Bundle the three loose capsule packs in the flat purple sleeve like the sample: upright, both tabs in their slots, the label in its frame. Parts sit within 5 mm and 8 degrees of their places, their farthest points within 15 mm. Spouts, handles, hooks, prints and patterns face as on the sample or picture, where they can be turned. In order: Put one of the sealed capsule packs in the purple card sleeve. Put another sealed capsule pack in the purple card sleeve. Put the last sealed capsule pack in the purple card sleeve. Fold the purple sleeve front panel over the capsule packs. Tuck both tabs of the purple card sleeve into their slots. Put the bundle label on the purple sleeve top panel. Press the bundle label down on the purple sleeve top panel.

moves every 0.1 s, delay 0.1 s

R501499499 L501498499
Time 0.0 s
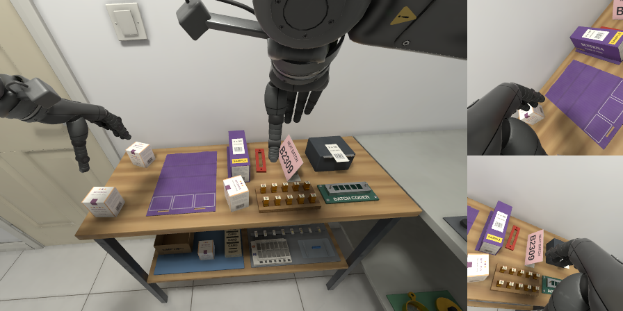C540 R517545319500600500530500595096t515488623i521606624m504606625r487607622l472604602e584510269 L426562334500600500470500404096t515512623i521394624m504394625r487393622l472396602e371563274

B499504500
L501499499 B495514500
B491528500
B487540500
B484548500
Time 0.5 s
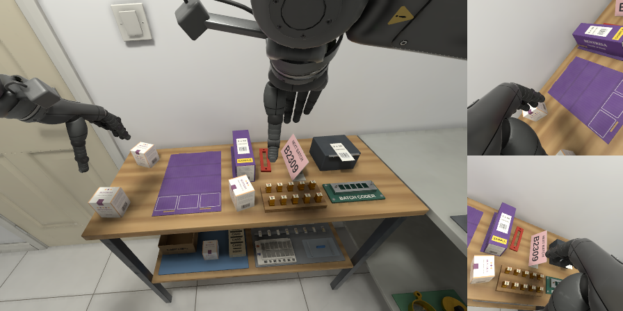C540 R516545319499600500530500595096t515488623i521606624m504606625r487607622l472604602e584510269 L425561334499600500470500404096t515512623i521394624m504394625r487393622l472396602e371563274

R496499499 B483552500
B483550500
B485544500
B489534500
B493523500
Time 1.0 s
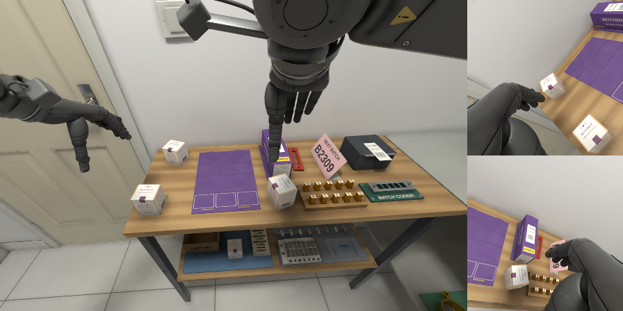C540 R517545319501600500530500595096t515488623i521606624m504606625r487607622l472604602e587510269 L426562334501600500470500404096t515512623i521394624m504394625r487393622l472396602e374563274

hold
hold
hold
hold
hold
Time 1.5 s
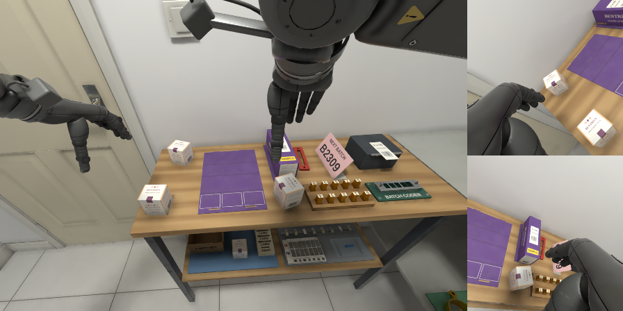C540 R517545319500600500530500595096t515488623i521606624m504606625r487607622l472604602e584510269 L426562334500600500470500404096t515512623i521394624m504394625r487393622l472396602e370562273

hold
hold
hold
hold
hold
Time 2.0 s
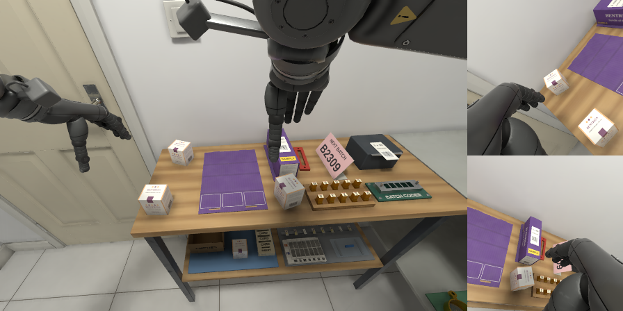C540 R517545319500600500530500595096t515488623i521606624m504606625r487607622l472604602e584510269 L426562334500600500470500404096t515512623i521394624m504394625r487393622l472396602e371563274

hold
hold
Li501500500r500511501l500502501
Li502500500m501500500r500542494l502524507
Lm502500500r502564467l506554496
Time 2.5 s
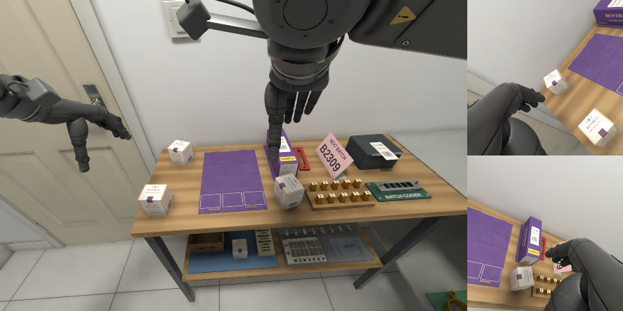C540 R517545319500600500530500595096t515488623i521606624m504606625r487607622l472604602e584510269 L426562334500600500470500404096t515512623i522395624m504394625r487400622l472397603e371563274

Li502500500r503552448l507562468
Lr502525456l504539454
Ll502512462
Lr500500495l500500484
Lr500499495l501500495
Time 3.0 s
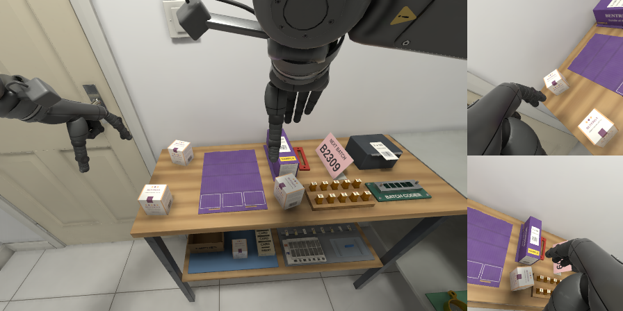C540 R517545319500600500530500595096t515488623i521606624m504606625r487607622l472604602e584510269 L426562334500600500470500404096t515512623i524395624m506394625r490461571l478461563e371563274

hold
Ri501500500r500489501l500498501
Ri502500500m501500500r500458494l502476507 Ll500499499
Rm502500500r502436467l506446496
Ri502500500m502500500r503448447l507438468
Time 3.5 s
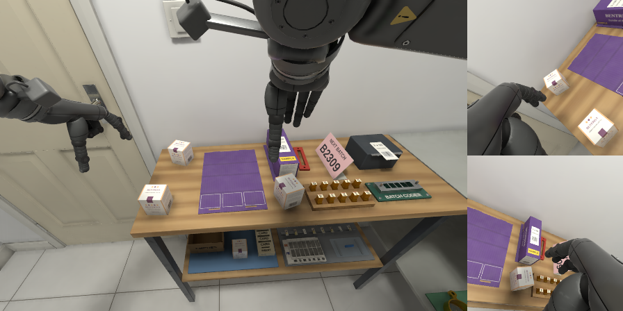C540 R517545319500600500530500595096t515488623i522605624m504606625r487578620l473590608e584510269 L426562334500600500470500404096t515512623i524395624m506394625r490460567l479461560e371563274

Rr502475456l504461454
Rl502488462
Rl500500484
Rr500501495l501500495 Li500502501
L501504499t500494501i500509501m500506500
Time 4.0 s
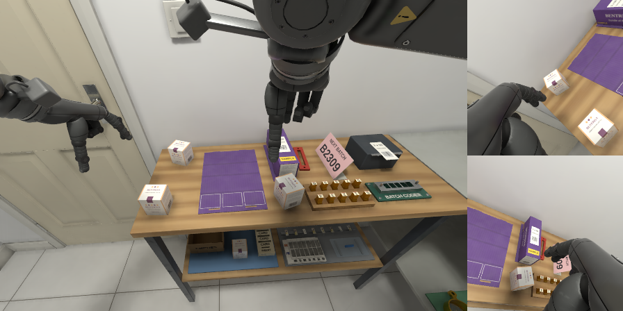C540 R517545319500600500530500595096t515488623i524605624m506606625r490539570l478538562e584510269 L426562334500600500470500404096t515512623i524395624m506394625r490460566l479461560e371563274

L501514499t500489501i500514501m500512500
Rl500501499 L501528499t500489501m500512500e508537502
L501540500t500494500i500503499m500505500e508544494
L503545506t500495500i500501500m500505500
L506543516t500495500i500502500m500503500r500500499
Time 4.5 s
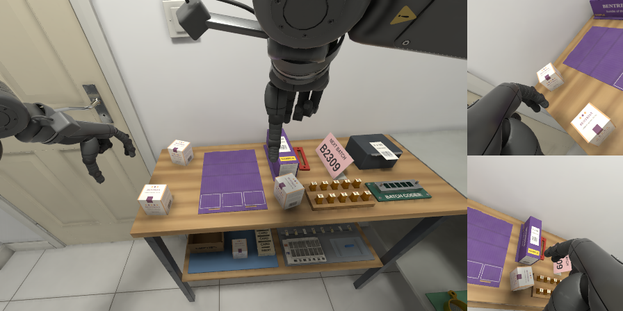C540 R517545319500600500530500595096t515488623i524605624m506606625r490540566l479539560e584510269 L426576335500600500470500404079t515500624i524408625m506406625r490460566l479461560e374576274

L512532530500501500500t500488501i500507501m500506500r500500497l500500498
L516519542500502500500t500497500i500501500m500501500r500500499l501500500e504488518
L517507550t500502500r500500501e513488532
L517502551501501500500l500500501e525502540
L519500552502501500500
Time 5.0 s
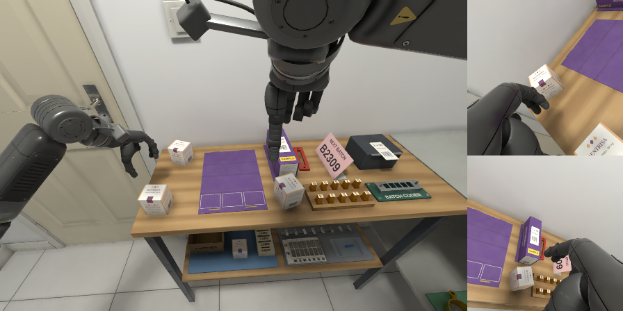C540 R517545319500600500530500595096t515488623i524605624m506606625r490540566l479539560e584510269 L432589354500600499469499405070t515495625i524410626m506409625r490460566l479461559e378580280

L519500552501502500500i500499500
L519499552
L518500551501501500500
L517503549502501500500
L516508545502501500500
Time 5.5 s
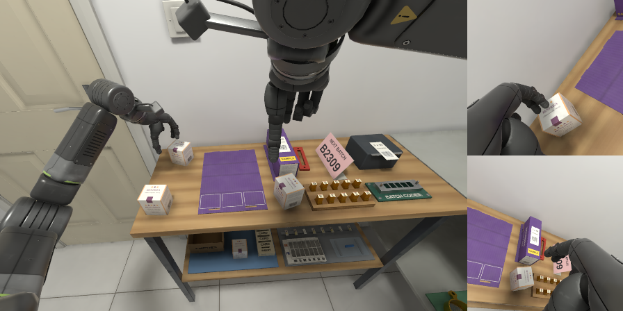C540 R517545319500600500530500595096t515488623i524605624m506606625r490540566l479539560e584510269 L441590381500600499466499406073t515497625i524409625m506409625r490460566l478461560e397582300

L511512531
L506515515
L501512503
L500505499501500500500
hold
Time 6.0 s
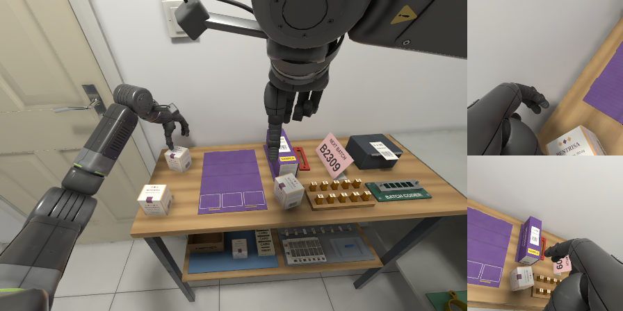C540 R517545319500600500530500595096t515488623i524605624m506606625r490540566l479539560e584510269 L445597391500600500465500406073t515497625i524409625m506409625r490460566l478461560e406583307

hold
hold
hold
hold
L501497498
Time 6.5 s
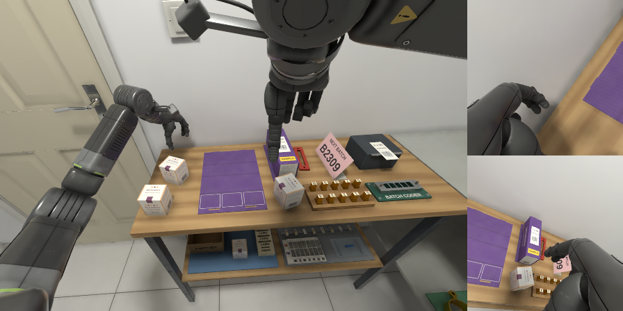C540 R517545319500600500530500595096t515488623i524605624m506606625r490540566l479539560e584510269 L445597392500600500465500406073t515497625i524409625m506409625r490460566l478461560e406583306

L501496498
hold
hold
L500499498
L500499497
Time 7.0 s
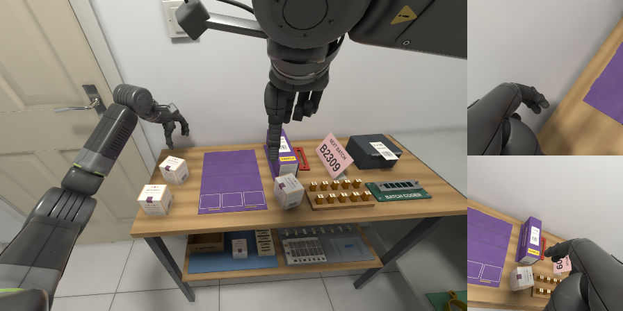C540 R517545319500600500530500595096t515488623i524605624m506606625r490540566l479539560e584510269 L445596391500600500465500406073t515497625i524409625m506409625r490460566l478461560e406583307

L500497491500501500500
L500494483
L500493471500501500500
L500495462500502500500
L499499458
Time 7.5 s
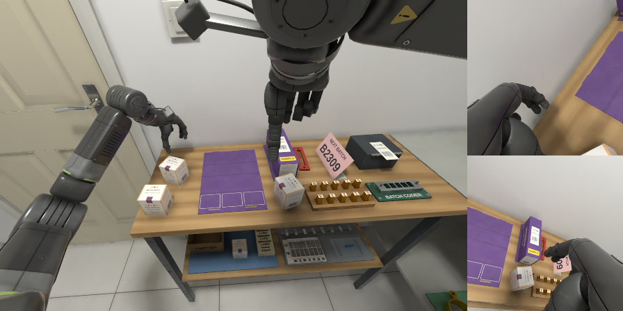C540 R517545319500600500530500595096t515488623i524605624m506606625r490540566l479539560e584510269 L445595383500600500464500407073t515497625i524409625m506409625r490460566l478461560e402584303

L499503460499502500500
L500505469
L500504479
L501502489
hold
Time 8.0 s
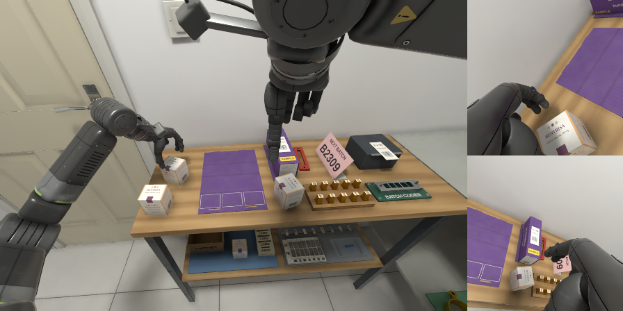C540 R517545319500600500530500595096t515488623i524605624m506606625r490540566l479539560e584510269 L444597368500600500462500408073t515497625i524409625m506409625r490460566l478461560e392587294

hold
hold
L500503499t500495500i500505500m500506500
L500507499t500489500i500511500m500511500
L500510499t500489500i500512500m500512500
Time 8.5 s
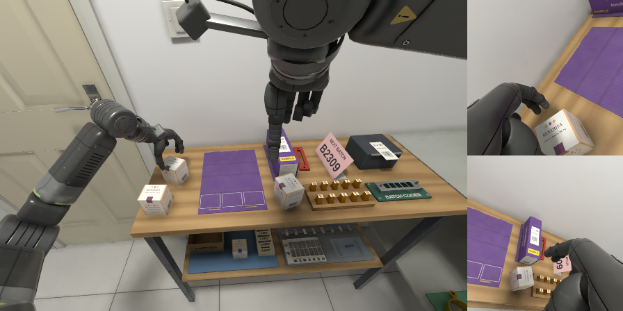C540 R517545319500600500530500595096t515488623i524605624m506606625r490540566l479539560e584510269 L445598367500600499462500408068t515495625i524412625m506412625r490460566l478461560e391587293

L500511499t500489500i500511500m501510500
L500513498t500497500i500505500m501505500
L500514498t500499500i500501500m500501500
L500513499t501493499i499503499m500503499r500500498l501500499
L499509499t501490499i499504499m499504499r500500497l501500497
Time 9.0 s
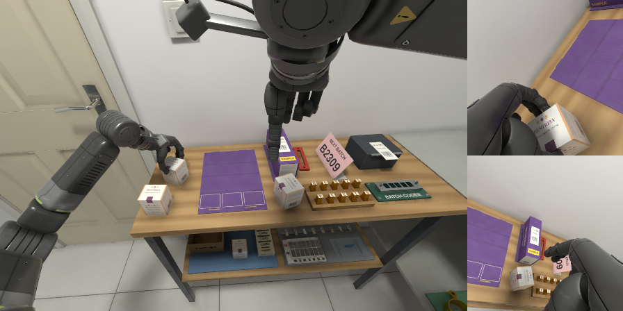C540 R517545319500600500530500595096t515488623i524605624m506606625r490540566l479539560e584510269 L444605367500600500462500408053t515489625i524421626m506421626r490460566l478461559e390589291

Lt501488499i499506500m500506499
Lt500487499i500507500m500506499r500500497
Lt500486499m500507499r500500497l501500498
Ll501499498
Lr500500497l501499498
Ll500500498
Lr500499497l500500498
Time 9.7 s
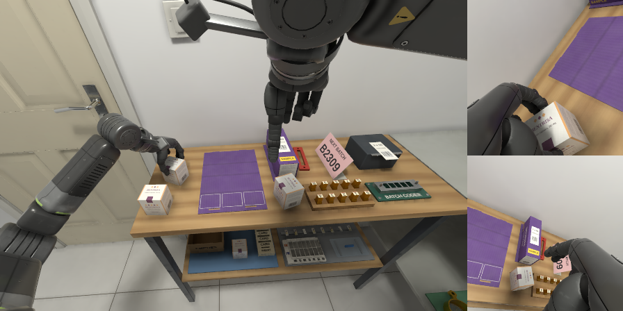C540 R517545319500600500530500595096t515488623i524605624m506606625r490540566l479539560e583510269 L444606367500600500462500408050t515487624i524422626m507422625r490460560l479460554e390590290

hold
L501500499i499507499r500499498l500499498
L501493499
L503484497500499501500r500499498
L515480491501496500500
L530483483501493500500t501486498l500499499
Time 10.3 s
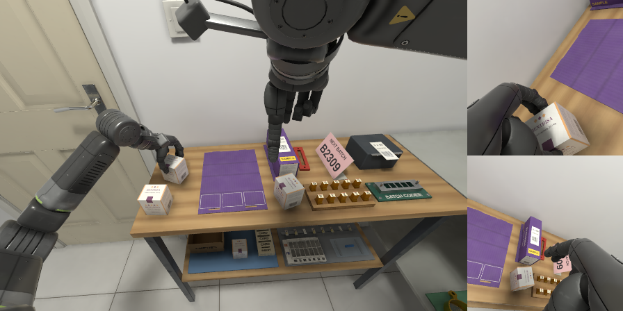C540 R517545319500600500530500595096t515488623i524605624m506606625r490540566l479539560e584510269 L445602367500600500463500407050t515487625i524422625m506422625r490459557l479459552e391589291

L541492477500490500500r499499499
L546498475500489500500
L548501475500488500500
L548501475500488500500
L549501474500488500500e540509520
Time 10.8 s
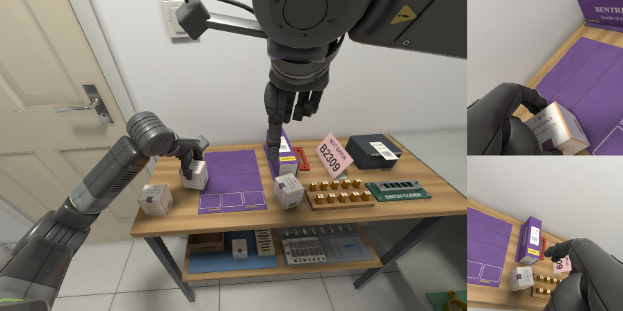C540 R517545319500600500530500595096t515488623i524605624m506606625r490540566l479539560e584510269 L467600355500600500481500402050t515487624i524422625m506422625r490458556l478458551e401593298

L548501474500488500500e536498521
L546501474500489500500e532488523
L541501477500490500500e528482523
L531501483500492500500e523483518
L521500488500494500500e516487512
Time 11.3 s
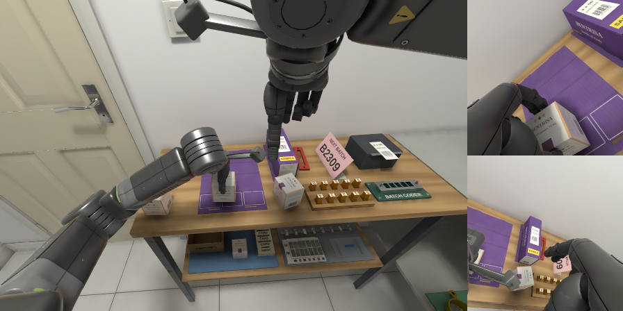C540 R516545319500600500530500595096t515488623i524605624m506606625r490540566l479539560e583510269 L489601343500600501501501400050t515487624i524422625m506422625r490458556l478458551e419591309

L511500493e509493506
Le503498502
hold
hold
hold
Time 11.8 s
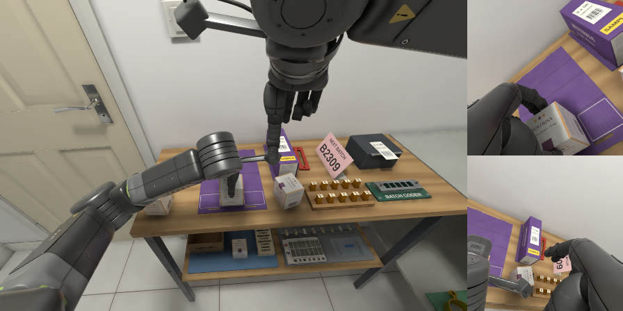C540 R516545319500600500530500595096t515488623i524605624m506606625r490540566l479539560e583510269 L493602341500600501504501400050t515487624i524422625m506422625r490458556l478458551e424587313

hold
hold
Lt502486498m499507498r500499500
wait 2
L500503500500499500500e498499500
L500507501e496497500
L500508501500499500500e495496500
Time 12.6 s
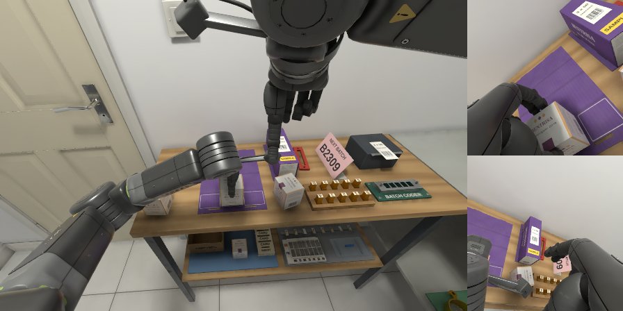C540 R516545319500600500530500595096t515488623i524605624m506606625r490540566l479539560e583510269 L493602341500600500505500400050t516487624i524422625m506422625r490457556l478458551e423587313

L500506500e496496500
Le497497500
hold
Lt500486499i500506499m500506499
hold
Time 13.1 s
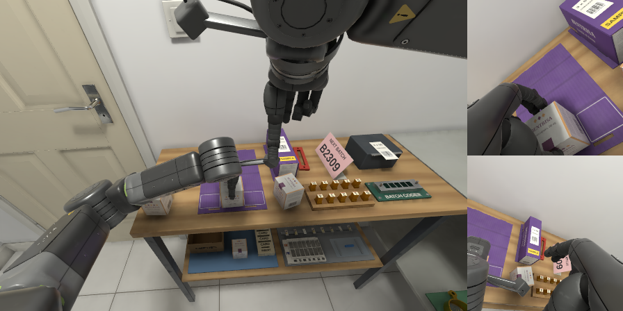C540 R516545319500600500530500595096t515488623i524605624m506606625r490540566l479539560e583510269 L493605342500600500506500400050t516487624i524422625m506422625r490457556l478458551e421586313

Rt500503501i500494501m500497500 Lt500490499i500505499m500504499
Rt500508501i500489501m500492500 Lt500497500i500502500m500502500
Rt500512501i500487501m500488500 Lt500501500i500499500m500499500
Rt500511501i500495500m500488500 Lt500501500i500499500m500499500
Rt500504500i500496500m500495500 Lt500501500i500498500m500498500
Ri500501500m501500500 Lt500502500i500498500m500498500
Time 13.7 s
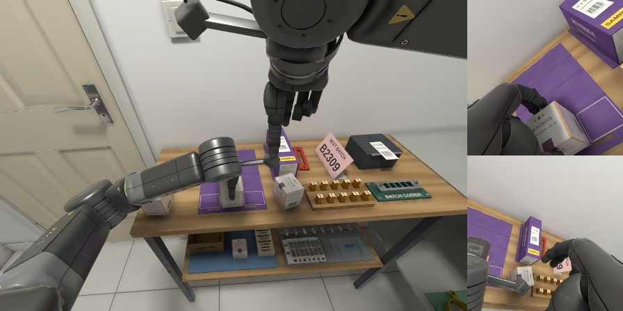C540 R516545319500600500530500595078t515500625i524593626m506593625r490540566l479539560e583510269 L493605342500600500506500400054t516490624i524420625m506420625r490457556l478458551e421586313

Rt500507500i500496500m500497500r500500499l500500499 Lt500505500i500494500m500494500r500501501l500501501
Rt500502500i500499500m500498500r500500499l501500500 Lt500509500i500490500m500490500r500500503
Rt500505500i500498500m500497500 Lt499506500r500501504l501502505
Rt500499500r500500501l500500501 Lr500503504l501501503
Lr500502506l501501506
Lr500500504
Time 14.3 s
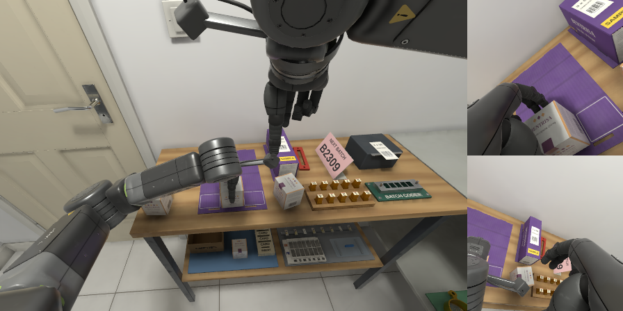C540 R516545319500600500530500595071t515504625i524590626m506591625r490540566l479539559e583510269 L493605342500600500506500400072t515497624i524410625m506410625r490459560l478460555e421586313

R502499499 Lr500499504l500501504
R509502499500501500500 Lr500500502l500500502
R519506500500502500500
R531511500500503500500 Lr500501501
R540514501500504500500 L501498499
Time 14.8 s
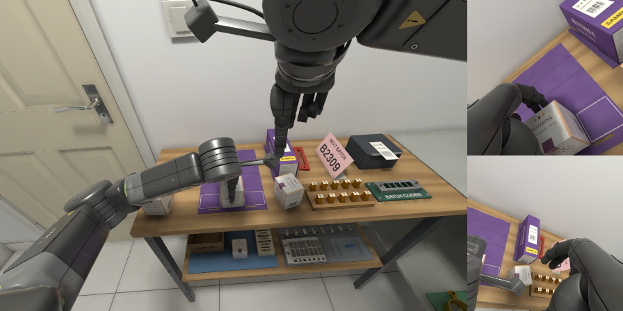C540 R520546319500600500531500595072t515503625i524590626m506591625r490540567l478539560e586511268 L493605342500600500506500400073t515497624i524410625m506410625r490459565l478461559e421586313

R543521505500508500500 L501490498e500490504
R540528509500513500500 L500479498e499478508
R529535515500520500500 L495467499e494463510
R516540520500525500500 L488462498e485455508
R502543524500529499500 L471470497500502500500e465455496
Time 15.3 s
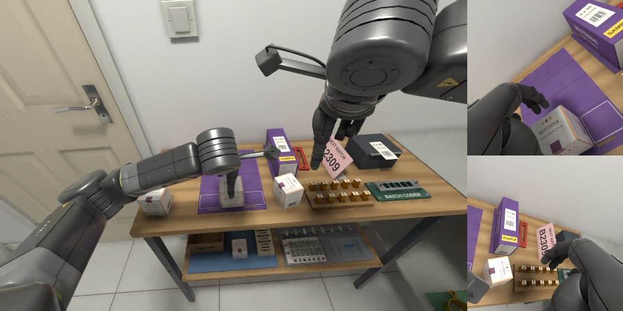C540 R539559323500600500549500587072t515503625i524590626m506591625r490540567l478539560e597519266 L492598342500600501506501400073t515497624i524410625m506410625r490460566l478461560e420578315

R493545525500531499500e463507527 L456484495e448463483
R489543525501530499500e457508527 L447494495499503500500e442478471
R489543525501530500500e457518527 L446497494499503500500e444489465
R491542521500526500500 L447498494500503500500e447493459
R494541517500521500500 L448499494500503500500
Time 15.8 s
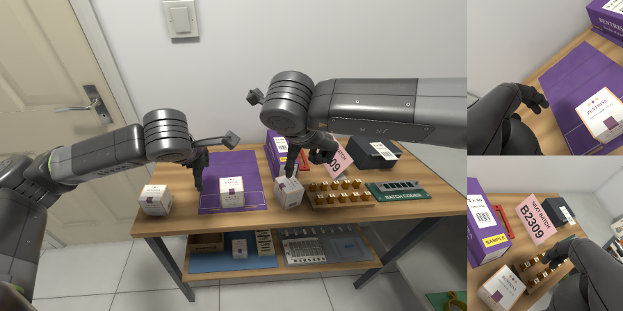C540 R538582337500600500586500551072t515503625i524590626m506591625r490540567l478539560e581525279 L472590340500600500502500400073t515497624i524410625m506410625r490460566l478461560e396562306

R498530509501512500500 L449499494500503500500
R500521502 L449500494500503500500
R500510498 L451504495
L459509496500502500500
L476514497
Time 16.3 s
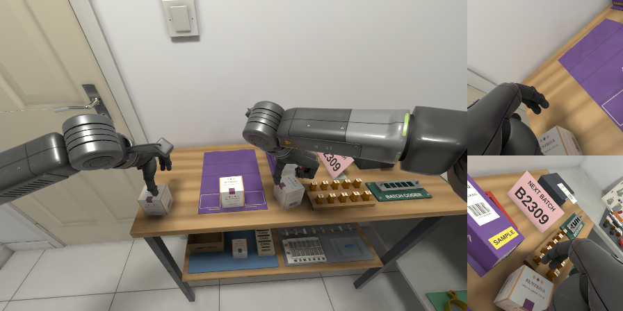C540 R536596341500600500595500532072t515503625i524590626m506591625r490540567l478539560e573534284 L444591337500600500497500400073t515497624i524410625m506410625r490460566l478461560e373557279

L491516499
L500511499
hold
R501499499
hold
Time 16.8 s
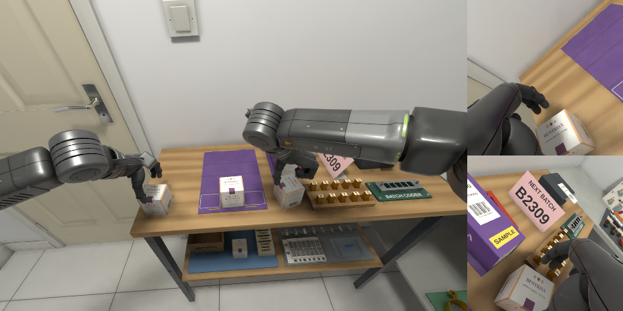C540 R536597341500600500595500532072t515503625i524590626m506591625r490540567l478539560e573535284 L438597337500600500495500400073t515497624i524410625m506410625r490460566l478461560e369555271

hold
hold
R501498498
hold
L501499499
hold
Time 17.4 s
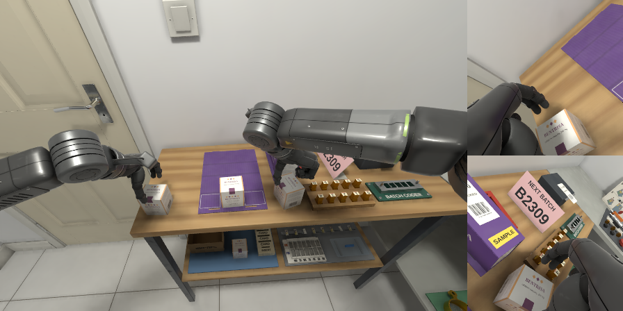C540 R536596341500600500595500533072t515503625i524590626m506591625r490540567l478539560e573534284 L438597337500600500496500400073t515497624i524410625m506410625r490460566l478461560e369555271

hold
R501503499t500504500i500495500m500494500 L500502499t500494500i500507500m500506500
R500507499t500510500i500490500m500489500 L500506499t500488500i500512500m500511500
R500511499t500511500i500489500m500488500 L501510498t500487500i500513500m500512500
R500513499500501500500t500510500i500490500m500493500 L501512498t500499500i500501500m500503500
R500514499t500503500i500495500m500495500 L500513498t500496500i500502500m500502500r500500499l501500499
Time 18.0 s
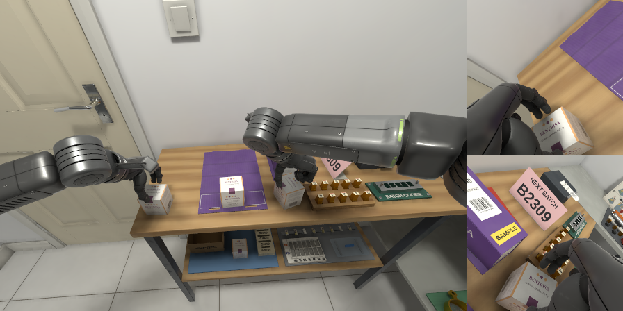C540 R536600341500600500595500532053t515512625i524580626m506580625r490540567l478539560e573536285 L438600337500600500496500400051t515487624i524421625m506421625r490460566l478461560e369555271

R500514499t500501500i500499500m500499500r500500499 L500514498500499501500t501493500i499503500m500502500r500500497l501500498
R500512499t500506499i499497499m500496499r500500498l501500498 L500511499t500490500l501500497
R500509499t501510499i499496499m500495499r500500497l501500497 L501508499t500490499i499506500m500505499r500500497
R500505499t501512499i499495500m500494499r500500497 L500504499t500489499i500506500m500506499r500500497l500500498
Rt501513499i500494500m500493499r500500497l501500497 Lt501488499i500507500r500500497l500500498
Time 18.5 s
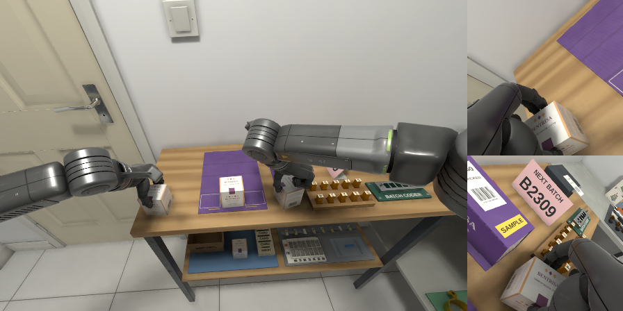C540 R535606342500600500595500532051t515512624i523579625m507579625r490540564l479539558e572539286 L438606337499600500496500400051t515487624i523421625m506420625r490460563l479461557e369555271

Rt501514499i500493500r500500497 Lt501487498i500507499m500506499r500500497l500500498
Ri500493499r500500497l501500498 Lr500500497l501499498
Rm499493499r500500497l500500498
Lr500499498l500499498
Rr500501497l500500498
hold
R500500499r500501498l500501498 Lr500499498l500499498
R500492499
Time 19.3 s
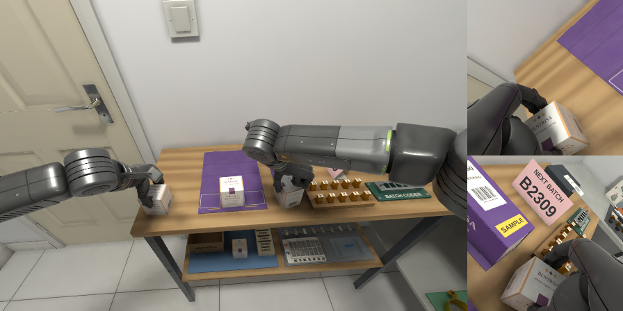C540 R535606342500600500595500532050t515513624i524578625m506578625r490540558l479539553e572540286 L438606337499600500497500400050t515487624i524421625m506421625r490460558l479459553e369555271

R500481499
R501465499r500501499l500501499 Lr499498499
R500453499500499500500
R498448499500496500500
R495451500500490500500r499501499l500501499
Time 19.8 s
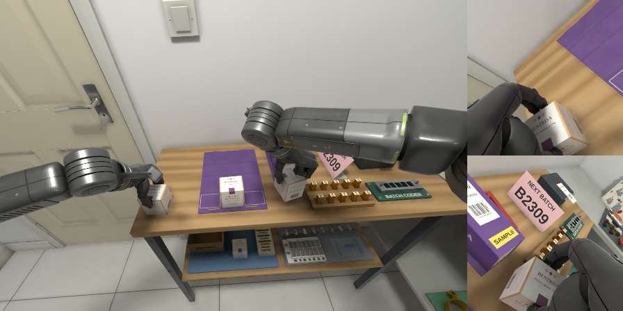C540 R535593342500600500595500532050t515512625i524578625m506578625r490541557l478541551e572533284 L438606337499600500497500400051t515487624i524421625m506421625r490458556l478458551e369555271

R488468500500478500500
R481487499500467500500
R477497499500462500500
R477498500500461501500
R477498500500461501500
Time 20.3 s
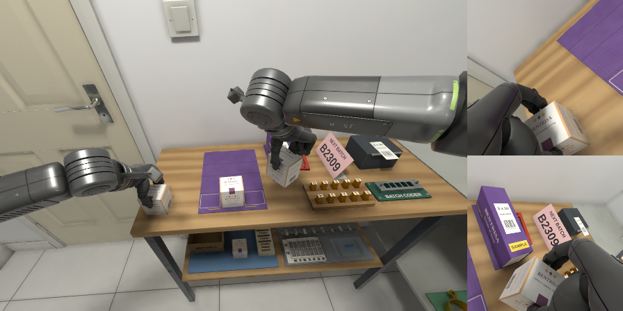C540 R528580342501600499573500569050t515512625i524578625m506578625r490542556l478542551e575525281 L438606337499600500497500400050t515487624i524421625m506421625r490457556l478458551e369555271

R478498499501461501500
R478498499501461501500
R479502499500462500500
R484516500500472500500
R490531500500482501500
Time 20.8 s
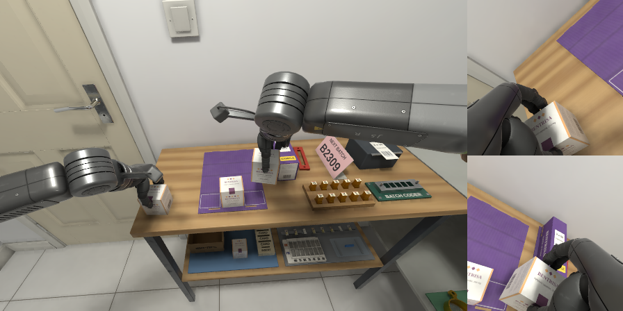C540 R516580342501600500512500599050t515512625i524578625m506578625r490542556l478542551e583528279 L438606337499600500497500400050t515487624i524421625m506421625r490457556l478458551e369555271

R496541499500492501500
R500541498
R500533499
R500524499
R500512499
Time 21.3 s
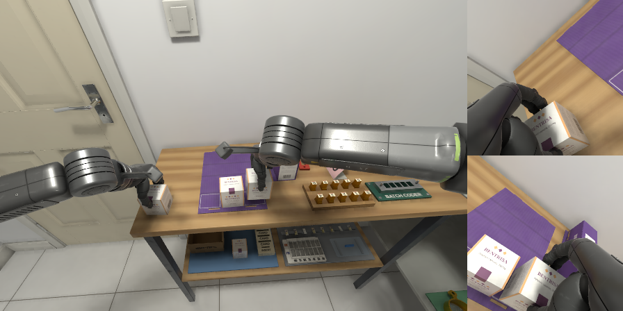C540 R513598342500600499495501600050t515512625i524578625m506578625r490542556l478542551e585539281 L438606337499600500497500400050t515487624i524421625m506421625r490457556l478458551e369555271

hold
hold
R497501500500499500500
R493504502
R494506502500499500500
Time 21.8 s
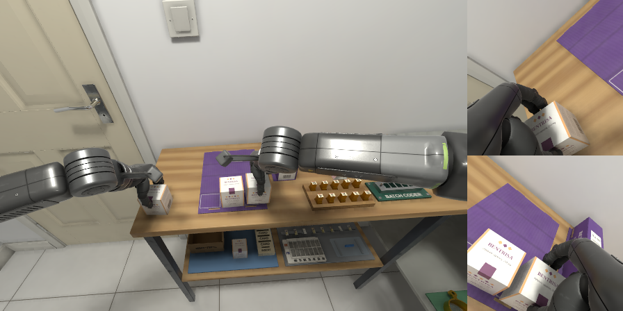C540 R512602342500600500495500600050t515512625i524578625m506578625r490542556l478542551e584541282 L438606337499600500497500400050t515487624i524421625m506421625r490457556l478458551e369555271

R497506500
R499504499
hold
hold
hold
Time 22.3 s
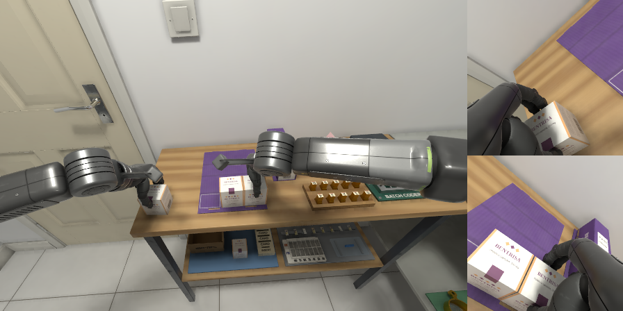C540 R510605343500600500494500600050t515512625i524578625m506578625r490542556l478542551e582542283 L438606337499600500497500400050t515487624i524421625m506421625r490457556l478458551e369555271

Rt500507500i500497500m500496500
Rt499500500i500499500m500499500
Rt500499500i500501500m500501500
Rt500499500i500502500m500502500
Rt500499500i500503500m500503500
R501499499t500498500i500503500m500503500
Rt500493500i500509500m500509500r500500503l501498503
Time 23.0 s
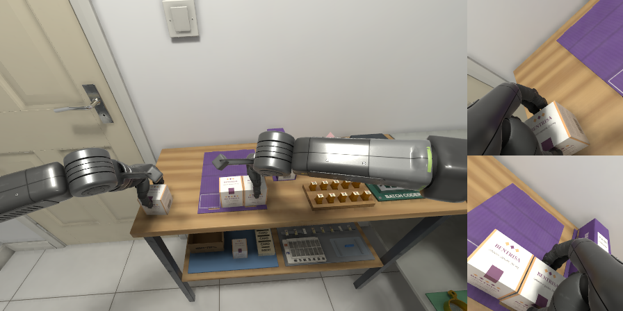C540 R510605343500600500494500600055t515510625i524580625m506580626r490542556l478542551e582542283 L438606337499600500497500400050t515487624i524421625m506421625r490457556l478458551e369555271

Rt500492500i500510500m500510500r500499503l500499503
Rt500495500r500498507l501498506
Rl500499503
hold
Rr500500502l500500502
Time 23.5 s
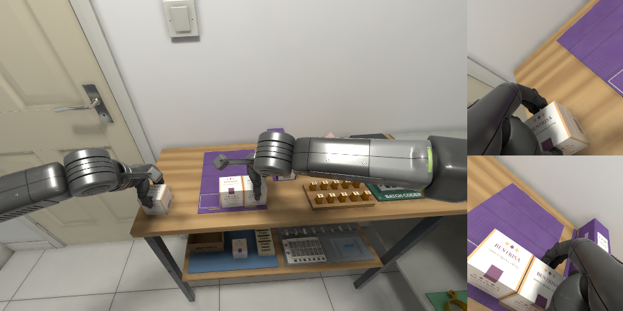C540 R510605343500600500494500600073t515503625i524591626m506591626r490540562l478540556e583542283 L438606337499600500497500400050t515487624i524421625m506421625r490457556l478458551e369555271

Rr500500502 L501496499
L501486499
R501493499r500500502l501500502 L511481501
R501483498 L529483502500498500500
R504470498501501501500 L545491503500497500500
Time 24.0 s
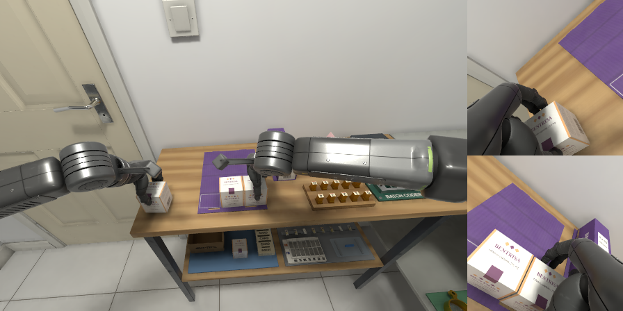C540 R511604343500600499494501600073t515503625i524591626m506591626r490540565l478540558e583542283 L439602337499600500497500400051t515487624i524421625m506421625r490457556l478458551e370556272

R511459498501503502500 L553498505500496500500
R524456495501508506500 L555502505500496500500
R540463491501514510500 L553503504500496500500e546517549
R550473488501517513500 L544502503501497500500
R553478488501518513500 L533501502501498500500
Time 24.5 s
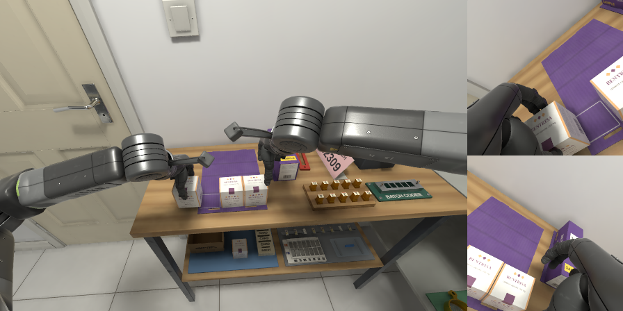C540 R519586341492600502505499600073t515503625i524591625m506591626r490540566l479540559e592534276 L464601339500600499503499400051t515487624i524421625m506421625r490457556l478458551e389567298

R544483489501516511500 L519501501
R531487492501512508500e523498479 L508500500
R518492495500507505500 L501499499
hold
R502499499
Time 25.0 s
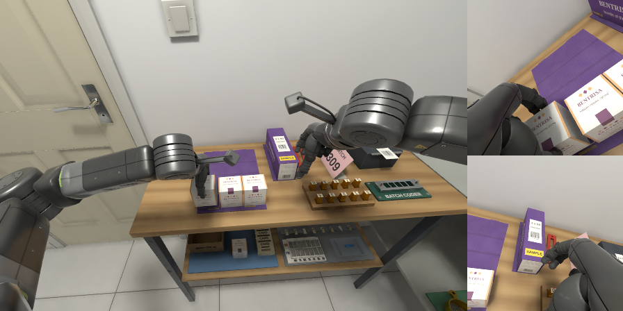C540 R538578337475597508530500596073t515503625i524591625m506591626r490540566l479540559e608534264 L473602340500600500505500400051t515487624i524421625m506421625r490457556l478458551e397569306

hold
hold
L504502499
L508506499
L507508499
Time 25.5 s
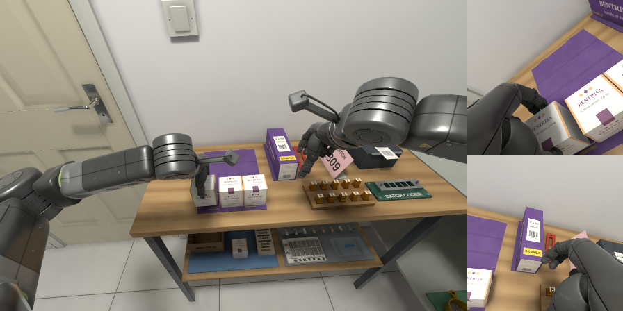C540 R539578337475597507530501595073t515503625i524591625m506591626r490540566l479540559e608534263 L474602341500600500505500400051t515487624i524421625m506421625r490457556l478458551e398569306

L504507499
Lt500487499
hold
hold
hold
R495502491501497501500 Lt500493500i500503500m500503500
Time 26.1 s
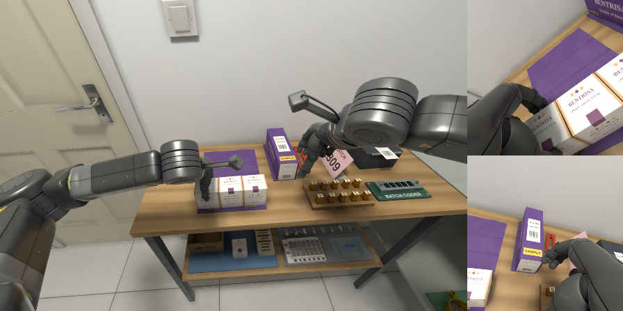C540 R539578337475597507530501595073t515503625i524591625m506591626r490540566l479540559e608534263 L476605341500600500505500400051t515487624i524421625m506421625r490457556l478458551e399571307

R488506481501494502500 Lt501500500i500499500m500500501
R481511470501490502500 Lt500501500m500499500
R475514462500487503500 Lt500501500i500498500m500498500
R471516457500485504500 Lt500502500i500498500m500498499
R470517456500485505500 L500498499t500503500i500497500m500497500
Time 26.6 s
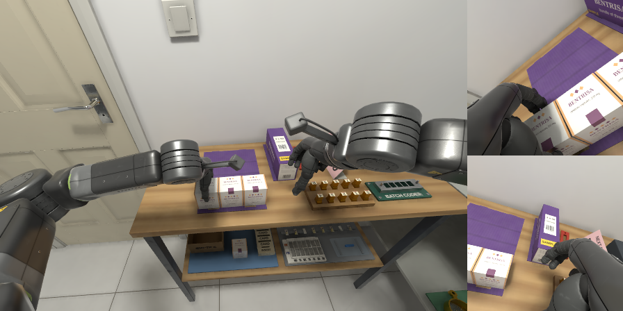C540 R531582326472596505517500599073t515503625i524591625m506591626r490540566l479540559e611536262 L476605341500600500505500400054t515489624i524419625m506419625r490457556l478458551e399571307

R471521460501487506500 L500488499t500508500i500492500m500492500r500501504l500501503
R474525467500489507500e504520501 L501476500t500512500i500487500m500487500
R481525479500493508500e502521501 L504464506t500514500i500487500m500485500r500502507l501502506
R489520491500497507500 L506459516499500501500i500490500l500501504
R496513497 L511469532497500500500r500500504l500500503
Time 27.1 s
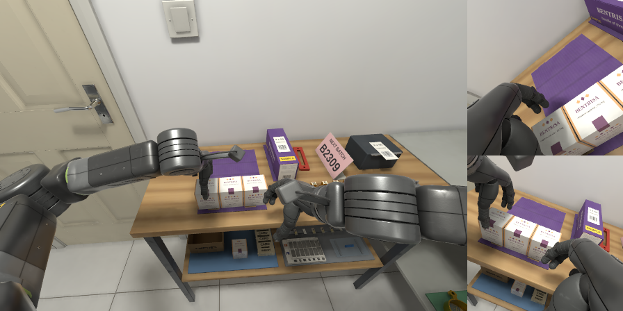C540 R517594309461592499496500600073t515503625i524591625m506591626r490540566l479540559e613546262 L476597342500600500505500400080t515501624i524406625m506406625r490459560l478460554e401568309

L516485547496500500500r500500502l500500502
L518495554497500500500r500500502
L518498555498500500500e531494515
L518499556498500500500r500500502l501500501e533492514
L517502555497500500500
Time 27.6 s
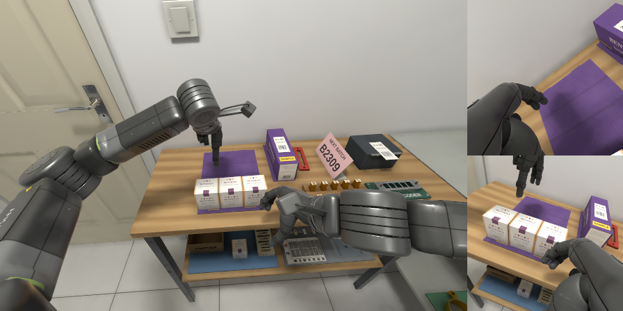C540 R515597308458591498495500600073t515503625i524591625m506591626r490540566l479540559e613549262 L484589365500600494505494400090t515506624i524401625m506401625r490459565l478460558e414563316

L515514550498500499500
L511529543499500499500
L505543532l500501501
L501549521
L499545512
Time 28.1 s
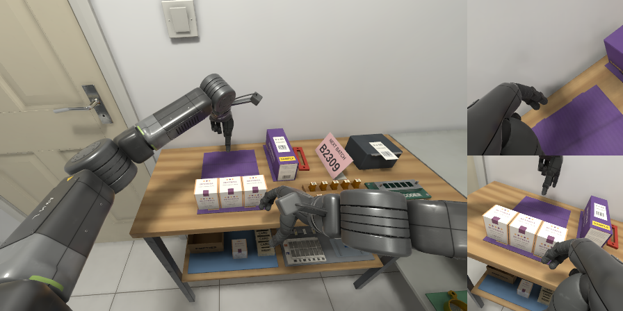C540 R515597308458591498495500600073t515503625i524591625m506591626r490540566l479540559e613549262 L490599389500599489505489401090t515506624i524401625m506401625r490459566l479461559e430565321

L499536507
L500524503e502508499
L500517500
L500508499
hold
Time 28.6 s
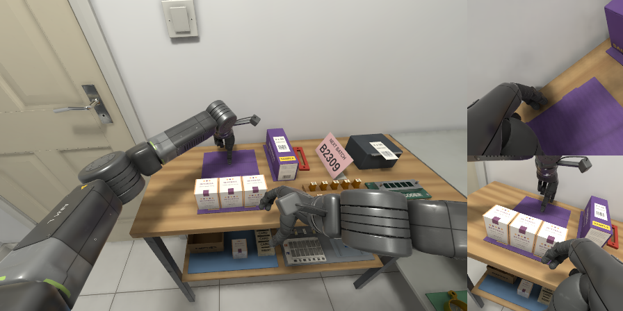C540 R515597308458591498495500600073t515503625i524591625m506591626r490540566l479540559e613549262 L490616393500599490505490401090t515506624i524401625m506401625r490459566l478461560e432571320

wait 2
Lm500499501
hold
R499499500
Lm501498501
hold
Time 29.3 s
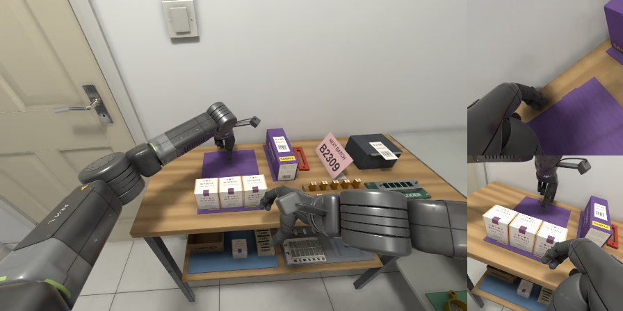C540 R515597308458591498495500600073t515503625i524591625m506591626r490540566l479540559e613549262 L490617393500600491505491401090t515506624i524401625m506402625r490459566l478461560e432572320

hold
L500502493
L500501487m501497500
L500501483
L500500484m500502500
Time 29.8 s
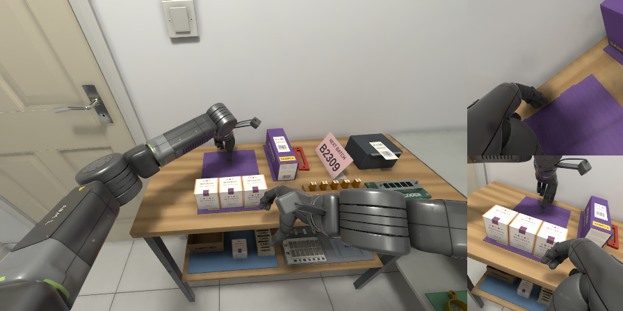C540 R515597308458591498495500600073t515503625i524591625m506591626r490540566l479540559e613549262 L490616390500600491505491400092t515506624i524401625m507397625r490459566l478461560e430572319

L501493490499501501500m500504500
L503486497499503503500
L509486504501507509500m500503500
L516493509504512515500m499501500
L519498511505514517500
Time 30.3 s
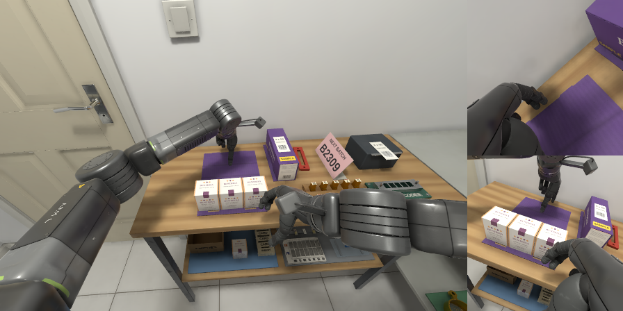C540 R515597308458591498495500600073t515503625i524591625m506591626r490540566l479540559e613549262 L493613389491599492499492400090t515506624i524401625m507401625r490459566l478461560e431570320

L518499511505514517500
L514499508504512514500
L509499505504508509500
L504499502502504504500
L501499500
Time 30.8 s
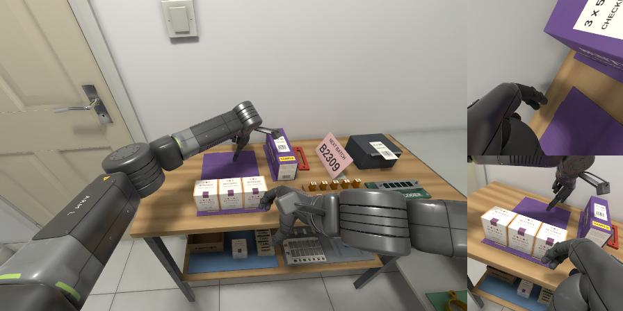C540 R515597308458591498495500600073t515503625i524591625m506591626r490540566l479540559e612549262 L499613394468595503480497402090t515506624i524401625m506401625r490459566l478461560e444567322

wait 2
Lt501500500i500499500
Lt518489502i500492498m500496500r500501501
Lt545465496i501477490m500486499r500500517l500500504
Lt557437479i502467481m499466492r497473548l497491530
Lt539419460i502469478m499455481r492421546l488457544
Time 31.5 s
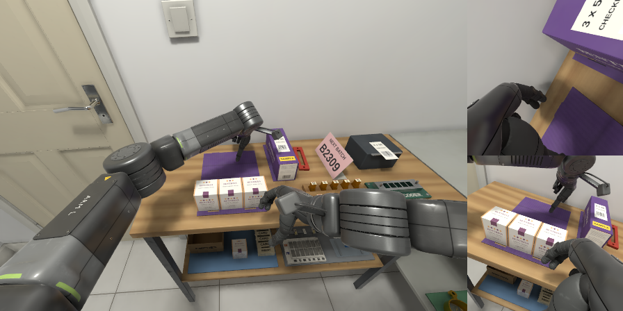C540 R515597308458591498495500600073t515503625i524591625m506591626r490540566l479540559e613549262 L499613394467594504480497402086t534495626i524392623m506396625r490461570l478462561e445567322

Lt502423454m498463480r493402516l481426527
Li501491492m499484488l483427497
Lt484478487i501494494m500488490r500469483l493460486
Lt490493497i500504503m500492492r500489491l499489492
Lt498499500i498527513m499509503r501502501l500498498
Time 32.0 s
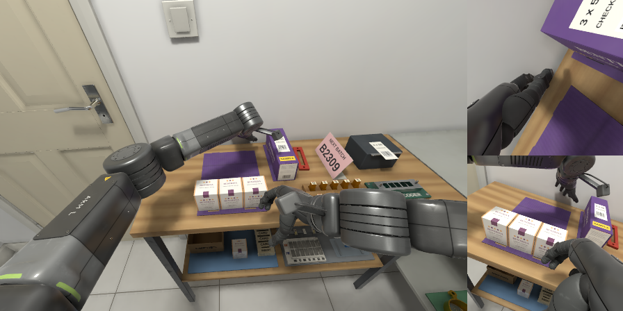C540 R515597308458591498495500600073t515503625i524591625m506591626r490540566l479540559e613549262 L499613394467594503480496402026t563400576i527359600m505360614r483365607l460384592e445567322

Lt501503502i497548510m500536505r502526508l503513507
Lt504505503i497547501m500548500r503546504l506534507
Lt503504503i498533492m500543494r503549496l507542500
Lt503503502r502529493l505531495
Lm500509496r501511496l502514495
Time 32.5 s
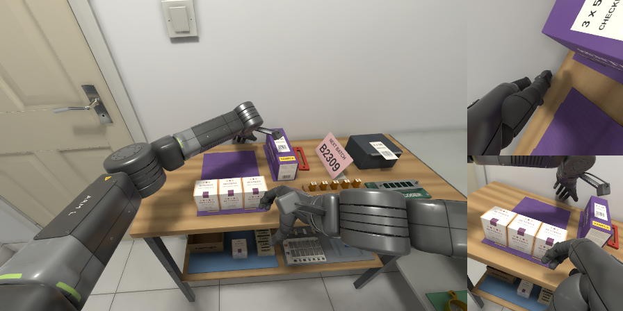C540 R515597308458591498495500600073t515503625i524591625m506591626r490540566l479540559e613549262 L499613394467594503480496402000t562403579i523413607m505406615r486409612l466415598e445567321

Lr500504498l501506497
Lm500501499
Rt517508501i500509498m500504500r500500501 Lm500501500
Rt545533494i501527492m500516499r500500517l500499506
Rt556559477i502537485m499539494r497527548l497507530
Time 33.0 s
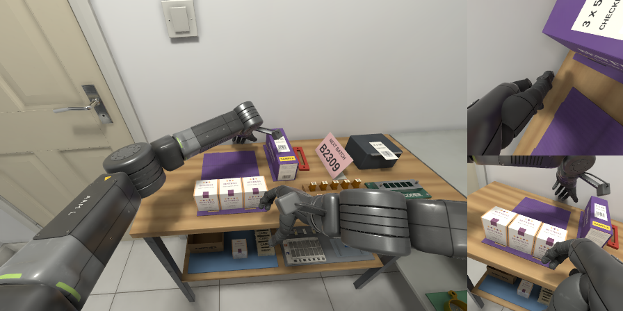C540 R515597308458591498495500600073t518504625i524593625m506592626r490540566l479540559e613549262 L499613394467594503480497402000t564404580i523419605m505415611r486421606l468431591e445567322

Rt538576459i502536480m498548485r493579547l487541544
Rt499573455i502527479m498538482r493598517l480578523
Rt484547469m499520487r496575487l483571500
Rt482522486i500505495m500510491r499532482l493536489
Rt492504500i500496504m500497502r500510492l499511492
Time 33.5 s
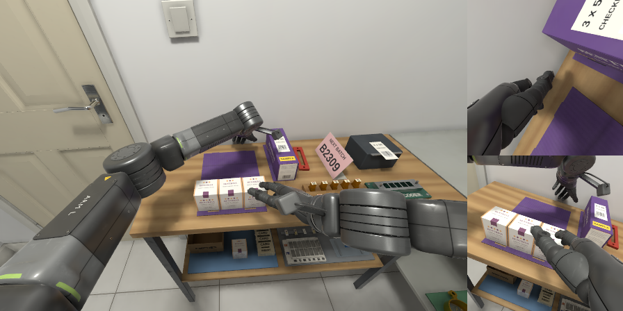C540 R515597308458591498495500600031t566597577i527641600m504646609r483632609l460607598e613549262 L499613394467594503480497402000t564404580i523419605m505416611r486421606l468431591e445567322

Rt495493510i501487512m500450520r501478513l501494504
Rt490485516i502476518m500402499r505423512l507461512
Rt481480516i503479515m501404458r507399474l516426491
Rt480485510m502442442r506426441l517432462
Rt486490503i500491504l516464454
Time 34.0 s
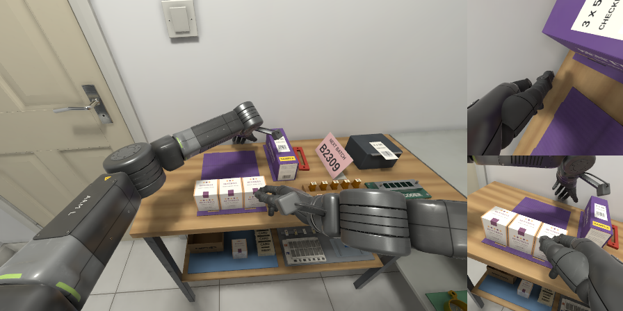C540 R515597308458591498495500600000t548589591i529620616m504555608r487565614l462573604e613549262 L499613394467594503480497402000t564404580i523419605m505416611r486421606l468431591e445567322

Rt494496500i499493503l507495471
Rt497497500m500500493l501500490
R499501499t499498501m500501495l500500496 L499500500i500508497m500508496r501508496l501507496
R498510501500500501500r500501499l500499497 L499506504i500506496m500507495r501507495l501505496
R495521503l500500498 L499513509t499499499i500506496m500506496r501506496l500505496
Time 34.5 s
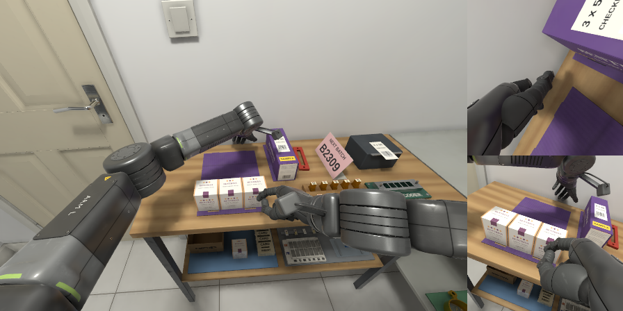C540 R515597308458591498495500600000t533579594i529610621m505540565r490537559l479537557e613549262 L499613394467594504480497402000t564404580i523421604m505418610r487423605l469432590e445567322

R493535505 L499518511t497498499i500504498m500505497r500504498l500503498
R492543506l500501499 L499518510501500500500t501500500i500502500m500502500r500502500l500502500
R493540505 L499516505m500501501
R495530504 L500512501
R498520502 L500505499
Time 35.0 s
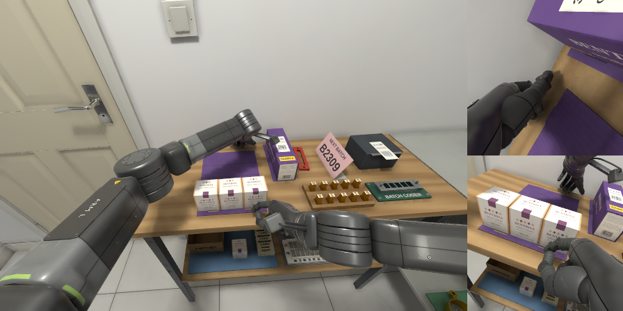C540 R512615311457590498495500600000t533578594i529610621m505540564r490538559l478538555e609562265 L498622399467594504480497402000t564404580i523428601m505425606r487430601l469438587e449571321

R499514500e497507501
R499507500
Li500500501
hold
hold
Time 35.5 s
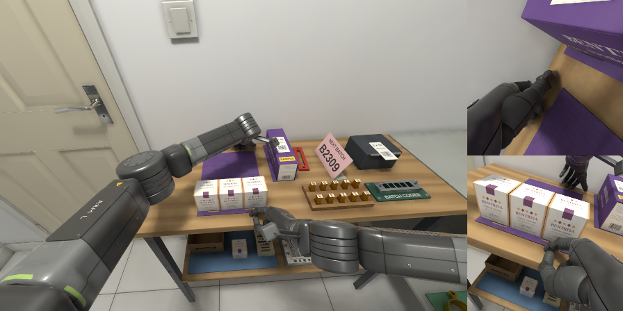C540 R511621312457590499495499600000t533578594i530611621m505540564r490538559l478538554e608566266 L499623399467594504480498402000t565404580i523428601m505425607r487430601l469438587e450572321

L499500495
Ri499498501 L499500491
Ri498498501 L499500489e493498501
L500499489
L500498490499500498500
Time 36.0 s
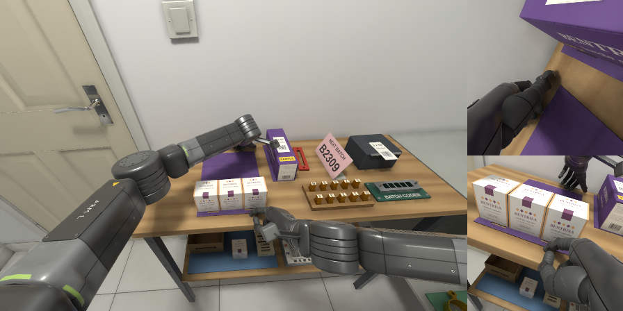C540 R511621312457590499495498600000t533578594i530610621m505540564r490538559l478538554e608566266 L499623397468594505480498402000t565404580i523425602m505425607r487430601l469438587e447572321

L500496492498500495500i500504499
L500495494497500490500i500506498
L500493496496501484500i500508497
Ri497501499 L499493497495501478500i501509497
Ri497502499 L499493497494501473500i501510496
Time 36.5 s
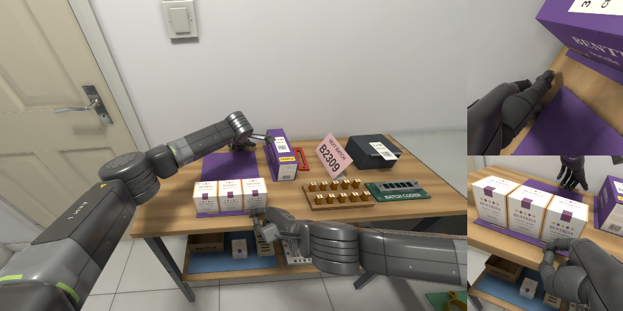C540 R511621312457590500495498600000t533578594i530607622m505540564r490538559l478538554e608566265 L499621395484599500480497402000t565404580i522422603m505425607r487430601l469438587e441572321

Ri497503499 L499495497494500470500i500510496
Ri497504499 L500495497494500469500i500511496
Ri497505499 L501496497494497470500i500510496
L502496497496493473500i500510496e479515490
Ri497504499 L502495500499484481500i499501500
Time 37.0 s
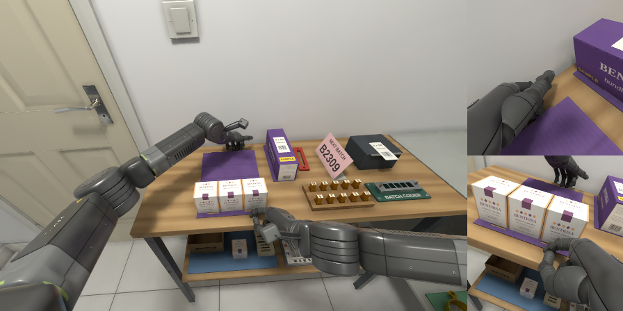C540 R511621312457590500495498600000t533578594i529608622m505540564r490538559l478538554e609567266 L501619394535593490482497402000t565404580i523433599m505423607r487430601l469438587e427580317

Ri497504498 L504495502500475490500i500495502
L506496502500472496500
Ri498504498 L506497502500473497500i500496501
L505497501500479498500r500503499
R502501500497501500500 L504497500501485499500r500504499
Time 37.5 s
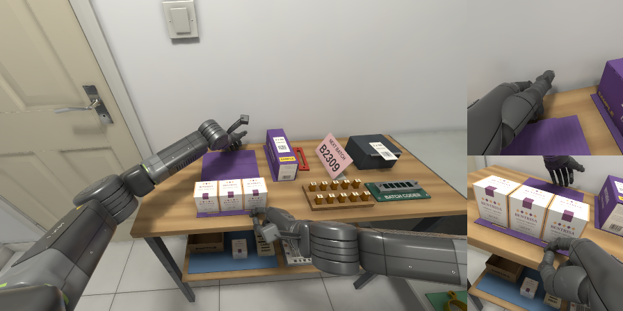C540 R511621312457590500495498600000t533578594i529609621m505540564r490538559l478538554e609567266 L503618396549587509522497403000t565404580i523428600m505425607r487427602l469438587e426584315

R504493498497501502500 L503497499501492500500r500505498
R508483497498500504500 L501498498500497500500r500506498
R514467498498498510500
R519457500498496516500i501500500
R522456507498494521500i502498501 Lr500499500
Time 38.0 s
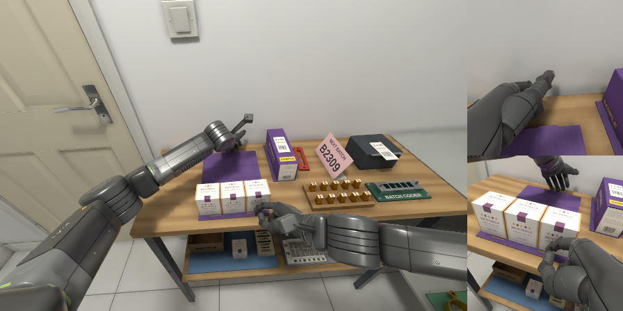C540 R515612311448585496493501600000t533578594i526613620m505540564r490538559l478538554e613563261 L504617396548587514532497405000t565404580i523428601m505425607r487432601l469438587e428585315

R520461514498494522500i502497501
R515480521498497518500
R507501522499499511500e499499502
R501514514e496505507
R499515505e497507505
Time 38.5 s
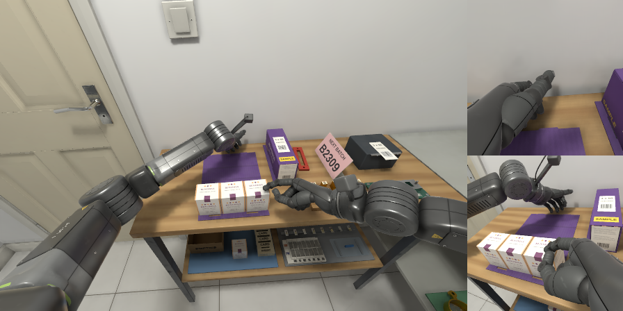C540 R521601320426567490487500599000t533578594i528610621m505540564r490538559l478538554e621556251 L504617396548587514532498405000t565404580i523428601m505425607r487431601l469438587e428585315

R499510498
Ri499499501
Ri497499501
hold
Ri496497502
Ri495497502
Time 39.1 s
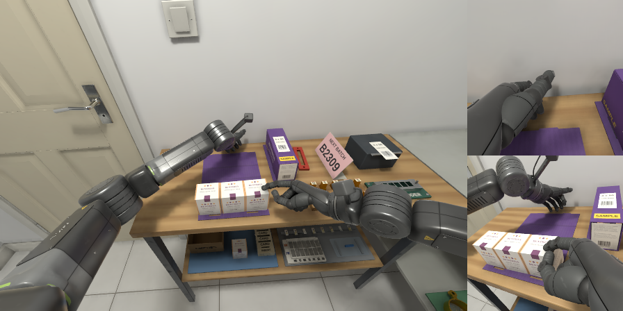C540 R521604320426566491487499599000t533578594i531612621m505540564r490538559l478538554e620558252 L504617396548587514532498405000t565404580i523428601m505425607r487431601l469438587e428585315

R499498498i495496502 L500499499500501502500
R498489496498501498500i495498501 L500499500500504507500
R495483487499501492500i495499500 L499499500499507513500
R489483472500503481500i498498500 L498499500498511519500
R485494465502505475500i501500500 L498498499498514523500e516480509
R483511470503506476500i503500500 L498499499499515525500
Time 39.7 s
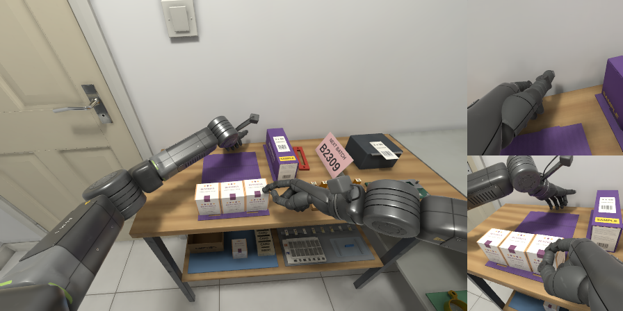C540 R519599314435575492489501599000t533578594i526609622m505540564r490538559l478538554e620554252 L503617396533594509523501403000t565404580i523428601m505425607r487431601l469438587e431581317

R484528481502504482500 L498500500499516527500
R486540495501502489500 L499501500498516527500
R491540503e485523516 L499500500498515526500
R495532503 L499500499498514525500
R498521502 L499502498499512521500
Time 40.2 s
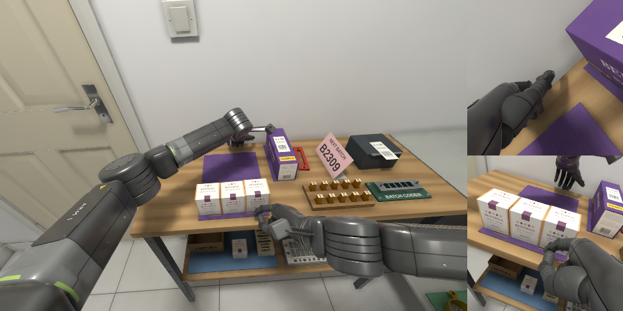C540 R513614308457590498495500600000t533578594i529609622m505540564r490538559l478538554e611558264 L500618396489599502494501400000t565404580i523428601m505425607r487431601l469438587e442572320

R498515501 L499505497499509514500
R499510501500500499500 L499508497500505508500
L499510498
R500504499 L500510497
L500505495
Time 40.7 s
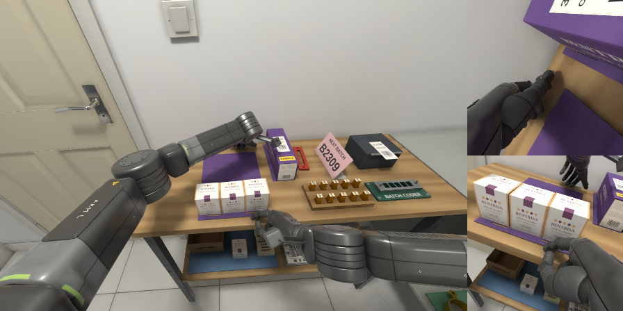C540 R512621309457590499495499600000t533578594i530611621m505540564r490538559l478538554e609563265 L499621396467594504480497402000t565404580i523428601m505425607r487431601l469438587e448572321

Ri497499500 L500500493
Ri497498501 L500500492
L499500492
Ri496498501 L500500491i500501500
Ri496498501 L500500492i500503500e497498500
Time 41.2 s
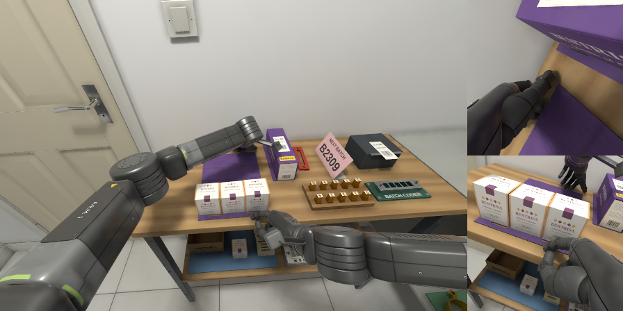C540 R512621309457590499495498600000t533578594i530611621m505540564r490538559l478538554e610564265 L499623393467594504481498402000t565404580i523425601m505425607r487431601l469438587e446573321

Li500506499
Li500508499
Li500509498
Ri496498500 Li500510497
L501499497499501498500i500511497
R500504500 L500496497498501493500i500511496
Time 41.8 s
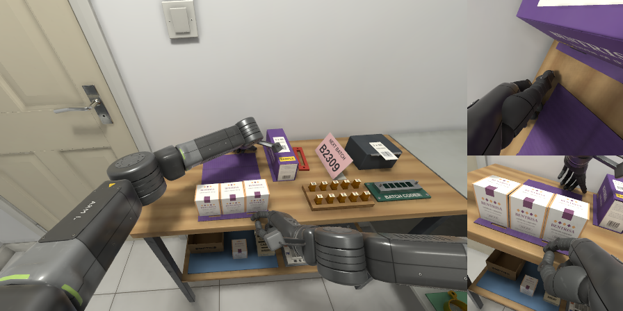C540 R512621309457590500495498600000t533578594i530609621m505540564r490538559l478538554e610564265 L499623392467594504481498402000t565404580i522423603m505425607r487431601l469438587e445572321

R500505500i496499501 L500493497497501487500i500511496
Ri495498501 L500493497495501479500i500511496
Ri495499501 L500494497494501473500i500511496
Ri496501500 L500496497493501469500i500510495
L500496496494500467500
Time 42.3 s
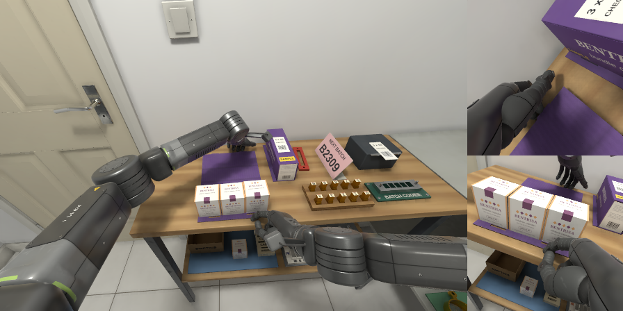C540 R512621309457590500495497600000t533578594i529607622m505540564r490538559l478538554e610564265 L499620392494600498480497402000t565404580i523427602m505425607r487431601l469438587e435575320

R501506499i496503499 L501496496494499466500e469517488
L501495497496493470500
Ri496504499 L504495499498483479500i500507498
L506497499500474488500i500505499
L507497500501470494500i500503500
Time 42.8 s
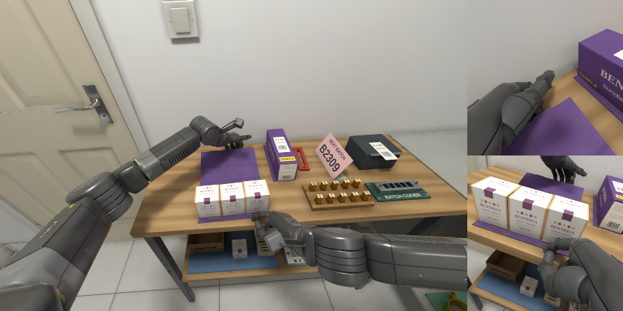C540 R512621309457590500495497600000t533578594i528608622m505540564r490538559l478538554e610564265 L502618392543590494491497400000t565404580i523432598m505425607r487431601l469438587e423582315

Ri496504499 L507497501501472496500i500502501
L506497501501478497500i500501501
R502501500496500500500 L503498501500486499500i500499501
R505492497496500502500i496503499 Li500498501
R510478496496500506500i496503498 Li500498501
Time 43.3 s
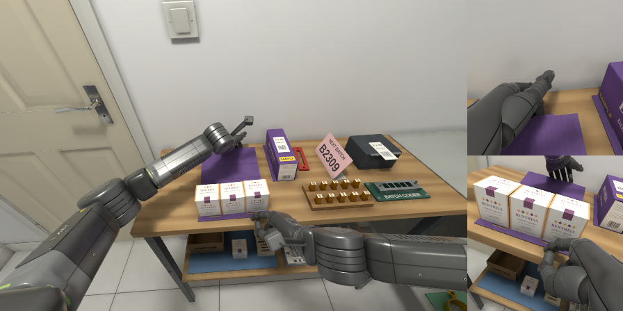C540 R512621309456590499494498600000t533578594i529611622m505540564r490538559l478538554e610564265 L504617394548587513531497405000t565404580i523432600m505425607r487431601l469438587e427586315

R515462496497498512500i499501499 Li500497500
R519455501497495518500i503498500 Li500497500
R520457508497494521500i504497501e523472468
R519466517498495521500e514469478
R512487523499497515500e503481495
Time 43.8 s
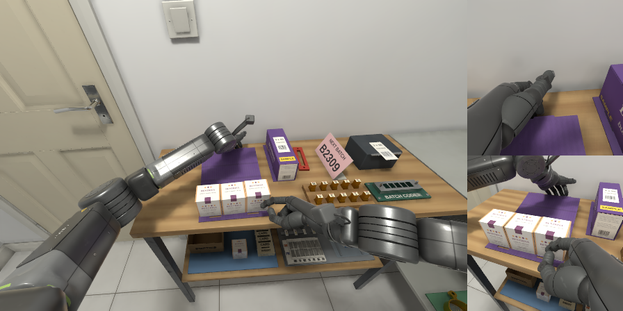C540 R519604309437577492489501599000t533578594i527611621m505540564r490538559l478538554e621554252 L504617394548587514533497405000t565404580i523428601m505425607r487431601l469438587e427586315

R505505522499499509500e495495507
R501515512499500504500e495506508
R500514502e498508504
R500508498
R500504498
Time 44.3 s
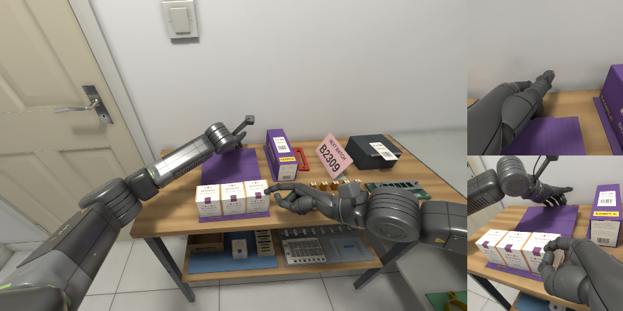C540 R522604317426566489486500599000t533578594i531611620m505540564r490538559l478538554e621551251 L504617394548587514533497405000t565404580i523428601m505425607r487431601l469438587e427586314

hold
Ri496497502
L500496499
Ri495497502 L501488499500499502500
L502478498499498503500
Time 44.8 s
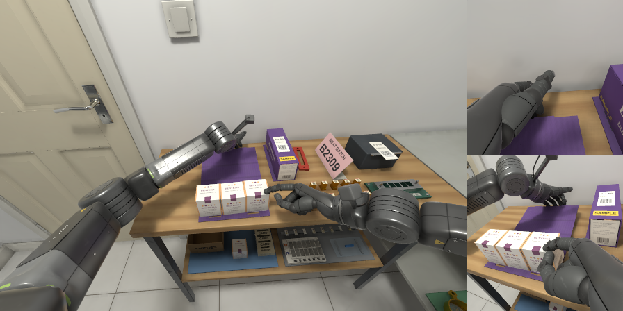C540 R522604317426566490486499599000t533578594i532611621m505540564r490538559l478538554e621551251 L504616394548587514533497406000t565404580i523428601m505425607r487431601l469438587e427586314

Ri494498501 L503469494499500503500e504483507
Ri494497501 L503466488499503503500l500499500e500481507
Ri494497501 L504464480499507505500
Ri494498501 L505464473498512507500
Ri493497501 L507466468498517508500
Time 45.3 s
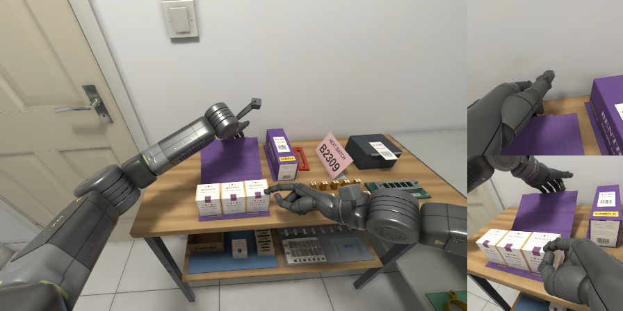C540 R522604318426566490486499599000t533578594i530610621m505540564r490538559l478538554e621551251 L506601388542590510528498404000t565404580i523428601m505425607r487431601l469437588e428579317

L508469464498521509500l500501500
L508473462499524509500
L506475461499524508500l501502500
L504476460500522507500
L503476458500520505500e492486500
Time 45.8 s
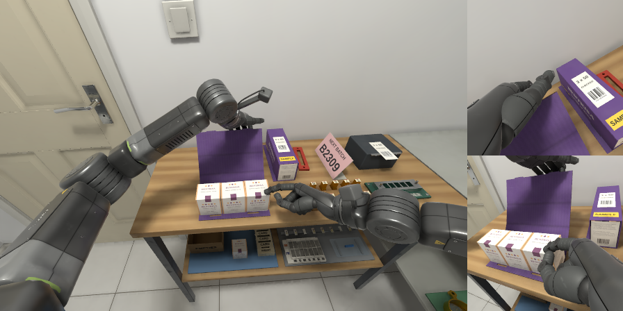C540 R522604318425566491486498599000t533578594i529609622m505540564r490538559l478538554e621551251 L509587368529596495490498401000t565404580i523428601m505425607r487431601l469438588e424571319

Ri493498500 L503481456500515504500
L503486455500511503500l499500500
L504492453500507502500
Ri494498501 L504496455
Ri494498501 L503502457i500500501
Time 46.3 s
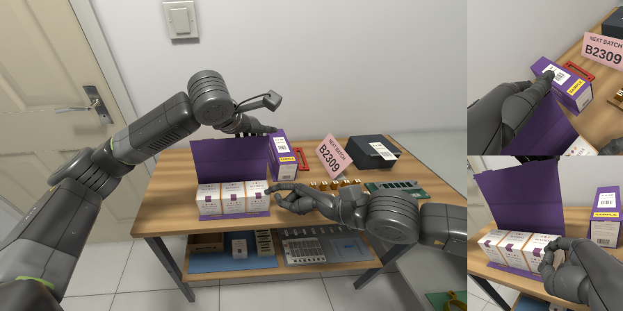C540 R522604318425566491486498599000t533578594i529610621m505540564r490538559l478538554e621552252 L510580346522597491469498405000t565404580i523428601m505425607r487431601l469439588e421567319

L502508462499499499500
L500512467497496496500
Ri494498501 L498513472495491493500e493511496
L494512474494487490500i500501500e488513494
L490510475494486488500
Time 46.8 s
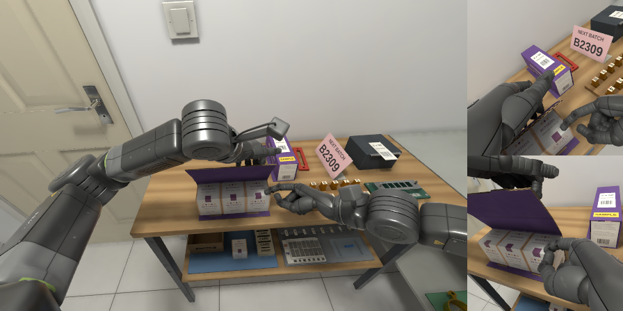C540 R522604318425566491486498599000t533578594i529609621m505540564r490538559l478538554e621552252 L511584328529595489477496403000t565404580i523427602m505425607r487431601l469439588e420571318

L489509477495487488500r500500501
Ri494499501 L490508480496490490500
L495510485498494495500
L498510490499498498500r500501500
Ri494499500 L500506495
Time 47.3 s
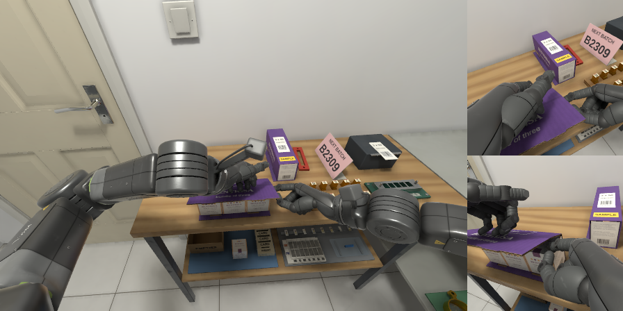C540 R522604318425566491486498599000t533578594i528610622m505540564r490538559l478538554e621552252 L507589318546588490494492401000t565404580i523428602m505425607r487429602l469439588e414578313

Ri494500500
hold
L500499499r500502500
R500503499i495500500
R502499499i495500499 L500500500
R507495500i495501499 L500500500500501500500
R516492500498500498500i495500499 L500501499
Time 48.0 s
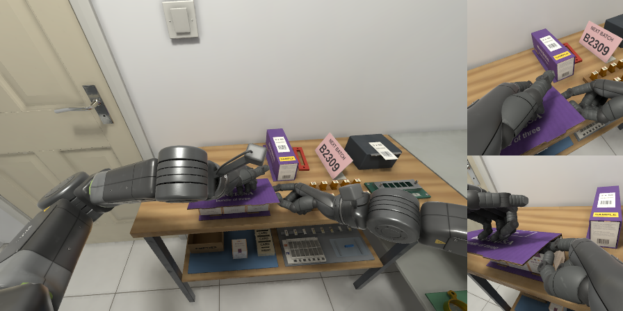C540 R523603318426566490486498599000t533578594i528610622m505540564r490538559l478538554e621551252 L507590317546588489493491401000t565404580i523428602m505425607r487431602l469439588e413579313

R521487500499499495500 L500503497r500499500
R516478502499495490500i502499500 L500509494
R504473503498492485500i505500501 L500512493r500498501
R486479503498490483500e481471522 L500510495
R477491502499491482500 L499505497r500498501
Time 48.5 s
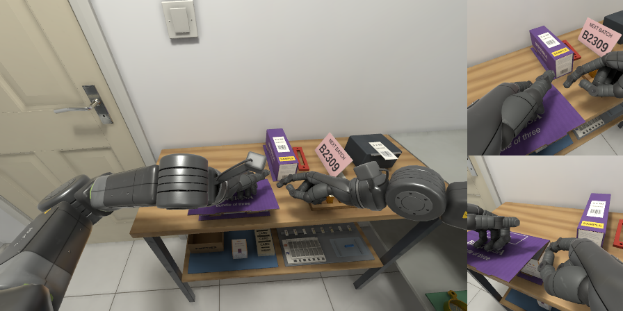C540 R530595319435575485480503598000t533578594i526610621m505540564r490538559l478538554e621543249 L507593316546588489492492401000t565404580i523428602m505425607r487432601l469439588e412581312

R481502501499492483500i501500500 L499502499r500498501
R492506501499494485500 L499499500
R499510500500495489500 L499494501501499502500
R500510499500496492500 L497490505503497504500r500499501
R500511498 L492490515506495509500e506484507
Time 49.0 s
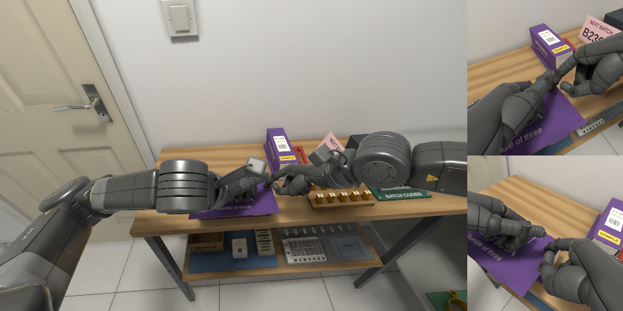C540 R525596319461589477470511595000t533578594i529610621m505540564r490538559l478538554e611532259 L507593315545589489493492401000t565404580i523428602m505425607r487430602l469439588e413581311

R500510499 L486494525509493513500r500501500e505482507
Ri499499500 L482498531511492515500
R500504498 L482503531511493515500
L486503525510494513500e501484504
Ri498498501 L491502516507495510500e502482505
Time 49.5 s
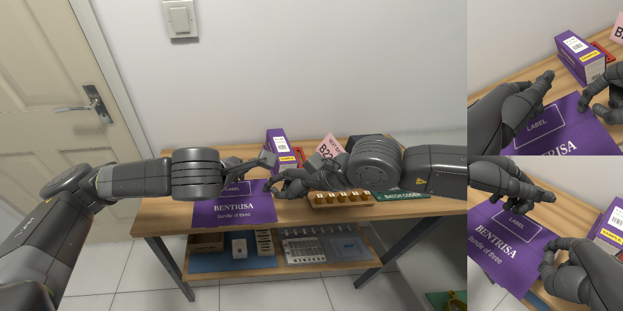C540 R525599320464590477468512594000t533578594i530611621m505540564r490538559l478538554e610533261 L499592329525596508504507400000t565404580i523428602m505425607r487430602l469439588e415574315

L495500507504497505500e502488503
Ri498497501
Ri497497501
Ri497496502
Lt500501500
Lt509514509i499496510m500498503r500499501l500499500
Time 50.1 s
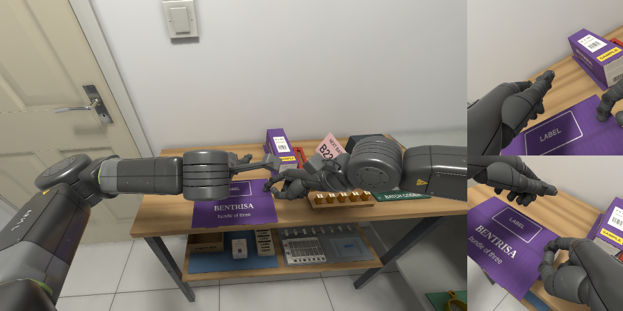C540 R525599320464590477468511594000t533578594i530611621m505540564r490538559l478538554e610533261 L496593334516598515508514401000t565404580i523428602m505425607r487430602l469439588e416569316

Lt510544528i499485521m500492508r500494508l501497505
Ri497496501 Lt489573541i499473521m499483514r500482516l502486515
Lt449590535i499475512m499476514r500471517l503469517
Lt444567518m499477509r500474511l502463508
Ri497495502 Lt463536503m500486504l502475500
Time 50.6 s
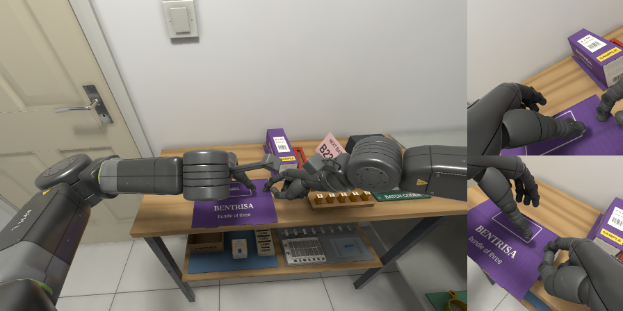C540 R525599320464590477468511594000t533578594i529611621m505540564r490538559l478538554e610533261 L497593333516598515508514401070t545486626i522398625m504404623r487406620l471415606e416569316

Lt487517497i500497499m500494501r500494500
Ri496495502 Lt492507498r500495500l501498499
Lr500496500l501498499
Lt495498500i500501500m500501500r501500500l500498499
R500503498 L500503500501500500500t499494501i500509501m500505500r500505500l500501501
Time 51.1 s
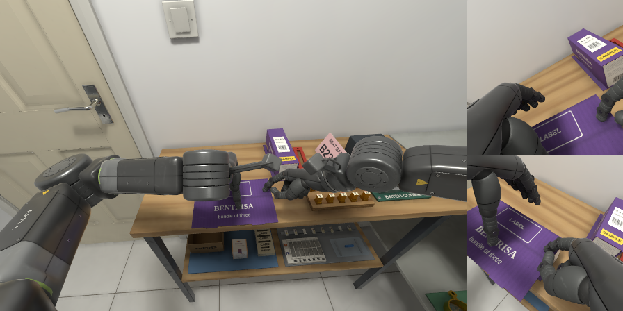C540 R525599320464590477468511594000t533578594i529610621m505540564r490538559l478538554e610533261 L497593333516598515508514401096t515512623i521394624m504394625r487393622l472397603e416569316

L500510500503500500500t500496501
L499516500503500500500t500493501i500507501m500505500r500504500
Ri497495502 L499520500504500500500t500494500i500506500m500505500r500504500l500503501
L500521500504500500500i500505500m500505500r500505500l500503502
L500522500504499500500t500493500i500504500m500505500r500504500l500502501
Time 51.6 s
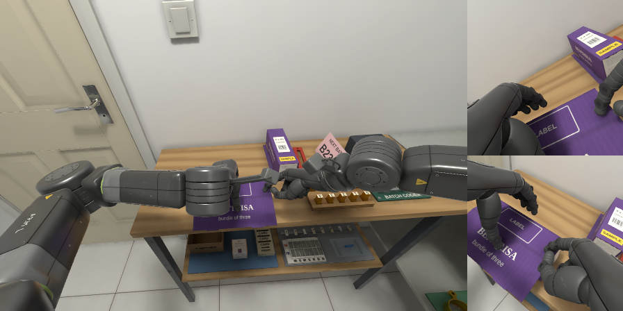C540 R525599320464590477468511594000t533578594i529610621m505540564r490538559l478538554e610533261 L496600334516597520508519402087t515506624i521406626m504401625r488400622l472400605e415573315

L500521501504499501500t500492501i500505500m500505500r500505500l500499500
L500519500504499501500t500497501i500501500m500505500r500505500l500501500
Ri497494502 L500513500m500505500r500505500l500502501
L500506500502500500500m500505500r500505500
L500503501t499498500m500505500r500505500l500496498
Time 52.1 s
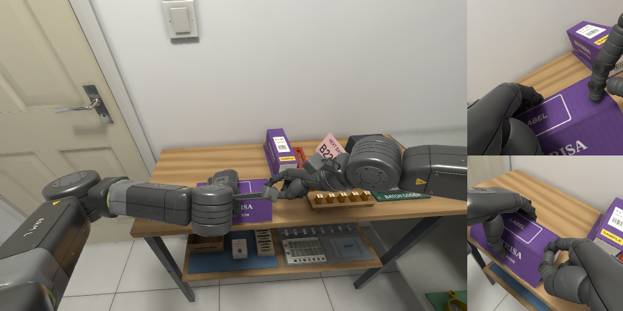C540 R525599320464590477468511594000t533578594i529610621m505540564r490538559l478538554e610533261 L496607335516596525509524403081t516504624i521407625m504408625r488408622l472401605e414578313

Lt499495501i500503500m499500500r500506500l500498499
L500502501t499490501i500505500r499500500
Lt500488502m500499500r499500500l500499499
L499501501m501501500r500501500l500499500
Ll500498499
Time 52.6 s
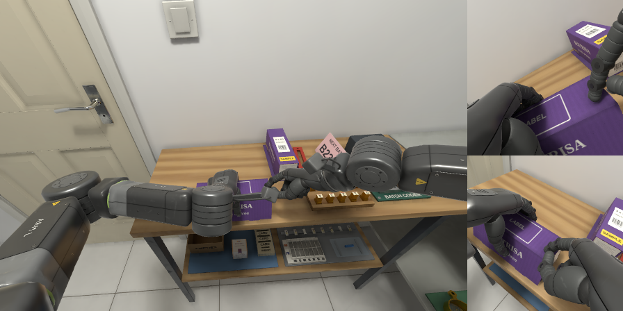C540 R525599320464590477468511594000t533578594i529610621m505540564r490538559l478538554e610533261 L496608335516596525509524403076t516500625i521410625m504409625r487410622l472399604e414578313

L499500502t500493501i499503501l500498499
hold
L500500502r500501500e500496501
Li500502500r500501500l500501501
hold
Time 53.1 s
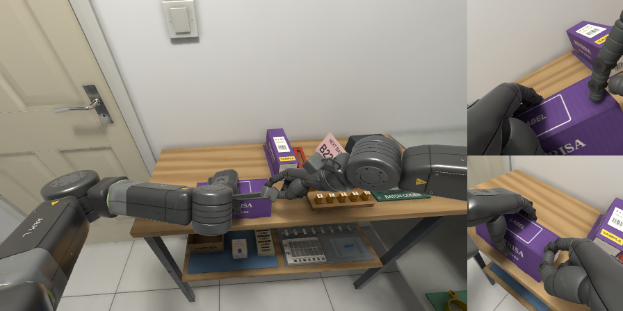C540 R525599320464590477468511594000t533578594i529610621m505540564r490538559l478538554e610533261 L496608336516596525509524403074t516500625i521411626m504410625r487411622l473398603e414578313

Lr500501500
Ll499499500
Ri498494502
Lr500501500
R500502497 L499499501t500492500i500502500m500501500l500501501
R500500497
R500499497i497493502 Lr500501500
Lt500490500i500503500m500502500l500499500
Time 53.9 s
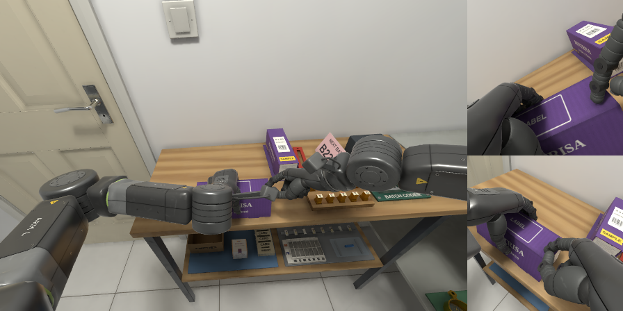C540 R525599320464590477468512594000t533578594i528609622m505540564r490538559l478538554e610533261 L496608336516596525509524403072t515499625i521412625m504411625r487412622l472399604e413577313

R500500498i498495501 Li500504500m500503500
Ri499497501 L500499501r500502500
Lt500490500i500504500l500501501
hold
Ri499498500
Ri500499500 Ll500499499
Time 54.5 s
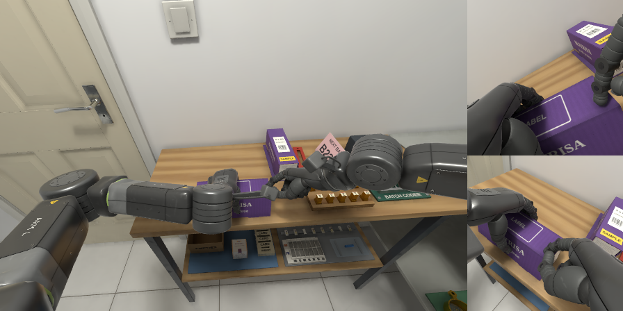C540 R525598320464590476468512594000t533578594i528607622m505540564r490538559l478538554e610532261 L496608337515596525509524403070t515499624i521414625m504413625r487412622l472400605e413577313

Ll499498499
R500498499i500498501 L499498500498500500500t501489501l500497499
R500495500 L499497500494500500500l500497498
R499493501i500499501 L500496500492499500500
R499495502i500502499 L500496500492500499500l500501501
R500500500i501504499 Li499505500m500503500r500502500l499502501
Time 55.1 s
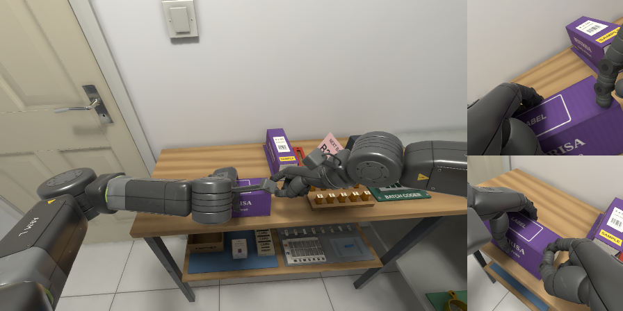C540 R525597320464590476468513594000t533578594i528606623m505540564r490538559l478538554e610532261 L496607337515597519509517402068t516496625i521414625m504413625r487412622l473398604e413576313

R500505498 L500500499502500500500
R500506496 L501500498505500500500l500499499
Lt500492500r500502500l500497498
Li500505501m500502500r500502500l500496498
L500499499l500514506
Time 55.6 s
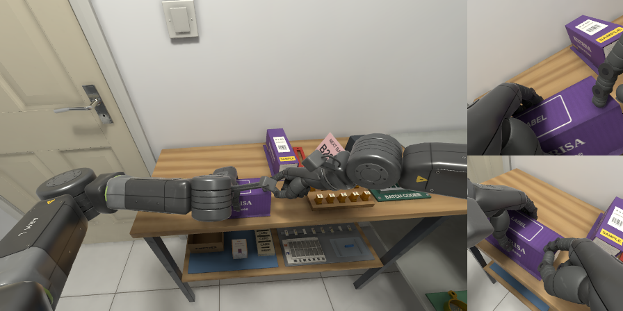C540 R525598320464590476468513594000t533578594i529610621m505540564r490538559l478538554e610533261 L496607337516597518509517402065t516495625i520414625m504414625r487413622l472399604e413576313

Li501505500m500503500r500502500l500499499
R500501498 L500499498501500500500
R500501497i499499500 L500500498502500500500t500491500r500502500l501507502
R500501496 L501500498503500501500t500492500m500502500l500514505
R500501495i498499500 L501500498503500501500
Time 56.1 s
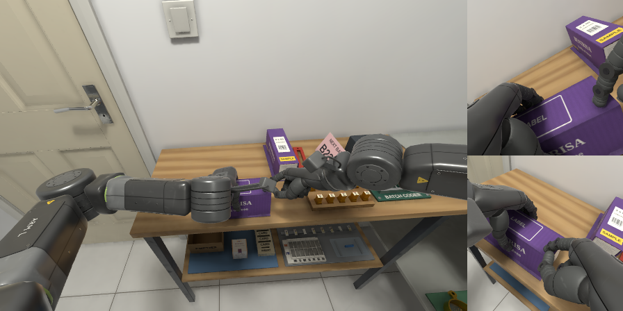C540 R525598319464590476468512594000t533578594i530611621m505540564r490538559l478538554e610533261 L496608337516597519509518402065t516495625i521415625m504415626r487414622l472400604e413576313

Ri498498500
Ri498498501 Lt499490500r500502500l501503501
L500501499
hold
Ri498497501 Lt499491500
L500501499501500500500t500483499i500507500m500503499r501503500
R500500498 L500501500502500500500t500473497i500512499m500505498r501504500
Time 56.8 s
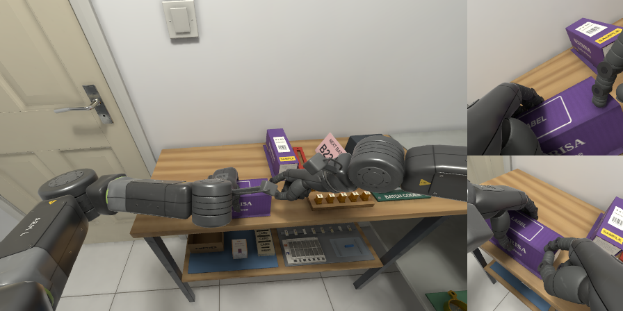C540 R525598319464590476468512594000t533578594i529611621m505540564r490538559l478538554e611533260 L496608336516596521508520402064t516495625i521416625m504416626r487415622l472409608e413577313

Ri498497501 Lm500505499
Ri498497502 L500501500502499500500t500472496i500515498m500509499r500504500
L500501501502499500500i499515498r500504500l500503501
hold
Lt501472496r500504500
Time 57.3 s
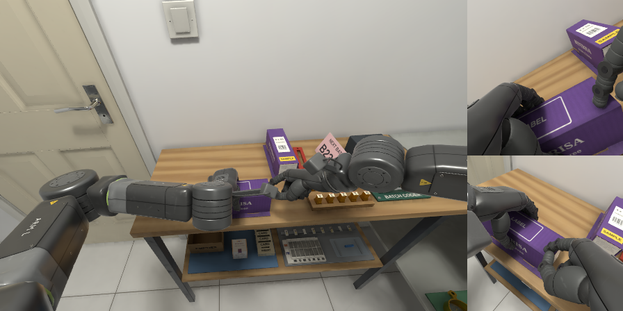C540 R525598319464590476468512594000t533578594i529610622m505540564r490538559l478538554e611533261 L496608337515596524508523403058t516492624i521419625m504419625r488418622l472410608e413577313

Ri498498500
Ri498499500
Ri498498500
Ri498497501 Lt501473497i500513499m500506499l500501500
R500504499 Lt500487500i500506500m500503500r500502500
R500508499 Lt500501500i500499500m500499500r500499500l500499500
R500513499 Ll501501501
R500517498e497504505 L500501499t500501500i500498500m500498500r500498500l501500500
R500518498i497499501e495501506 Lt500501500i500498500m500498500r500497500l501500500
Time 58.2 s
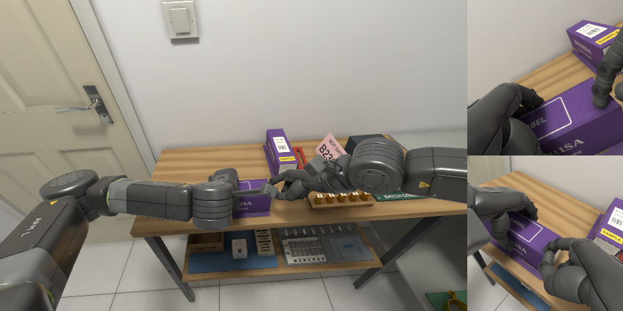C540 R525599319463590478468510594000t533578594i530609621m505540564r490538559l478538554e611534261 L496608337515596524509523403062t515495624i521418625m504417625r487417622l472409608e413577314

R500517497e494502507 Lt500503500i500497500m500497500r500496500l500497499
Re495504507 Lt500507500i500489500m500490500r500490500l500494498
L500499500t500511500i500486500m500486500r500487500l500491496
R499508498i492491504 Lt500507500
R499501498i491490504 L499499500l500496498
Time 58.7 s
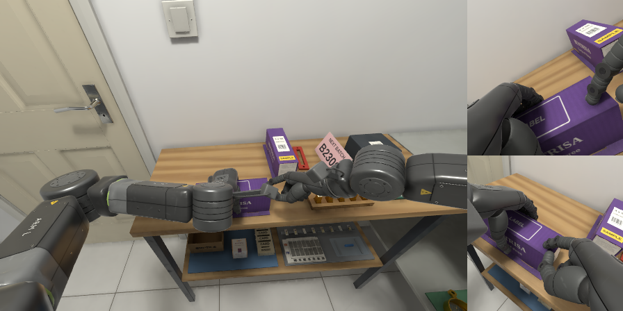C540 R525601319461590481468507595000t533578594i535615619m505540564r490538559l478538554e611533260 L496608336515596524509523403080t515502625i521407626m504408626r487407622l473403606e413577314

R499493498i490489504 Ll500501501
R499485498i490488504 L499499499501500500500
R500485497i492489504
R500490498i499498501
Ri504505499
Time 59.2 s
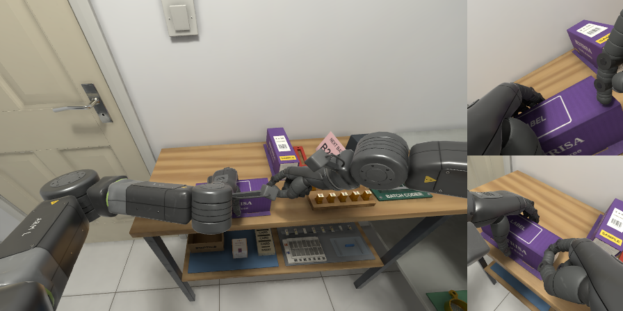C540 R525596318464590476468512594000t533578594i524604623m505540564r490538559l478538554e611531259 L496608336515596525509524403088t515505624i521402625m504402625r487402622l473401605e414577313

Ri505507498
Ri504505498
hold
R501498499 L500497499
R505494500502502499500 L500491499
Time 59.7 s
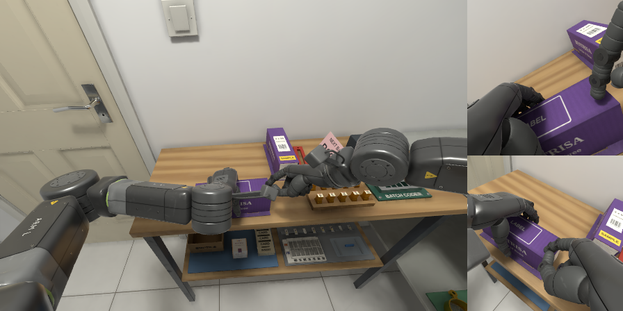C540 R525595318464590475468513594000t533578594i529609621m505540564r490538559l478538554e610531259 L496608336515596525509524403088t515505624i521402625m504402625r487402622l473402605e413577313

R511489501503505498500 L501483498e502489503
R517484502504507497500 L501472498
R519482503505507497500 L500464497
R516485502504506497500 L500463498
R512489502503505498500 L501464498e506480507
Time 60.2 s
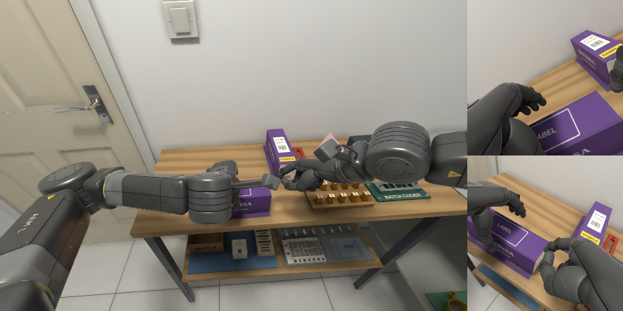C540 R531590320466592483477509597000t533578594i529610621m505540564r490538559l478538554e613527255 L496598336515596525509524403088t515505624i521402625m504402625r487402622l473402605e415572315

R506494501 L500473499e503478505
L500481499e499478504
L499490499
hold
hold
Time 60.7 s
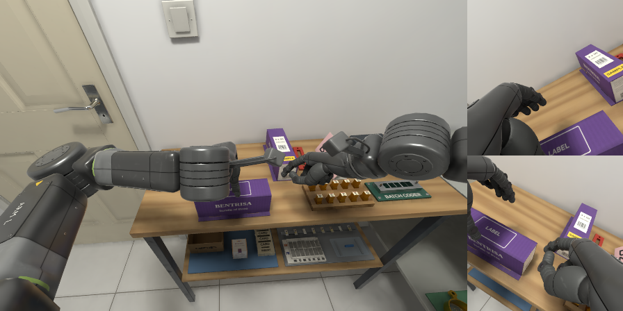C540 R534587321466593487481507598000t533578594i529610621m505540564r490538559l478538554e614525252 L496586335515596525509524403088t515505624i521402625m504402625r487401622l473402605e416562317

hold
B500498500
B501489500
L501499499 B502474500
B503461500
B504457500
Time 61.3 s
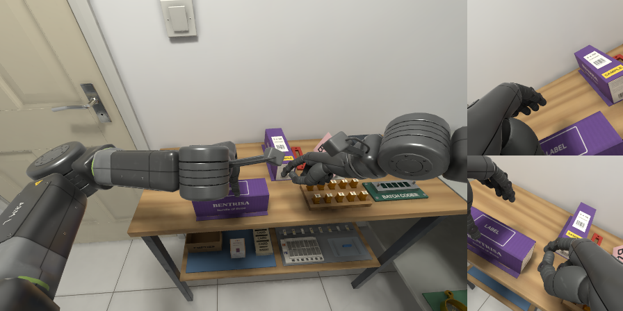C540 R535587320467594487481507598000t533578594i529610621m505540564r490538559l478538554e616525252 L497586335516596525509524403088t515505624i521402625m504402625r487401622l473402605e419562317

B503465500
B501482500
hold
R490498500500500498500
hold
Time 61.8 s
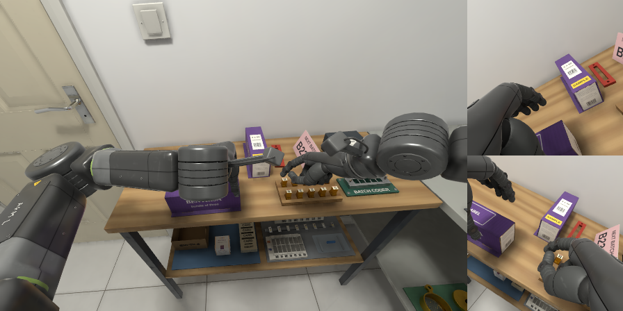C540 R533587321466593487481507598000t533578594i529610621m505540564r490538559l478538554e611524253 L495585335515596525509524403088t515505624i521402625m504402625r487401622l473402605e413562317

hold
hold
hold
hold
hold
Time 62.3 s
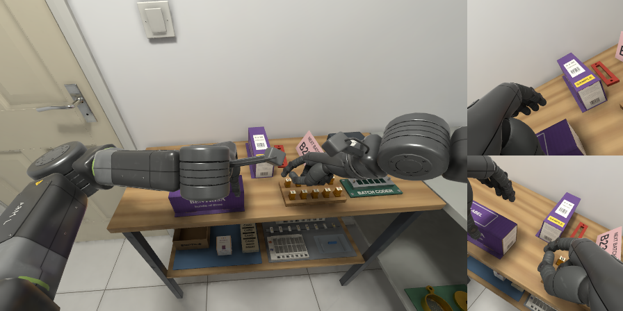C540 R534587321467593487481507598000t533578594i529610621m505540564r490538559l478538554e613524252 L496585335515596525509524403088t515505624i521402625m504402625r487401622l473402605e416562317

hold
hold
Rt500499501
Rt499488513i498499501m500498508r500499503
Rt494459529i495498502m500506534r500497521l502495508
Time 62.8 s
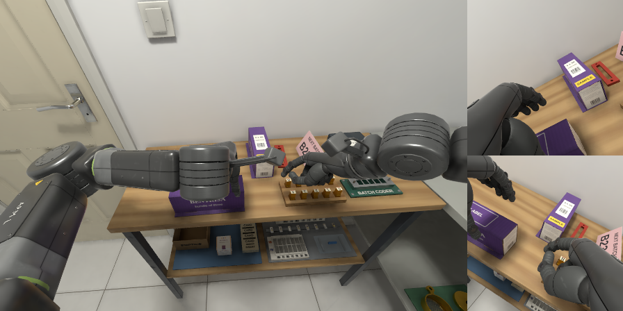C540 R534587321467594487481507598000t533578595i529610621m505540564r490538559l478538554e613524252 L496585335515596525509524403088t515505624i521402625m504402625r487401622l473402605e416562317

Rt490432530i493495503m499531555r497518553l501501535
Rt486427517i494496502m498565551r497550560l496531553
Rt487446502i497498501m499560528r497564541l491562541
Rt491470495r500549512l493562515
Rm500513499l499536497
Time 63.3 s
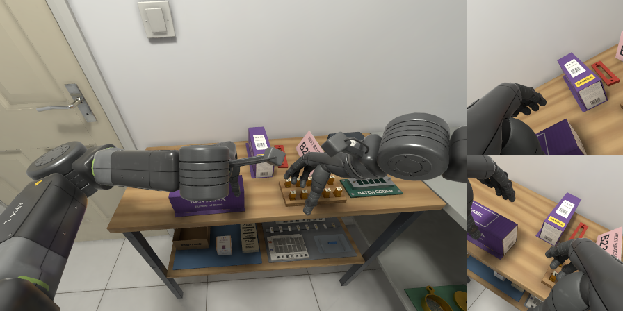C540 R534587321467594487481507598092t518496625i521606624m504599626r487588624l472577610e613524252 L496585335515596525509524403088t515505624i521402625m504402625r487401622l473402605e416562317

Rr500513498l501514495
Rl500508496
Lt509495501i501495499m500498500
Rm500501500 Lt538473498i502486496m500490499r500494499l499499499
Lt556444484i504467483m500473496r499484497l497496498
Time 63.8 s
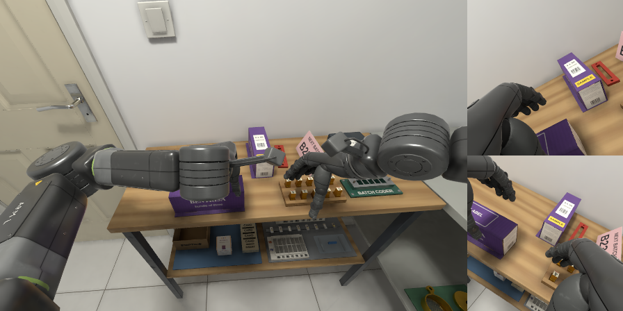C540 R534587321467594487481507598096t515488623i521606624m504606626r488606622l472604602e613524252 L496585335515596525509524403088t520502625i521399625m504401625r487401622l473402605e416562317

Lt547422464i505462475m501460488r497467487l492484489
Lt509418453i504472478m501458479r496464480l489477482
Lt484441462m501476485r496472481l490477480
Lt488473481i501495494r498486488l494486486
Lt492493496i501500500m500503502l497495494
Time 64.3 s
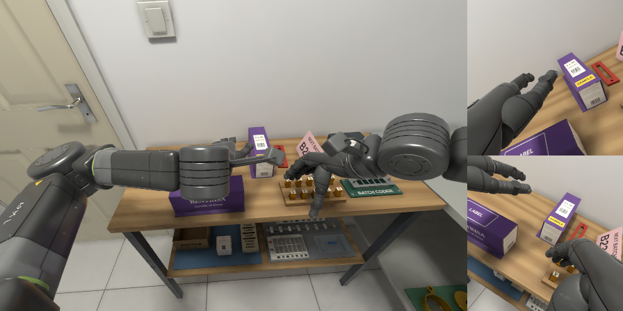C540 R534587321467594487481507598096t515488623i521606624m504606626r488606622l472605602e613524252 L496585335515596525509524403032t564402577i527359599m505351607r483358601l462380590e416562317

Lt495504508i501506507m500537519r501515512l499500500
Lt489512515i502519517m500589507r504565519l504533519
Lt480518517i502525519m501601463r507600488l513573508
Lt476515511i502519513m501567442r506585446l516581473
Lt482510504i501511506m501523454l510551451
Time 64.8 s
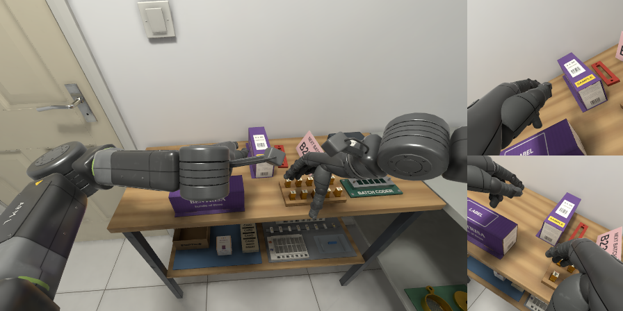C540 R534587321467594487481507598096t515488623i521606624m504606626r488606622l472605602e613524252 L496585335515596525509524403000t546413592i529378616m505453598r487443609l471431603e416562317

Lt491502498i499509504l506514460
Lt498503500m500500493l504500487
Lt500503502m500499495r500499495l502499496
Lt500504502m500499496
R503499501501500500500t500510502i500491502m500496500r500496500l501497502 Lt500502501r500500498l500500498
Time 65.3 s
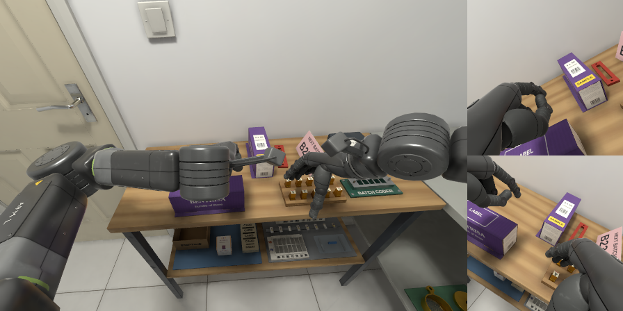C540 R534587321467594487481507598096t515488623i521606624m504606626r488606622l472605602e613524252 L496585335515596525509524403000t533421594i529390621m506460565r490463560l478463556e416562317

R510498506503501499500t500516502i500486502m500490500r500490500l501493504 Lr500500499l500500499
R521497512505502497500t500517502i500485501m500489500r500489499l501491504
R532496519508503496500t500512500i500490500m500489500r500490499l500491504
R540495525510504495500t500510500i500491500m500489500r500489500l500492503
R544495527511504495500t500504500i500491500m500488500r500487500l500492503e509505489
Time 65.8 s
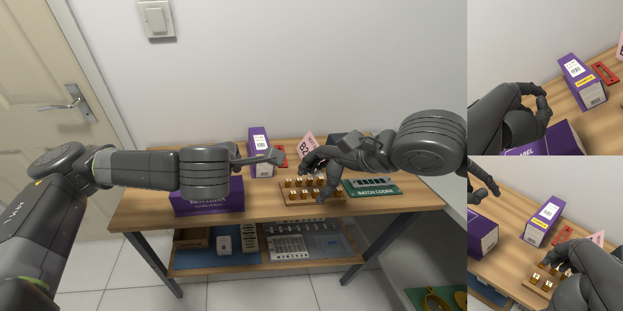C540 R544586327471596496484499599070t515506625i521589626m504593626r488593621l472594607e616526250 L496585335515596525509524403000t533422595i529390621m506460564r490463558l478462554e416562317

R545495528512504494500t500506500i500497500m500489500r500489500l500490502e508503489
R545495528512504494500i500497500m500495500r500495500
R546495529513505494500t500503500i500498500m500496500r500498500
R545495529512505494500t500500499i500498500m500499500
R546495529512504494500t500507499i500495499m500496499
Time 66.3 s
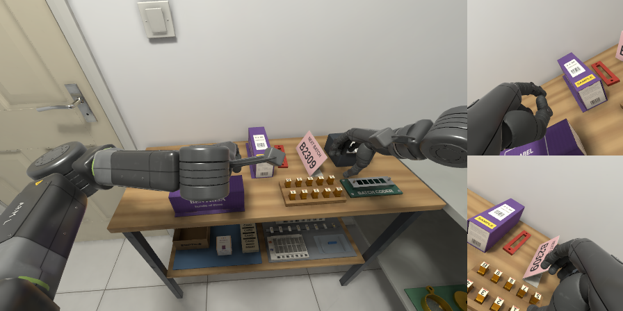C540 R568584343481596519491479597053t515513625i521581626m504581626r488582621l472583610e620529245 L496586335515596525509524403000t533422595i529390621m506460564r490463558l478462554e416562317

R545495528512504494500t500500499i500499500m500499500
R545496528512505494500t500499501e502509502
R545495529513505494500m500501500e501508504
R541500529512504495500
R535509528510503496500
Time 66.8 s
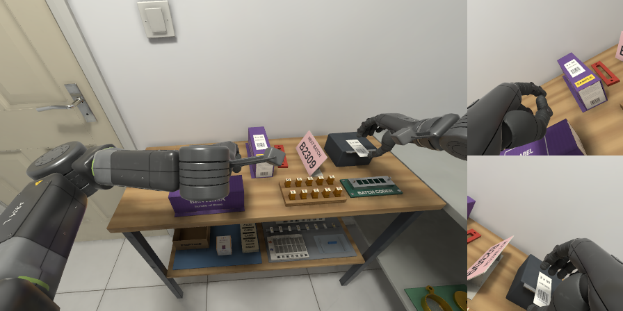C540 R592582360493592540495460591052t515513625i521580626m504580625r488581621l472583610e622534245 L496585335515596525509524403000t533422595i529390621m506460564r490463558l478462554e416562317

R524518523507502497500t500500499
R512521516
R502516508501501499500
R499508502
hold
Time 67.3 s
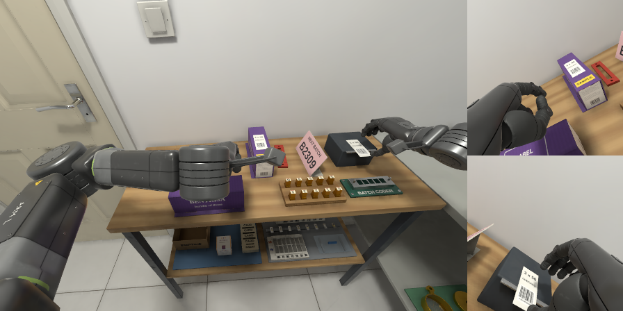C540 R601591369498588547496453588052t515513624i521580626m504580625r488581621l472583610e620542250 L496585335515596525509524403000t533422595i529390621m506460564r490463558l478462554e416562317

hold
hold
R498503498t500505500i500495499m500496500r500496500l500497500
R498508496m500495500r500495500
R499513495501500500500i500495499m500495500r500495500l500497500
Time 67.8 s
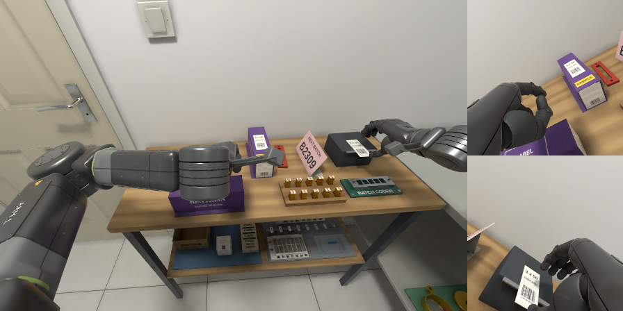C540 R601592368498588547496453588048t515515624i521578625m504578625r488579621l472581610e621543250 L496585335515596525509524403000t533422595i529390621m506460564r490463558l478462554e416562317

R499515497t500504500i500496500m500495500r500495500l500497500
R499515498i500496500m500495500r500495500l500497500
R499513500t500503500m500495500r500495500l500497500
R500508503t500503500i500496500m500495500r500495500l500497500
R499503505t500504500i500496500m500495500r500495500l500496500
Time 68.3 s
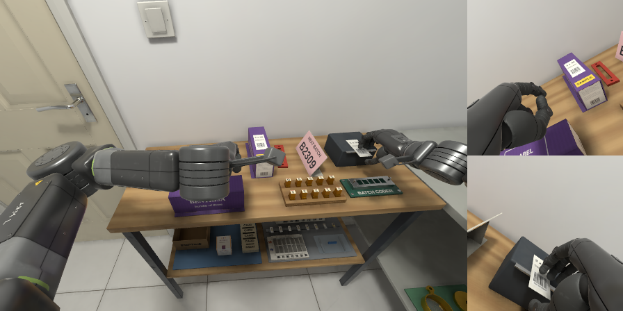C540 R601600368498588547496453588036t515520624i521572625m504570625r488571621l472577610e622550249 L496585335515596525509524403000t533422595i529390621m506460564r490463558l478462554e416562317

R498498505m500495500r500495500
R498496504t500504500i500496500m500495500r500495500l500496500
R499493502t500504500m500495500r500495500l500495500
R500491500i500496500m500495500r500495500
R499491499t500504500i500496500m500495500r500495500l500495500
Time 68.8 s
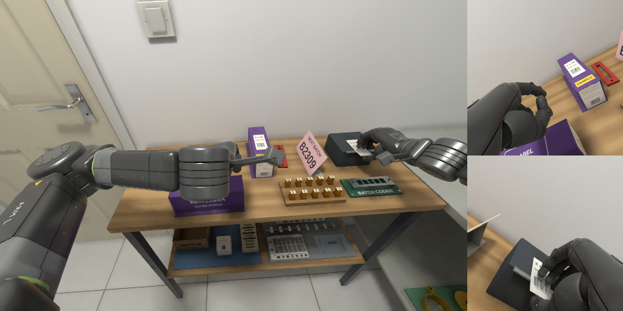C540 R601599370498588547496453588024t515525624i521566625m504563625r488564622l472570610e620550252 L496585335515596525509524403000t533422595i529390621m506460564r490463558l478462554e416562317

R499492499t500504500i500496500m500495500r500495500l501494500
R499493499t500504500i500496500m500495500r500495500l501494500
R499495498t500504500i500496500m500495500r500495500l500494500
R499498497t500504500i500496500m500495500r500495500l500494500
R500498497t499504500i500496500m500495500r500495500l500494500
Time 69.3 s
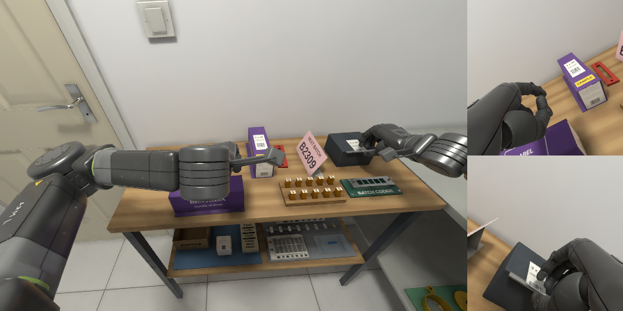C540 R600596370498588547496453588012t516531624i521560625m504555625r488556622l472562610e620547251 L496585335515596525509524403000t533422595i529390621m506460564r490463558l478462554e416562317

Rt499504500i500496500m500496500r500496500l500494500
R500498498t500504500i500496500r500497500l500494499
Rt500505500i500496500
Rt500505500i500495500
R499499499t500505500
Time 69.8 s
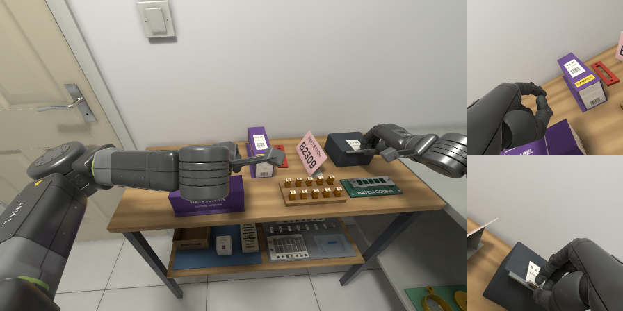C540 R601596369498588547496453588001t515536624i521554625m504551626r488551622l472553609e621547251 L496585335515596525509524403000t533422595i529390621m506460564r490463558l478462554e416562317

Rt500502499i500500499m500498499r500497500l500496500
Rt501506498i500499499m500496498r500496500
Rt501510496i499497498m500495497e497490502
Rt501511496i499496498e494482506
Rm501494498e494483505
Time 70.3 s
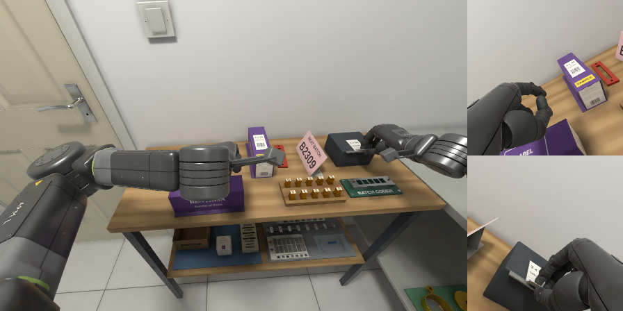C540 R601596369498588547496453588000t515539624i521552625m504551625r488547622l472549609e620546251 L496585335515596525509524403000t533422595i529390621m506460564r490463558l478462554e416562317

Ri500496499e494485505
Rt501509497e494487505
Re494488505
R499495501 L494499498499501499500
R499489503m500495497 L486499495497502498500
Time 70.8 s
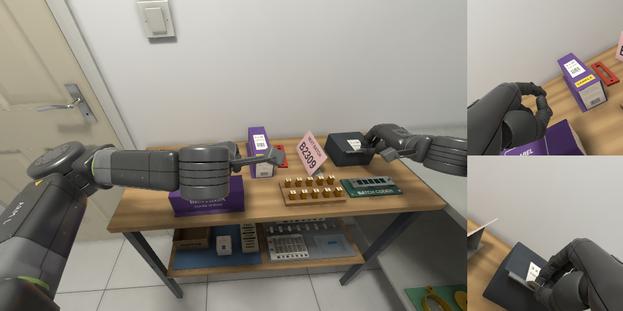C540 R600596369498588547496453588000t515539624i521551625m504551626r488547622l472549609e618538253 L496585335515596525509524403000t533422595i529390621m506460564r490463558l478462554e416562317

R499481506 L474499492495504497500
R498476509 L463499488492507495500
R497472511 L454500487490508494500
R497468513 L451500486489508494500e431490444
R496471509500499500500 L458500488491507495500
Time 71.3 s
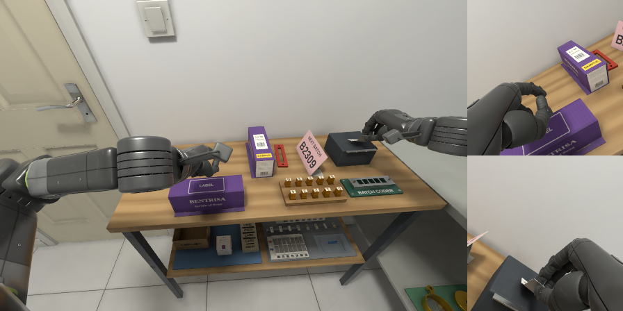C540 R600585374498588547496453588000t515540624i521552625m504550625r488547622l472549609e612528257 L480586330524596510500511401000t533422595i528390621m506460564r490463558l478462554e395562305

R493479502500498500500 L471499491494505496500
R492488497500497500500 L481500493495504497500
R491490496500496500500 L485499495496503498500
R490490496500496500500 L484499495496503498500
R487489495500495500500 L481499494496503497500
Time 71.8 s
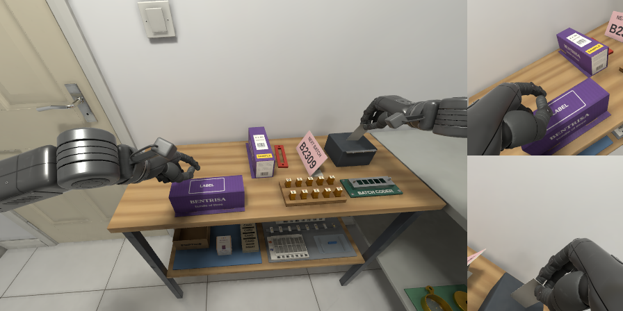C540 R596577375495588548491452587000t515540624i521552625m504550625r488547622l472549609e605519259 L467586326530595498492500400000t533422595i528390621m506460564r490463558l478462554e375558283

R474491491499490500500e502497496 L470500490494505496500
R458496486499485500500t500508498i500495498e503499496 L459501487491507495500
R447498483499482500500 L461508488491507495500
R444500483500480500500 L469517491493505495500
R447499486500481500500e493496504 L484521495
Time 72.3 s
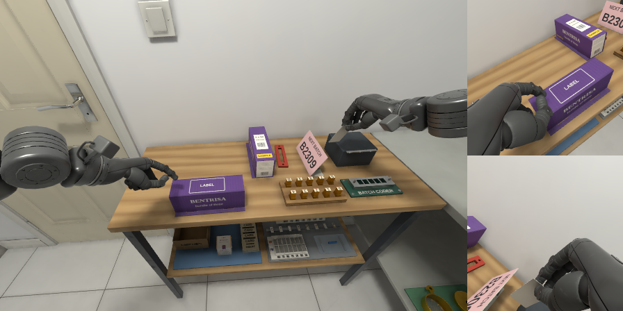C540 R577574370486588545472453584000t515540624i521552625m504550625r488547622l472549609e605516257 L450588320537591483482489402000t533422595i528390621m506460564r490463558l478462554e365550259

R448501485500481500500e490495507 L495519498499502500500
R446498485500480500500e490496507 L500511499
R448499484500481500500e491500509 L500503499500500500500
R447500484500481500500
R448499484500481500500 L501499498
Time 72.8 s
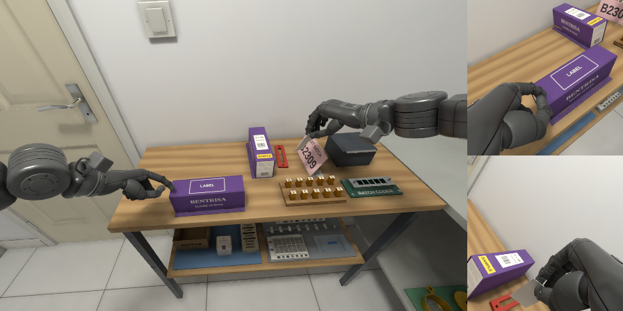C540 R549575362472589537445454569000t515540624i521552625m504550625r488547622l472549609e601515260 L447595320538590480480487403000t533422595i528390621m506460564r490463558l478462554e365547253

R448499484500481500500
R448499485500482500500
R448499485500481500500
R447499485500481500500
R447499484499481501500
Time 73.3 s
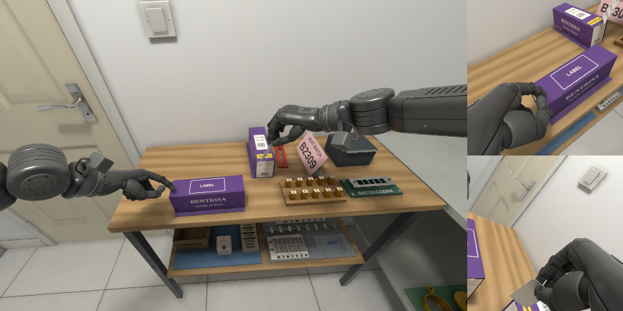C540 R521575354462589525424454547000t515540624i521552625m504550625r488547622l472549609e592516268 L448595319538590480480487403000t533422595i528390621m506460564r490463558l478462554e365547253

R446499484499481501500
R446499484500481500500
R448499485501482500500
R447499485500482500500
R448499485500481500500e464517518
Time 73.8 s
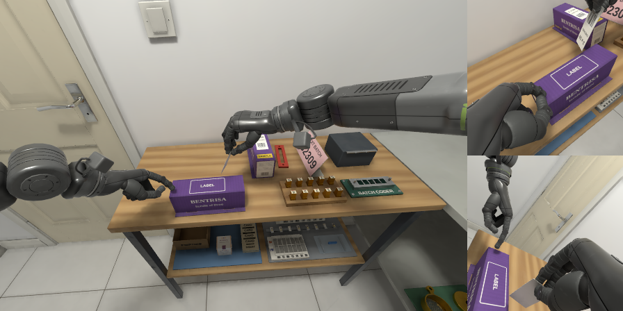C540 R493575346456589511413455520000t515540624i521552625m504550625r488547622l472549609e577518277 L448595319538590480480487403000t533422595i528390621m506460564r490463558l478462554e365547253

R448499485500482500500e465524519
R454500487500484501500
R467505490500489501500
R483509494500494500500t499508497i499494498m500497499
R495509497
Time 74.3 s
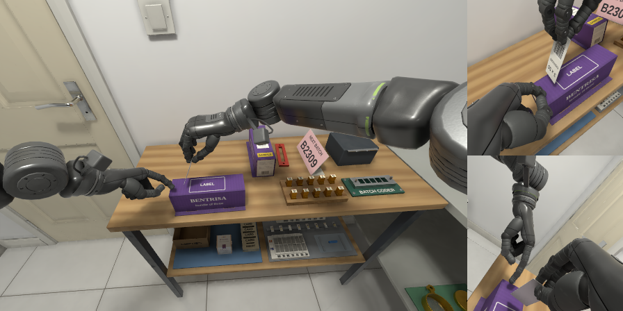C540 R470576339455589498411455496000t515540624i521552625m504550625r488547622l472549609e560526284 L448594319538590480480487403000t533422595i528390621m506460564r490463558l478462554e365547252

hold
hold
hold
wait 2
R501499498
R502498498
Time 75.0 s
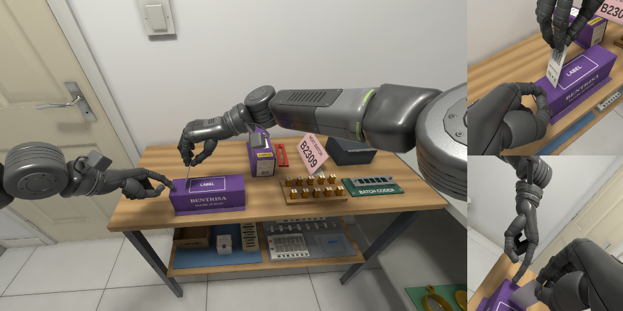C540 R469578339455589498411455495000t515539624i521551625m503550626r488547622l472549609e558528285 L448594319538590480480487403000t533422595i528390621m506460564r490463558l478462554e365547252

hold
hold
R500499498
hold
R504499498501497501500
R511500498502493503500
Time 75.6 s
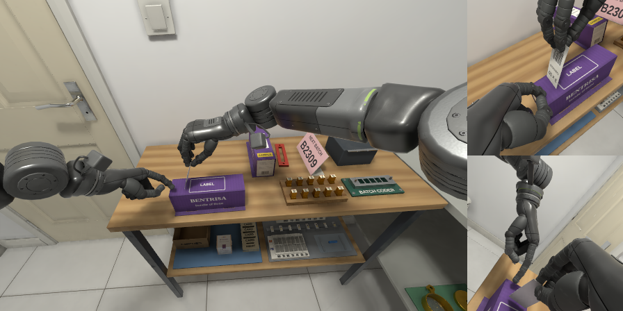C540 R469578339455589497411455495000t515539624i521551625m503550626r488547622l472549609e558528285 L448594319538590480480487403000t533422595i528390621m506460564r490463558l478462554e365547252

R517504498501491504500
R520509499500493503500
R521513500500497502500
R520516500501499502500
R516517499500500502500 L505498500
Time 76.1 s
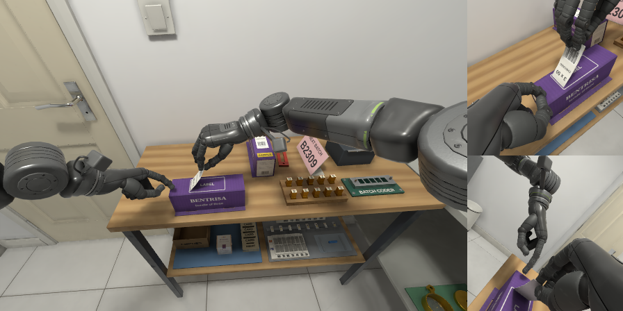C540 R478582339451587494414451485000t515539624i521551625m503550626r488547622l472549609e562534286 L448594319538590480480487403000t533422595i528390621m506460564r490463558l478462554e365547252

R513518499500500502500 L515498504500500498500
R510517500500500503500 L525499508500500497500
R507515500500500503500 L531499511500499496500
R505512499500500503500 L530501510499499496500
R504509499500500502500 L521506506499500497500
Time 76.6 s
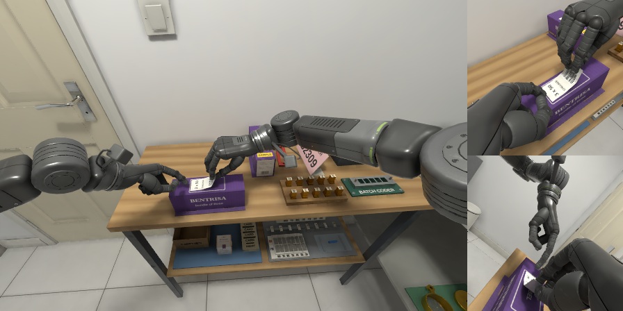C540 R483591339447584494417446485000t515539624i521551625m503550626r488547622l472549609e567541287 L458594323542588480480488403000t533422595i528390621m506460564r490463558l478462554e367551262

R503506499 L511508502
Rt498507497i500494497 L505504500501500499500
hold
hold
hold
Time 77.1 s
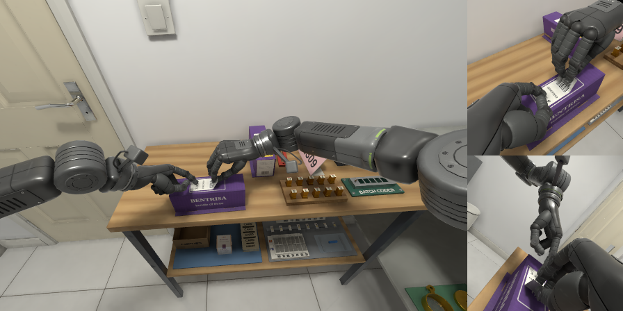C540 R484594339446584494418445485000t515539624i521551624m503550626r488547622l472549609e568544287 L462597324544587480479488403000t533422595i528390621m506460564r490463558l478462554e369554268

L501502498
L501505498
L501506498
L501506499
L501506499499499501500
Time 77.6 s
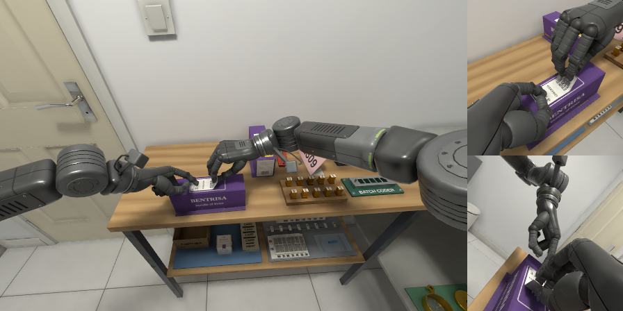C540 R484594339446584494418445485000t514539624i521551624m503550626r488547622l472549609e568544287 L463598324545587481479489403000t533422595i530390621m506460564r490463558l478462554e368554268

hold
hold
R501499499t500506498i499496498 Li497501501
R502499499t500502500i500499500m500499500 Li496501501
R505499499t500499500i500501500m500501500r500501500l500501500e500498499 Li496502501
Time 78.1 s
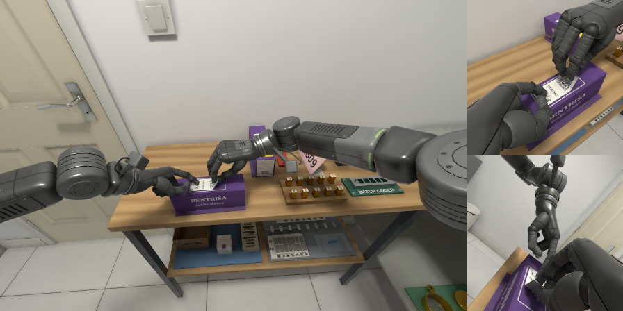C540 R484594339446584494418445485000t514539624i521551624m503550626r488547622l472549609e568544288 L463599325545587482480490402000t533422595i531389621m506460564r490463558l478462554e368554268

R507499499500500501500t500499500m500502500r500502500l500502500e501498499 Li495501500
R508498500t500498500i500502500m500502500r500503500l500503500
R511497501500500502500t501498499i500503500m500503500r500503500l500503500 Li494502501
R517494503498504503500t501495500i500507501m500507500r500507500l499505500 Li494503501
R521492504497509504500t502494500i500507501m500510500r500508500l500510500e518491495
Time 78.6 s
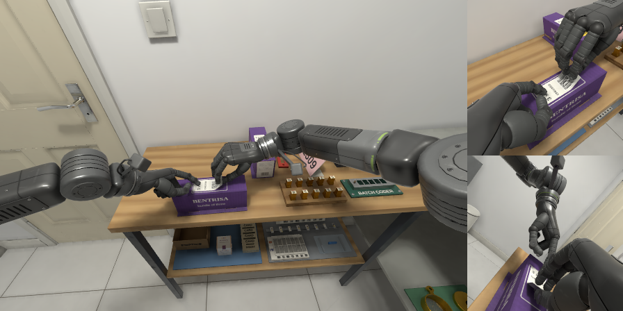C540 R487595340444583493419444485003t514535624i521554624m503553626r488550622l472552609e570545287 L463600325545587482480490403000t533422595i531387620m506460564r490463558l478462554e369554269

R516492503497508503500t502494500i500506501r500508499 Li493506502
Rt501495500r500508500l500507500 Li492506502
Rr500505500l501504500
Ri500501500m501500500 L499503498
Rt500502500 L499504498498498501500i493505502
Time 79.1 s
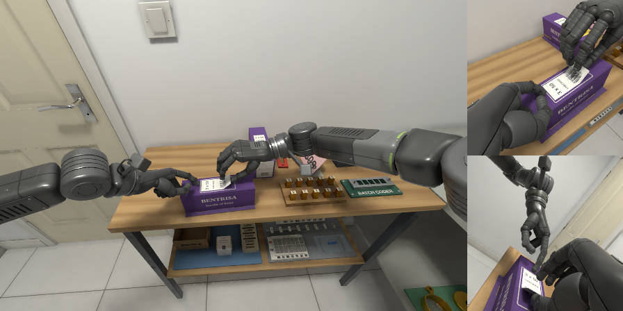C540 R492593341441580495420441494019t515527624i521561626m503562626r488562621l472563609e575543286 L463600325545587482479490403000t533422595i530388620m506460564r490463558l478462554e368554269

R501499499t500504500 L501508497500493498500i493506503
Rt500505500 L503512495503489495500
L502515496504490495500i493507503
L501515497502493496500
R504502501500498500500 L500512498499496498500i492508503
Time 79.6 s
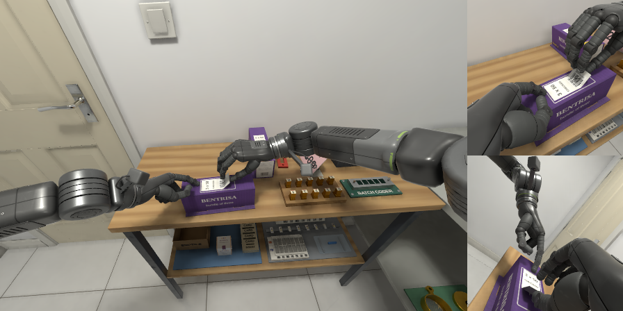C540 R492593341441581495420441494015t515532624i521561625m504562626r488562621l473564609e575543286 L465602325554584495490500401000t533422595i530388621m506460564r490463558l478462554e367553266

R508505502500496500500
R511505502 Li491509503
R511501502
R512497502 Li490510503
R512494501 Li490511503
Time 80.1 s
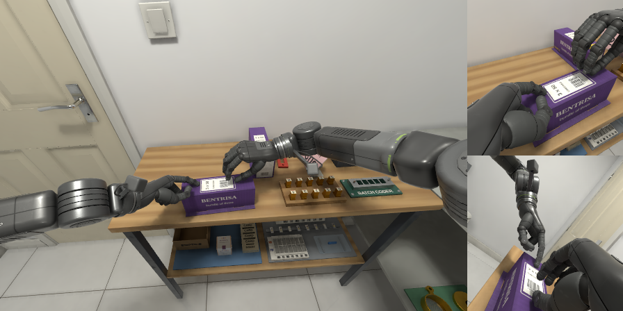C540 R496595342441581493420441491014t515532624i521561625m504562626r488562621l473564609e574545287 L465603325556583498491503400000t533422595i531388620m506460564r490463558l478462554e367552265

Li490511504
R503498500 Li489512504
L499509499
Li489512504
Li489513504
hold
R501500501 Li488514504
R501500502
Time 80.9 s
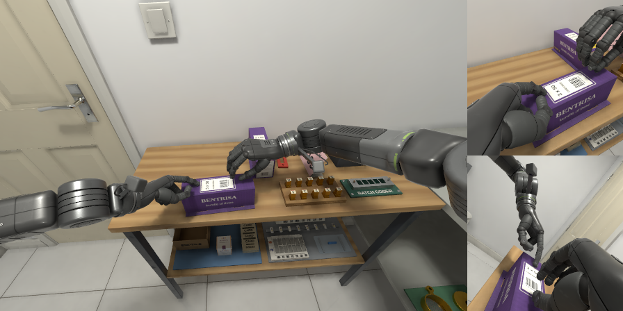C540 R498594342441581493420441491014t515532624i521561625m504562626r488562621l473564609e576544286 L465603325556583498491503400000t533422595i530388621m506460564r490463558l478462554e367552265

hold
Li488515504
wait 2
R495494500 L499507499i488516504
R488489500 L499505498
R480489499 L498505498
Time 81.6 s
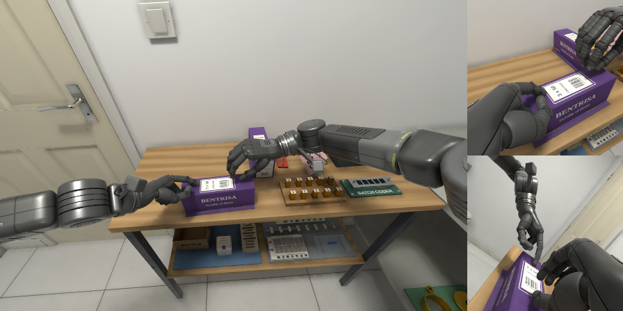C540 R498593343441581493420441491014t515532624i521561625m504562626r488562621l473564609e575544286 L465602325556583498491504400000t533422595i529389621m506460564r490463558l478462554e367552265

R475494497 Li489516504
R473501496 L498506498
R474507496e490511504
R480511497e493516504 Li491515503
R487512498e495515503
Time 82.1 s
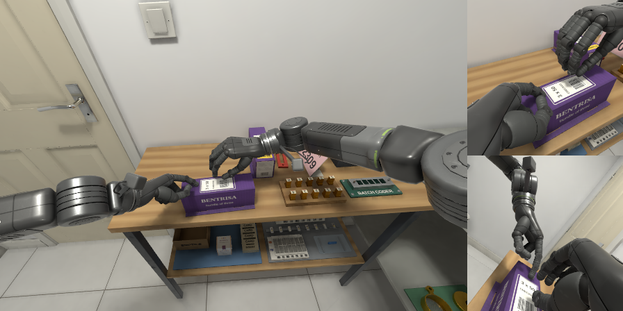C540 R486592342441581493420441491014t515532624i521561625m504562626r488562621l473564609e569544288 L465601325556583497491503400000t533422595i527391622m506460564r490463558l478462554e367552264

R494510499 Li492514503
R499508499
R509504500 Li493513503
R517503501
R523502502t499496501e508497499 Li494513503
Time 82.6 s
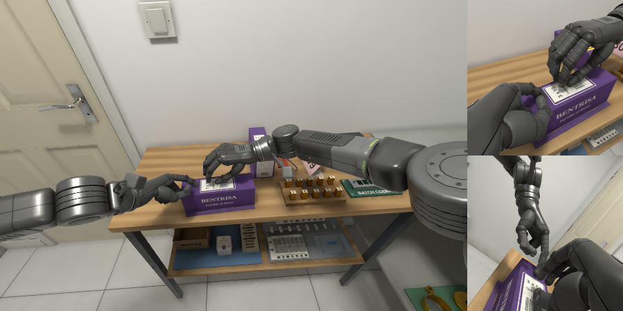C540 R483596341441581493420441491010t516536623i521561625m504562626r488562621l473564609e569549288 L465601325556583497491503400000t533422595i527392622m506460564r490463558l478462554e367552265

R522501502t499494502e506493498
R515500502t499493502 Li494512503
R507501501t499492502
Rt499491502 Li494512503
Rt499490502
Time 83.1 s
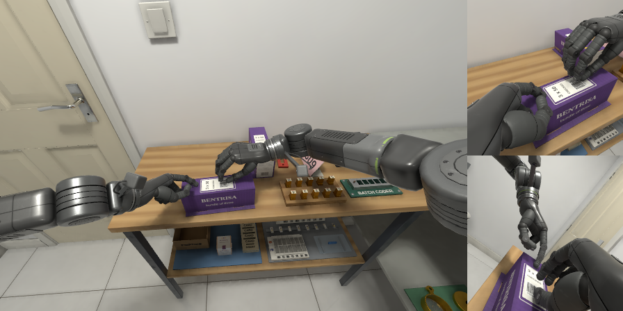C540 R490596342441580493420441491010t515536624i521561625m504562626r488562621l473564609e571547288 L465601325556583497492503400000t533422595i527392622m506460564r490463558l478462554e367552265

R502499500t499487502i500502500m500502500r500502500l500502500 L500506498i494511504
R504487500500499500500t499480502i500508500m500507500r500508500l500508500 L500498498
R508472500500499502500t499475501i500511500m500510500r500510500l500511500 L498488498i495510503
R514458501500500505500t500483499r500509500 L490475498496500502500i496510503
R518453500500500507500t500499499 L480464497497501502500i501501500
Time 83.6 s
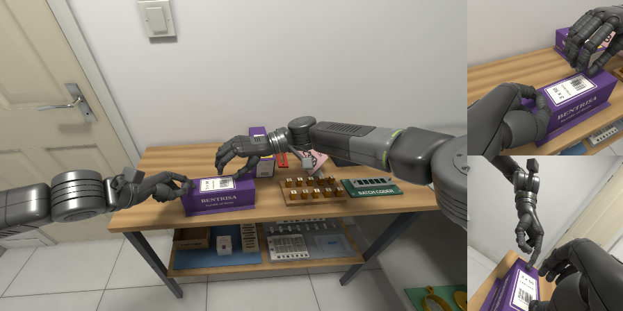C540 R492589342440579493421439491038t514516625i521570625m504569626r488570621l473573609e573544286 L464598324555584495492499400000t533422595i523401625m506460564r490463558l478462554e367552263

R518461499499500506500t500507500 L472462496497501501500i504493498e494490469
R513473499499500505500t500508500 L468467497497501501500i505492498e495492468
R507487500 L473476498497502501500i504492497
L482484498i503494498
R501499500 L492491499i501496498
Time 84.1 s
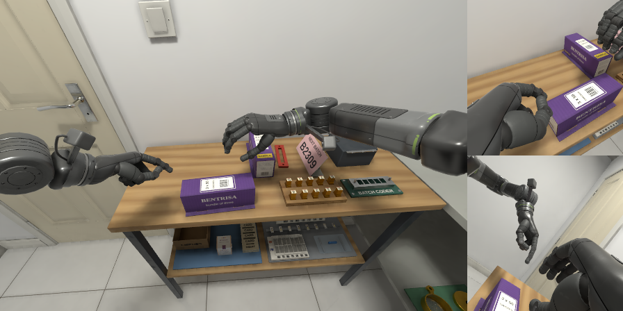C540 R498574343433574492426433491036t515521625i521572625m504572626r488573621l473575609e578538284 L450583323552585490490495401000t533422595i528393623m506460564r490463558l478462554e364547250

hold
hold
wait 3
R500499498
hold
R501499498
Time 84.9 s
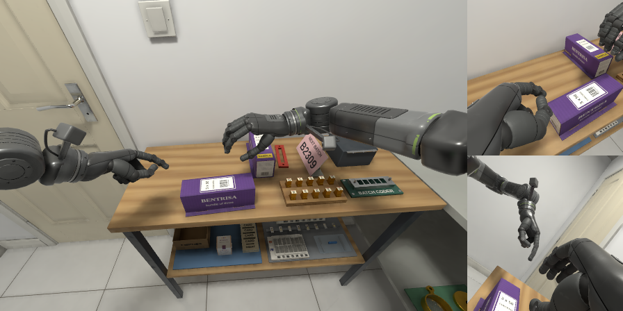C540 R498574343433574492426433491036t515521625i521572625m504572626r488573621l473575609e578538284 L448581323552585490490494401000t533422595i529390621m506460564r490463558l478462554e364546248

hold
hold
hold
hold
hold
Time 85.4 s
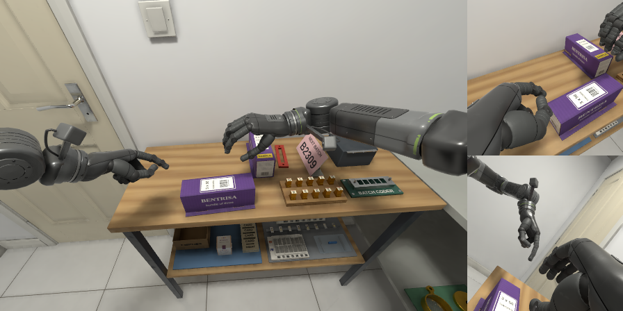C540 R498574342433574492426433491036t515521625i521572625m504572626r488573621l473575609e578538284 L448581323552585490490494401000t533422595i529390621m506460564r490463558l478462554e364546248

hold
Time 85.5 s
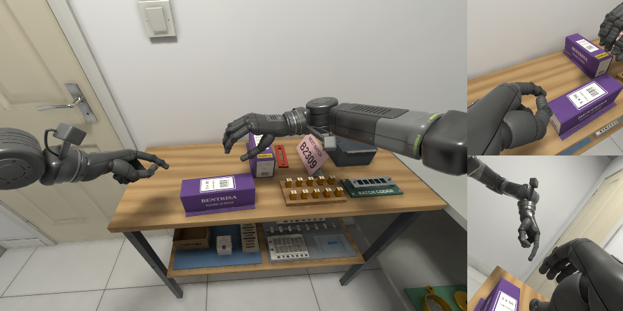C540 R498574342433574492426433491036t515521625i521572625m504572626r488573621l473575609e578538284 L448581323552585490490494401000t533422595i529390621m506460564r490463558l478462554e364546248

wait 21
L501499498
hold
L501499499
hold
L501499499
done
